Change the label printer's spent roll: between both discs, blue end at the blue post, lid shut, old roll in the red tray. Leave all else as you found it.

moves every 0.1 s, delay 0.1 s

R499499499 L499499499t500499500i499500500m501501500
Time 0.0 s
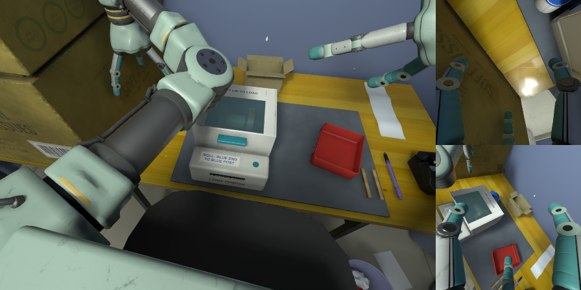C555 R551545327465561572591504541142t500418647i571541647m429541647e627547266 L445592372500600500597500476142t500582647i571459647m429459647e489560325

L502498503501503500500t500491500i492505500m508505500
L507496510503508500500t500488500i490506500m510506500
L514493519505514501500t500489500i490506500m510505500
L520491527506519502500t500497501i495503502m505503502
L523489532507522503500t500485502i479512502m521512502
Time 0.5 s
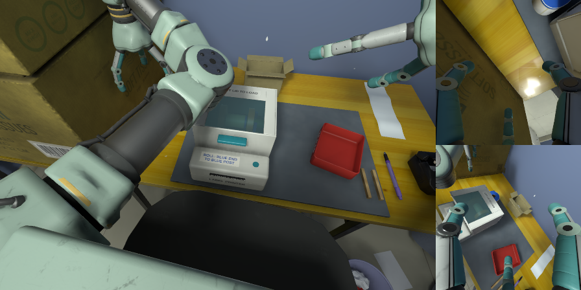C555 R552545327465561572591504541142t500418647i571541647m429541647e627547266 L447591375499600502595501470125t500570647i561465647m439465647e489560325

L524488534508524503500t500501499i499500499m501501499
L523487533508525503500t500501499
R498498499 L521487531508526504500t500499499i499501499m501501499
L519486529508526504500t500501499i505498499m495497499
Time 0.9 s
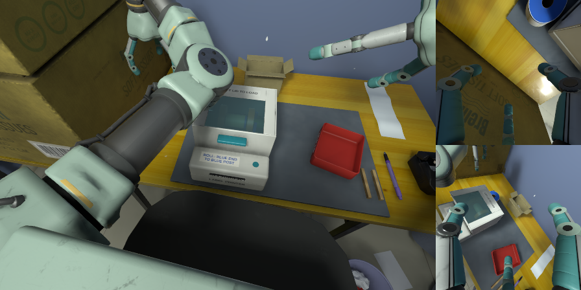C555 R552545327465561572591504541142t500418647i571541647m429541647e627547266 L454588385498600510585507448112t500567647i554468648m446469648e488560325

L517486528508526505500
L515486526508525506500
L514485524508525507500
L513485522508525507500i501499500e489502506
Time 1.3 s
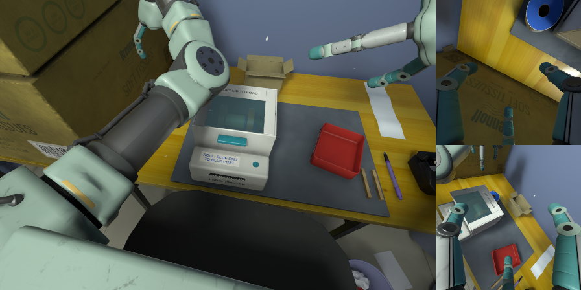C555 R551545327465561572591504541142t500418647i571541647m429541647e627547266 L460584394496598518567516428118t500568646i558467647m442467647e486559326

L513484521508525507500e487504506
L512483519508525508500e488503506
L510482517507524509500
L509481516507524510500
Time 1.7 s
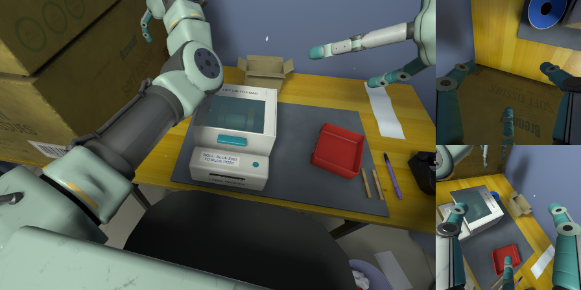C555 R551545327465561572591504541142t500418647i571541647m429541647e627547266 L465579402495596528545527415120t500568646i559466647m441466647e484560328

L507480514507524510500
L505480513507524511500
L503479512507523512500
L502478511507522513500
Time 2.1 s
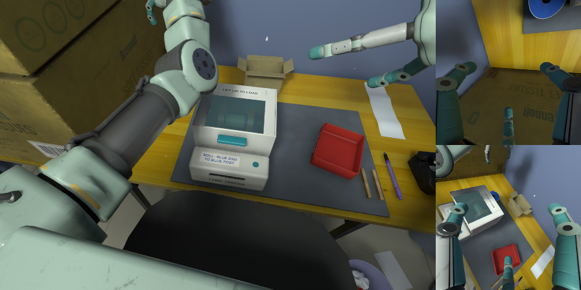C555 R551545327465561572591504541142t500418647i571541647m429541647e627547266 L468574407493593536518537409120t500568646i559466647m441466647e482559329

L501477510507522514500
L500475508508521515500
L499473506508520516500
L499470503509518517500
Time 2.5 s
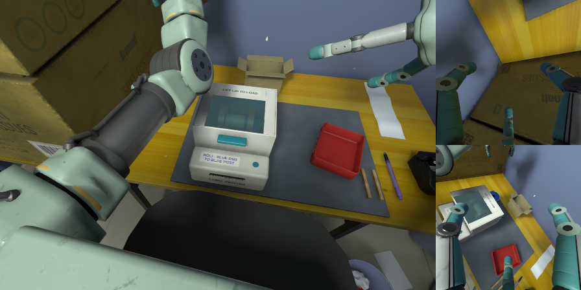C555 R551545327465561572591504541142t500418647i571541647m429541647e627547266 L468567411489589545491544411120t500568646i559466647m441466647e480559330

L498467500509517518500
L499465497510515519500
L500464494511514520500
L502464492511513521500
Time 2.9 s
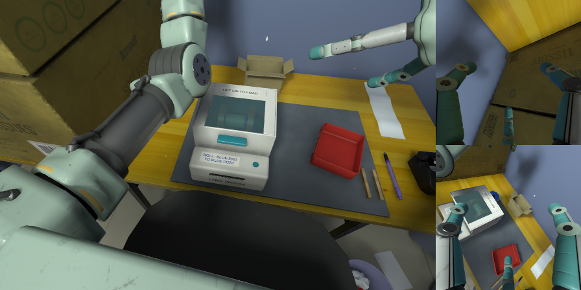C555 R551545327465561572591504541142t500418647i571541647m429541647e627547266 L468558412483581556466548419120t500568646i559466647m441466647e479560330

L504465490512513521500
L508467491511513521500
L511470492511514520500
L514471494511514520500e489511503
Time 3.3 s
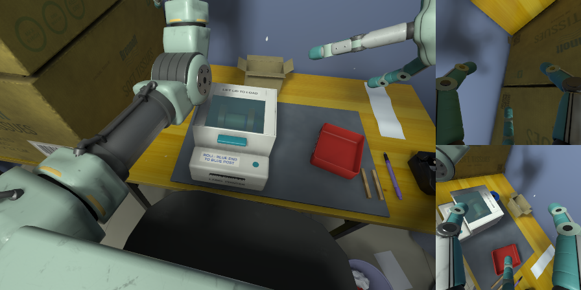C555 R551545327465561572591504541142t500418647i571541647m429541647e627547266 L469547410475568568445548432120t500568646i559466647m441466647e479563329

L515473495511515519500e489511503
L516474496511515519500e486510504
L517475496510516519500
L518477496510516520500
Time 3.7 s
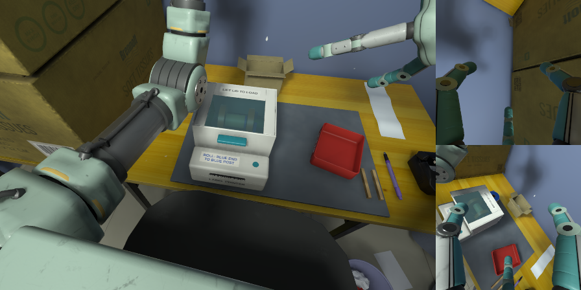C555 R551545327465561572591504541142t500418647i571541647m429541647e627547266 L474538409474554580426542447120t500568646i559466647m441466647e477567330

L519479497509516520500
L520481497509516520500
L520483498509517519500
L521488498508518519500
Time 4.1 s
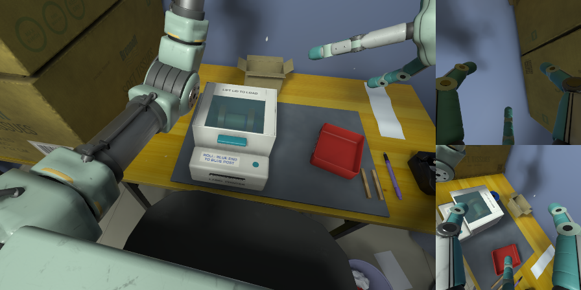C555 R551545327465561572591504541142t500418647i571541647m429541647e627547266 L480531408478540589411529465120t500568646i559466647m441466647e473569331

L523494498507518519500
L525501498506518518500
L528507498505519518500
L530513498504519518500
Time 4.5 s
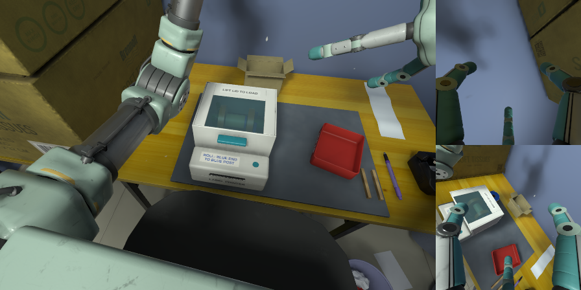C555 R551545327465561572591504541142t500418647i571541647m429541647e627547266 L488528408488529595402512484120t500568646i559466647m441466647e467572332

L531519497503520518500
L532523497502520518500
L532525496500521518500
L531526495499521518500e480509501
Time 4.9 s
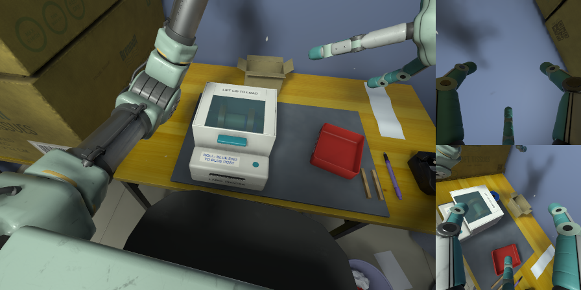C555 R551545327465561572591504541142t500418647i571541647m429541647e627547266 L498533408503524597400493505120t500568646i559466647m441466647e462577332

L530527494498521517500e482507501
L528527492497520517500e483505501
L528527491497520517500
L526526489496520517500
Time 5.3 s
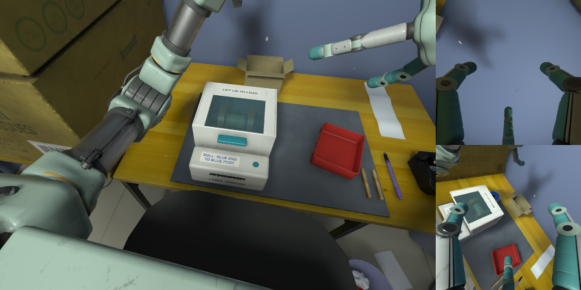C555 R551545327465561572591504541142t500418647i571541647m429541647e627547266 L508542406519528594407474526120t500568646i559466647m441466647e457580333

L526526488495520517500
L524526487494520517500
L523526486494520518500
L521526485493520518500
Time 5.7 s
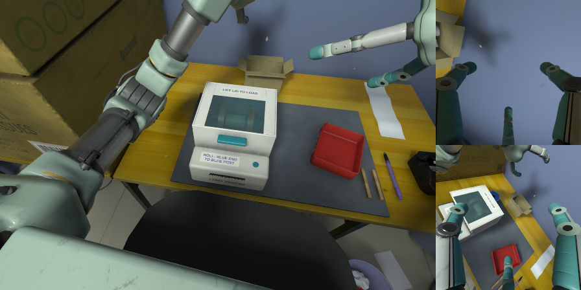C555 R551545327465561572591504541142t500418647i571541647m429541647e627547266 L517551403532536588421460546120t500568646i559466647m441466647e454580333

L518526485493519518500
L515525485492518518500
L511525486491518518500
L507525487490517518500
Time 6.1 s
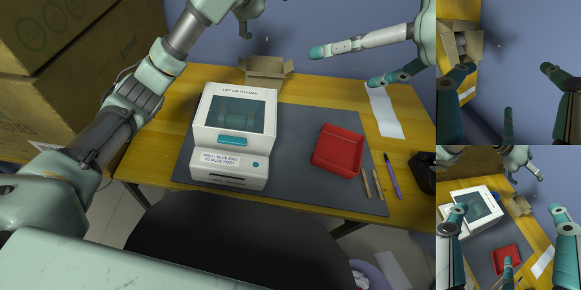C555 R551545327465561572591504541142t500418647i571541647m429541647e627547266 L524560398541549577441450563120t500568646i559466647m441466647e453579333

L503525488490517519500
L499526489489516519500
L494525491489515519500
L489525493488514519500
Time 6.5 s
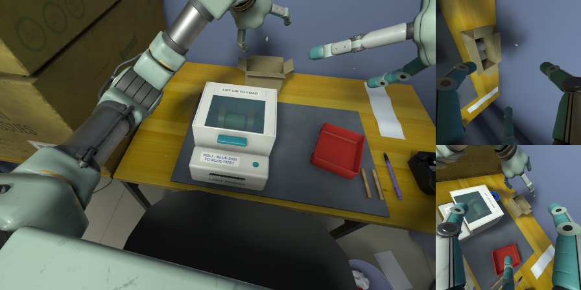C555 R551545327465561572591504541142t500418647i571541647m429541647e627547266 L526568394542565564464447577120t500568646i559466647m441466647e452575334

L485525495487513520500
L481524496487512520500
L477524497486511520500
L473524497486510520500
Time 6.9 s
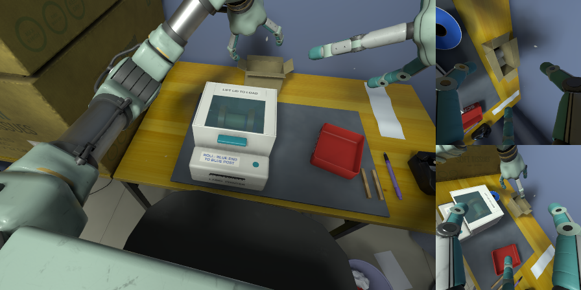C555 R551545327465561572591504541142t500418647i571541647m429541647e627547266 L522577392534580549487453587120t500568646i559466647m441466647e452571335

L469524498485508521500
L462526498484507520500
L455529498482506519500e499491501
L454537493480505516500
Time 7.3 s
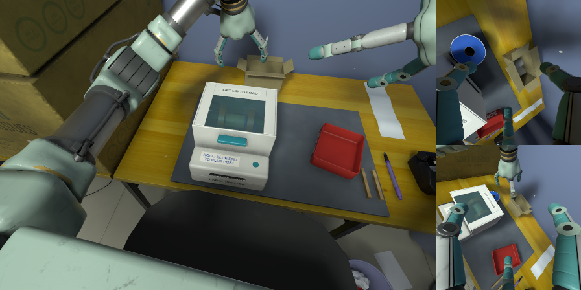C555 R551545327465561572591504541142t500418647i571541647m429541647e627547266 L513585392519592533505466594120t500568646i559466647m441466647e452566336

L459547487479504512500
L469552484481503508500
L481550486486502505500
L490537491
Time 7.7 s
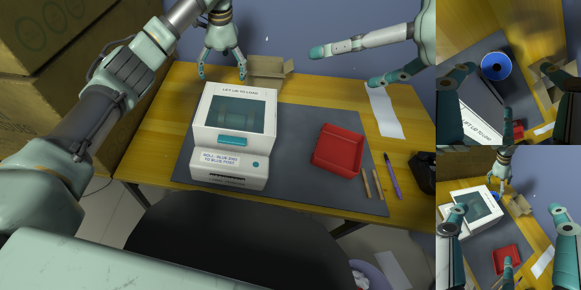C555 R551545327465561572591504541142t500418647i571541647m429541647e627547266 L500599389506599512513487598120t500568646i559466647m441466647e449567336

L496522495
hold
L499501498
hold
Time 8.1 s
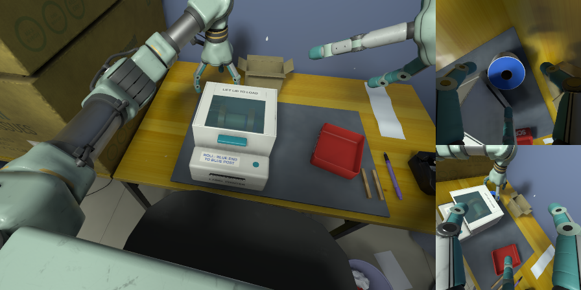C555 R551545327465561572591504541142t500418647i571541647m429541647e627547266 L498609387503600505515494599120t500568646i559466647m441466647e449572335

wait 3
L498497498
L498497497
hold
hold
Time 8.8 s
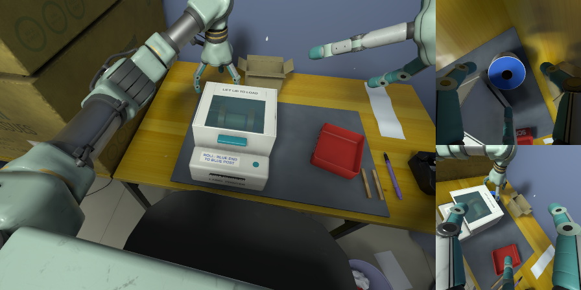C555 R551545327465561572591504541142t500418647i571541647m429541647e627547266 L498609386503600505514494599120t500568646i559466647m441466647e449572335

hold
L498509498t500497500i498501500m502501500
L499519498t500494500i496502500m504502500
L499529498
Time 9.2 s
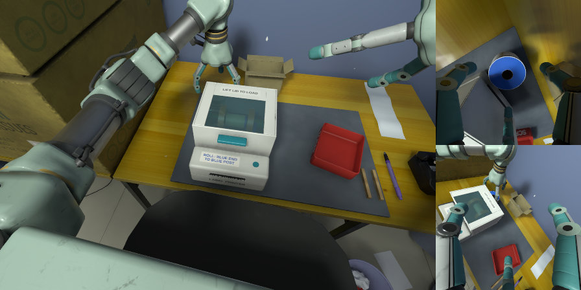C555 R551545327465561572591504541142t500418647i571541647m429541647e627547266 L498609386503600505515494599118t500567646i558466647m442467647e448572335

L499532499i496502500m504502500
L499531499i496502500m504503500
L499529498t500499500i496502500m504503500
L499520498t500498500i496502500m504503500
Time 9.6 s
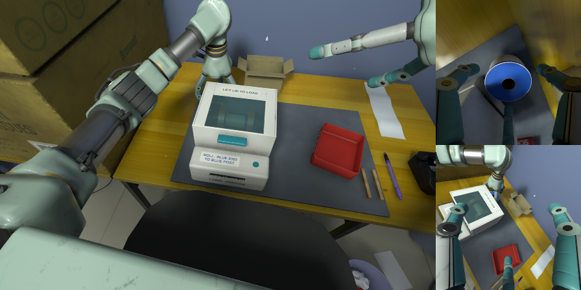C555 R551545327465561572591504541142t500418647i571541647m429541647e627547266 L497619386503600505514494599108t500562646i554469647m447469647e449578334

Lt500497500i496502500m505502500
Lt500497500i496503500m505502500
Lt500497500i496503500m505502500
Lt500497500i496503500m504503500
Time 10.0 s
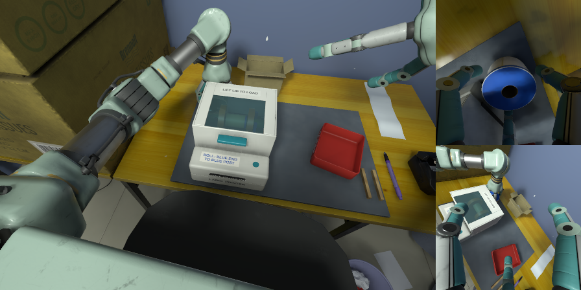C555 R551545327465561572591504541142t500418647i571541647m429541647e627547266 L497624386503600505514494599098t500559646i549472647m452472647e449582333

Lt500496500i496502500m504503500
Lt500496500i496502500m504503500
Lt500496500i496502500m505502500
Lt500497500i496502500m500499500
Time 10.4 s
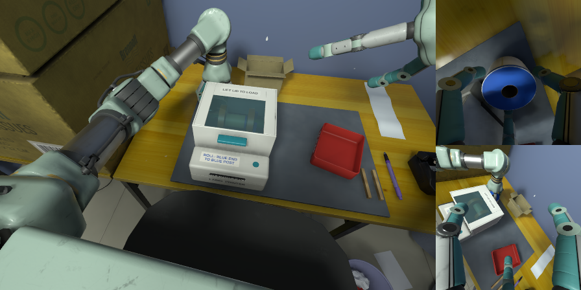C555 R551545327465561572591504541142t500418647i571541647m429541647e627547266 L497624386503600505515494599089t500555646i545474647m456475647e449582333

Lt500496500i496502500m499499500
Lt500495500i499500500
Lt500495500
Li494504499m506504499
Lt500489499i484510497m516510498
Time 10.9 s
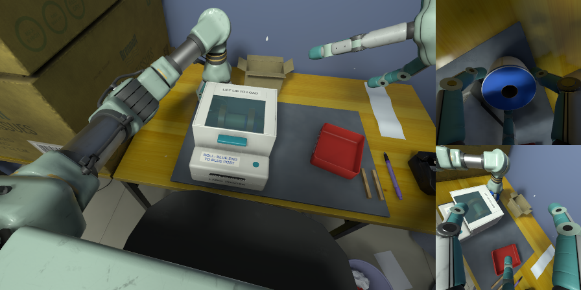C555 R551545327465561572591504541142t500418647i571541647m429541647e627547266 L497624386503600505514494599085t500550646i543475647m455474646e449582333

L499496498t500481497i474516493m526515494
L499484499t500479497i473516493m527515494
L499468499500499500500i473515493
L500448499t500480496
L500433498
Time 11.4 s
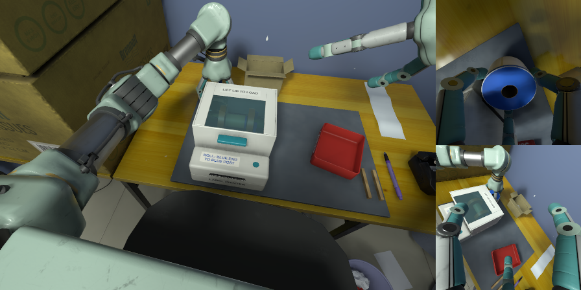C555 R551545327465561572591504541142t500418647i571541647m429541647e627547266 L497619386503600505514494599081t500549646i541477646m457475646e449580333

L504424497502500499500
L510421496505500498500
L520423493509500497500
L529427491513500496500
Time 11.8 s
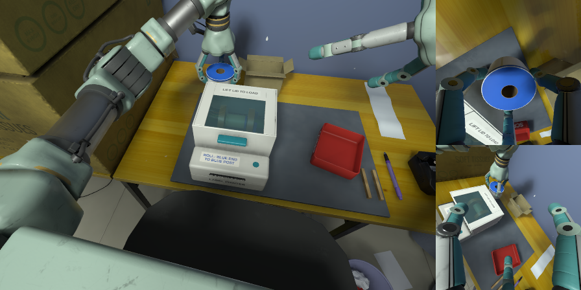C555 R551545327465561572591504541142t500418647i571541647m429541647e627547266 L499597386504600508514492599081t500548646i541476646m457475646e448566336

L536430489516500495500
L539434488517500495500
L536442489516500495500
L529453491513500496500
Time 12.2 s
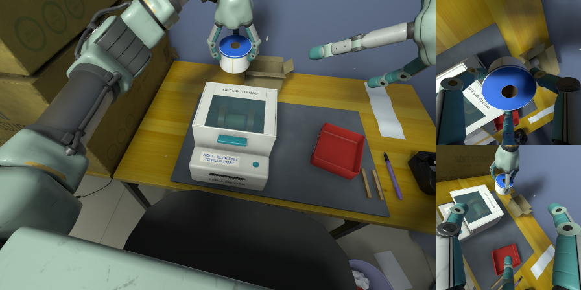C555 R551545327465561572591504541142t500418647i571541647m429541647e627547266 L510577384509597524513475596081t500548646i541476646m457475646e451554337

L518470494509500497500m527514494
L509483496
hold
hold
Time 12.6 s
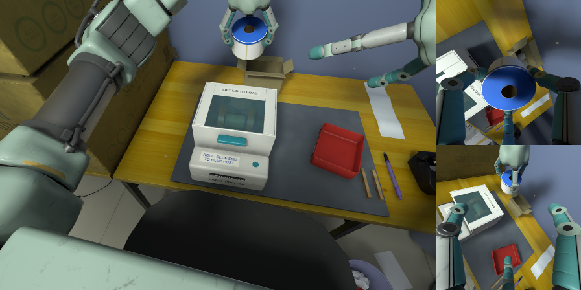C555 R551545327465561572591504541142t500418647i571541647m429541647e627547266 L517567382512594533512466593081t500548646i541476646m457475646e454548337

hold
hold
B499497501
B494488503
B488475506
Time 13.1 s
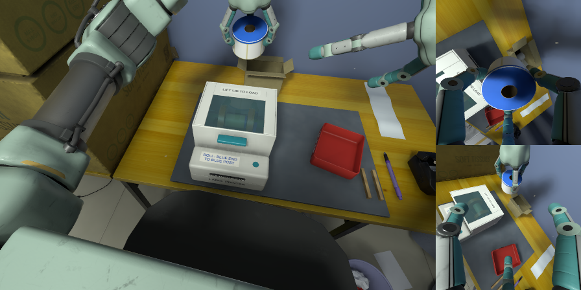C555 R551545327465561572591504541142t500418647i571541647m429541647e627547266 L517567382512594533512466593081t500548646i541476646m457475646e455547337

B481462508
B477451511
L504496495 B473444512
B472440513
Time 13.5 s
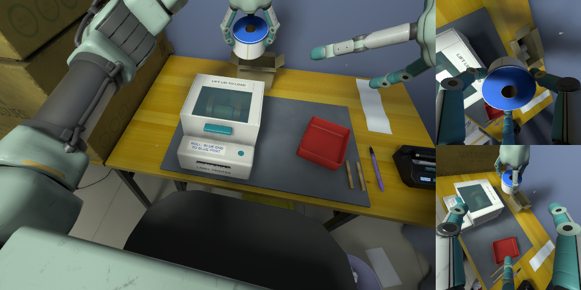C555 R552545326465561572591504541142t500418647i571541647m429541647e626547266 L517567382513594533512466593081t500548646i541476646m457475646e454547338

B472441513
B474445513
Li472514493m528513494 B478454511
B483464508
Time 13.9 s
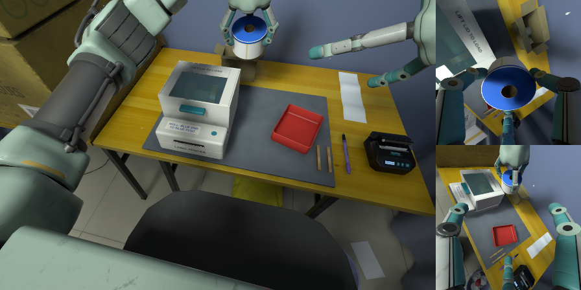C555 R551545327465560572591504541142t500418647i571541647m429541647e624547268 L516567383512594533512465593081t500548646i541476646m457475646e452548339

B489477505
hold
hold
hold
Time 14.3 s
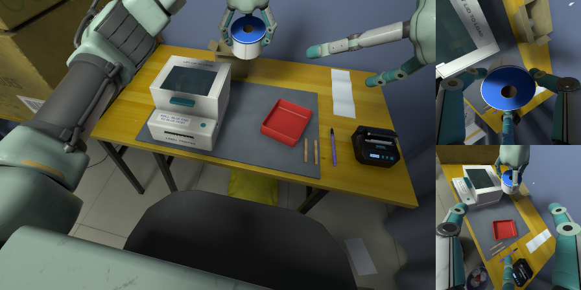C555 R550545328465560572591504541142t500418647i571541647m429541647e625547268 L516567383512594533512465593081t500547646i541476646m458474646e453548338

hold
hold
hold
hold
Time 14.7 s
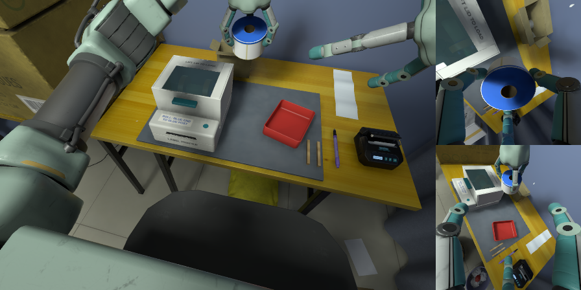C555 R551545327465561572591504541142t500418647i571541647m429541647e627547266 L517567382512594533512466593081t500547646i541476646m458474646e455548336

hold
hold
L500504487498498499500
L504512473495495499500
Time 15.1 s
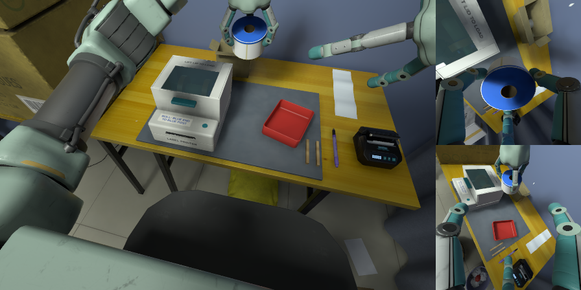C555 R551545327465561572591504541142t500418647i571541647m429541647e627547266 L517567382512594533512466593081t500548646i541476646m458474646e455548337

L506524457492490499500
L506535448490486499500
L504545444488482499500
L502551444487480500500
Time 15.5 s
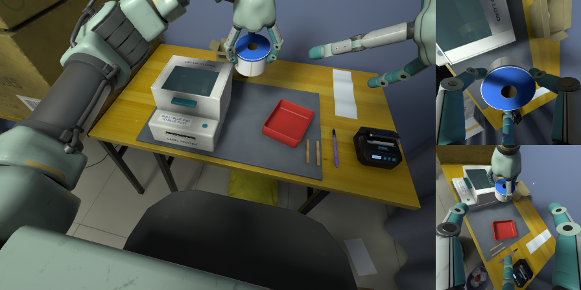C555 R551545327465561572591504541142t500418647i571541647m429541647e627547266 L518573373511595528504471596081t500547646i541476646m458474646e452548337

L500555445486479500500
L499556447487478501500e497524500
L498557450488478502500e500526500
L499557454489479502500e502529499
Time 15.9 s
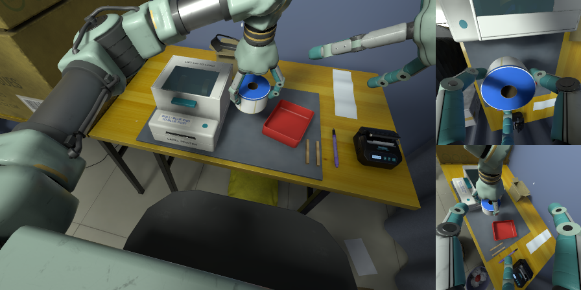C555 R551545327465561572591504541142t500418647i571541647m429541647e627547266 L519593354505599516480486597081t500548646i541476646m458474646e448553337

R499499498 L498557464491483502500e502533498
L499555475494488501500e501539496
L498551486496493501500
L499548492
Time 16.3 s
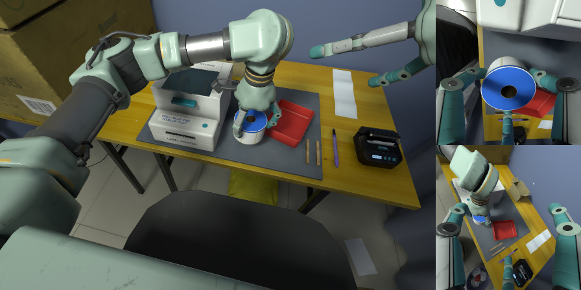C555 R551545327465561572591504541142t500418647i571541647m429541647e627547266 L518610343501600507463493593081t500548646i541476646m458474646e448562337

L499537496
L499527498
L499514499
hold
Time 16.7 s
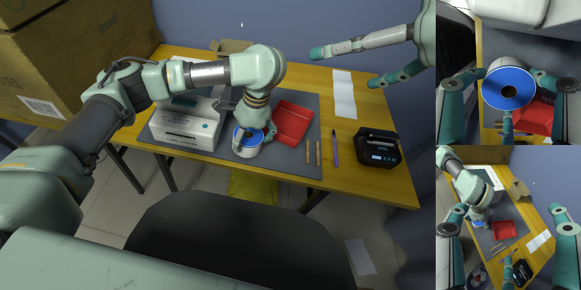C555 R552545327465561572591504541142t500418647i571541647m429541647e627547266 L518623342500600506462495592081t500548646i541476646m458474646e449573335

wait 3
Lt500491499i485507498m515507498
L499497499t500499500i500500501m500500501
L499490499t500502500i501499500m499499500
L499482499t500503500i502499500m498499500
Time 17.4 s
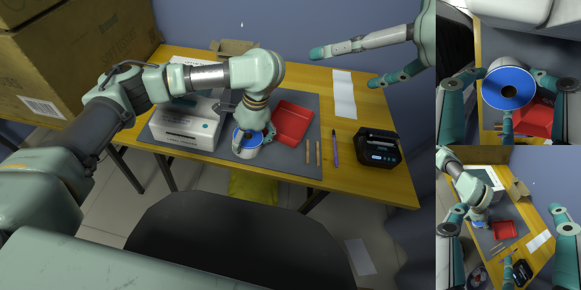C555 R552545327465561572591504541142t500418647i571541647m429541647e627547266 L518624342500600506462495592083t500548646i542475647m457474647e448574335

L500473499t500503500i502498500m497498500
L500467499t500508500i506496500m493497500
L500468499t500513500i511494500m489495500
L500472499e503481503
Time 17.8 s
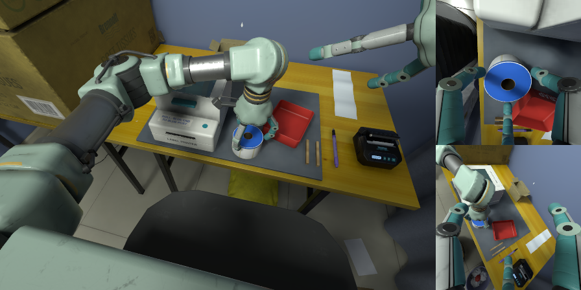C555 R552545327465561572591504541142t500418647i571541647m429541647e627547266 L518618342500600506462494592091t500553646i545473647m453472647e449569336

L499481499
hold
hold
L499497500
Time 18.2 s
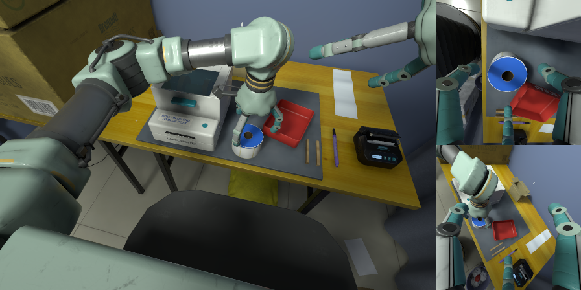C555 R551545327465561572591504541142t500418647i571541647m429541647e627547266 L519610342500600506462494592111t500564646i555468647m445468647e449563337

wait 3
L499499499
hold
L499500499
hold
hold
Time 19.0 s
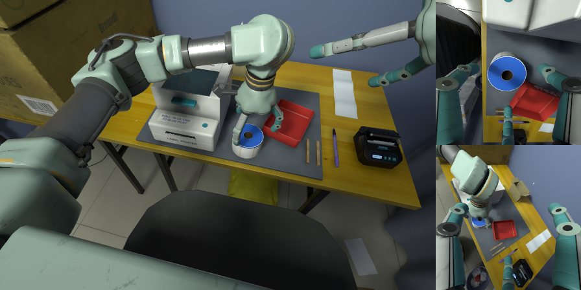C555 R551545327465561572591504541142t500418647i571541647m429541647e627547266 L519610342500600506462495592112t500564646i555468647m444468647e449562337

hold
hold
R495504501496502501500t500508500i493496500m507496500 L497495500502503496500t500490501i494504500m507504500
R491510502492504503500t500512500i490494500m510494500 L494491500504505492500i491506500m510506500
R485517504486506505500t500511500i490494500m510494500 L491485500507509487500t500489500i491505500m510506500
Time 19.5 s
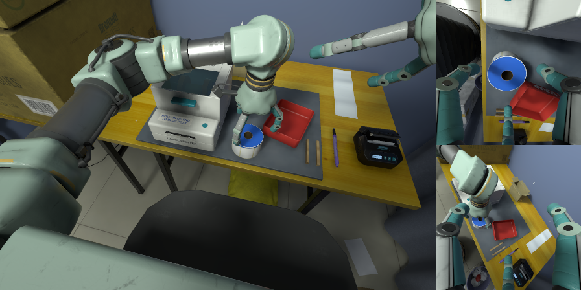C555 R551545327465561571591505540139t500423647i567539647m433539647e627547266 L518610342501600507463494593104t500559647i552470647m447469647e449563337

R480523505483508507500t500508499i491495499m509495499 L488482500509511484500t500503500i500499500m500501500
R476528506480509508500t500506500i491495500m509495500 L487480500510513482500t500498500i494503500m505503500
R474532507479510509500t500505500i491495500m509495500 L486479500511513481500t500504500i498502500m503502500
R471535507478510509500t500506500i490494500m510494500 L485479500512513481500t500498500i497502500
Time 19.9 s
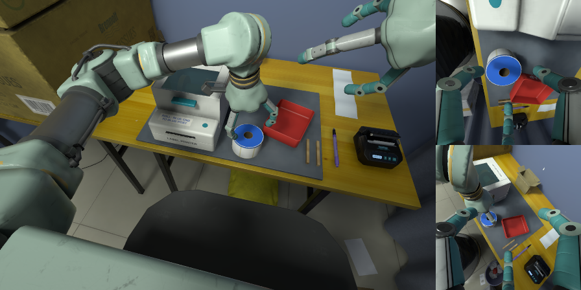C555 R546553329466571562593518530112t500434647i555532647m445532647e623547272 L516605342519597514473492596091t500555647i546473647m454474647e439567337

R469539507478510509500t500507500i490494500m510494500 L484479500513513481500t500497500i498501500m502501500e462536486
R465543508478510509500t500508500i490494500m510494500 L481480501514512481500
R463546509479509510500t500508500i490494500m510494500 L479481501515511481500t500496500
R459550509479508511500t500508500i490494500m510494500 L476481502516509482500t500496500
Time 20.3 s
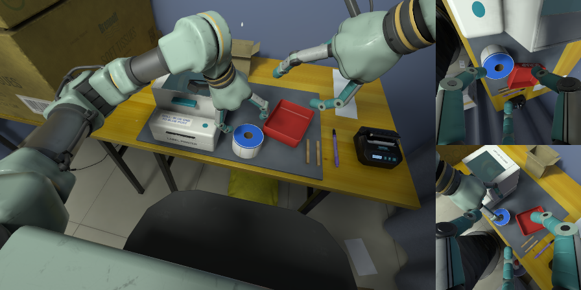C555 R537565331464580548593533514089t500443647i543525647m457525647e616552282 L512599343541589522483483597086t500552647i543475647m457475647e428577333

R457553509480508511500t500508500i490494500m510494500 L473482502517508482500t500493499i490506499m510506499
R455555509481506512500t500509500i495498500m505498500e464550522 L467482503518506482500t500498500i499501500m501500500
R454556509482505512500t500511500i495497500m505497500e465554517 L460485504519504482500
R453556509484504512500t500512500e464557512 L449488506518500483500t500502500e445543448
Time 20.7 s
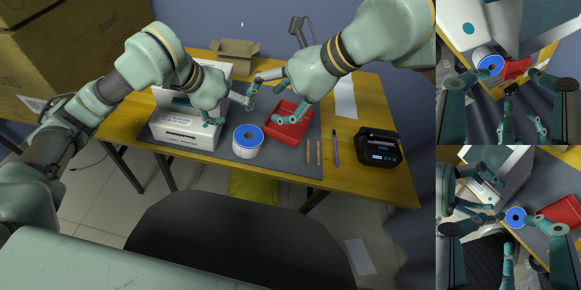C555 R523582334457584533589546499068t500453647i534520647m466520647e607563290 L504593344559574532487470594076t500547647i539478647m461477647e415588326

R453557508485503512500t500504499i494496498m506496498 L439493508517495485500m496500500e441540439
R453559507486502512500t500516497i480489493m520489493 L432497509512490488500m495501500e440530436
R455559506487500512500t500507500i501500500m499500500 L430501510507486490500m490507500e443519437
R461554504489499510500t500512500i505503502m495503502 L438502509503485493500m487513500e453509447
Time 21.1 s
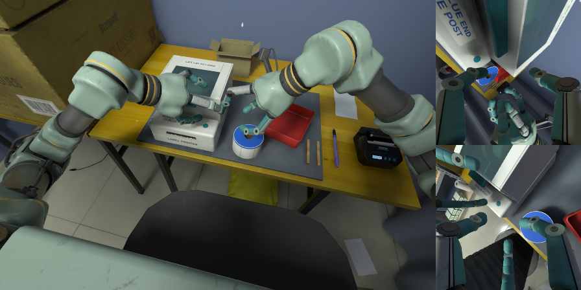C555 R509598338446581522581558487048t500455646i522513644m478513644e596580293 L487593347568558546478457587082t500549647i542476647m466464646e397601309

R468539505493499508500t500503500i510506503m490506503 L451508507500487496500m494507500
R481523503496500505500 L469507504499491498500m500501500
R491512501t500502500 Lm502499500
hold
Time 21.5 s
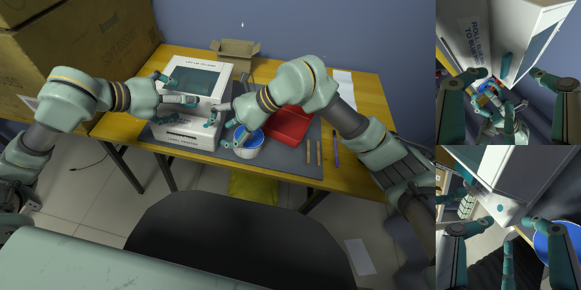C555 R499611339439578514576563483056t500463646i531518647m469518647e588593293 L472594351564554555465457583082t500549647i542476647m456476647e384603294

hold
hold
R500498499
hold
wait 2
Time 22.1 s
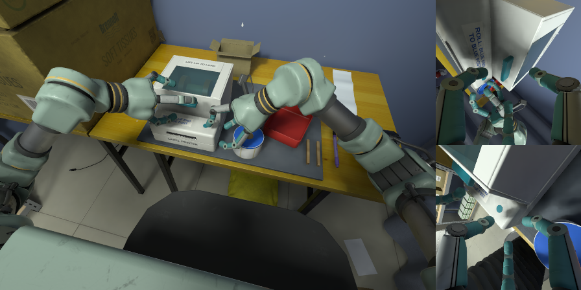C555 R499612339439578515575563482056t500464646i531518647m469518647e587594293 L471594351563554555464458583082t500549647i542476647m457475647e383603293

hold
hold
R501498499
R502497498 L502498499
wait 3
L501498498
hold
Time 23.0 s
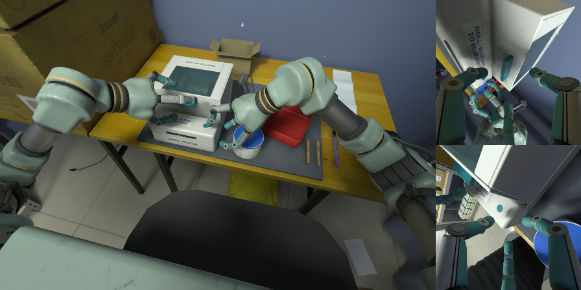C555 R499612339439577515575563482056t500464646i531518647m469518647e587594293 L471594351563554555464458583082t500549647i542476647m457475647e383603293

hold
R501506499 L510501506
R501513500 L518503514
R501519500 L522502524
R502520500500499501500 L519499529500499500500e529508524
R501514499 L513493525
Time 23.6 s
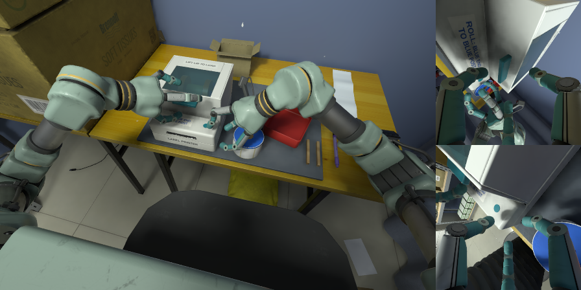C555 R499615340439578515576563482056t500464646i531518647m469518647e587596292 L475595354563554555464458583082t500549647i542476647m457475647e388605297

R501508499 L508486518
R500502499500500500500 L505477514499500501500
L505469516499500502500
L507458525498500503500i496503499
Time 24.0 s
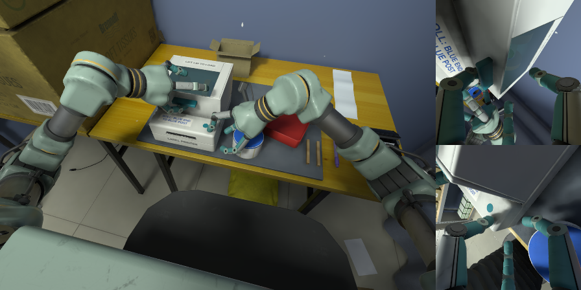C555 R499618340438577514575564483057t500463646i531518647m469518647e587598290 L478593361563555555463458583085t500549647i546473647m457475647e393604303

R501500498t500502500 L509448534498500503500i489509500e522457546
R505493497 L512448541496500504500e529454548
R511485497500500500500t500504500 L515452547497500504500e536457545
R516473503501500504500 L516457552497500504500e540460541
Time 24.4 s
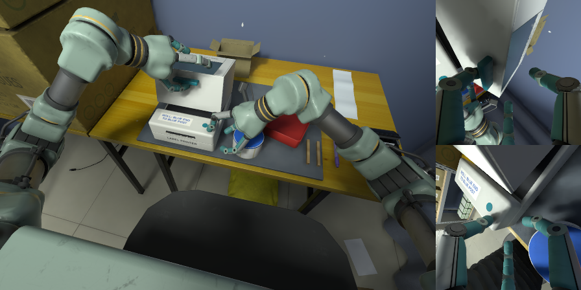C555 R499618340438577514575564483057t500462647i531518647m469518647e588598290 L481580370561558554464459584083t500549647i543475647m457475647e398592315

R520465510502501509500t500502500 L517462556497500504500e544463537
R522462518504501515500t500499500 L517469559497500504500i499502500
R523463525505501519500 L518476562497500504500i500502500
R521469529505501521500 L519484564497500504500
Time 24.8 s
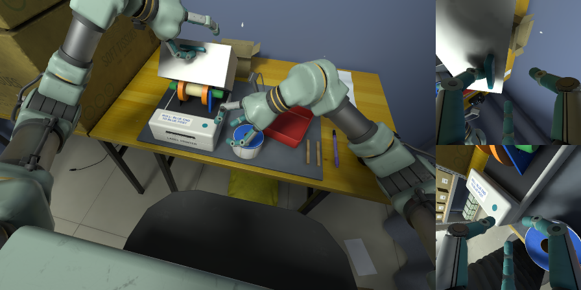C555 R504610342433572516570569484055t500465647i531518647m469518647e591596289 L486568387559562551466461586082t500549647i541476647m457475647e410580327

R518475531505501522500 L517490561497499503500i500501500
R515484532505502522500 L509495543496500500500i500499500
R512491533505502523500e486523493 L498497518494500496500i501499500
R510500533506502523500 L483496485493500492500
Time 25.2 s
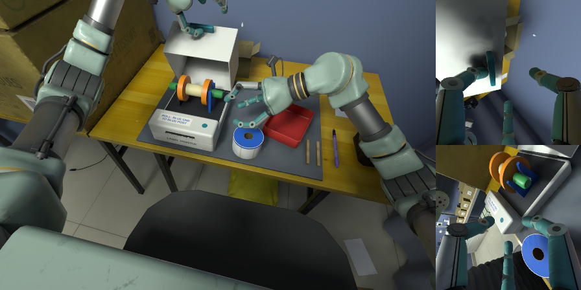C555 R510601351419555520553584487056t500464647i531518647m469518647e592599286 L491565405557567548468464588082t500549647i542477647m457475647e425570334

R507508534506501523500 L472495459492500489500
R504516534506502522500 L465494441491500487500e447520479
R502522534505502521500 L463495433489501486500e442521473
R501523529504502518500 L462498431488502485500
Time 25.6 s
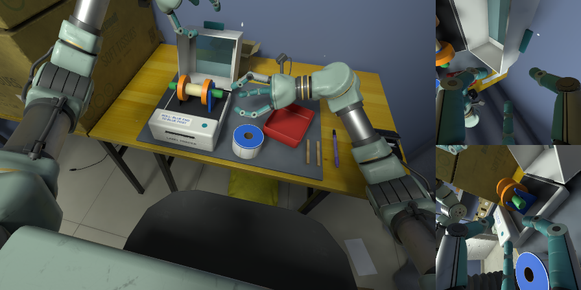C555 R512601362408532524531595492056t500464647i531518647m469518647e586606284 L485563398563564543465474590082t500549647i542476647m457475647e416572331

R500521523504501515500 L461500431487502485500
R500513514 L460502431486502484500
L461504433485503484500
L465505441486503486500e452517456
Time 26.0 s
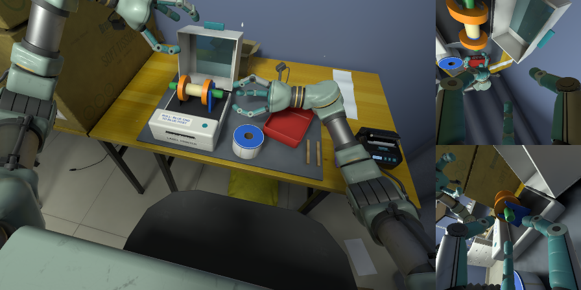C555 R513608370404515526514599496056t500464647i531518647m469518647e579609286 L473563378573559535463492593082t500549647i542476647m457475647e397578321

L472505452488503489500e463513463
R501499499 L482503469492502493500
hold
L498500493
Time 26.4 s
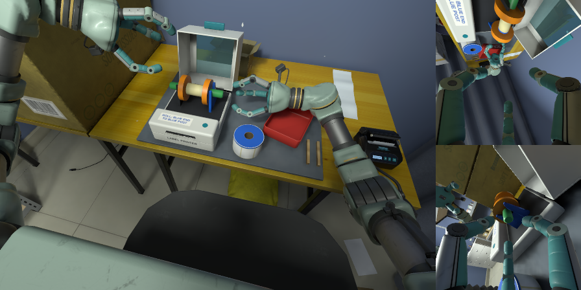C555 R513608371404514526513599497056t500464647i531518647m469518647e578609286 L463565363581552525465509593082t500549647i542476647m457475647e383582309

L500499497
hold
hold
hold
hold
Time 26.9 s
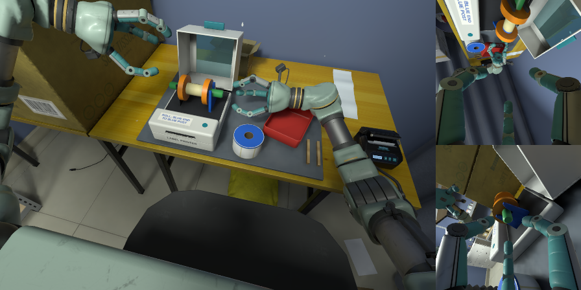C555 R513608371404514526513599497056t500464647i531518647m469518647e578609286 L462565361582552524466511593082t500549647i542476647m457475647e382582307

R491499501t500505500i497498500m503498500
R482500503500501500500i496497500m504497500
R472501505t500505500
R468501506t500505500i496498500m504498500
R468501506t500505500i496498500m504498500
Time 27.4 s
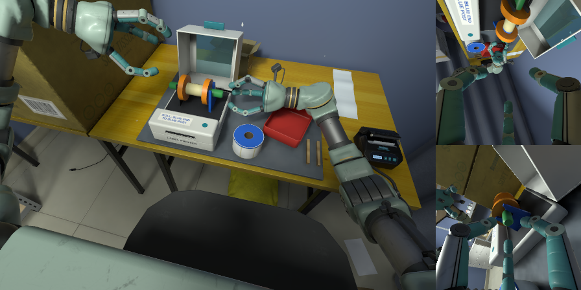C555 R509609372405514526513599497048t500469647i528516647m472516647e575609287 L462565361582552524466511593082t500549647i542476647m457475647e382582307

R471500506500501501500t500505500i496498500m504498500
R480500504t500505500i496498500m504498500
Rt500505500i496498500m504498500
Rt500505500i496498500m504498500
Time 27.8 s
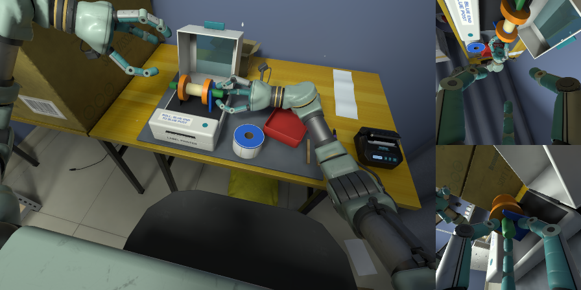C555 R500609375405513527513599496037t500475647i524514647m476513647e569609290 L462565361582552524466511593082t500549647i542476647m457475647e382582307

Rt500505500i496498500m504498500
Rt500505500i496498500m504498500
Rt500505500i496497500m504498500
Rt500505500i496497500m504497500
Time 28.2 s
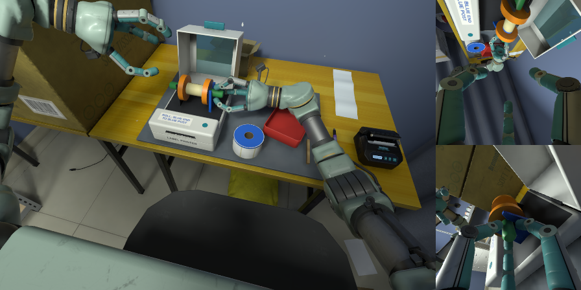C555 R498610375405513527512599496026t500481647i519511647m481511647e568609290 L463565361582552524466511593082t500549647i542476647m457475647e382582307

Rt500500499i496497500m504497500
Ri496498500m500500499
Rt500508497i492496496m509495496
Rt500522490i477488485m524486485
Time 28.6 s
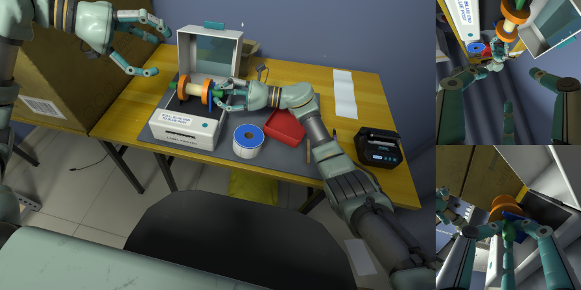C555 R498610375405513527512599496022t500482646i516509647m483510647e568609290 L463565361582552524466511593082t500549647i542476647m457475647e382582307

Rt500531482i467482473m535480473
Rt500524486i473484480m529483480
R501499498t500525485i471483478m530481478
R501497498t500523487i473484480m528482480 Lt500496500i496502500m504502500
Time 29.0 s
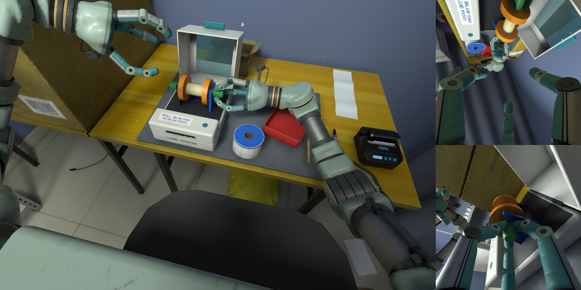C555 R498609375405513527512599496017t500485646i514508646m484510646e568609290 L463565361582552524466511593082t500549647i542476647m457475647e382582307

R501488498500500501500 Lt500488500i489506500m510506500
R501477498501500503500 Lt500488500m510506500
R500464497502500505500 Lt500498500i497501500m503502500
R499457494502500506500e498496503 Lt500491498i489506497m512507497
R497455485502500506500i473485480 Lt500497499i497502499m503502499
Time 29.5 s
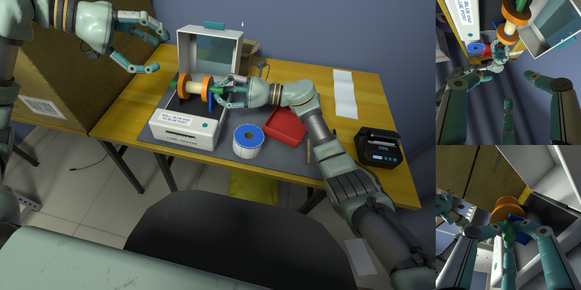C555 R498605375404511528510599497017t500485646i514508646m485510646e569609290 L463565361582552524466511593062t500538647i533481647m466480647e382582307

R495456473501499504500t500526484i470483477m531480476 Lt500489498i488507497m512507497
R497463459500497503500t500529481i467481472m534478471 Lt500502501i502499501m498499501
R502470449500495501500t500531478i464480468m536477467
R507479442500492501500
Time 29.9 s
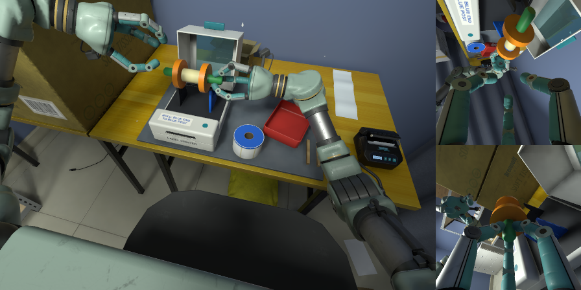C555 R497592369404506527506600498017t500485646i514508646m485510646e571611288 L463565361582552524466511593045t500531645i526485645m474485645e382582307

R512485439500490501500m536477468 Li503498501
R515489437500489501500t500531479
R518491437500488501500e525512476 L501500497500501499500
R520493437500487500500e525510476 L500504489500502496500
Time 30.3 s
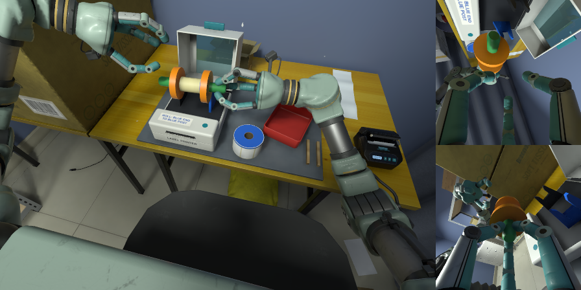C555 R499587351402506519506600498017t500486646i514508645m485509646e579615281 L463565361582552524466511593055t500536647i531482646m469482646e382582307

R521494437499486500500e524508477 L498509478501505492500
R523495438499485500500 L497517463501508488500
R524496440499485501500 L496523452502510484500
R523497448500486501500 L497527442502510481500e497558446
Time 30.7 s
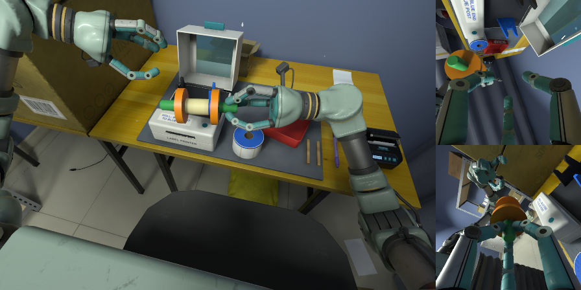C555 R505585332400506506506600498017t500486646i514508645m485509646e586618273 L462567356586546521470512595056t500536647i531482647m469482646e380587302

R520498458500489501500 L498528438502510480500
R514498473500492501500 L500527435503508479500
R508499485 L501527434503506480500
L502526433503504480500
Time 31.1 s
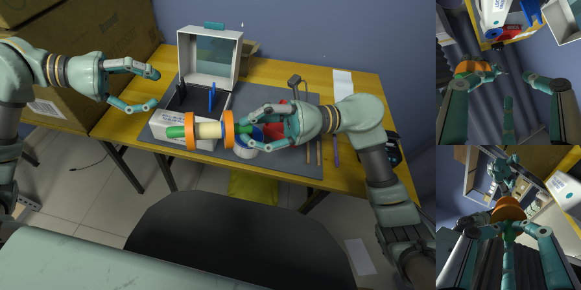C555 R511585317400506493506600499017t500486646i514508645m485509646e593618267 L461575338595527512483515597056t500536647i531482647m469482646e379605285

L503524435503503481500
L504520443502502484500
L504515455502501488500
L503509471
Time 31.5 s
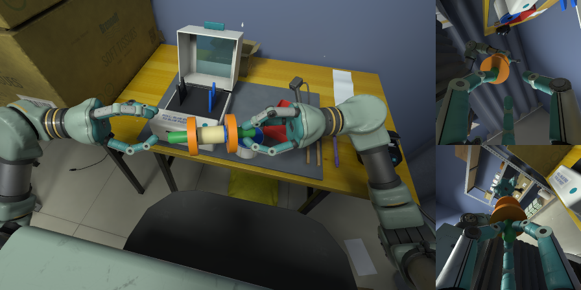C555 R512585316401505491506600499017t500486646i514508645m485509646e594618266 L462583319599506509490515598056t500536647i531482647m469482646e387624262

L502504484501501496500
hold
hold
L500499499
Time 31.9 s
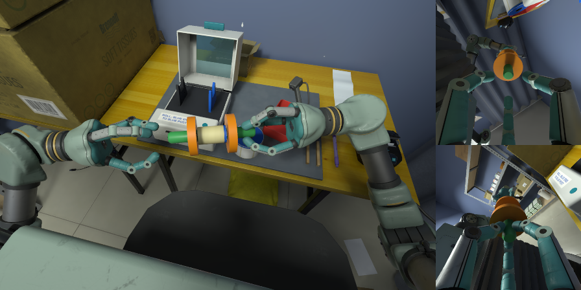C555 R512585316401505491506600499017t500486646i514508645m485509646e594618267 L462585312600500509491514599056t500536647i531482647m469482646e391628253

hold
hold
hold
L511499500t500496500i497502500m503502500e509506507
L521499502t500495500i496502500m504502500
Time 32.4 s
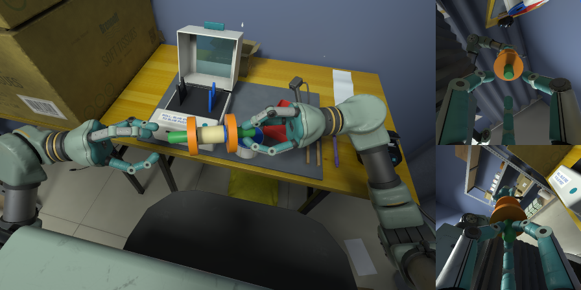C555 R512585316401505491506600499017t500486646i514508645m485509646e594618267 L462585312600500508492515599056t500536647i531482647m469482646e391628252

L531499503t500495500i496502500
L535500504500501500500t500495500i496502500m504502500
L535500504t500495500i496502500m504502500
L532500503500501499500t500495500i496503500m504502500
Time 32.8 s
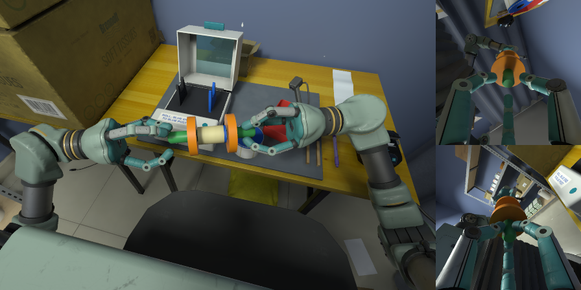C555 R512585316401505491506600499017t500486646i514508645m485509646e594618266 L471585313600499508492515599044t500530647i526485646m474485646e396631256

L523499502t500495500i496503500m504502500
L514499500t500495500i496503500m504502500
Lt500495500i496502500m504502500
Lt500495500i496502500m504502500
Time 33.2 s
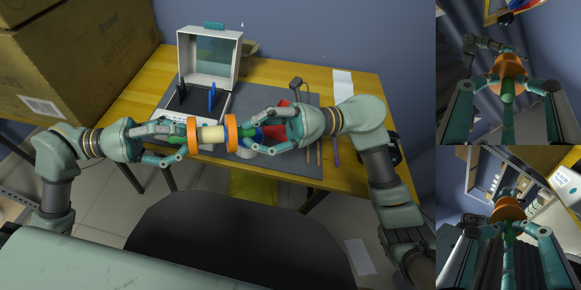C555 R512585316401505491506600499017t500486646i514508645m485509646e593618266 L478586314600499507493515599033t500523647i522488647m478487646e401633260

Lt500495500i496502500m504502500
Lt500495500i496502500m504502500
Lt500495500i496502500m504502500
Lt500495500i496502500m504503500
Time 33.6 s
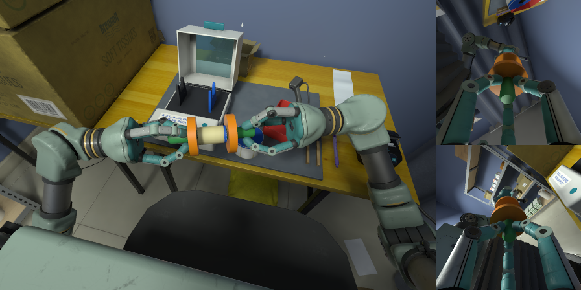C555 R512585316401505491506600499017t500486646i514508646m485509646e594618266 L478586314600499507493515599023t500517647i517490647m483489646e402634260

Lt500499500i499501500m500501500
Lt500488493i484510491m515509491
Lt500476485i470517478m529517478
Lt500469478i462522466m537522467
Ri464481468m536476468 Li463521467
Lt500471480i464521468m536521469
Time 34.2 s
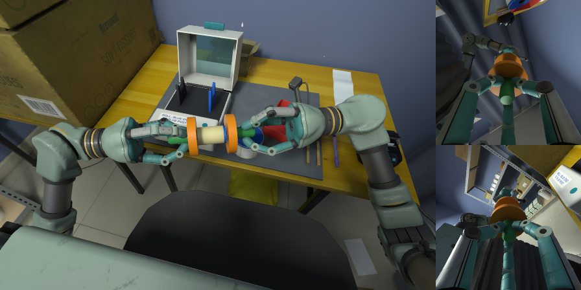C555 R512585316401505491506600499017t500486646i514508646m484509646e593618267 L478586314600499507493515599017t500514645i515492646m485491645e402634260

Rt500524485i471485478m529481478
R502499499t500509496i489494494m511493494
Rt500499500i501500500m500501500
R502498499501501498500t500498500i502501500m499501500 L499500499500500498500
R501497499502501497500t500497500i502501500m498501500 L500502499500500495500
R500495499504501495500t500497499i502501499m497501499 L500504499501500491500
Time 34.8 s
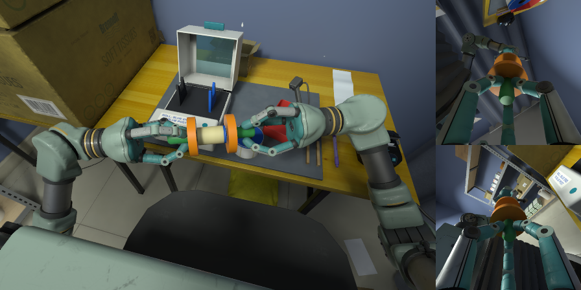C555 R512585316401505491506600499022t500483647i516509646m483511647e594618266 L478586314600499507493515599017t500514645i515491646m485491645e402634260

R499495499505501494500t500487500i510506500m489506500 L500506499501500488500
R499495499505500494500t500479500i517510500m483509500 L501506499501500488500
R498495499504500495500t500474501i523513501m478512501 L501505499501500490500
R492497498t500473500i524514500m476513500
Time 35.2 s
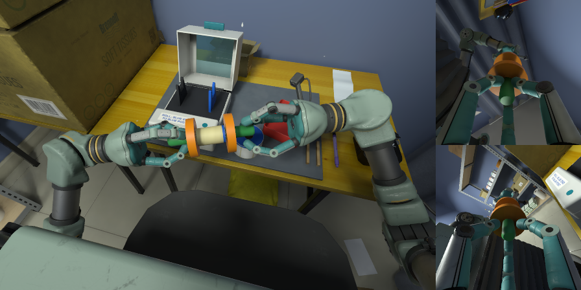C555 R512584316401512492511599503043t500471647i525514646m474516646e595616268 L478587314599488507495515599017t500514645i515491646m485491645e408637255

R486500497501500498500t500481500i518510500m483510500 L500501499
R481501497
R481501497m497502500
R486500498
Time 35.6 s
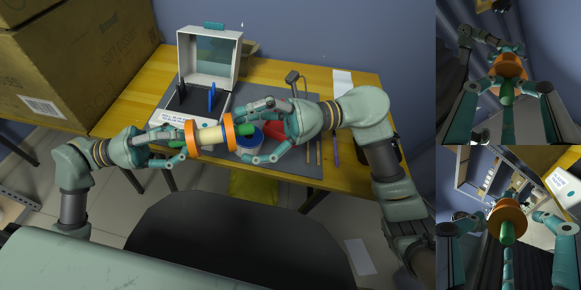C555 R508584316401515492514599505095t500445647i548527647m451528647e594615270 L478588314598483507495515599017t500514645i515491646m485491645e411639253

Rt500499500
hold
hold
hold
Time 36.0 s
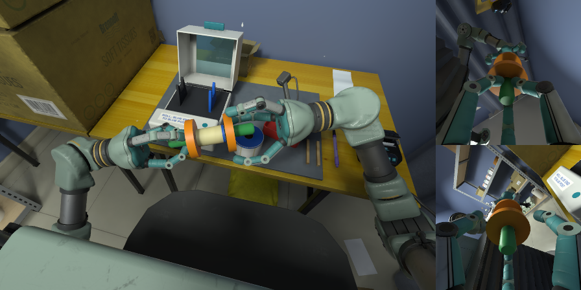C555 R505584316401515492515599505098t500443647i549528647m451528647e592616271 L478588314598483507495515599017t500514645i515491646m485491645e411639253

hold
Li463520468
hold
hold
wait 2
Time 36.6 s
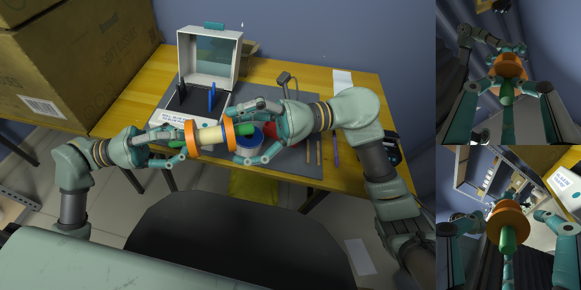C555 R505584316401515492514599505098t500443647i549528647m451528647e592616271 L478588314598483507495515599017t500514645i515491646m485491645e411639253

R500500499
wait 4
R499499498t500505500i495498500m504498500
R498498498500499501500
Ri495498500m504498500
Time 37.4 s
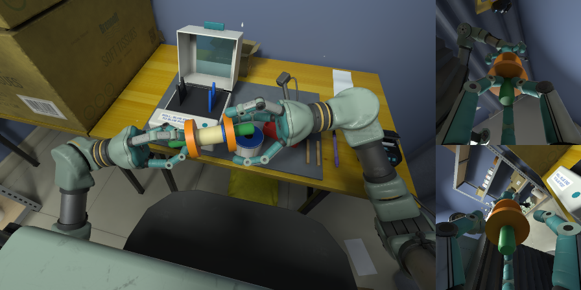C555 R505584316401515492514599505096t500444647i549528647m451528647e592616271 L478588314598483507495515599017t500514645i515491646m485491645e411639253

Ri496497500m504498500
Rt500502500i496497500m504498500
Rt500502500i496497500m504497500
Rt500504500i496498500m504497500
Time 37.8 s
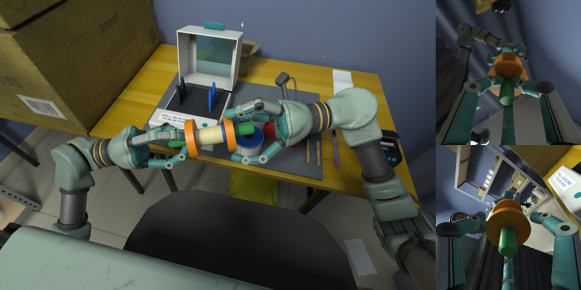C555 R504584316401514492514599505085t500448647i543525646m456526647e592616271 L478588314598483507495515599017t500514645i515491646m485491645e411639253

Rt500505500i496498500m504497500
Rt500505500i496498500m504498500 Lt500472481m537520469
Rt500505500i499500500m501500500
Rt500502500i498499500m503499500
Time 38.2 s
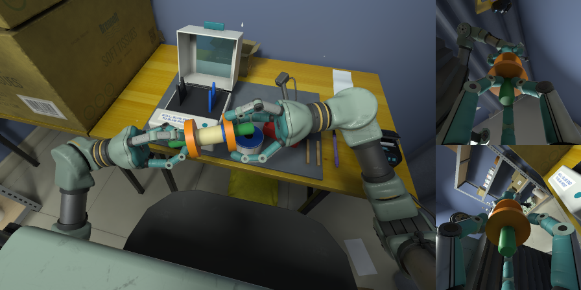C555 R504584316401514492514599505077t500453647i540523647m459523647e592616271 L478588314598483507495515599017t500514645i515491646m485491645e411639253

Rt500506499i492495499m508495499
Rt500510498i486492497m514491497
Rt500511498i484491497m516490497
R502499499
R513497500m515491497
R528495502
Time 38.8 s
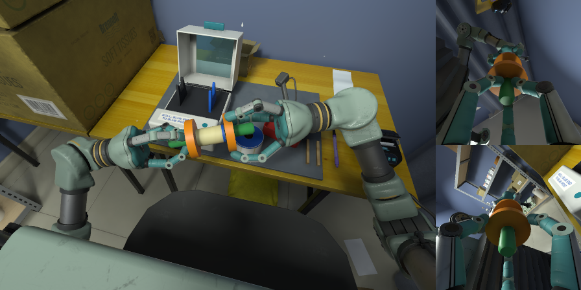C555 R504584316401514492514599505074t500455647i538522646m461522647e592616271 L478588314598483507495515599017t500514645i515491646m485491645e411639253

R544492504e524488492
R553492507501499499500e528483493
R549494516502499494500
R539499527503499487500
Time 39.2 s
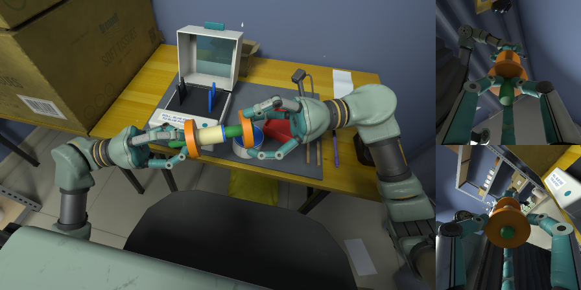C555 R515583317401514492514599505074t500455647i538522646m461522647e598613269 L478588314598483507495515599017t500514645i515491646m485491645e411639253

R525503537504499481500
R515507544505499477500
R509510546505499475500
R506512546506500473500
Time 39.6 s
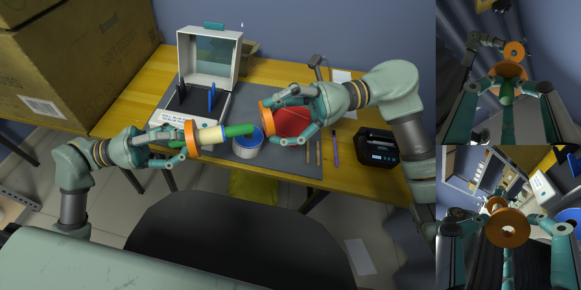C555 R525584326405530491529595508074t500455647i538522646m461522647e604601275 L478588314598483507495515599017t500514645i515491646m485491645e411639253

R504513544506500473500
R503515542506499473500
R501517540505499473500
R500519539505499473500
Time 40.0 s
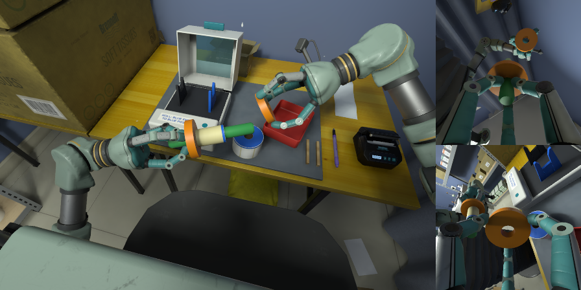C555 R527589340417555492554583514074t500455647i538522646m461522647e603585287 L478588314598483507495515599017t500514645i515491646m485491645e411639253

R498520537505499473500
R497522536505499473500
R496523534505498473500
R495525532505498473500
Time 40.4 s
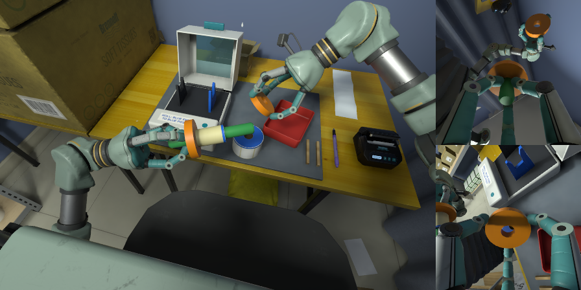C555 R528597352436576494575564518074t500455647i538522646m461522647e596572296 L478588314598483507495515599017t500514645i515491646m485491645e411639253

R494527530505498473500
R492529529505498473500
R491531527505498474500
R489533525504498474500
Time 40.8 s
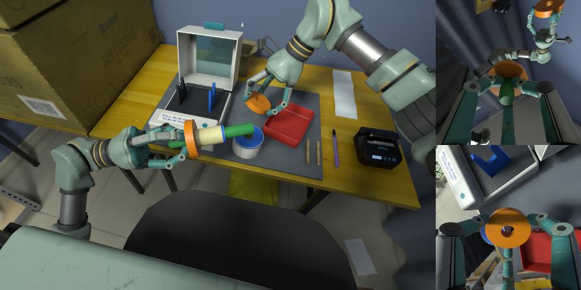C555 R527606362460592496589540522074t500455647i538522646m461522647e584563304 L478588314598483507495515599017t500514645i515491646m485491645e411639252

R489534524504498474500
R488536522504498474500
R491538516503498479500
R494540510503498485500
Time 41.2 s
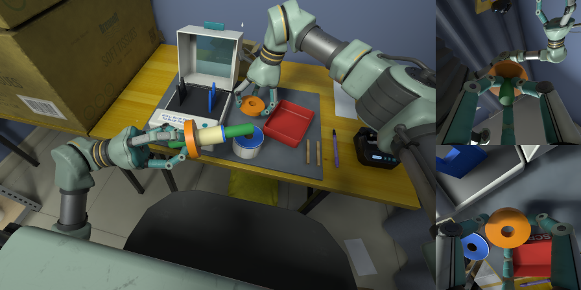C555 R524617371487599498596513525074t500455647i538522646m461522647e567560310 L478588314598483507495515599017t500514645i515491646m485491645e411639252

R498535504e472521501
R500527501 Le505502501
R500516499
hold
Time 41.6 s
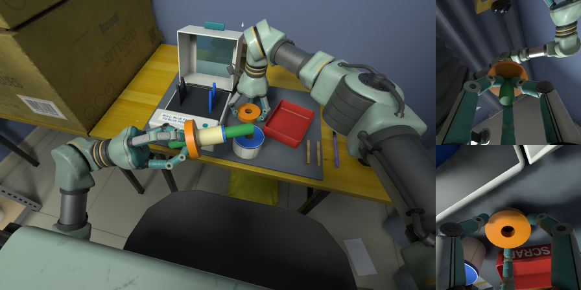C555 R523629374500600500596500527074t500455647i538522646m461522647e556565311 L478588313598483507495515599017t500514645i515491646m485491645e412639252

Lt500473482i463520467m537519468
hold
hold
hold
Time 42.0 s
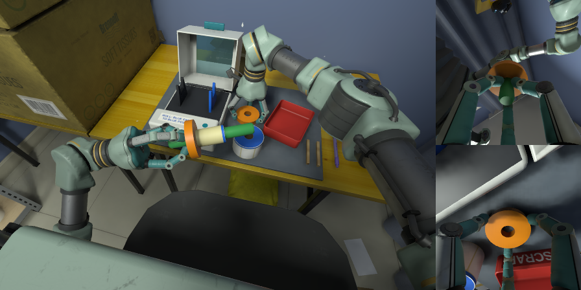C555 R523631374500600500596500527074t500455647i538522646m461522647e555566311 L478588314598483507495515599017t500514645i515491646m485490645e412639252

Rm516492497
R501498498
R502498498
hold
hold
R501498498
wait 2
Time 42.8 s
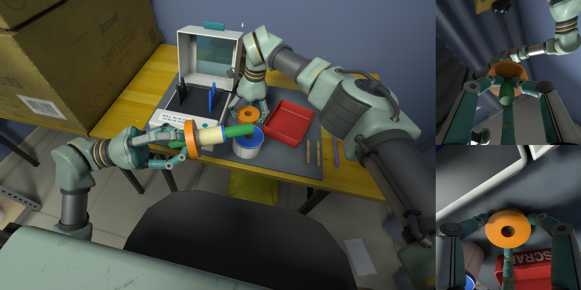C555 R523631374500600500596500527074t500455647i538522647m461523647e556566311 L478588314598483507495515599017t500514645i515491646m485490645e412639252

R500497498t500508499i489494498m512494498
R501494498t500503500i496498500m504498500
R501484498t500499500i501500500m499500500
R502472497500500502500t500498500i502501500m498501500
R504461492499501507500t500497500i503502500m497501500
R507455486498502514500t500496500i503502500m497502500
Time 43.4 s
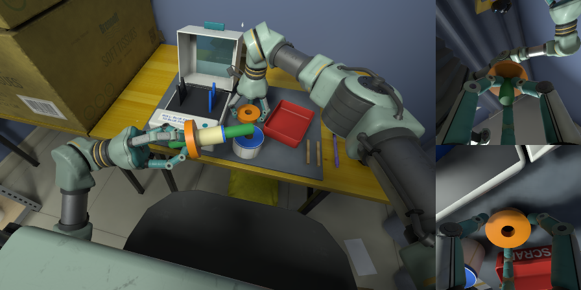C555 R523628374500600500596500527078t500453647i540523647m459524647e557564311 L478588314598483507495515599017t500514645i515491646m485490645e412639252

R511456480497502520500t500492500i507504500m494504500
R513458477497502524500t500494500
R513461475497502525500
R511464474496502526500
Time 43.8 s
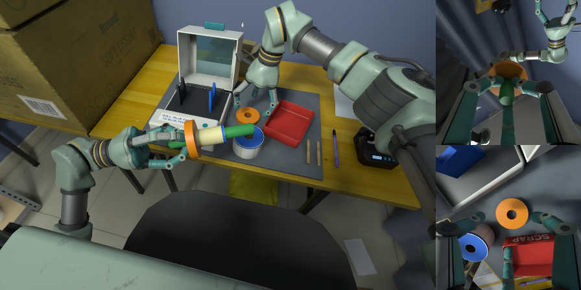C555 R525615369483599499595517525090t500446647i545526647m454527647e571561309 L478588314598483507495515599017t500514645i515491646m485490645e412639252

R510466472496502526500i501501500
R509468470496502526500
R508470468496502525500e539526478
R507471467496502525500
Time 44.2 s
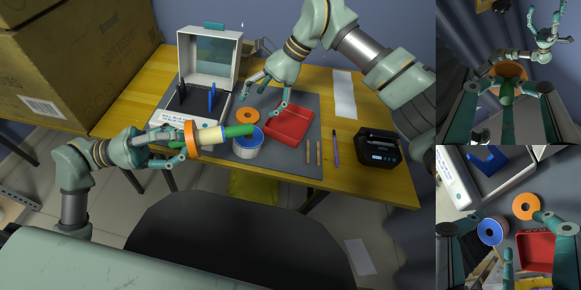C555 R527604361457590496588543522093t500445647i547527647m453528647e587564303 L478588314598483507495515599017t500514645i515491646m485490645e412639252

R505473466495502525500
R504475465495502526500
R502477463495502526500
R501478461495502526500 Lt500473483i462519467
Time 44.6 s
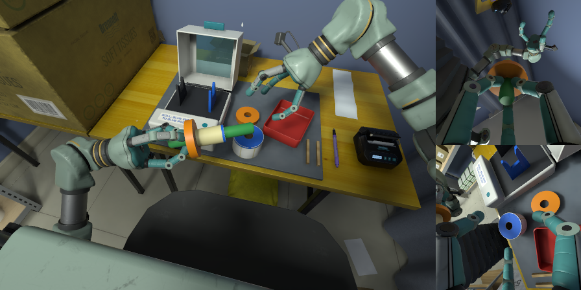C555 R528595351435575495574565518094t500445647i547527647m453528647e597573295 L478588314598483507495515599017t500514645i515491646m485490645e412639253

R500480459495501525500
R499481458495501525500
R498483456495501525500
R497484455495501525500e504550465
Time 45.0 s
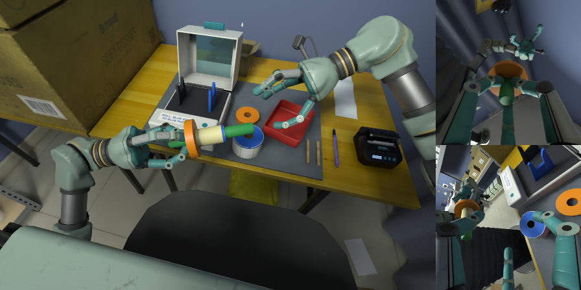C555 R527588339417555493554583513094t500445647i547527647m453528647e603586286 L478588314598483507495515599017t500514645i515491646m485490645e412639253

R495486453494500526500
R494487453495500525500
R494490458495500522500
R495492466496500518500
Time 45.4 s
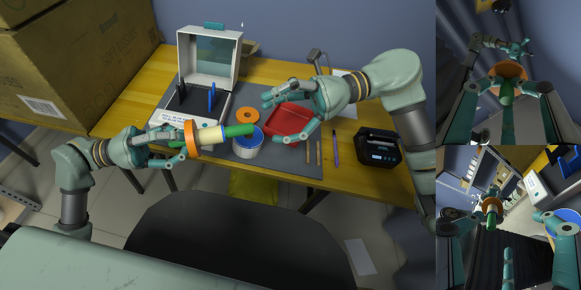C555 R525583326405530492530595508094t500445647i547527647m453528647e604601275 L478588314598483507495515599017t500514645i515491646m485490645e412639253

R497494478
hold
hold
R499499498500500501500
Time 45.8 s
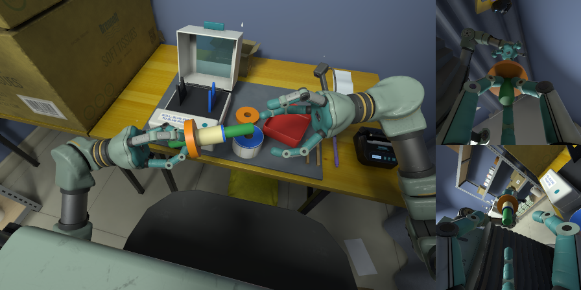C555 R524581317402515491515599505094t500445647i547527647m453528647e603610268 L478588314598483507495515599017t500514645i515491646m485490645e412639253

hold
hold
hold
hold
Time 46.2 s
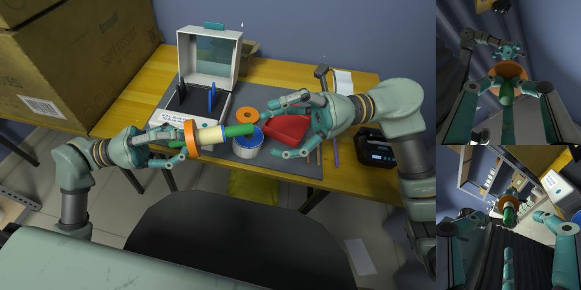C555 R524581317401514491514599505094t500445647i547527647m453528647e603610267 L478588314598483507495515599017t500514645i515491646m485490645e412639253

hold
R499499499
hold
R498499500
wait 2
R500499499
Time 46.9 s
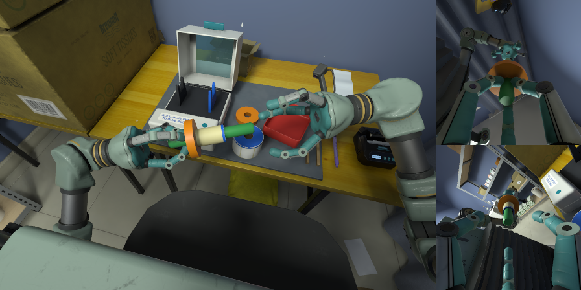C555 R523581317401514491514599505094t500445647i547527647m453528647e602610267 L478588314598483507495515599017t500514645i515491646m485490645e412639253

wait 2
R491500497t500505500i496498500m504498500
R481502496
R471503495i496498500m504498500
R467504495t500504500i496497500m504497500
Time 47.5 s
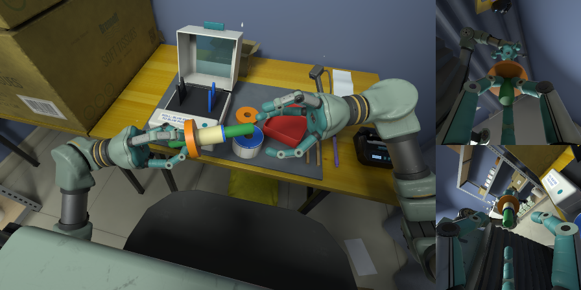C555 R520582317401514491514599505087t500449647i544526647m456526647e601611268 L478588314598483507495515599017t500514645i515491646m485490645e412639253

R466504495t500504500i496497500m504497500
R465504495t500504500i496497500m504497500
R465504495t500505500i496498500m504497500
R465504495t500505500i496498500m504497500
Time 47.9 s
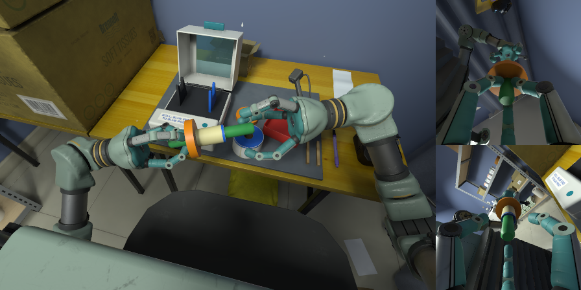C555 R510583316401514491514599505077t500454647i540523647m460523647e596614270 L478588314598483507495515599017t500514645i515491646m485490645e412639253

R467504495t500505500i495498500m505497500
R470503495t500505500i495497500m505498500e479508507
R479502496t500506500i495497500m505498500e484506505
Rt500506500i495497500m505497500e490503503
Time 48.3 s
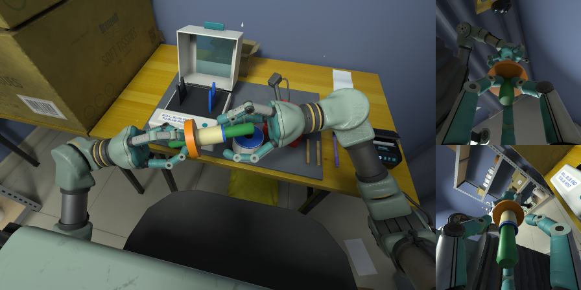C555 R500585315401514491514599505065t500460647i535520647m465520647e590616272 L478588314598483507495515599017t500514645i515491646m485490645e412639253

Rt500506500i495497500m505497500
Rt500506500i495497500m505497500
Rt500506500i495497500m505497500
Rt500506500i495497500m505497500
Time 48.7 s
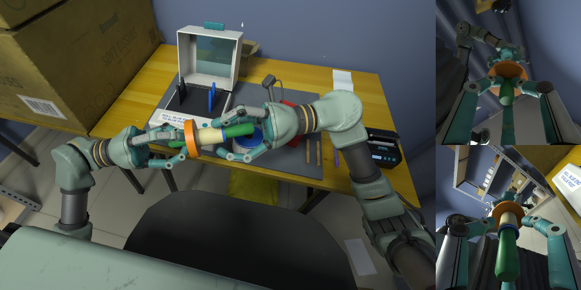C555 R498585315401514491514599505051t500468647i529517647m471517647e587618273 L478588314598483507495515599017t500514645i515491646m485490645e412639253

Rt500506500i495497500m505497500
Rt500506500i495497500m505497500
Rt500506500i495497500m505497500
Rt500506500i495497500m505497500
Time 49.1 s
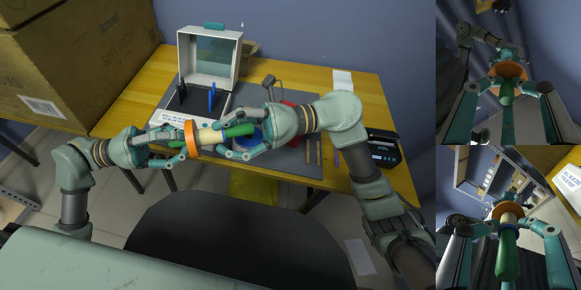C555 R498585315401514491514599505037t500475647i524514647m476514647e587618273 L478588314598483507495515599017t500514645i515491646m485490645e412639253

Rt500501500i495497500m505497500
Rt500502499i498499499m503498499 Lt500474484i462520466
Rt500506498i493496497m507496497
Rt500511495i489494494m511494494
Rt500512495i487493494m513492493
hold
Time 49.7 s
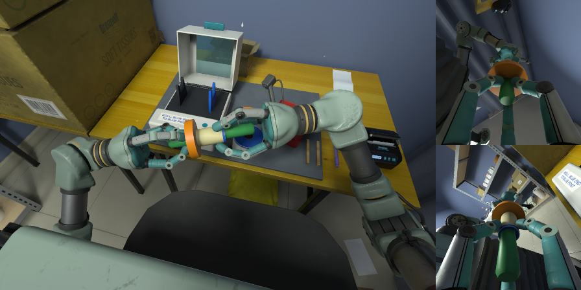C555 R498585315401514491514599505031t500478647i521512646m480512647e588618273 L478588314598483507495515599017t500514645i515491646m485491645e412639253

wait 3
R501499499
hold
hold
R513497500
R527495502
R543492504
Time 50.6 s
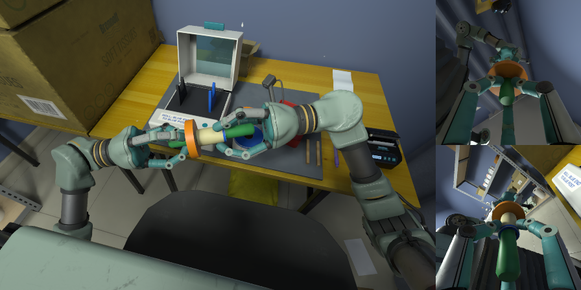C555 R498585315401514491514599505030t500478647i520512646m480512646e588618272 L478588314598483507495515599017t500514645i515491646m485491645e412639253

R552490505 Lm538519467
R557489505
R559489505i488492495e532482490
R559490506501500499500e531480491
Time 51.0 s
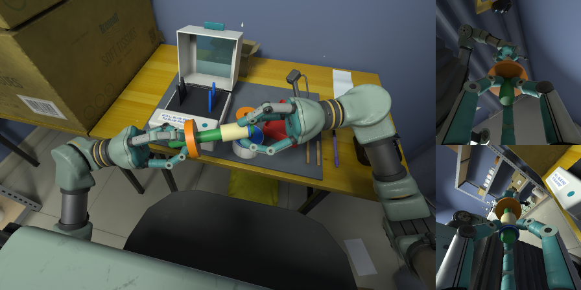C555 R512583316401514491514599505030t500478646i520512646m480512646e597614270 L478588314598483507495515599017t500514645i515491646m485490645e412639253

R558491509501500497500e530476494
R549493517502500491500e528467505
R538496525503500484500e523457517
R528499532505499479500
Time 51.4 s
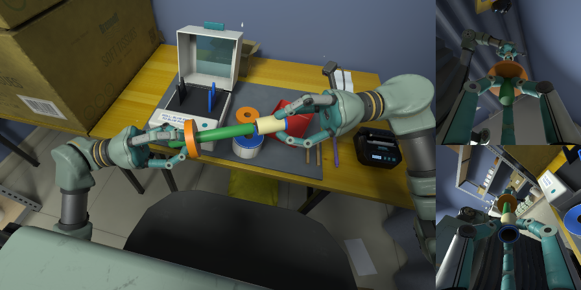C555 R530581319402517492517598506030t500478647i521512647m480512646e606607267 L478588314598483507495515599017t500514645i515491646m485490645e412639253

R522501534505499476500
R520503534506499475500
R518505533506500475500
R517506531506500474500
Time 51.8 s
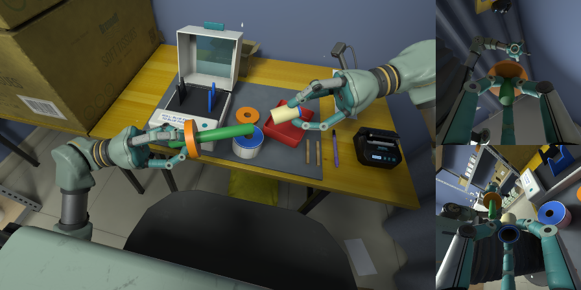C555 R538582329408539492538592510030t500478647i521512647m480512646e611592275 L478588314598483507495515599017t500514645i515491646m485490645e412639253

R516508530505500474500
R515509529505499474500
R514511527505499475500
R513512526505499475500
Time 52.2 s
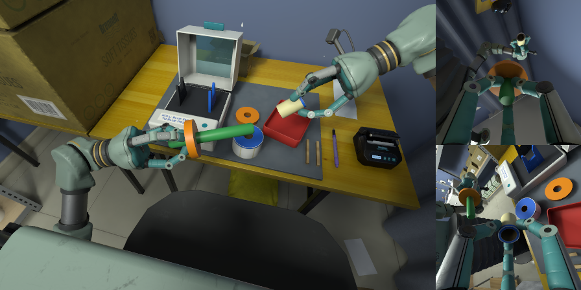C555 R544585339422563494561577515030t500478647i521512647m480512646e612577282 L478588314598483507495515599017t500514645i515491646m485490645e412639253

R512513524505499475500
R510515522505499474500i488492494m511492495
R509517520505498474500
R507519519505498474500
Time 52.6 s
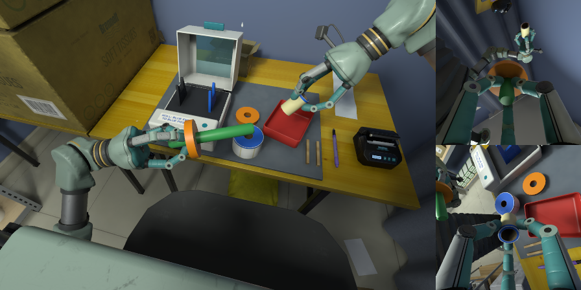C555 R549590347442581496579558519030t500478647i521512647m480512646e609566288 L478588314598483507495515599017t500514645i515491646m485490645e412639253

R507520518505498475500
R506521516504498475500
R505523514504498475500
R503524513504498475500e477492516
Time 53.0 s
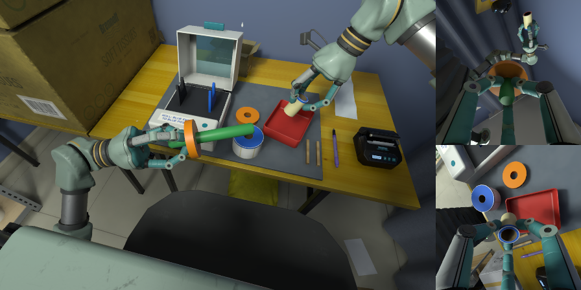C555 R552597353466594499591534523030t500478647i520511646m480511646e604559293 L478588314598483507495515599017t500514645i515491646m485490645e412639253

R502525511504498475500
R502522509503498478500
R501518507503499482500
R501511504502499489500
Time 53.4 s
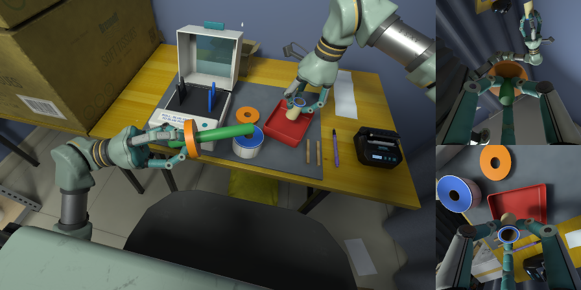C555 R554605357491600501596508526030t500478647i520511646m480511646e597556298 L478588314598483507495515599017t500514645i515491646m485490645e412639253

hold
hold
hold
hold
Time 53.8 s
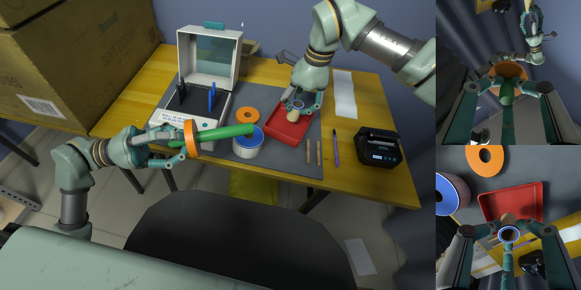C555 R554608358501600503596498527030t500478647i520511646m480511646e595556299 L478588314598483507495515599017t500514645i515491646m485490645e412639253

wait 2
R500509499
R500519499
R500530498
R500533498
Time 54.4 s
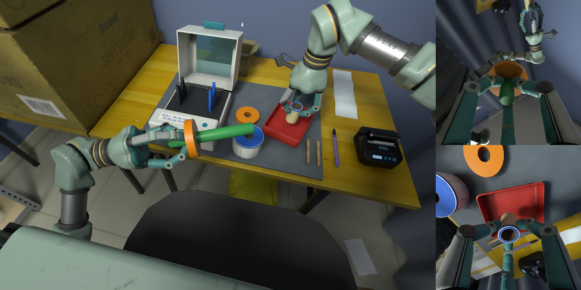C555 R554611358501600503596499527030t500478647i520511646m480511646e595557299 L478588314598483507495515599017t500514645i515491646m485490645e412639253

R500529498
R500522498
R500512499
hold
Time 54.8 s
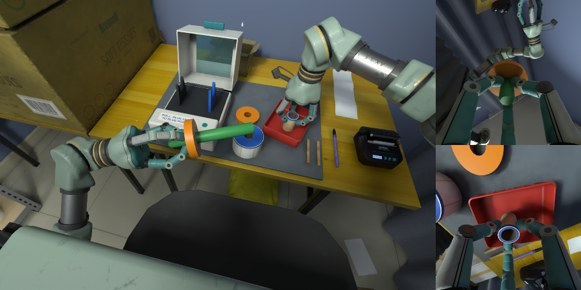C555 R554620358501600503596499527030t500478647i520511646m480511646e595563299 L478588314598483507495515599017t500514645i515491646m485490645e412639253

hold
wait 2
Rt500505498i494496497m506496498
R500495499t500499500i499500500m501500500
R500487499t500499500i501501500m499501500
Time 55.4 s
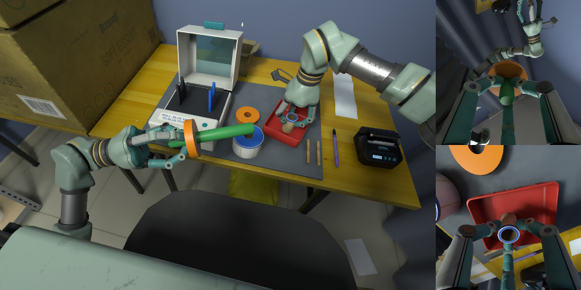C555 R554621358501600503596499527030t500478647i521512646m480511647e594564299 L478588314598483507495515599017t500514645i515491646m485490645e412639253

R500476498t500498500i502501500m498501500
R495467496500502500500t500497500i503502500m497502500
R487464492500503500500t500491500i507504500m493504500e495483504
R472472485499506500500t500484500i513508500m487508500
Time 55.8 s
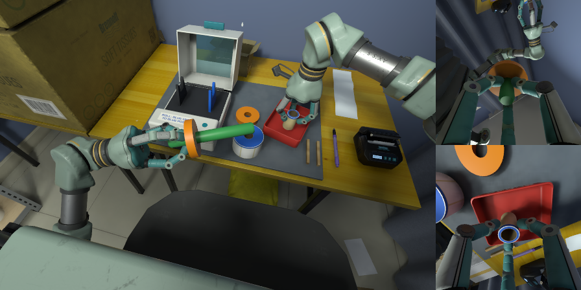C555 R554616358501600503596499526036t500475647i523513647m477513647e595560299 L478588314598483507495515599017t500514645i515491646m485490645e412639253

R457485478499509500500t500478500i519511500m481511500 Lt499475484i462519465
R447496474499511500500t500475500i522513500m478513500
R442502471499513501500t500474500i524514500m476514500
R442503471499513501500t500480499i518511499m482511499
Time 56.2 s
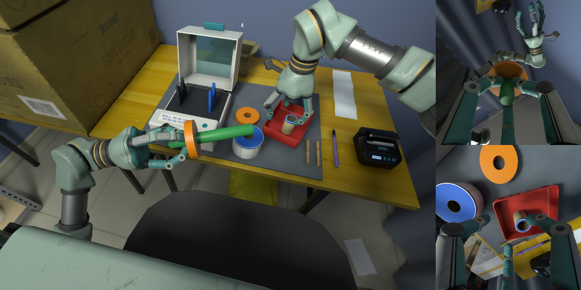C555 R543610353501600502598499519079t500452647i541523647m459523647e591559301 L478589314598483507495515599017t500514645i515491645m485491645e412639253

R443504471499512501500i511506499m489506499
R451503475499510501500
R462502480499508501500i502501500e476511508
R476501487e483511505
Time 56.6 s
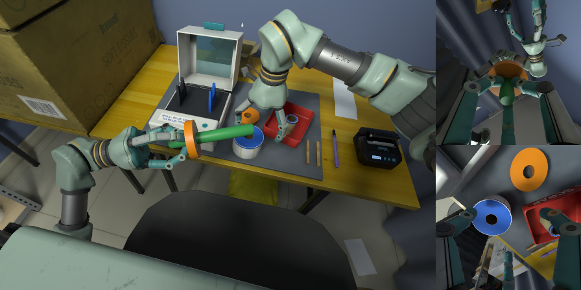C555 R525612345500600501600499506119t500433646i558533647m442534647e583562305 L478589314598483507495515599017t500514645i515491645m485491645e412639252

R488500493500503500500e492506502
Re496503501
hold
hold
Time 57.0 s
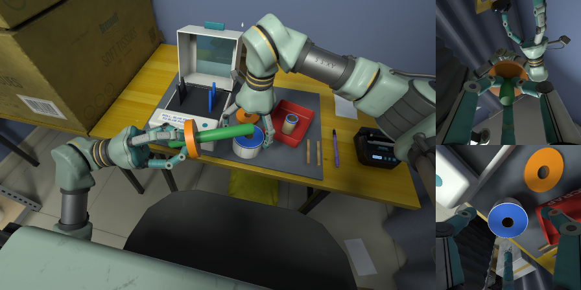C555 R519612342500600501600500501120t500432646i559534647m442534647e579564306 L478588314598483507495515599017t500514645i515491645m485491645e412639253

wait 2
R501506498t500507500i496498500m504498500
R501514498500500501500
R501521498i496498500m504498500
R500523498i496497500m504498500
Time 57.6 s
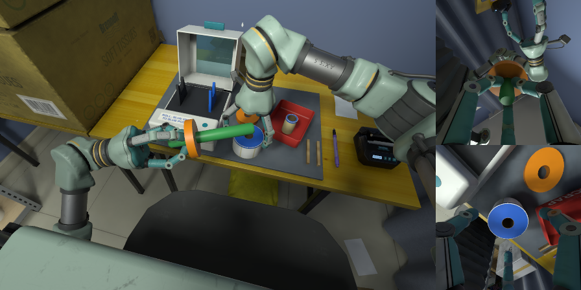C555 R519613342500600501600500501113t500437646i557533647m444532647e579565306 L478588314598483507495515599017t500514645i515491645m485491645e412639253

R500522498i496497500m504498500
R500520499i496497500m504498500e499508499
R501514499t500502500i495498500m504497500
R501507499t500503500i495498500m504497500
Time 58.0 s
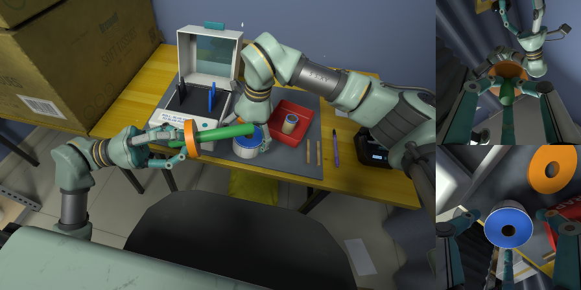C555 R519620342500600501600500501105t500439646i552530647m448530647e579570305 L478588314598483507495515599017t500514645i515491645m485491645e412639253

Rt500504500i495498500m504497500
Rt500503500i496497500m504498500
Rt500503500i496497500m504498500
Rt500503500i496497500m504498500
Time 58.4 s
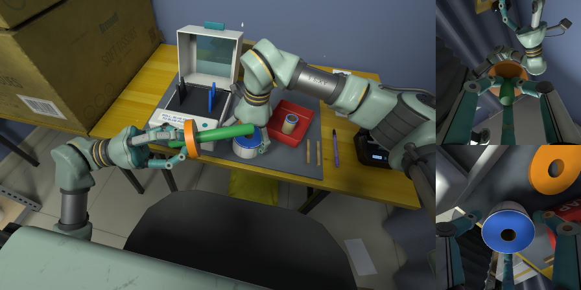C555 R519623342500600501600500501095t500443646i547527647m453527647e579570305 L478588314598483507495515599017t500514645i515491645m485491645e412639253

Rt500504500i496498500m504498500
Rt500504500i496498500m504498500
Rt500504500i496498500m500501500
Rt500505500i500501500m500501500
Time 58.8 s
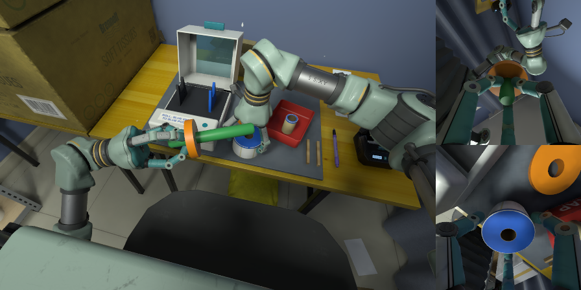C555 R519623342500600501600500501087t500447646i543525647m456526647e579570305 L478588314598483507495515599017t500514645i515491645m485491645e412639253

Rt500505500i500501500
Rt500505500
Rt500507500i490494499m510494499 Lt499475485i462519466m538519466
Rt500514498i479487496m520488497
Rt500521496i471483492m528483493
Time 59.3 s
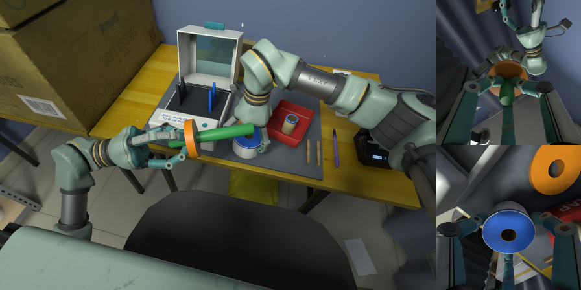C555 R519623342500600501600500501082t500452647i542524647m456525647e579570305 L478588314598483507495515599017t500514645i515491645m485491645e412639253

Ri473484493
R500492499m527486494
R501480499
R503466499500500502500
R506454498499499507500
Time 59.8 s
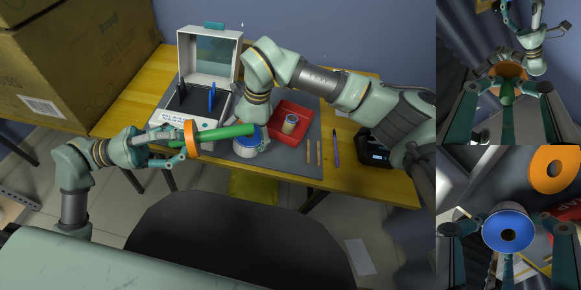C555 R519620342500600500600500501081t500452646i542523647m457525647e579569305 L478588314598483507495515599017t500514645i515491645m485491645e412639253

R511451497499499514500
R516454497498498520500
R519460497498498524500
R519466496498498525500
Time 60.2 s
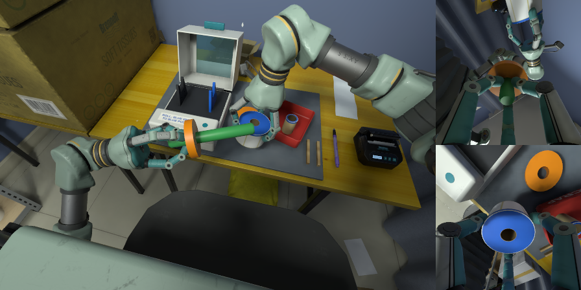C555 R522607341486599499599514502081t500452646i542523646m457525647e585563304 L478588314598483507495515599017t500514645i515491645m485491645e412639253

R518469494498498526500e533521479
R517471493498498526500i473486493
R516472491498498526500
R515474489498498526500
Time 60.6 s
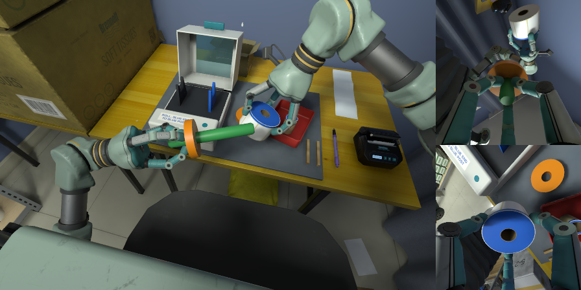C555 R526597340459591497591541504081t500452646i542524646m457525647e596568297 L478588314598483507495515599017t500514645i515491645m485491645e412639253

R513476487499498526500
R512478486499499526500
R510480484499499527500
R509481483498499527500
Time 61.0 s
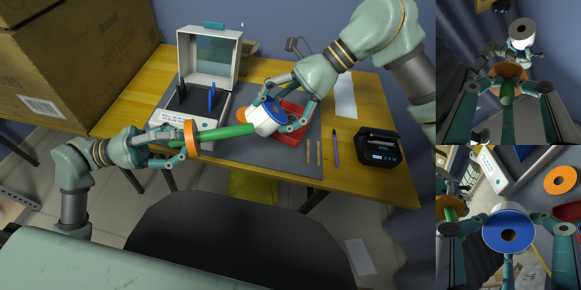C555 R529590336436577495577564505081t500453646i542524646m457525647e603576290 L478588314598483507495515599017t500514645i515491645m485491645e412639253

R508483481498498527500
R506485479499498526500
R505487477499498526500e502541474
R503488475499499526500
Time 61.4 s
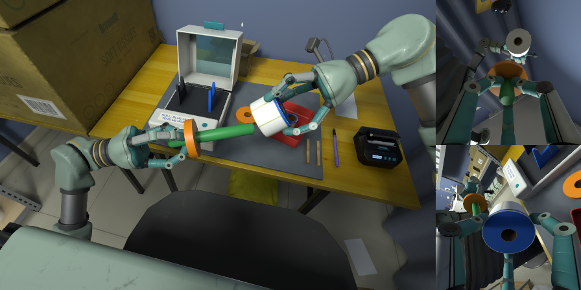C555 R531584331417556493556583505081t500453646i541524646m457525647e607586282 L478588314598483507495515599017t500514645i515491645m485491645e412639253

R502490474499499527500
R501491473499499527500
R500493474499499524500
R500494477499499521500
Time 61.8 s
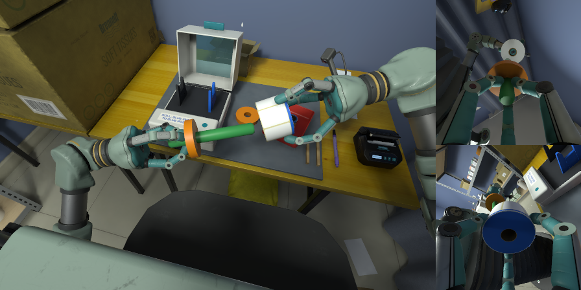C555 R531581323405531492530595505081t500453646i541524646m457525647e606600274 L478588314598483507495515599017t500514645i515491645m485491645e412639253

R499495482499500515500
hold
R499498494500500504500
Rm528486493
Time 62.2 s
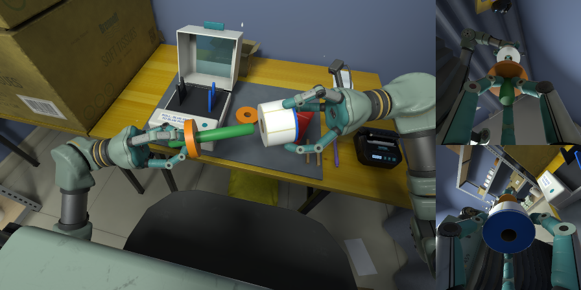C555 R531580318401515492515599505081t500453646i541524646m457525647e604609267 L478588314598483507495515599017t500514645i515491645m485491645e412639253

hold
R500498499
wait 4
R499498499
hold
hold
R494498498
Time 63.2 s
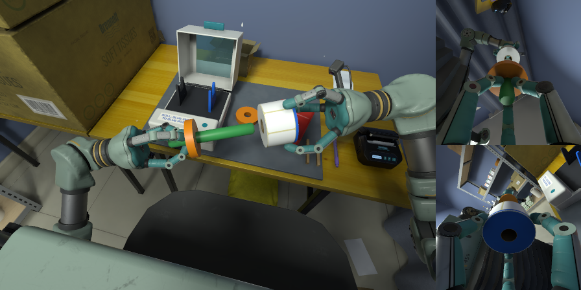C555 R531580318401515492514599505081t500453646i542524647m457526647e604610266 L478588314598483507495515599017t500514645i515491645m485491645e412639253

R490499497500500499500
R485499496
R482500496t500519496i472486493
R477501496
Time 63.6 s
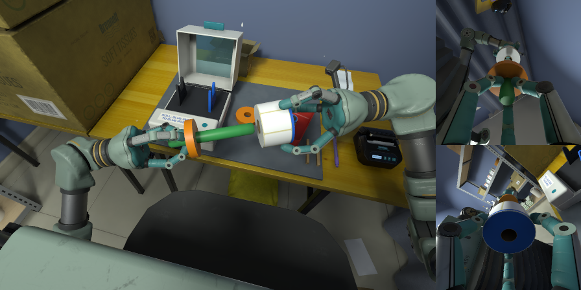C555 R528580318402515492515599505081t500453646i542524647m457526647e603610267 L478588314598483507495515599017t500514645i515491645m485491645e412639253

R472502496
R466503495e478511508
R461504494e475512509
R458505494e472513510
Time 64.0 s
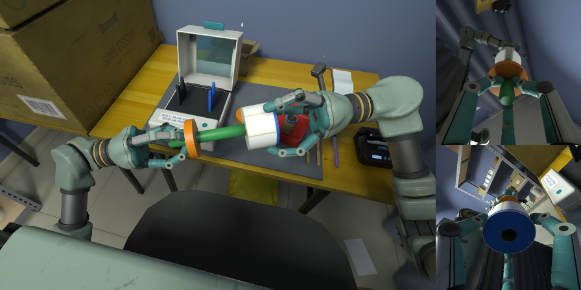C555 R521581317402516492516599505081t500453646i542525647m457526647e599612269 L478588314598483507495515599017t500514645i515491645m485491645e412639253

R456505494e472512510
R457505495e472510510
R460504495500500500500e474509509
R467503495e478507507
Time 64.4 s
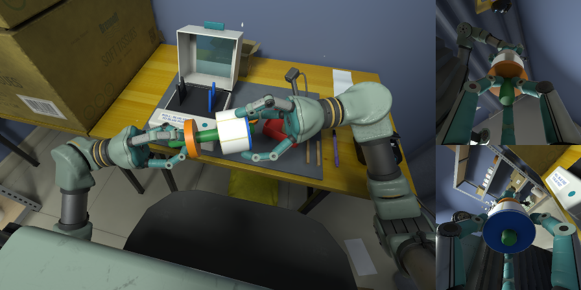C555 R507583316402516492516599505081t500453646i542525647m457526647e591616271 L478588314598483507495515599017t500514645i515491645m485491645e412639253

R475502496e483505506
R485500497e489503504
hold
hold
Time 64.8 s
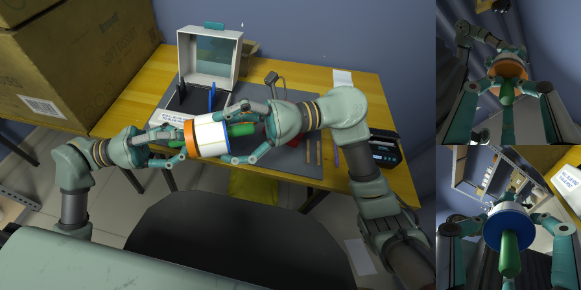C555 R498584315402516491516599505081t500453646i542525647m457526647e585618273 L478588314598483507495515599017t500514645i515491645m485491645e412639253

hold
Rm528487494
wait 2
R501499499t500509499i485493498m514493498
R502499499t500499500i499500500m500499500
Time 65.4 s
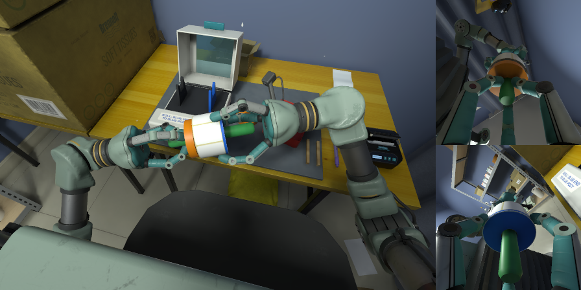C555 R498584315402516492516599505081t500454646i542525647m457527647e584619274 L478588314598483507495515599017t500514645i515491645m485491645e412639253

Rt500498500i501500500m499500500
R503498499t500497500i502500500m498501500
R503498499t500496500i503501500m498501500
R506498499t500491500i506503500m494503500
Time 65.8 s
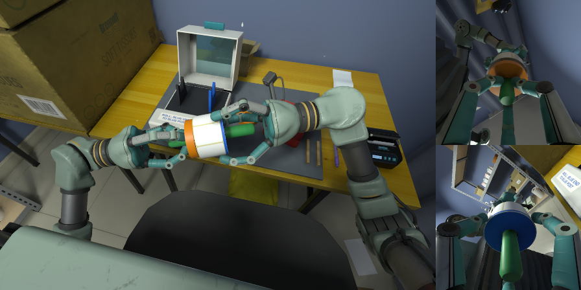C555 R498584315402516492516599505087t500451646i544527647m454528647e585619273 L478588314598483507495515599017t500514645i515491645m485491645e412639253

R516496500t500485500i513507499m487506499
R531495502t500488500i511505499 Lt499475485m539519465
R549492504i506503500m494502500
R562491507501499500500i501500500m500499500
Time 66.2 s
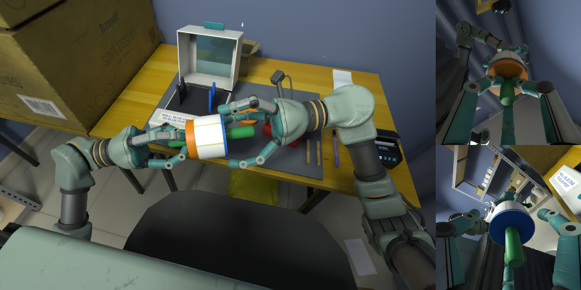C555 R504583315402516492516599505113t500437646i555532646m443534646e587618273 L478588314598483507495515599017t500514645i515491645m485491645e412639253

R562491513504499497500
R553495520507498493500m502499500
R536499528511497488500e523463517
R522504534514496484500e513459527
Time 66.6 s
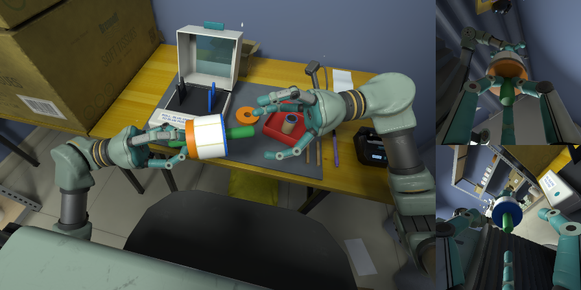C555 R521582320402520491519598509113t500436646i556532646m444532646e599611271 L478588314598484507495515599017t500514645i515491645m485491645e411639253

R511507538516495482500
R507509539517495480500
R504510538517494480500
R504511537517493479500
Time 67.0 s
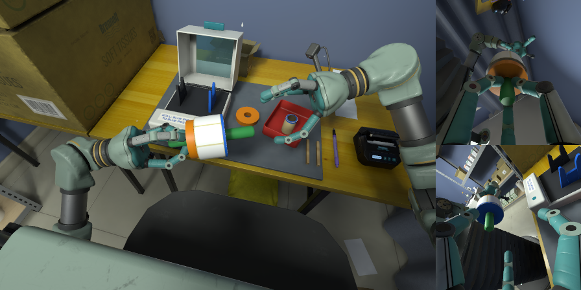C555 R526585331408539491536590525112t500436646i556532646m444532646e602599279 L478588314598484507495515599017t500514645i515491645m485491645e412639253

R503512535516492479500
R502514534516492479500
R501515533515491479500
R500516532515491479500
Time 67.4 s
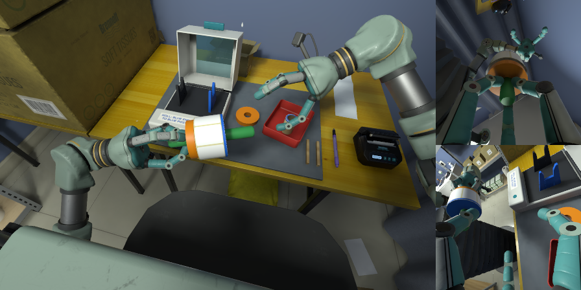C555 R527590342420560492551574543112t500436646i556532646m444532646e602585288 L478588314598484507495515599017t500514645i515491645m485491645e412639253

R499517531514490479500
R498518530513489479500
R497519528513488479500
R496520527512488479500
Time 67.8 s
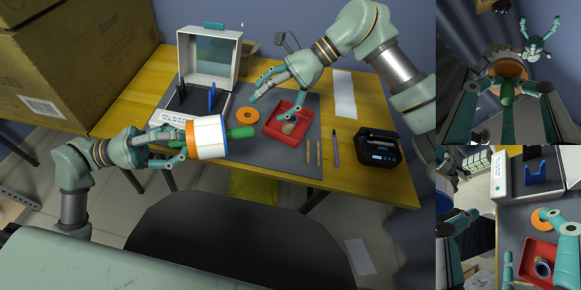C555 R528596352436577494560555558112t500436646i556532646m444532646e597574295 L478588314598484507495515599017t500514645i515491645m485491645e412639253

R495522526511487479500
R495523525510487479500
R494525524510486479500
R493525522509486479500
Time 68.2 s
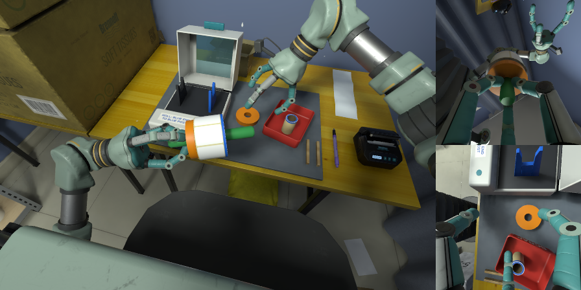C555 R527604361456589495561534572112t500436646i556532646m444532646e588565302 L478588314598483507495515599017t500514645i515491645m485491645e412639253

R492527521508485479500
R492527520507485479500
R491529519507485478500
R491528518506485479500
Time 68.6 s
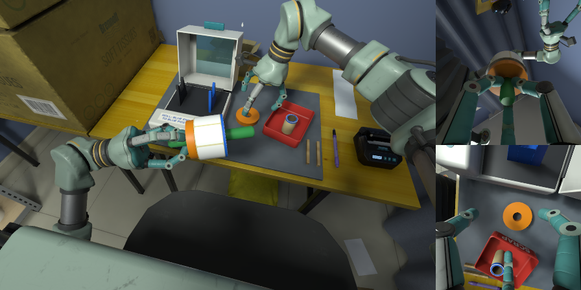C555 R525613368477597497554515583112t500436646i556532646m444532646e575561308 L478588314598483507495515599017t500514645i515491645m485491645e412639253

R491526515505487481500
R493520512503489485500
R496512507502493490500
hold
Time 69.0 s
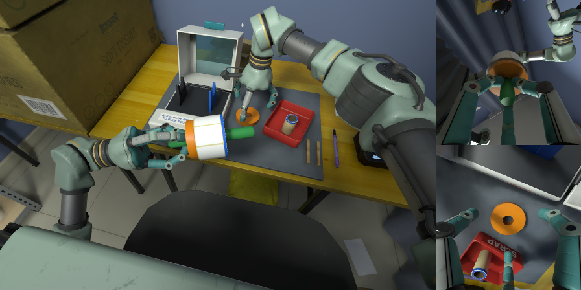C555 R523621373497600499543502590112t500436646i556532646m444532646e561559311 L478588314598483507495515599017t500514645i515491645m485491645e412639252

R500501500
hold
hold
hold
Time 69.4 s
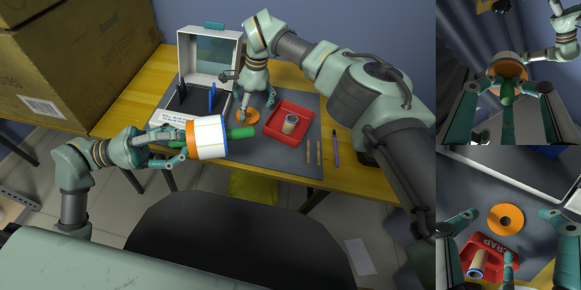C555 R523622374500600500541500591112t500436646i556532646m444532646e556559311 L478588313598483507495515599017t500514645i515491645m485491645e412639253

hold
hold
hold
R502499497
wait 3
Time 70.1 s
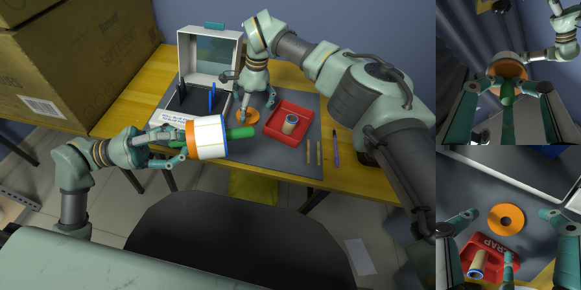C555 R523622374500600500541500591112t500436646i556532646m444532646e557559311 L478588314598483507495515599017t500514645i515491645m485491645e412639253

hold
R500507495t500504500i496498500m504497500
R500515493i495497500m505497500 Lt499475485i462519467m539520464
R500523493t500504500m505497500e501520497
R501524495i495497500m505497500
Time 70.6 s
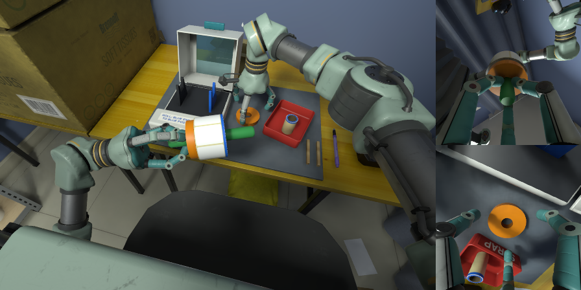C555 R523625373500600500541500591105t500440646i552530646m448530646e558561311 L478588314598483507495515599017t500514645i515491645m485491645e412639253

R501517497t500502500i495497500m505497500
R501509498t500502500i495497500m505497500
Rt500503500i495497500m505497500
Rt500504500i495497500m505497500
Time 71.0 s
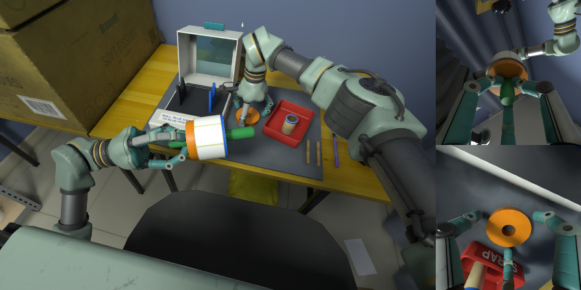C555 R523631372500600500541500591095t500442646i547527646m453527646e558566311 L478589313598483507495515599017t500514645i515491645m485491645e412639252

Rt500504500i495497500m505497500
Rt500504500i496497500m505497500
Rt500504500i496497500m504498500
Rt500504500i496497500m504498500
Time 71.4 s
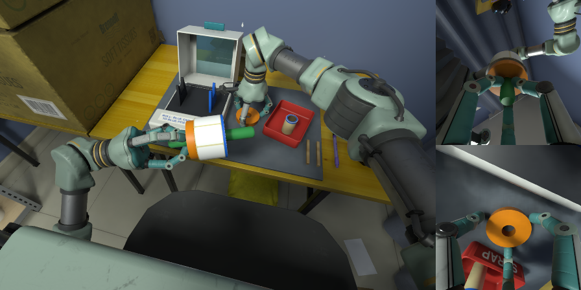C555 R523631372500600500541500591083t500447646i542524646m459524646e558566311 L478589314598483507495515599017t500514645i515491645m485491645e412639252

Rt500505500i496498500m504498500
Rt500505500i500501500m500500501
Rt500505500
Rt500502500i497499500m503498500
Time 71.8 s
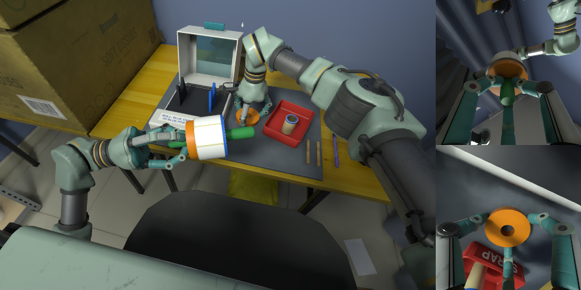C555 R523631372500600500541500591078t500452646i540523646m460523647e558566311 L478589314598483507495515599017t500514645i515491645m485491645e412639252

Rt500505500i491494499m510494498
Rt500509499i485491497m516491496
Rt500511499i484491497m517491496
Ri485493497m516492497
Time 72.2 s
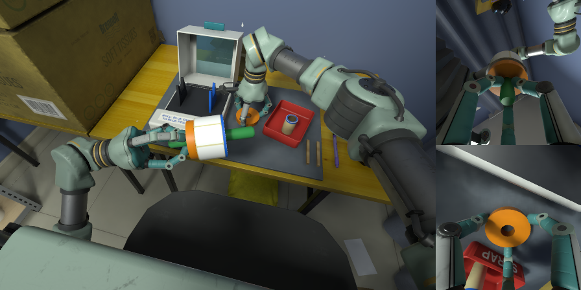C555 R523631372500600500541500591075t500453647i539522646m462522646e558566311 L478589314598483507495515599017t500514645i515491645m485491645e412639252

R501496498t500511498m515492497
R501485498i485493497
R501472497500502502500
R504461493499505507500
R507458487498509513500 Lt499475485i463518468
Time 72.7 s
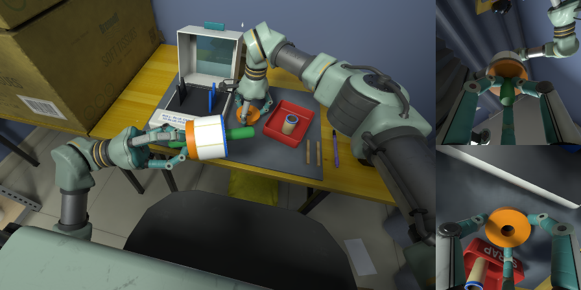C555 R523627372499600500542500591074t500453646i538522646m462522646e559564311 L478589313598483507495515599017t500514645i515491645m485491645e412639252

R510460483497512518500 Lt499475485
R511464481497514520500 Lt499475485
R511468479495515521500 Lt499475485
R510471478494515522500 Lt499475485
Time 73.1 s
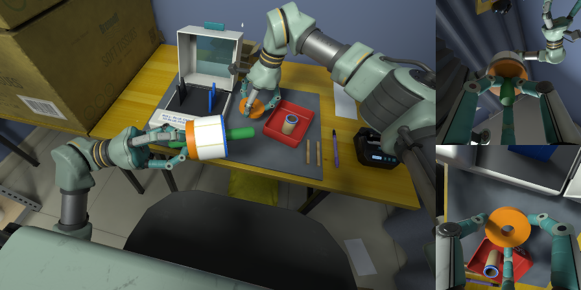C555 R525615368482598499552511585074t500454646i538522646m462522646e571561309 L478589313598484507495515599017t500514645i515491645m485491645e412639252

R509472477493515522500e540518484 Lt499475485m539520463
R508473477492515522500 Lt499475485
R508474476492514522500 Lt499475485
R507475475491514521500 Lt499475485
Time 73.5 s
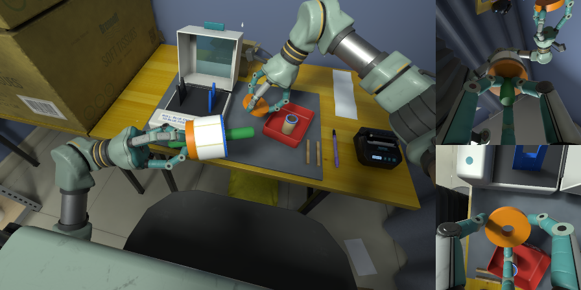C555 R527607361459591497560529574074t500454646i538522646m462522646e585565304 L478589314598483507495515599017t500514645i515491645m485491645e412639252

R506476473490513521500 Lt499475485
R505477472489512521500 Lt499475485
R504479471489512522500 Lt499475484
R503480470488511522500 Lt499475484
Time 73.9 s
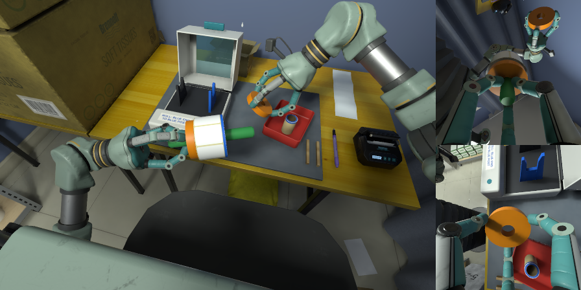C555 R527599353439579496561550562074t500454646i538522646m462522646e594572297 L478589314598484507495515599017t500514645i515491645m485491645e412639253

R502482469487511522500i484493497m516493497 Lt499475484
R502482468486510521500 Lt499475485
R501483467486509521500e511538475 Lt499475485
R500484465485508521500e507541474 Lt499475485
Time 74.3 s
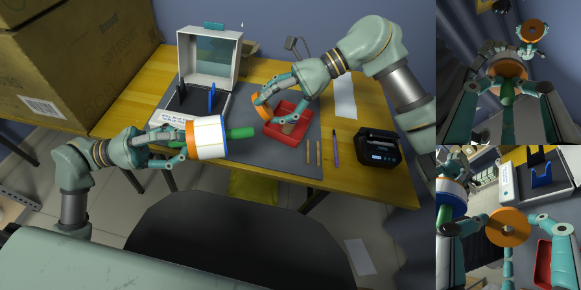C555 R527593344422563495553570547074t500454646i538523646m462522646e601582290 L478589314598484507495515599017t500514645i515491645m485491645e412639253

R498486464485508521500 Lt499475485
R497487464484507521500 Lt499475485
R496488463484506521500 Lt499475485
R496489462484506521500 Lt499475485
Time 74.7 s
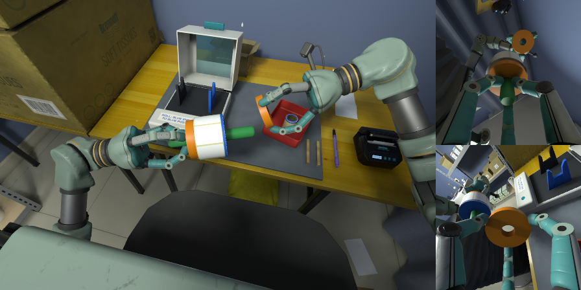C555 R526588334410543494539587530074t500454646i538523646m462522646e603595281 L478588314598484507495515599017t500514645i515491645m485491645e412639253

R495490460484505521500 Lt499475485
R495491460484504520500 Lt499475485
R495492465485502518500 Lt499475485
R495493471488501515500 Lt499475485
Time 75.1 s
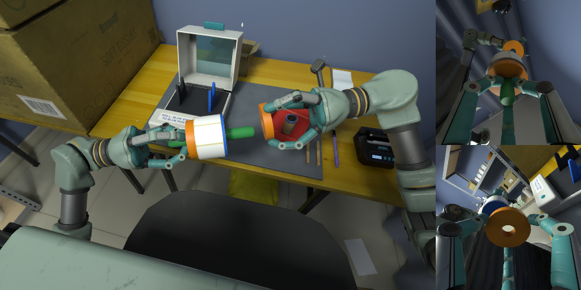C555 R524585322402521494520597513074t500454646i538523646m462522646e602608271 L478588314598484507495515599017t500514645i515491645m485491645e412639253

R497495481492501510500 Lt499475485
Lt499475485
Lt499475485
Lt499475485
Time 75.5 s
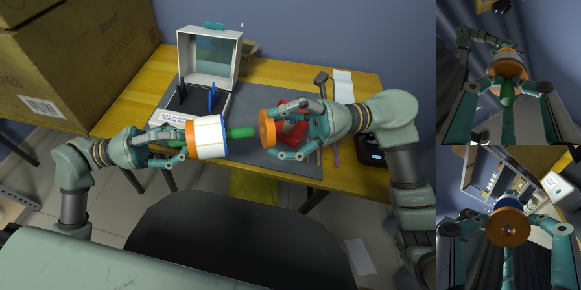C555 R523583316401510494509599505074t500454646i538523646m462522646e599616264 L478588314598484507495515599017t500514645i515491645m485491645e412639253

R500499499500499500500 Lt499475485
Lt499475485
Lt499475485i463518469
Lt499475485
Lt499475485
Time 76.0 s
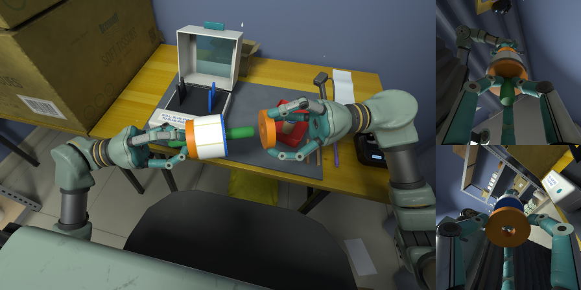C555 R523583316401509493509599504074t500454646i538523646m462522646e599616264 L478588314598484507495515599017t500514645i515491645m485491645e412639253

Lt499475484
Lt499475484
Lt499475485
Rt500509499i484494497 Lt499475485
Lt499475485
R499498499 Lt499475485
Lt499475485
Lt499475485
R499499499 Lt499475485
Lt499475485
Lt499475485
Lt499475485
Lt499475485
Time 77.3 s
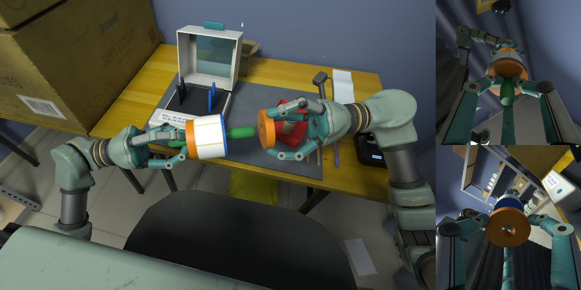C555 R523583316401509493509599504074t500454646i538523646m462522647e599616264 L478588314598484507495515599017t500514645i515491645m485491645e412639253

R497499499 Lt499475485
R493500499500501500500 Lt499475485
R488501498 Lt499475485
R485502498 Lt499475485
R481502497i485493497m516494497e485508503 Lt499475485
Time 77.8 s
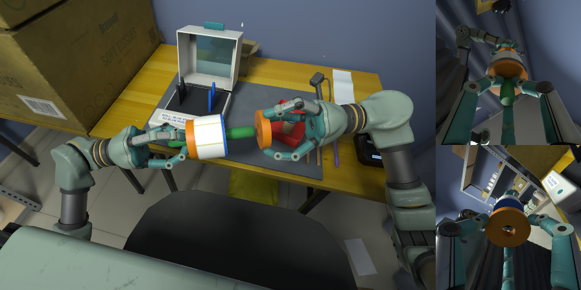C555 R521584316401509494509599504074t500454646i538523646m462522647e598616264 L478588314598484507495515599017t500514645i515491645m485491645e412639253

R476502497e482509505 Lt499475485
R471501496 Lt499475485
R466502496 Lt499475485
R466502496 Lt499475485
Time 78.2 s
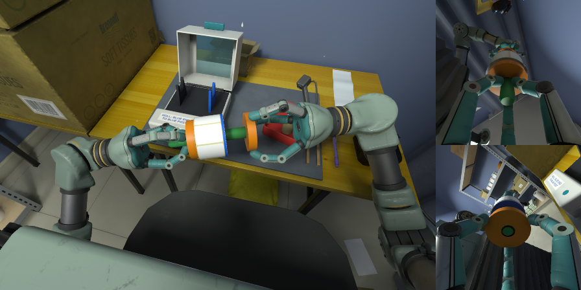C555 R514585316401509494509599504074t500454646i538523646m462522647e593619265 L478588314598484507495515599017t500514645i515491645m485491645e412639253

R471501496m517493496 Lt499475485
R480500497 Lt499475485
Lt499475485
Lt499475485
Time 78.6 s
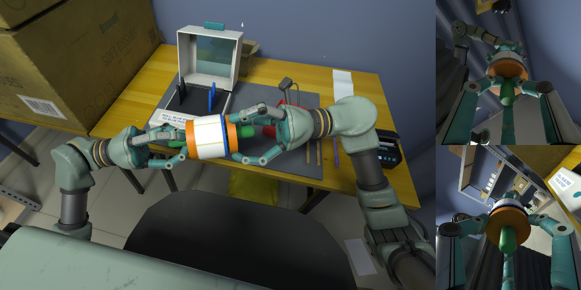C555 R505586315401509494509599504074t500454646i538523646m462522646e588621267 L478588314598484507495515599017t500514645i515491645m485491645e412639253

Lt499475485
Lt499475485
R500499499 Lt499475485
Lt499475485
Lt499475484
Lt499475485
Lt499475485
Lt499475485
Lt499475485
Lt499475485
Rt500504500i492497499m508497499 L500497499500500501500t499475485
R499499499500500498500t500499500i500500501m500500501 L500495498500499503500t499475485
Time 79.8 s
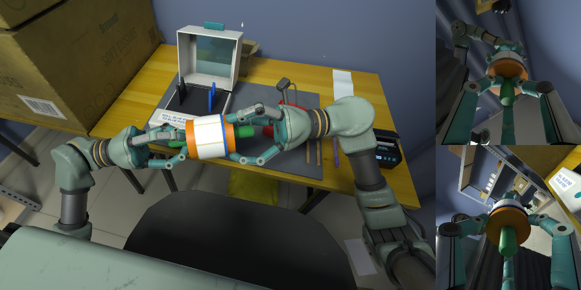C555 R504586315401509494509599504074t500454646i538523646m462522646e587621268 L478588314598484507495515599017t500514645i515491645m485491645e412639253

R498499499499499495500t500499500i501501500m499501500 L500494498500499506500t499475485
R496499499499499491500t500497500i502501500m498501500 L500493498499499507500t499475485
R493499498498499490500t500496500i503502500m497502500 L500494499499499506500t499475485
R488499498499499490500t500492500i507504500m493504500 L500496499499500504500t499475485
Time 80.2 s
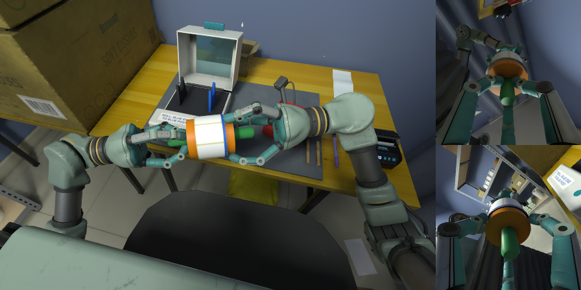C555 R504586315401515493514599503079t500451646i540524647m459524647e588620269 L478587314599490508493515599017t500514645i515491645m485491645e409638255

R483499497499499493500t500485500i514507500m486508500 Lt499475485m540519463
R480499497i513507500 Lt499475485
R479498497t500492500m491505499 Lt498475485
R480498497i504502499 Lt499475485
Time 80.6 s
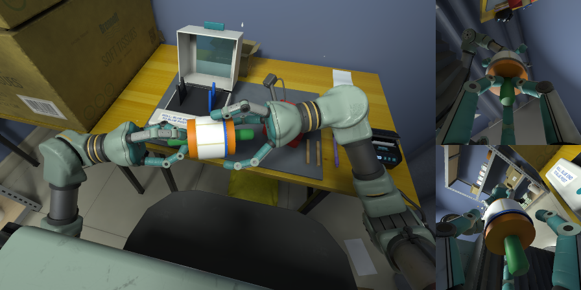C555 R499586315403522492522598502108t500437647i553531647m447531647e588616274 L478587314599493508493515599017t500514645i515491645m485491645e406636256

R484498497 Lt499475485
Lt499475485
Lt499475485
Lt499475485i463518470
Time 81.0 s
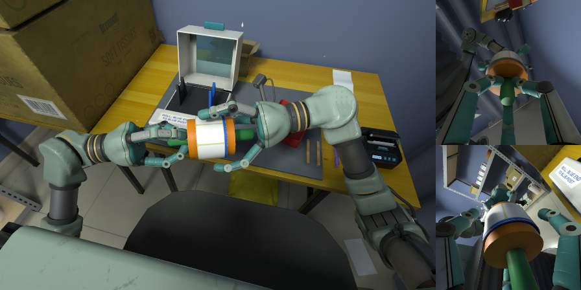C555 R494586315403522492522598502112t500436647i555532646m445532646e584617276 L478587314599493508493515599017t500514645i515491645m485491645e406636256

Lt499475485
Lt499475485
Lt499475485
Lt499475485
Lt499475485
Lt499475485
Lt499475485
Lt499475485
Lt499475485
Rt500508500i495497500m505497500 Lt499475485
R500500498500501500500 Lt499475485
Rt500506500i495497500m505497500 Lt499475485
Rt500501500i495497500m505497500 Lt499475485
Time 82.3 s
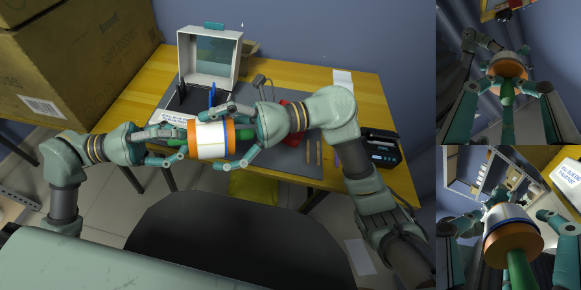C555 R494586314403522492522598502102t500443647i551530646m448530646e584617276 L478587314599493508493515599017t500514645i515491645m485491645e406636256

Ri495497500m505497500 Lt499475485
Ri495497500m505497500 Lt499475485
Rt500502500i495497501m505497501 Lt499475484m539520462
Rt500504500i495497501m505497501 Lt499475484
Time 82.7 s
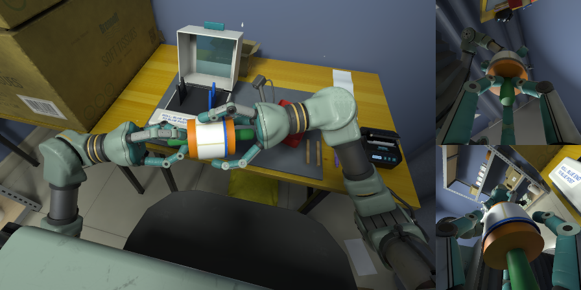C555 R494586314403522492522598502094t500443647i546527646m454527646e584617275 L478587314599493508493515599017t500514645i515491645m485491645e406636256

Rt500504500i496497500m504497500 Lt499475485
Rt500504500i500499500m500500499 Lt499475485m539520463
Rt500504500i501500500m499500500 Lt499475485
Rt500505500 Lt499475485
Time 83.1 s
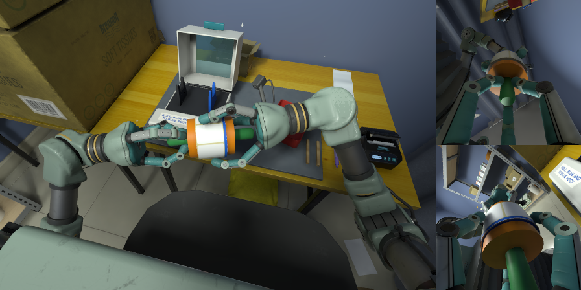C555 R494587314403522492522598502088t500448647i544525647m455526646e584617275 L478587314599493508493515599017t500514645i515491645m485491645e406636256

Rt500505500 Lt499475484m540520462
Rt500501500i499500500m501500500 Lt499475484
Rt500509499i487493498m513493499 Lt499475484
Rt500519497i475486495m526485495 Lt499475484m539520462
Rt500526494i467481490m533481491 Lt499475484
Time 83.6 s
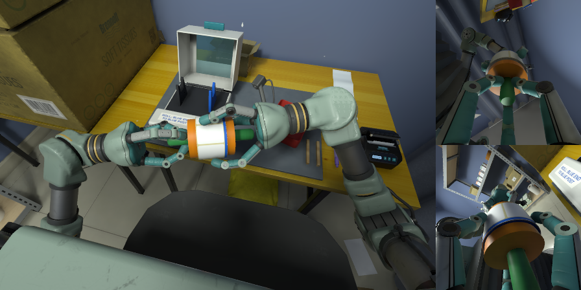C555 R494586314403522492522598502085t500451647i544525647m455526647e584617275 L478587314599493508493515599017t500514645i515491645m485491645e406636256

Lt499487493i479510488m524512485
L499498499t500499500i499500500m501500500
Lt500501500i501499500m499499500
L498498498t500502500i501499500m498499500
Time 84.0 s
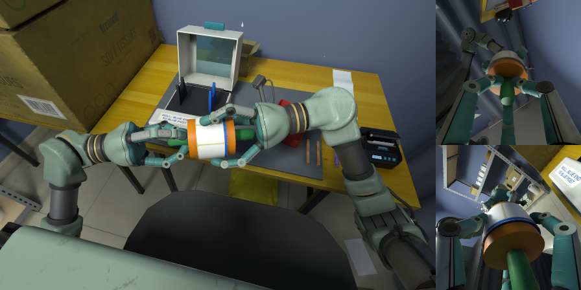C555 R494586314403522492522598502082t500453646i542524647m456525647e584617275 L478587314599493508493515599018t500515646i516491646m485490646e406636256

L492498498t500503499i502499499m498499499
L481498497t500510500i505496500m493496500
L466499495t500518501i515491500m485492501
L452499494t500524501i521487500m479489501
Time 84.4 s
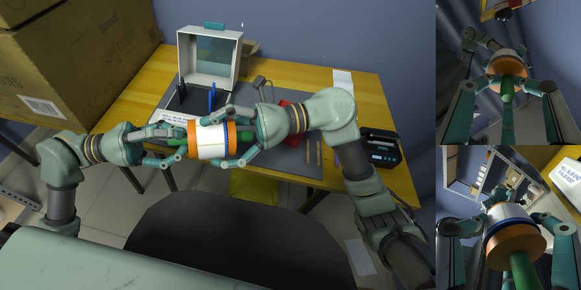C555 R494587314403522492522598502082t500453646i542525646m456525647e584617275 L476587313599492508493515599027t500520646i520489646m482488646e405636256

R498498504500501500500 L447493500502498502500t500527500i524486500m476487500
R494498515500503500500 L451483513505494505500t500527500i524486500m475486500
R490498529500505500500 L461473527508490509500t500524500i520489500m479488500
R486497542500507500500e480492520 L472465538510486512500
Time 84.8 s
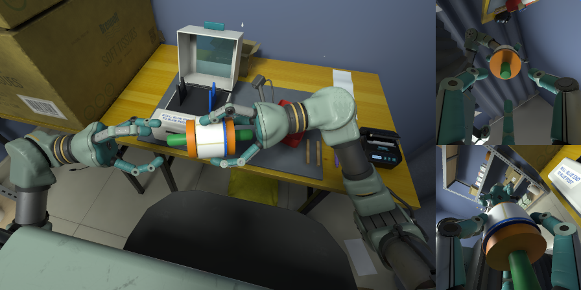C555 R493587316403522493522598502082t500453646i542525646m456525647e584617276 L461586314599494510491514599086t500551647i545474647m456474647e394630252

R485498550500509500500 L480460545510485514500
R484497554500510500500 L485458547511484515500i502499500
R485498555500510499500 L489457548511484516500e475461554
R486499556500510499500 L492458548511484517500e477457554
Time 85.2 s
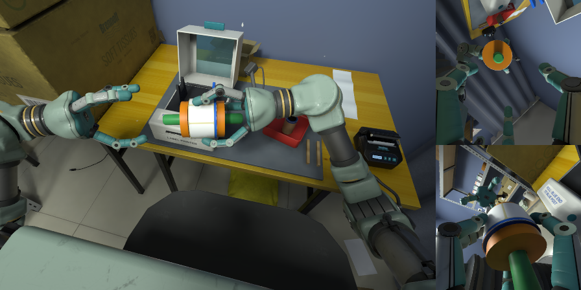C555 R489587330402522501522598499082t500453646i542525646m456525647e578615282 L453575327597505524476501597116t500566647i557467646m443467647e385621264

R487500556501510500500 L496457548511485517500
R488501557501510500500 L499457549510486517500
R490502557501510500500 L502457549510486518500
R491502557500509500500 L505458549510486518500e489438551
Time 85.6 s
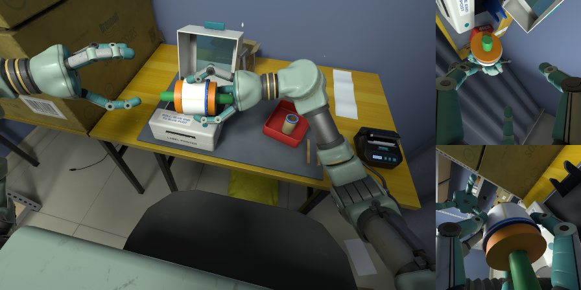C555 R485587348403523511522597497082t500453646i542525646m456525647e571610289 L451563343590518540463484591116t500566647i557467647m443467647e378607281

R493503557500509500500 L506461545509487517500e495443547
R494503557500509500500 L507467538507490515500
R495503553501509500500 L506476527505493511500
R496502545500508500500
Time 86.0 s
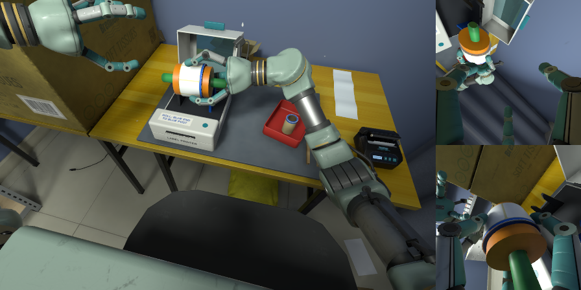C555 R482589366405523520522597495082t500453646i542525646m456525647e564603295 L453552358579529553455468584116t500566647i557467647m443467647e375588295

R497501533501506500500 L502493505502498503500
L501496500501499501500
hold
R501497501500501500500
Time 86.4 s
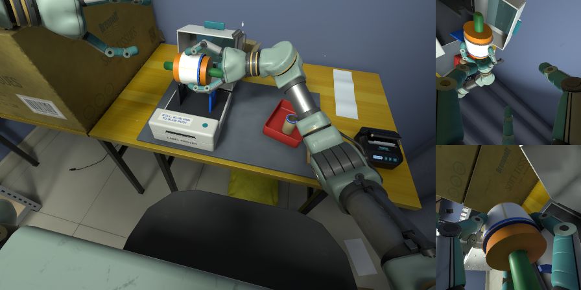C555 R481590379406523526522597494082t500453646i542525646m456525647e559597300 L453549362575533557454464581116t500566647i557467647m443467647e375583299

hold
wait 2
R501498498
hold
Ri469480490m532481490
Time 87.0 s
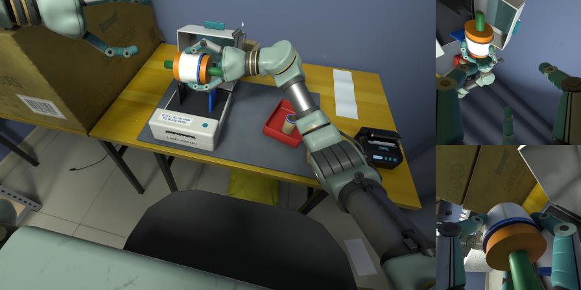C555 R481590380406523527522597494081t500453646i542524646m456525647e559597300 L453548362575532557454464581116t500566647i557467647m443467647e375583299

hold
hold
hold
hold
R502496498
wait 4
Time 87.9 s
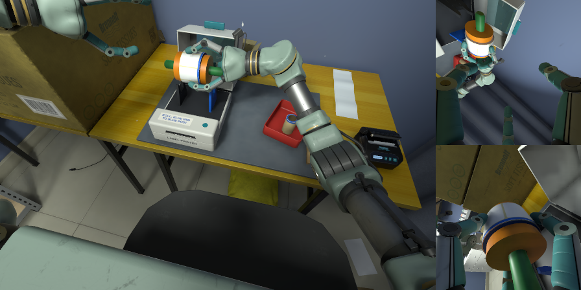C555 R482590380406523527522597494081t500453646i543524646m457525647e559597300 L453548362575532557454464581116t500566647i557467647m443467647e375583299

R501504498500500501500
R501511498e492506497
R500521498500500502500
R500527498
R500532498
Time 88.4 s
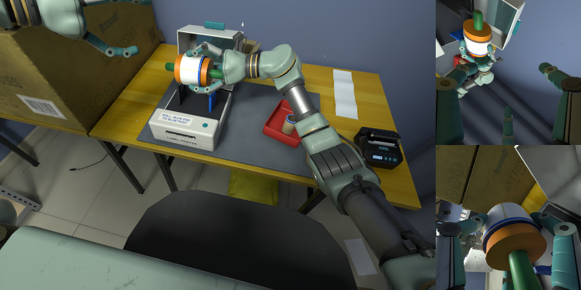C555 R482593380406522527521598493081t500453646i543524646m457525647e558599299 L453548362575532557454464581116t500566647i557467647m443467647e375583299

R501533498501500500500
R501529498
R501524498
R500517498
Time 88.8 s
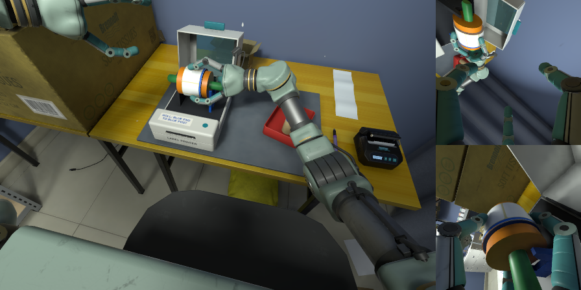C555 R482603380406521527521598494081t500453646i543524646m457525647e556603297 L453549362575532557454464581116t500566647i557467647m443467647e375583299

R500514498
hold
R501503498t500523495i468482491
hold
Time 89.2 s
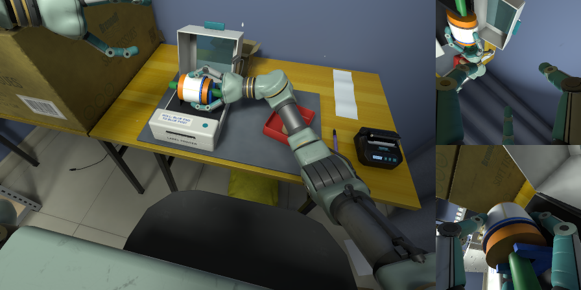C555 R481609380406522527521598494081t500453646i543524646m457525647e555604296 L453549362575532557454464581116t500566647i557467647m443467647e375583299

hold
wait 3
Rt500512498i483490497m516490497
R502497498t500501500i500500501m500500501 L500498497
R503497498t500498500i501501500m499501500
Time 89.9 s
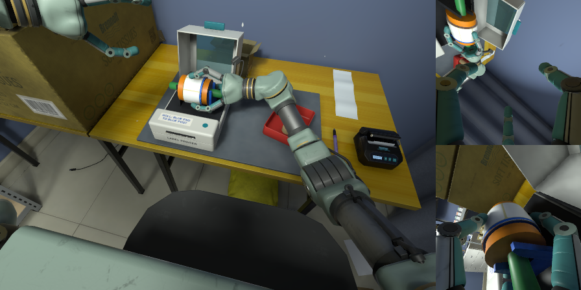C555 R482609380406522527521598494082t500453646i543525647m456525647e555604296 L453549362575532557454464581116t500566647i557467647m443467647e375583299

R506497497t500497500i502501500m498501500 L500498498
R516495494t500495500i502500500m498501500 L506501508501501504500
R528492491t500491500i506502500m494503500 L513504521502502508500
R544487487t500484500i514508499m487507499 L523508537504504513500
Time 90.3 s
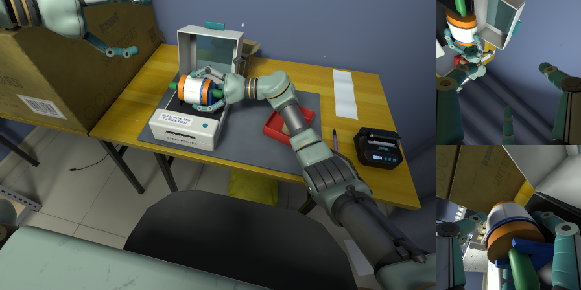C555 R484609379406522527521598494090t500449646i547527647m453527647e557605296 L454549363575533557455463581116t500566647i557467647m443467647e375583299

R555481484i515509498m490506499 L530512550505505517500e542495547
R562475481499499499500i507505499m494503499 L534514557506505520500e551494551
R564469478498498497500i501501500m499501500 L536514560507504523500e556492551
R561462473497495493500 L536514559508503524500e558489547
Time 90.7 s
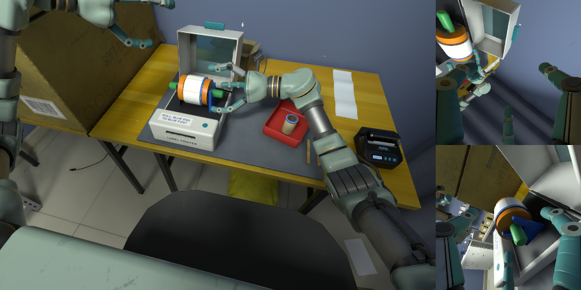C555 R500603374406522527521598494118t500435646i559534646m443533646e569606292 L462553378572543555467452581116t500566647i557467647m443467647e385581311

R556457468495492488500i498499500 L536514557508502524500
R551454465493489484500i499499500e549455506 L536514555508500525500
R547454464492488481500e544447509 L536514554508499525500
R540460467493489482500 L535513553507499525500
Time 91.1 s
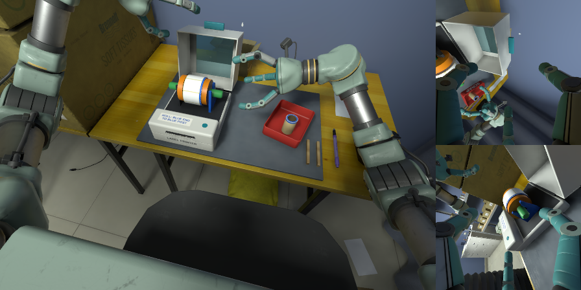C555 R516591365408535518533594491116t500434646i557533646m443533646e585599290 L473558396560555557483439577116t500566647i557467647m443467647e402577324

R532466473494491485500 L534513552507498525500
R520478482496494490500 L533513550506498525500
L533513548506497525500
R504495495499498498500 L532513547506497525500
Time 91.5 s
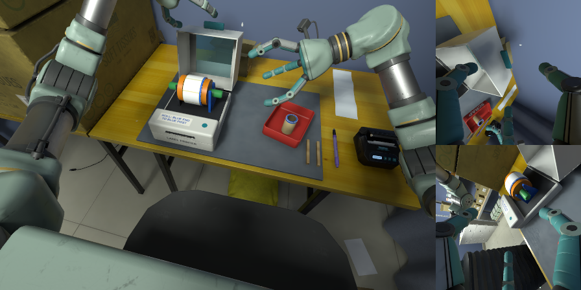C555 R526582357413549507548587489116t500434646i558533646m443533646e595585292 L483563412544565562499431572116t500566647i557467647m443467647e420571333

L531513545505497524500
L527511538505497521500
L521508530504498517500
L513504518503498511500
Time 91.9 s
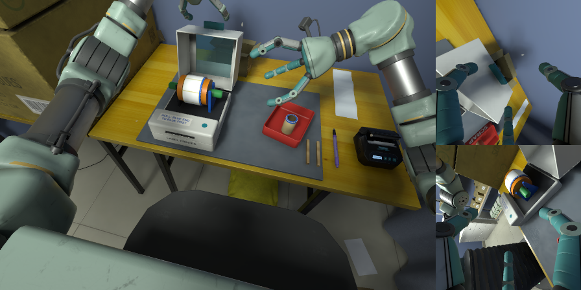C555 R527582356414550506549586489116t500434646i558533646m443533646e596583292 L492567426526570566515429569116t500566647i557467647m443467647e439562337

hold
L502500502
hold
L500500498500500500500
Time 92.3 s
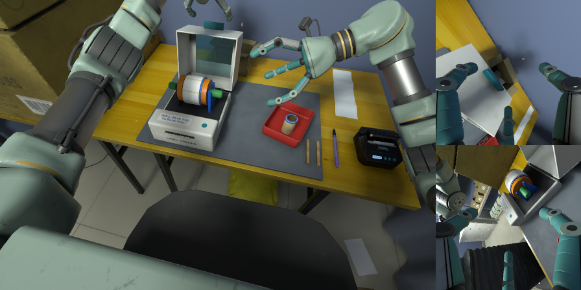C555 R526582356414550506549586489116t500434646i558533646m443533646e596583292 L494568430520570568519429568116t500566647i557467647m443467647e446558337

hold
hold
hold
L499498498
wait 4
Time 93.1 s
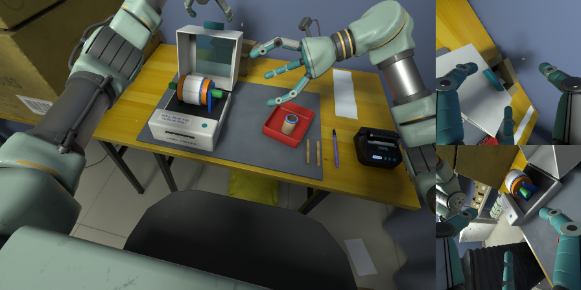C555 R526582356414550506549586489116t500434646i558533646m443533646e596583292 L494569430520571568519429568116t500566647i557467647m443467647e447558337

R498499499 L498498497
hold
hold
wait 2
L501510503t500494500i496502500m503502500
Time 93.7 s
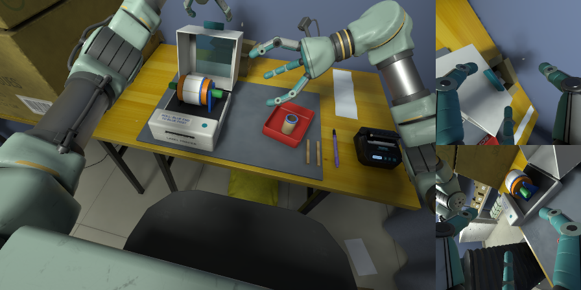C555 R526582356414550506549586489116t500434646i558533646m443533646e596583292 L494568429520571568519429568116t500566647i557467647m443467647e446558337

R499499498 L503521509t500486500i489506500m510506500
L504531513
L504532514t500493500i489506500m510506500
R500499499 L502523509t500497500i489506500m510506500
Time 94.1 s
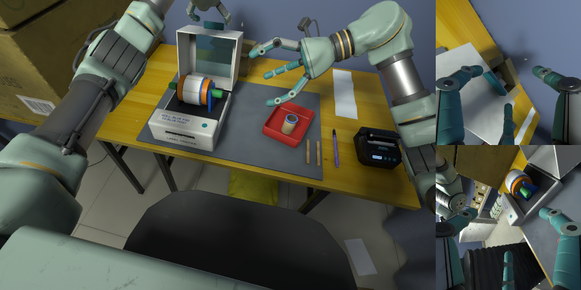C555 R526582356414550506549586489116t500434646i558533646m443533646e596584292 L495575433520571568519429568094t500554647i548472647m451472647e448559337

L500513504t500498500i489506500m510506500
L500504500t500495500i496503500m509505500
Lt500493500i501500500m499499500
Li499500500m501499500
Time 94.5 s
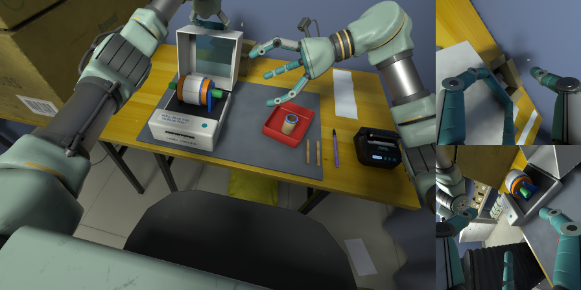C555 R526582356414550506549586489116t500434646i558533646m443533646e596584292 L495579435520571568519429568080t500550647i541477647m458477647e449561337

Lt500494499i487506498m512506498
Lt500483496i472515492m529515492
Lt500472491i459523482m542523482
Lt500473490i457523478m545523479
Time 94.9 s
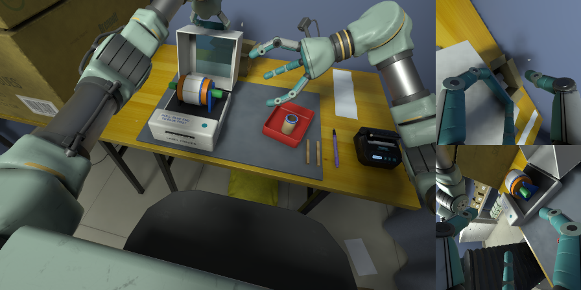C555 R526582356414550506549586489116t500434646i558533646m443533646e596584292 L495580435519571568519430568068t500536645i539481646m459480646e450561337

Lt500511504i497498501m505499501
Lt500521507i498496501m505498501
L500491497i497495502m506496501
L497489487500500500500i494496500m509498500
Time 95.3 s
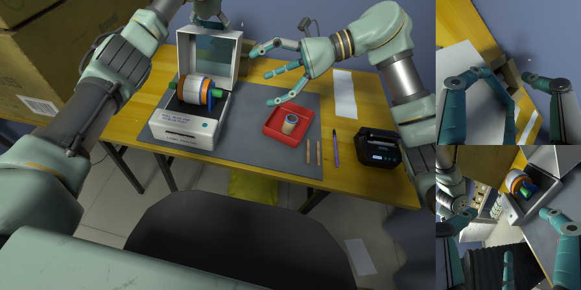C555 R526582356414550506549586489116t500434646i558533646m443533646e596584292 L495580435519571568519429568070t500537646i541481647m458480647e450561337

L494482475i492497499m510498499
L489475459499500500500i491498499m511499499
L486472448498500500500i489498499m512500498
L484475439i488498499
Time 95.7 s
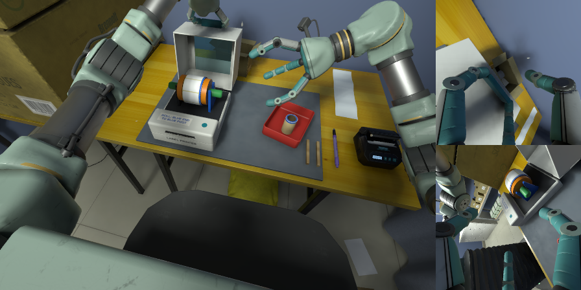C555 R526582356414550506549586489116t500434646i558533646m443533646e596584292 L493575428519571568519429568073t500541646i541479647m460478647e445563337

L483480436497500501500i487498499m513500498
L482487433i486499498m513500498
L481493433497500501500i485499498m514500498
L481501432i484499498m515501498e462512491
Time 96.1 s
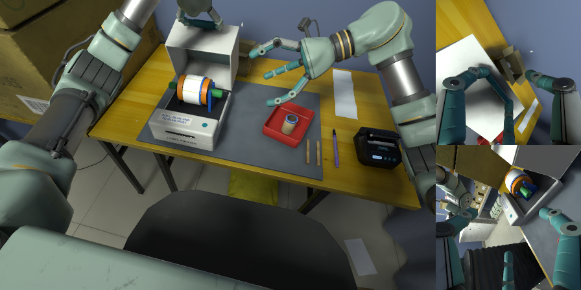C555 R526582356414550506549586489116t500434646i558533646m443533646e596584292 L488569409519572567520430569073t500541646i541479647m460479647e433568336

L482508433497500501500i483499498m516501498
L482516434497500501500i482499497
L483523436i481500497m517501497
L483530439497500501500i480500497m518501497
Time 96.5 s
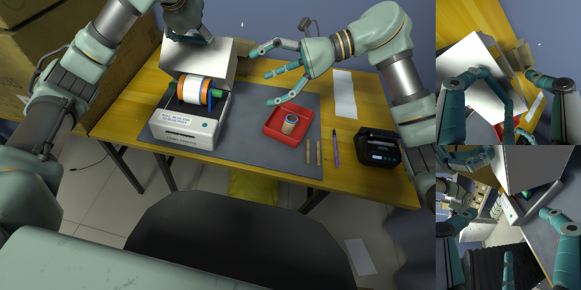C555 R526582356414550506549586489116t500434646i558533646m443533646e596584292 L482571389519573566520432570073t500541646i541478647m460478647e421570333

L485536442497500501500i480501497m519502497e466514484
L486541447496500501500i479501496m520502496
L488543453i478502496m521502496
L490540461497500500500m522503496
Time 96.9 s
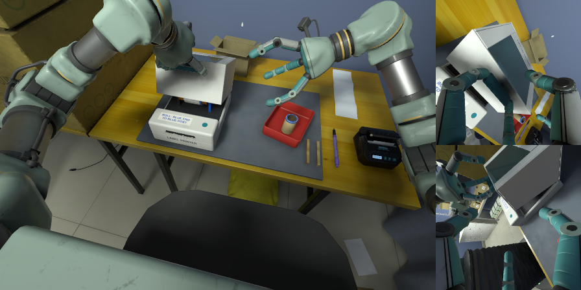C555 R526582356414550506549586489116t500434646i558533646m443533646e596583292 L477581372518574564521433571073t500541646i540477647m460478647e409573328

L492536469i477503496m523503496
L495529477498500500500i476504495m524503495
L496522483i475504495m525504495
L498513489i475504495m526504495
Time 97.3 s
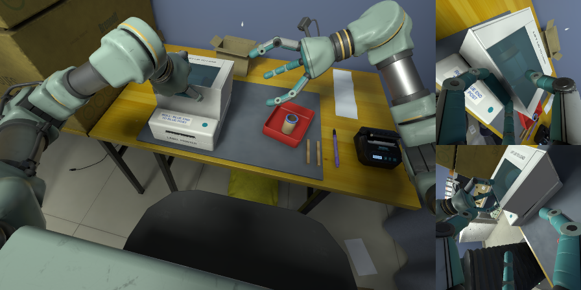C555 R526582356414550506549586489116t500434646i558533646m443533646e596583292 L475593363518576563521434573073t500541646i540477647m460478647e402579323

Li474505494m527504494
Li474504494
Li473504494m528503494
Li472503493m529502493
Li471503493m530502493
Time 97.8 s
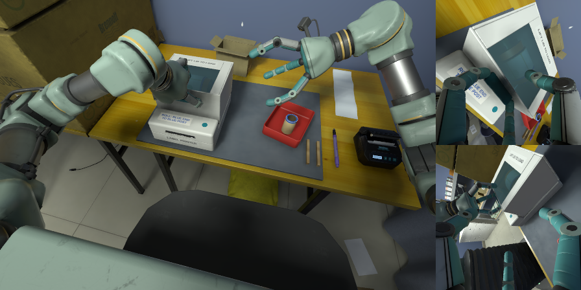C555 R526582356414550506549586489116t500434646i558533646m443533646e596583292 L474595361518576563521435573071t500541646i540480647m460480647e401582322

Lt500506500i476499494m525498494
Lt500512500i481496496m520494496
L500498497i482494496m519493496
L500497496i483494496m518492496
L500495495i485494497m517492497
L499484493501501500500i486494497m516493497e500491503
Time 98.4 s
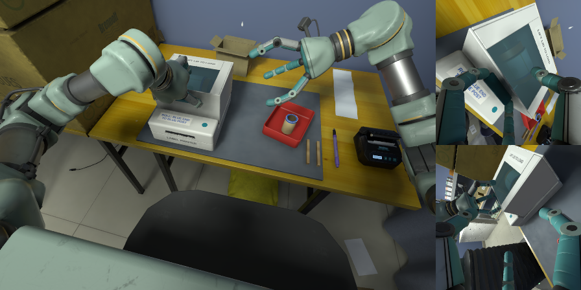C555 R526582356414550506549586489116t500434646i558533646m443533646e596583292 L474595361518576563520435573081t500552646i540477646m459478646e401581322

L499469492503501500500i487494497m515493497e501480507
L500453496505501499500i487494498m514494497e503469511
L502444504506500499500i488497499m513496498e507465514
L506460518505500499500i499501500m501499500e511484511
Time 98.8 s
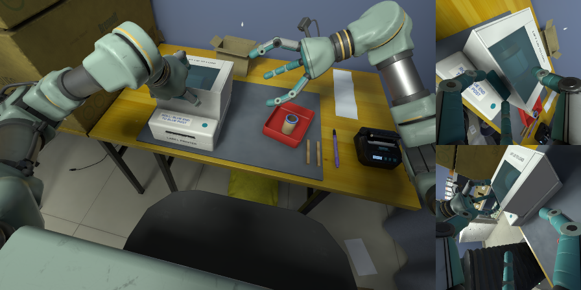C555 R526582356414550506549586489116t500434646i558533646m443533646e596584292 L474589360519574564521433571080t500553646i535470645m467469645e401577323

L509484529i511501502m486504503e518508507
L508513526i514502501m484505502
L504531515i512503501m487503501
L501538503i507502500m493502500
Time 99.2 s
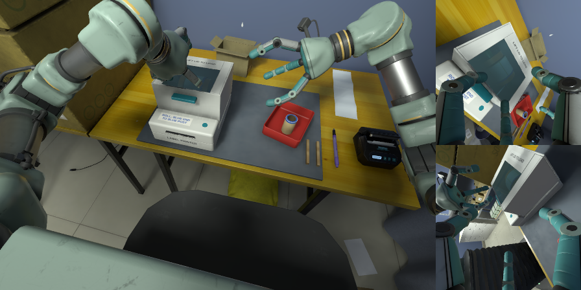C555 R526582356414550506549586489116t500434646i558533646m443533646e596584292 L476581367519571567520430569084t500553646i538471646m461472646e404575326

L499536497
L499526496
L500521498i503494501m498495501
Li505492502m497491502
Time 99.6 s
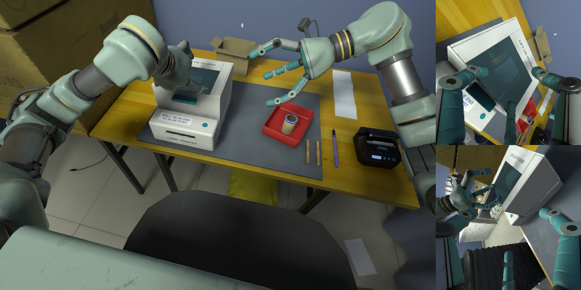C555 R526582357414550506549586489116t500434646i558533646m443533646e596584293 L476589368520570568519429567083t500553646i544483645m455483645e404584324

Li506489503m496488502
Li506487503m495486502
Li506484503m495483502
Li506481502m494481502
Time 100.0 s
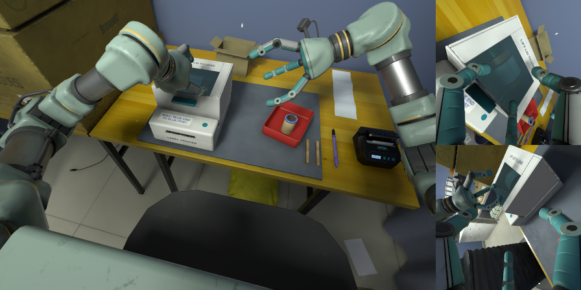C555 R526582357414550506549586489116t500434646i558533646m443533646e595584294 L476591368519570569520429567083t500553646i546486645m455486645e404585324

Li506480502m494479502
L502512500i506478501m494478502
Lt500498500i505477501m494477502
L502507500t500506500i512473499m487473500
L502497500t500510500i518469497m481469498
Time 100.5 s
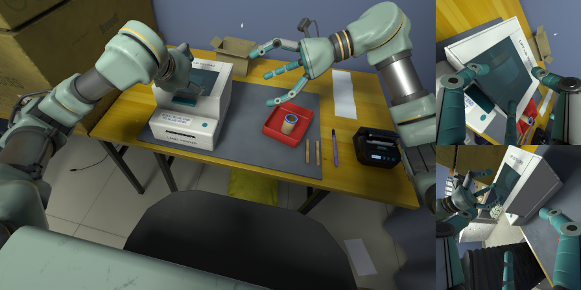C555 R526582357414550506549586489116t500434646i558533646m443533646e595584294 L476590369520570569519428567084t500552646i546484646m455483646e404585324

L500484499498501500500i520467496m479467497e503486507
L498471497498502500500i520468495m478467495e500476509
L492460496499505500500i515472493m483471492e494471506
L486450495500509500500i508483494m490482493e487467502
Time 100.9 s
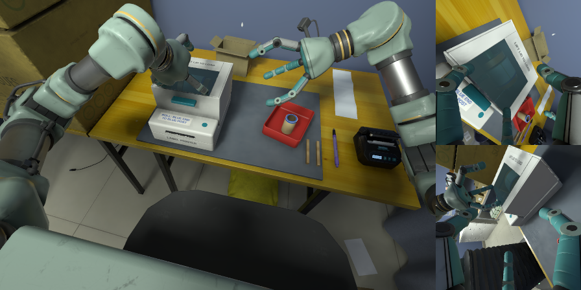C555 R526582357414550506549586489116t500434646i558533646m443533646e595583292 L476585368520571567520430568127t500562646i562456645m438456645e404580325

L483447495501511500500i495507502m504505501e484469499
L484455494500510500500i488517505m510519505e486476498
L489469495500508500500i488517505m511521505e491486498
L493482497i494513502
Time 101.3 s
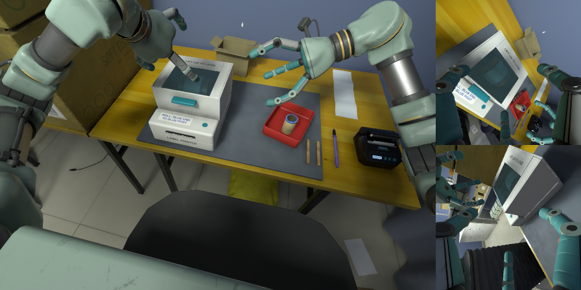C555 R526582356414550506549586489116t500434646i558533646m443533646e596583292 L471570367527571565527430566123t500563646i559458645m440458645e400570325

Li498508501m504507501
L499496499
hold
hold
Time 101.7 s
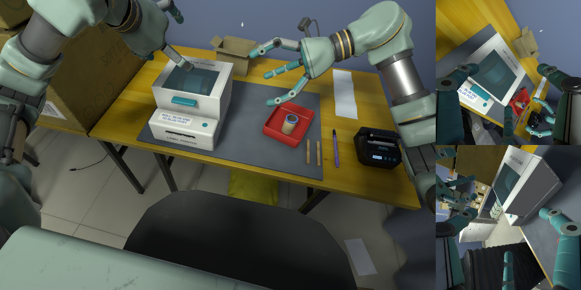C555 R526582356414550506549586489116t500434646i558533646m443533646e596584292 L470568367529571564529430565110t500563646i555468647m445468647e398568324

hold
hold
hold
L502499499
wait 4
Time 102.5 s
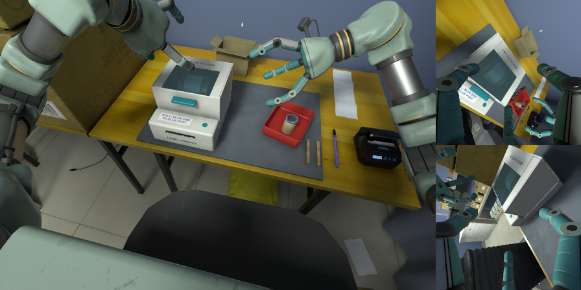C555 R526582356414550506549586489116t500434646i558533646m443533646e596584292 L470568367529571564529430565110t500563646i555469647m445468647e398568324

hold
hold
hold
hold
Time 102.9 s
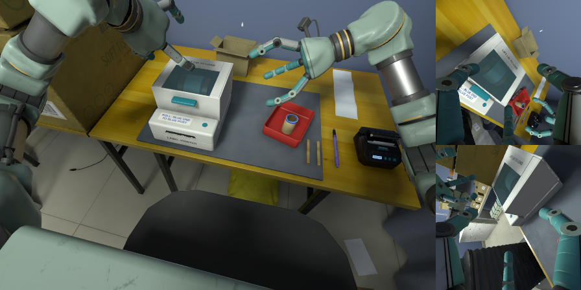C555 R526582356414550506549586489116t500434646i558533646m443533646e596584292 L470568367529571564529430565110t500563646i555469647m445468647e398568324

hold
hold
hold
hold
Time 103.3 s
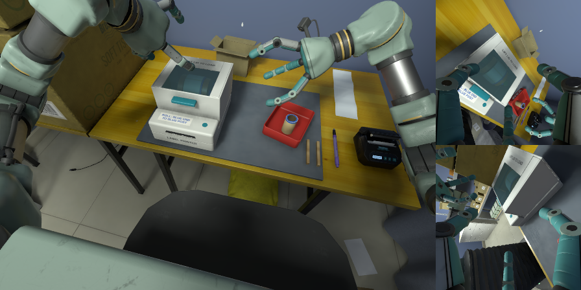C555 R526582356414550506549586489116t500434646i558533646m443533646e596584292 L470568367529571564529430565110t500563646i555469647m445468647e398568324

done
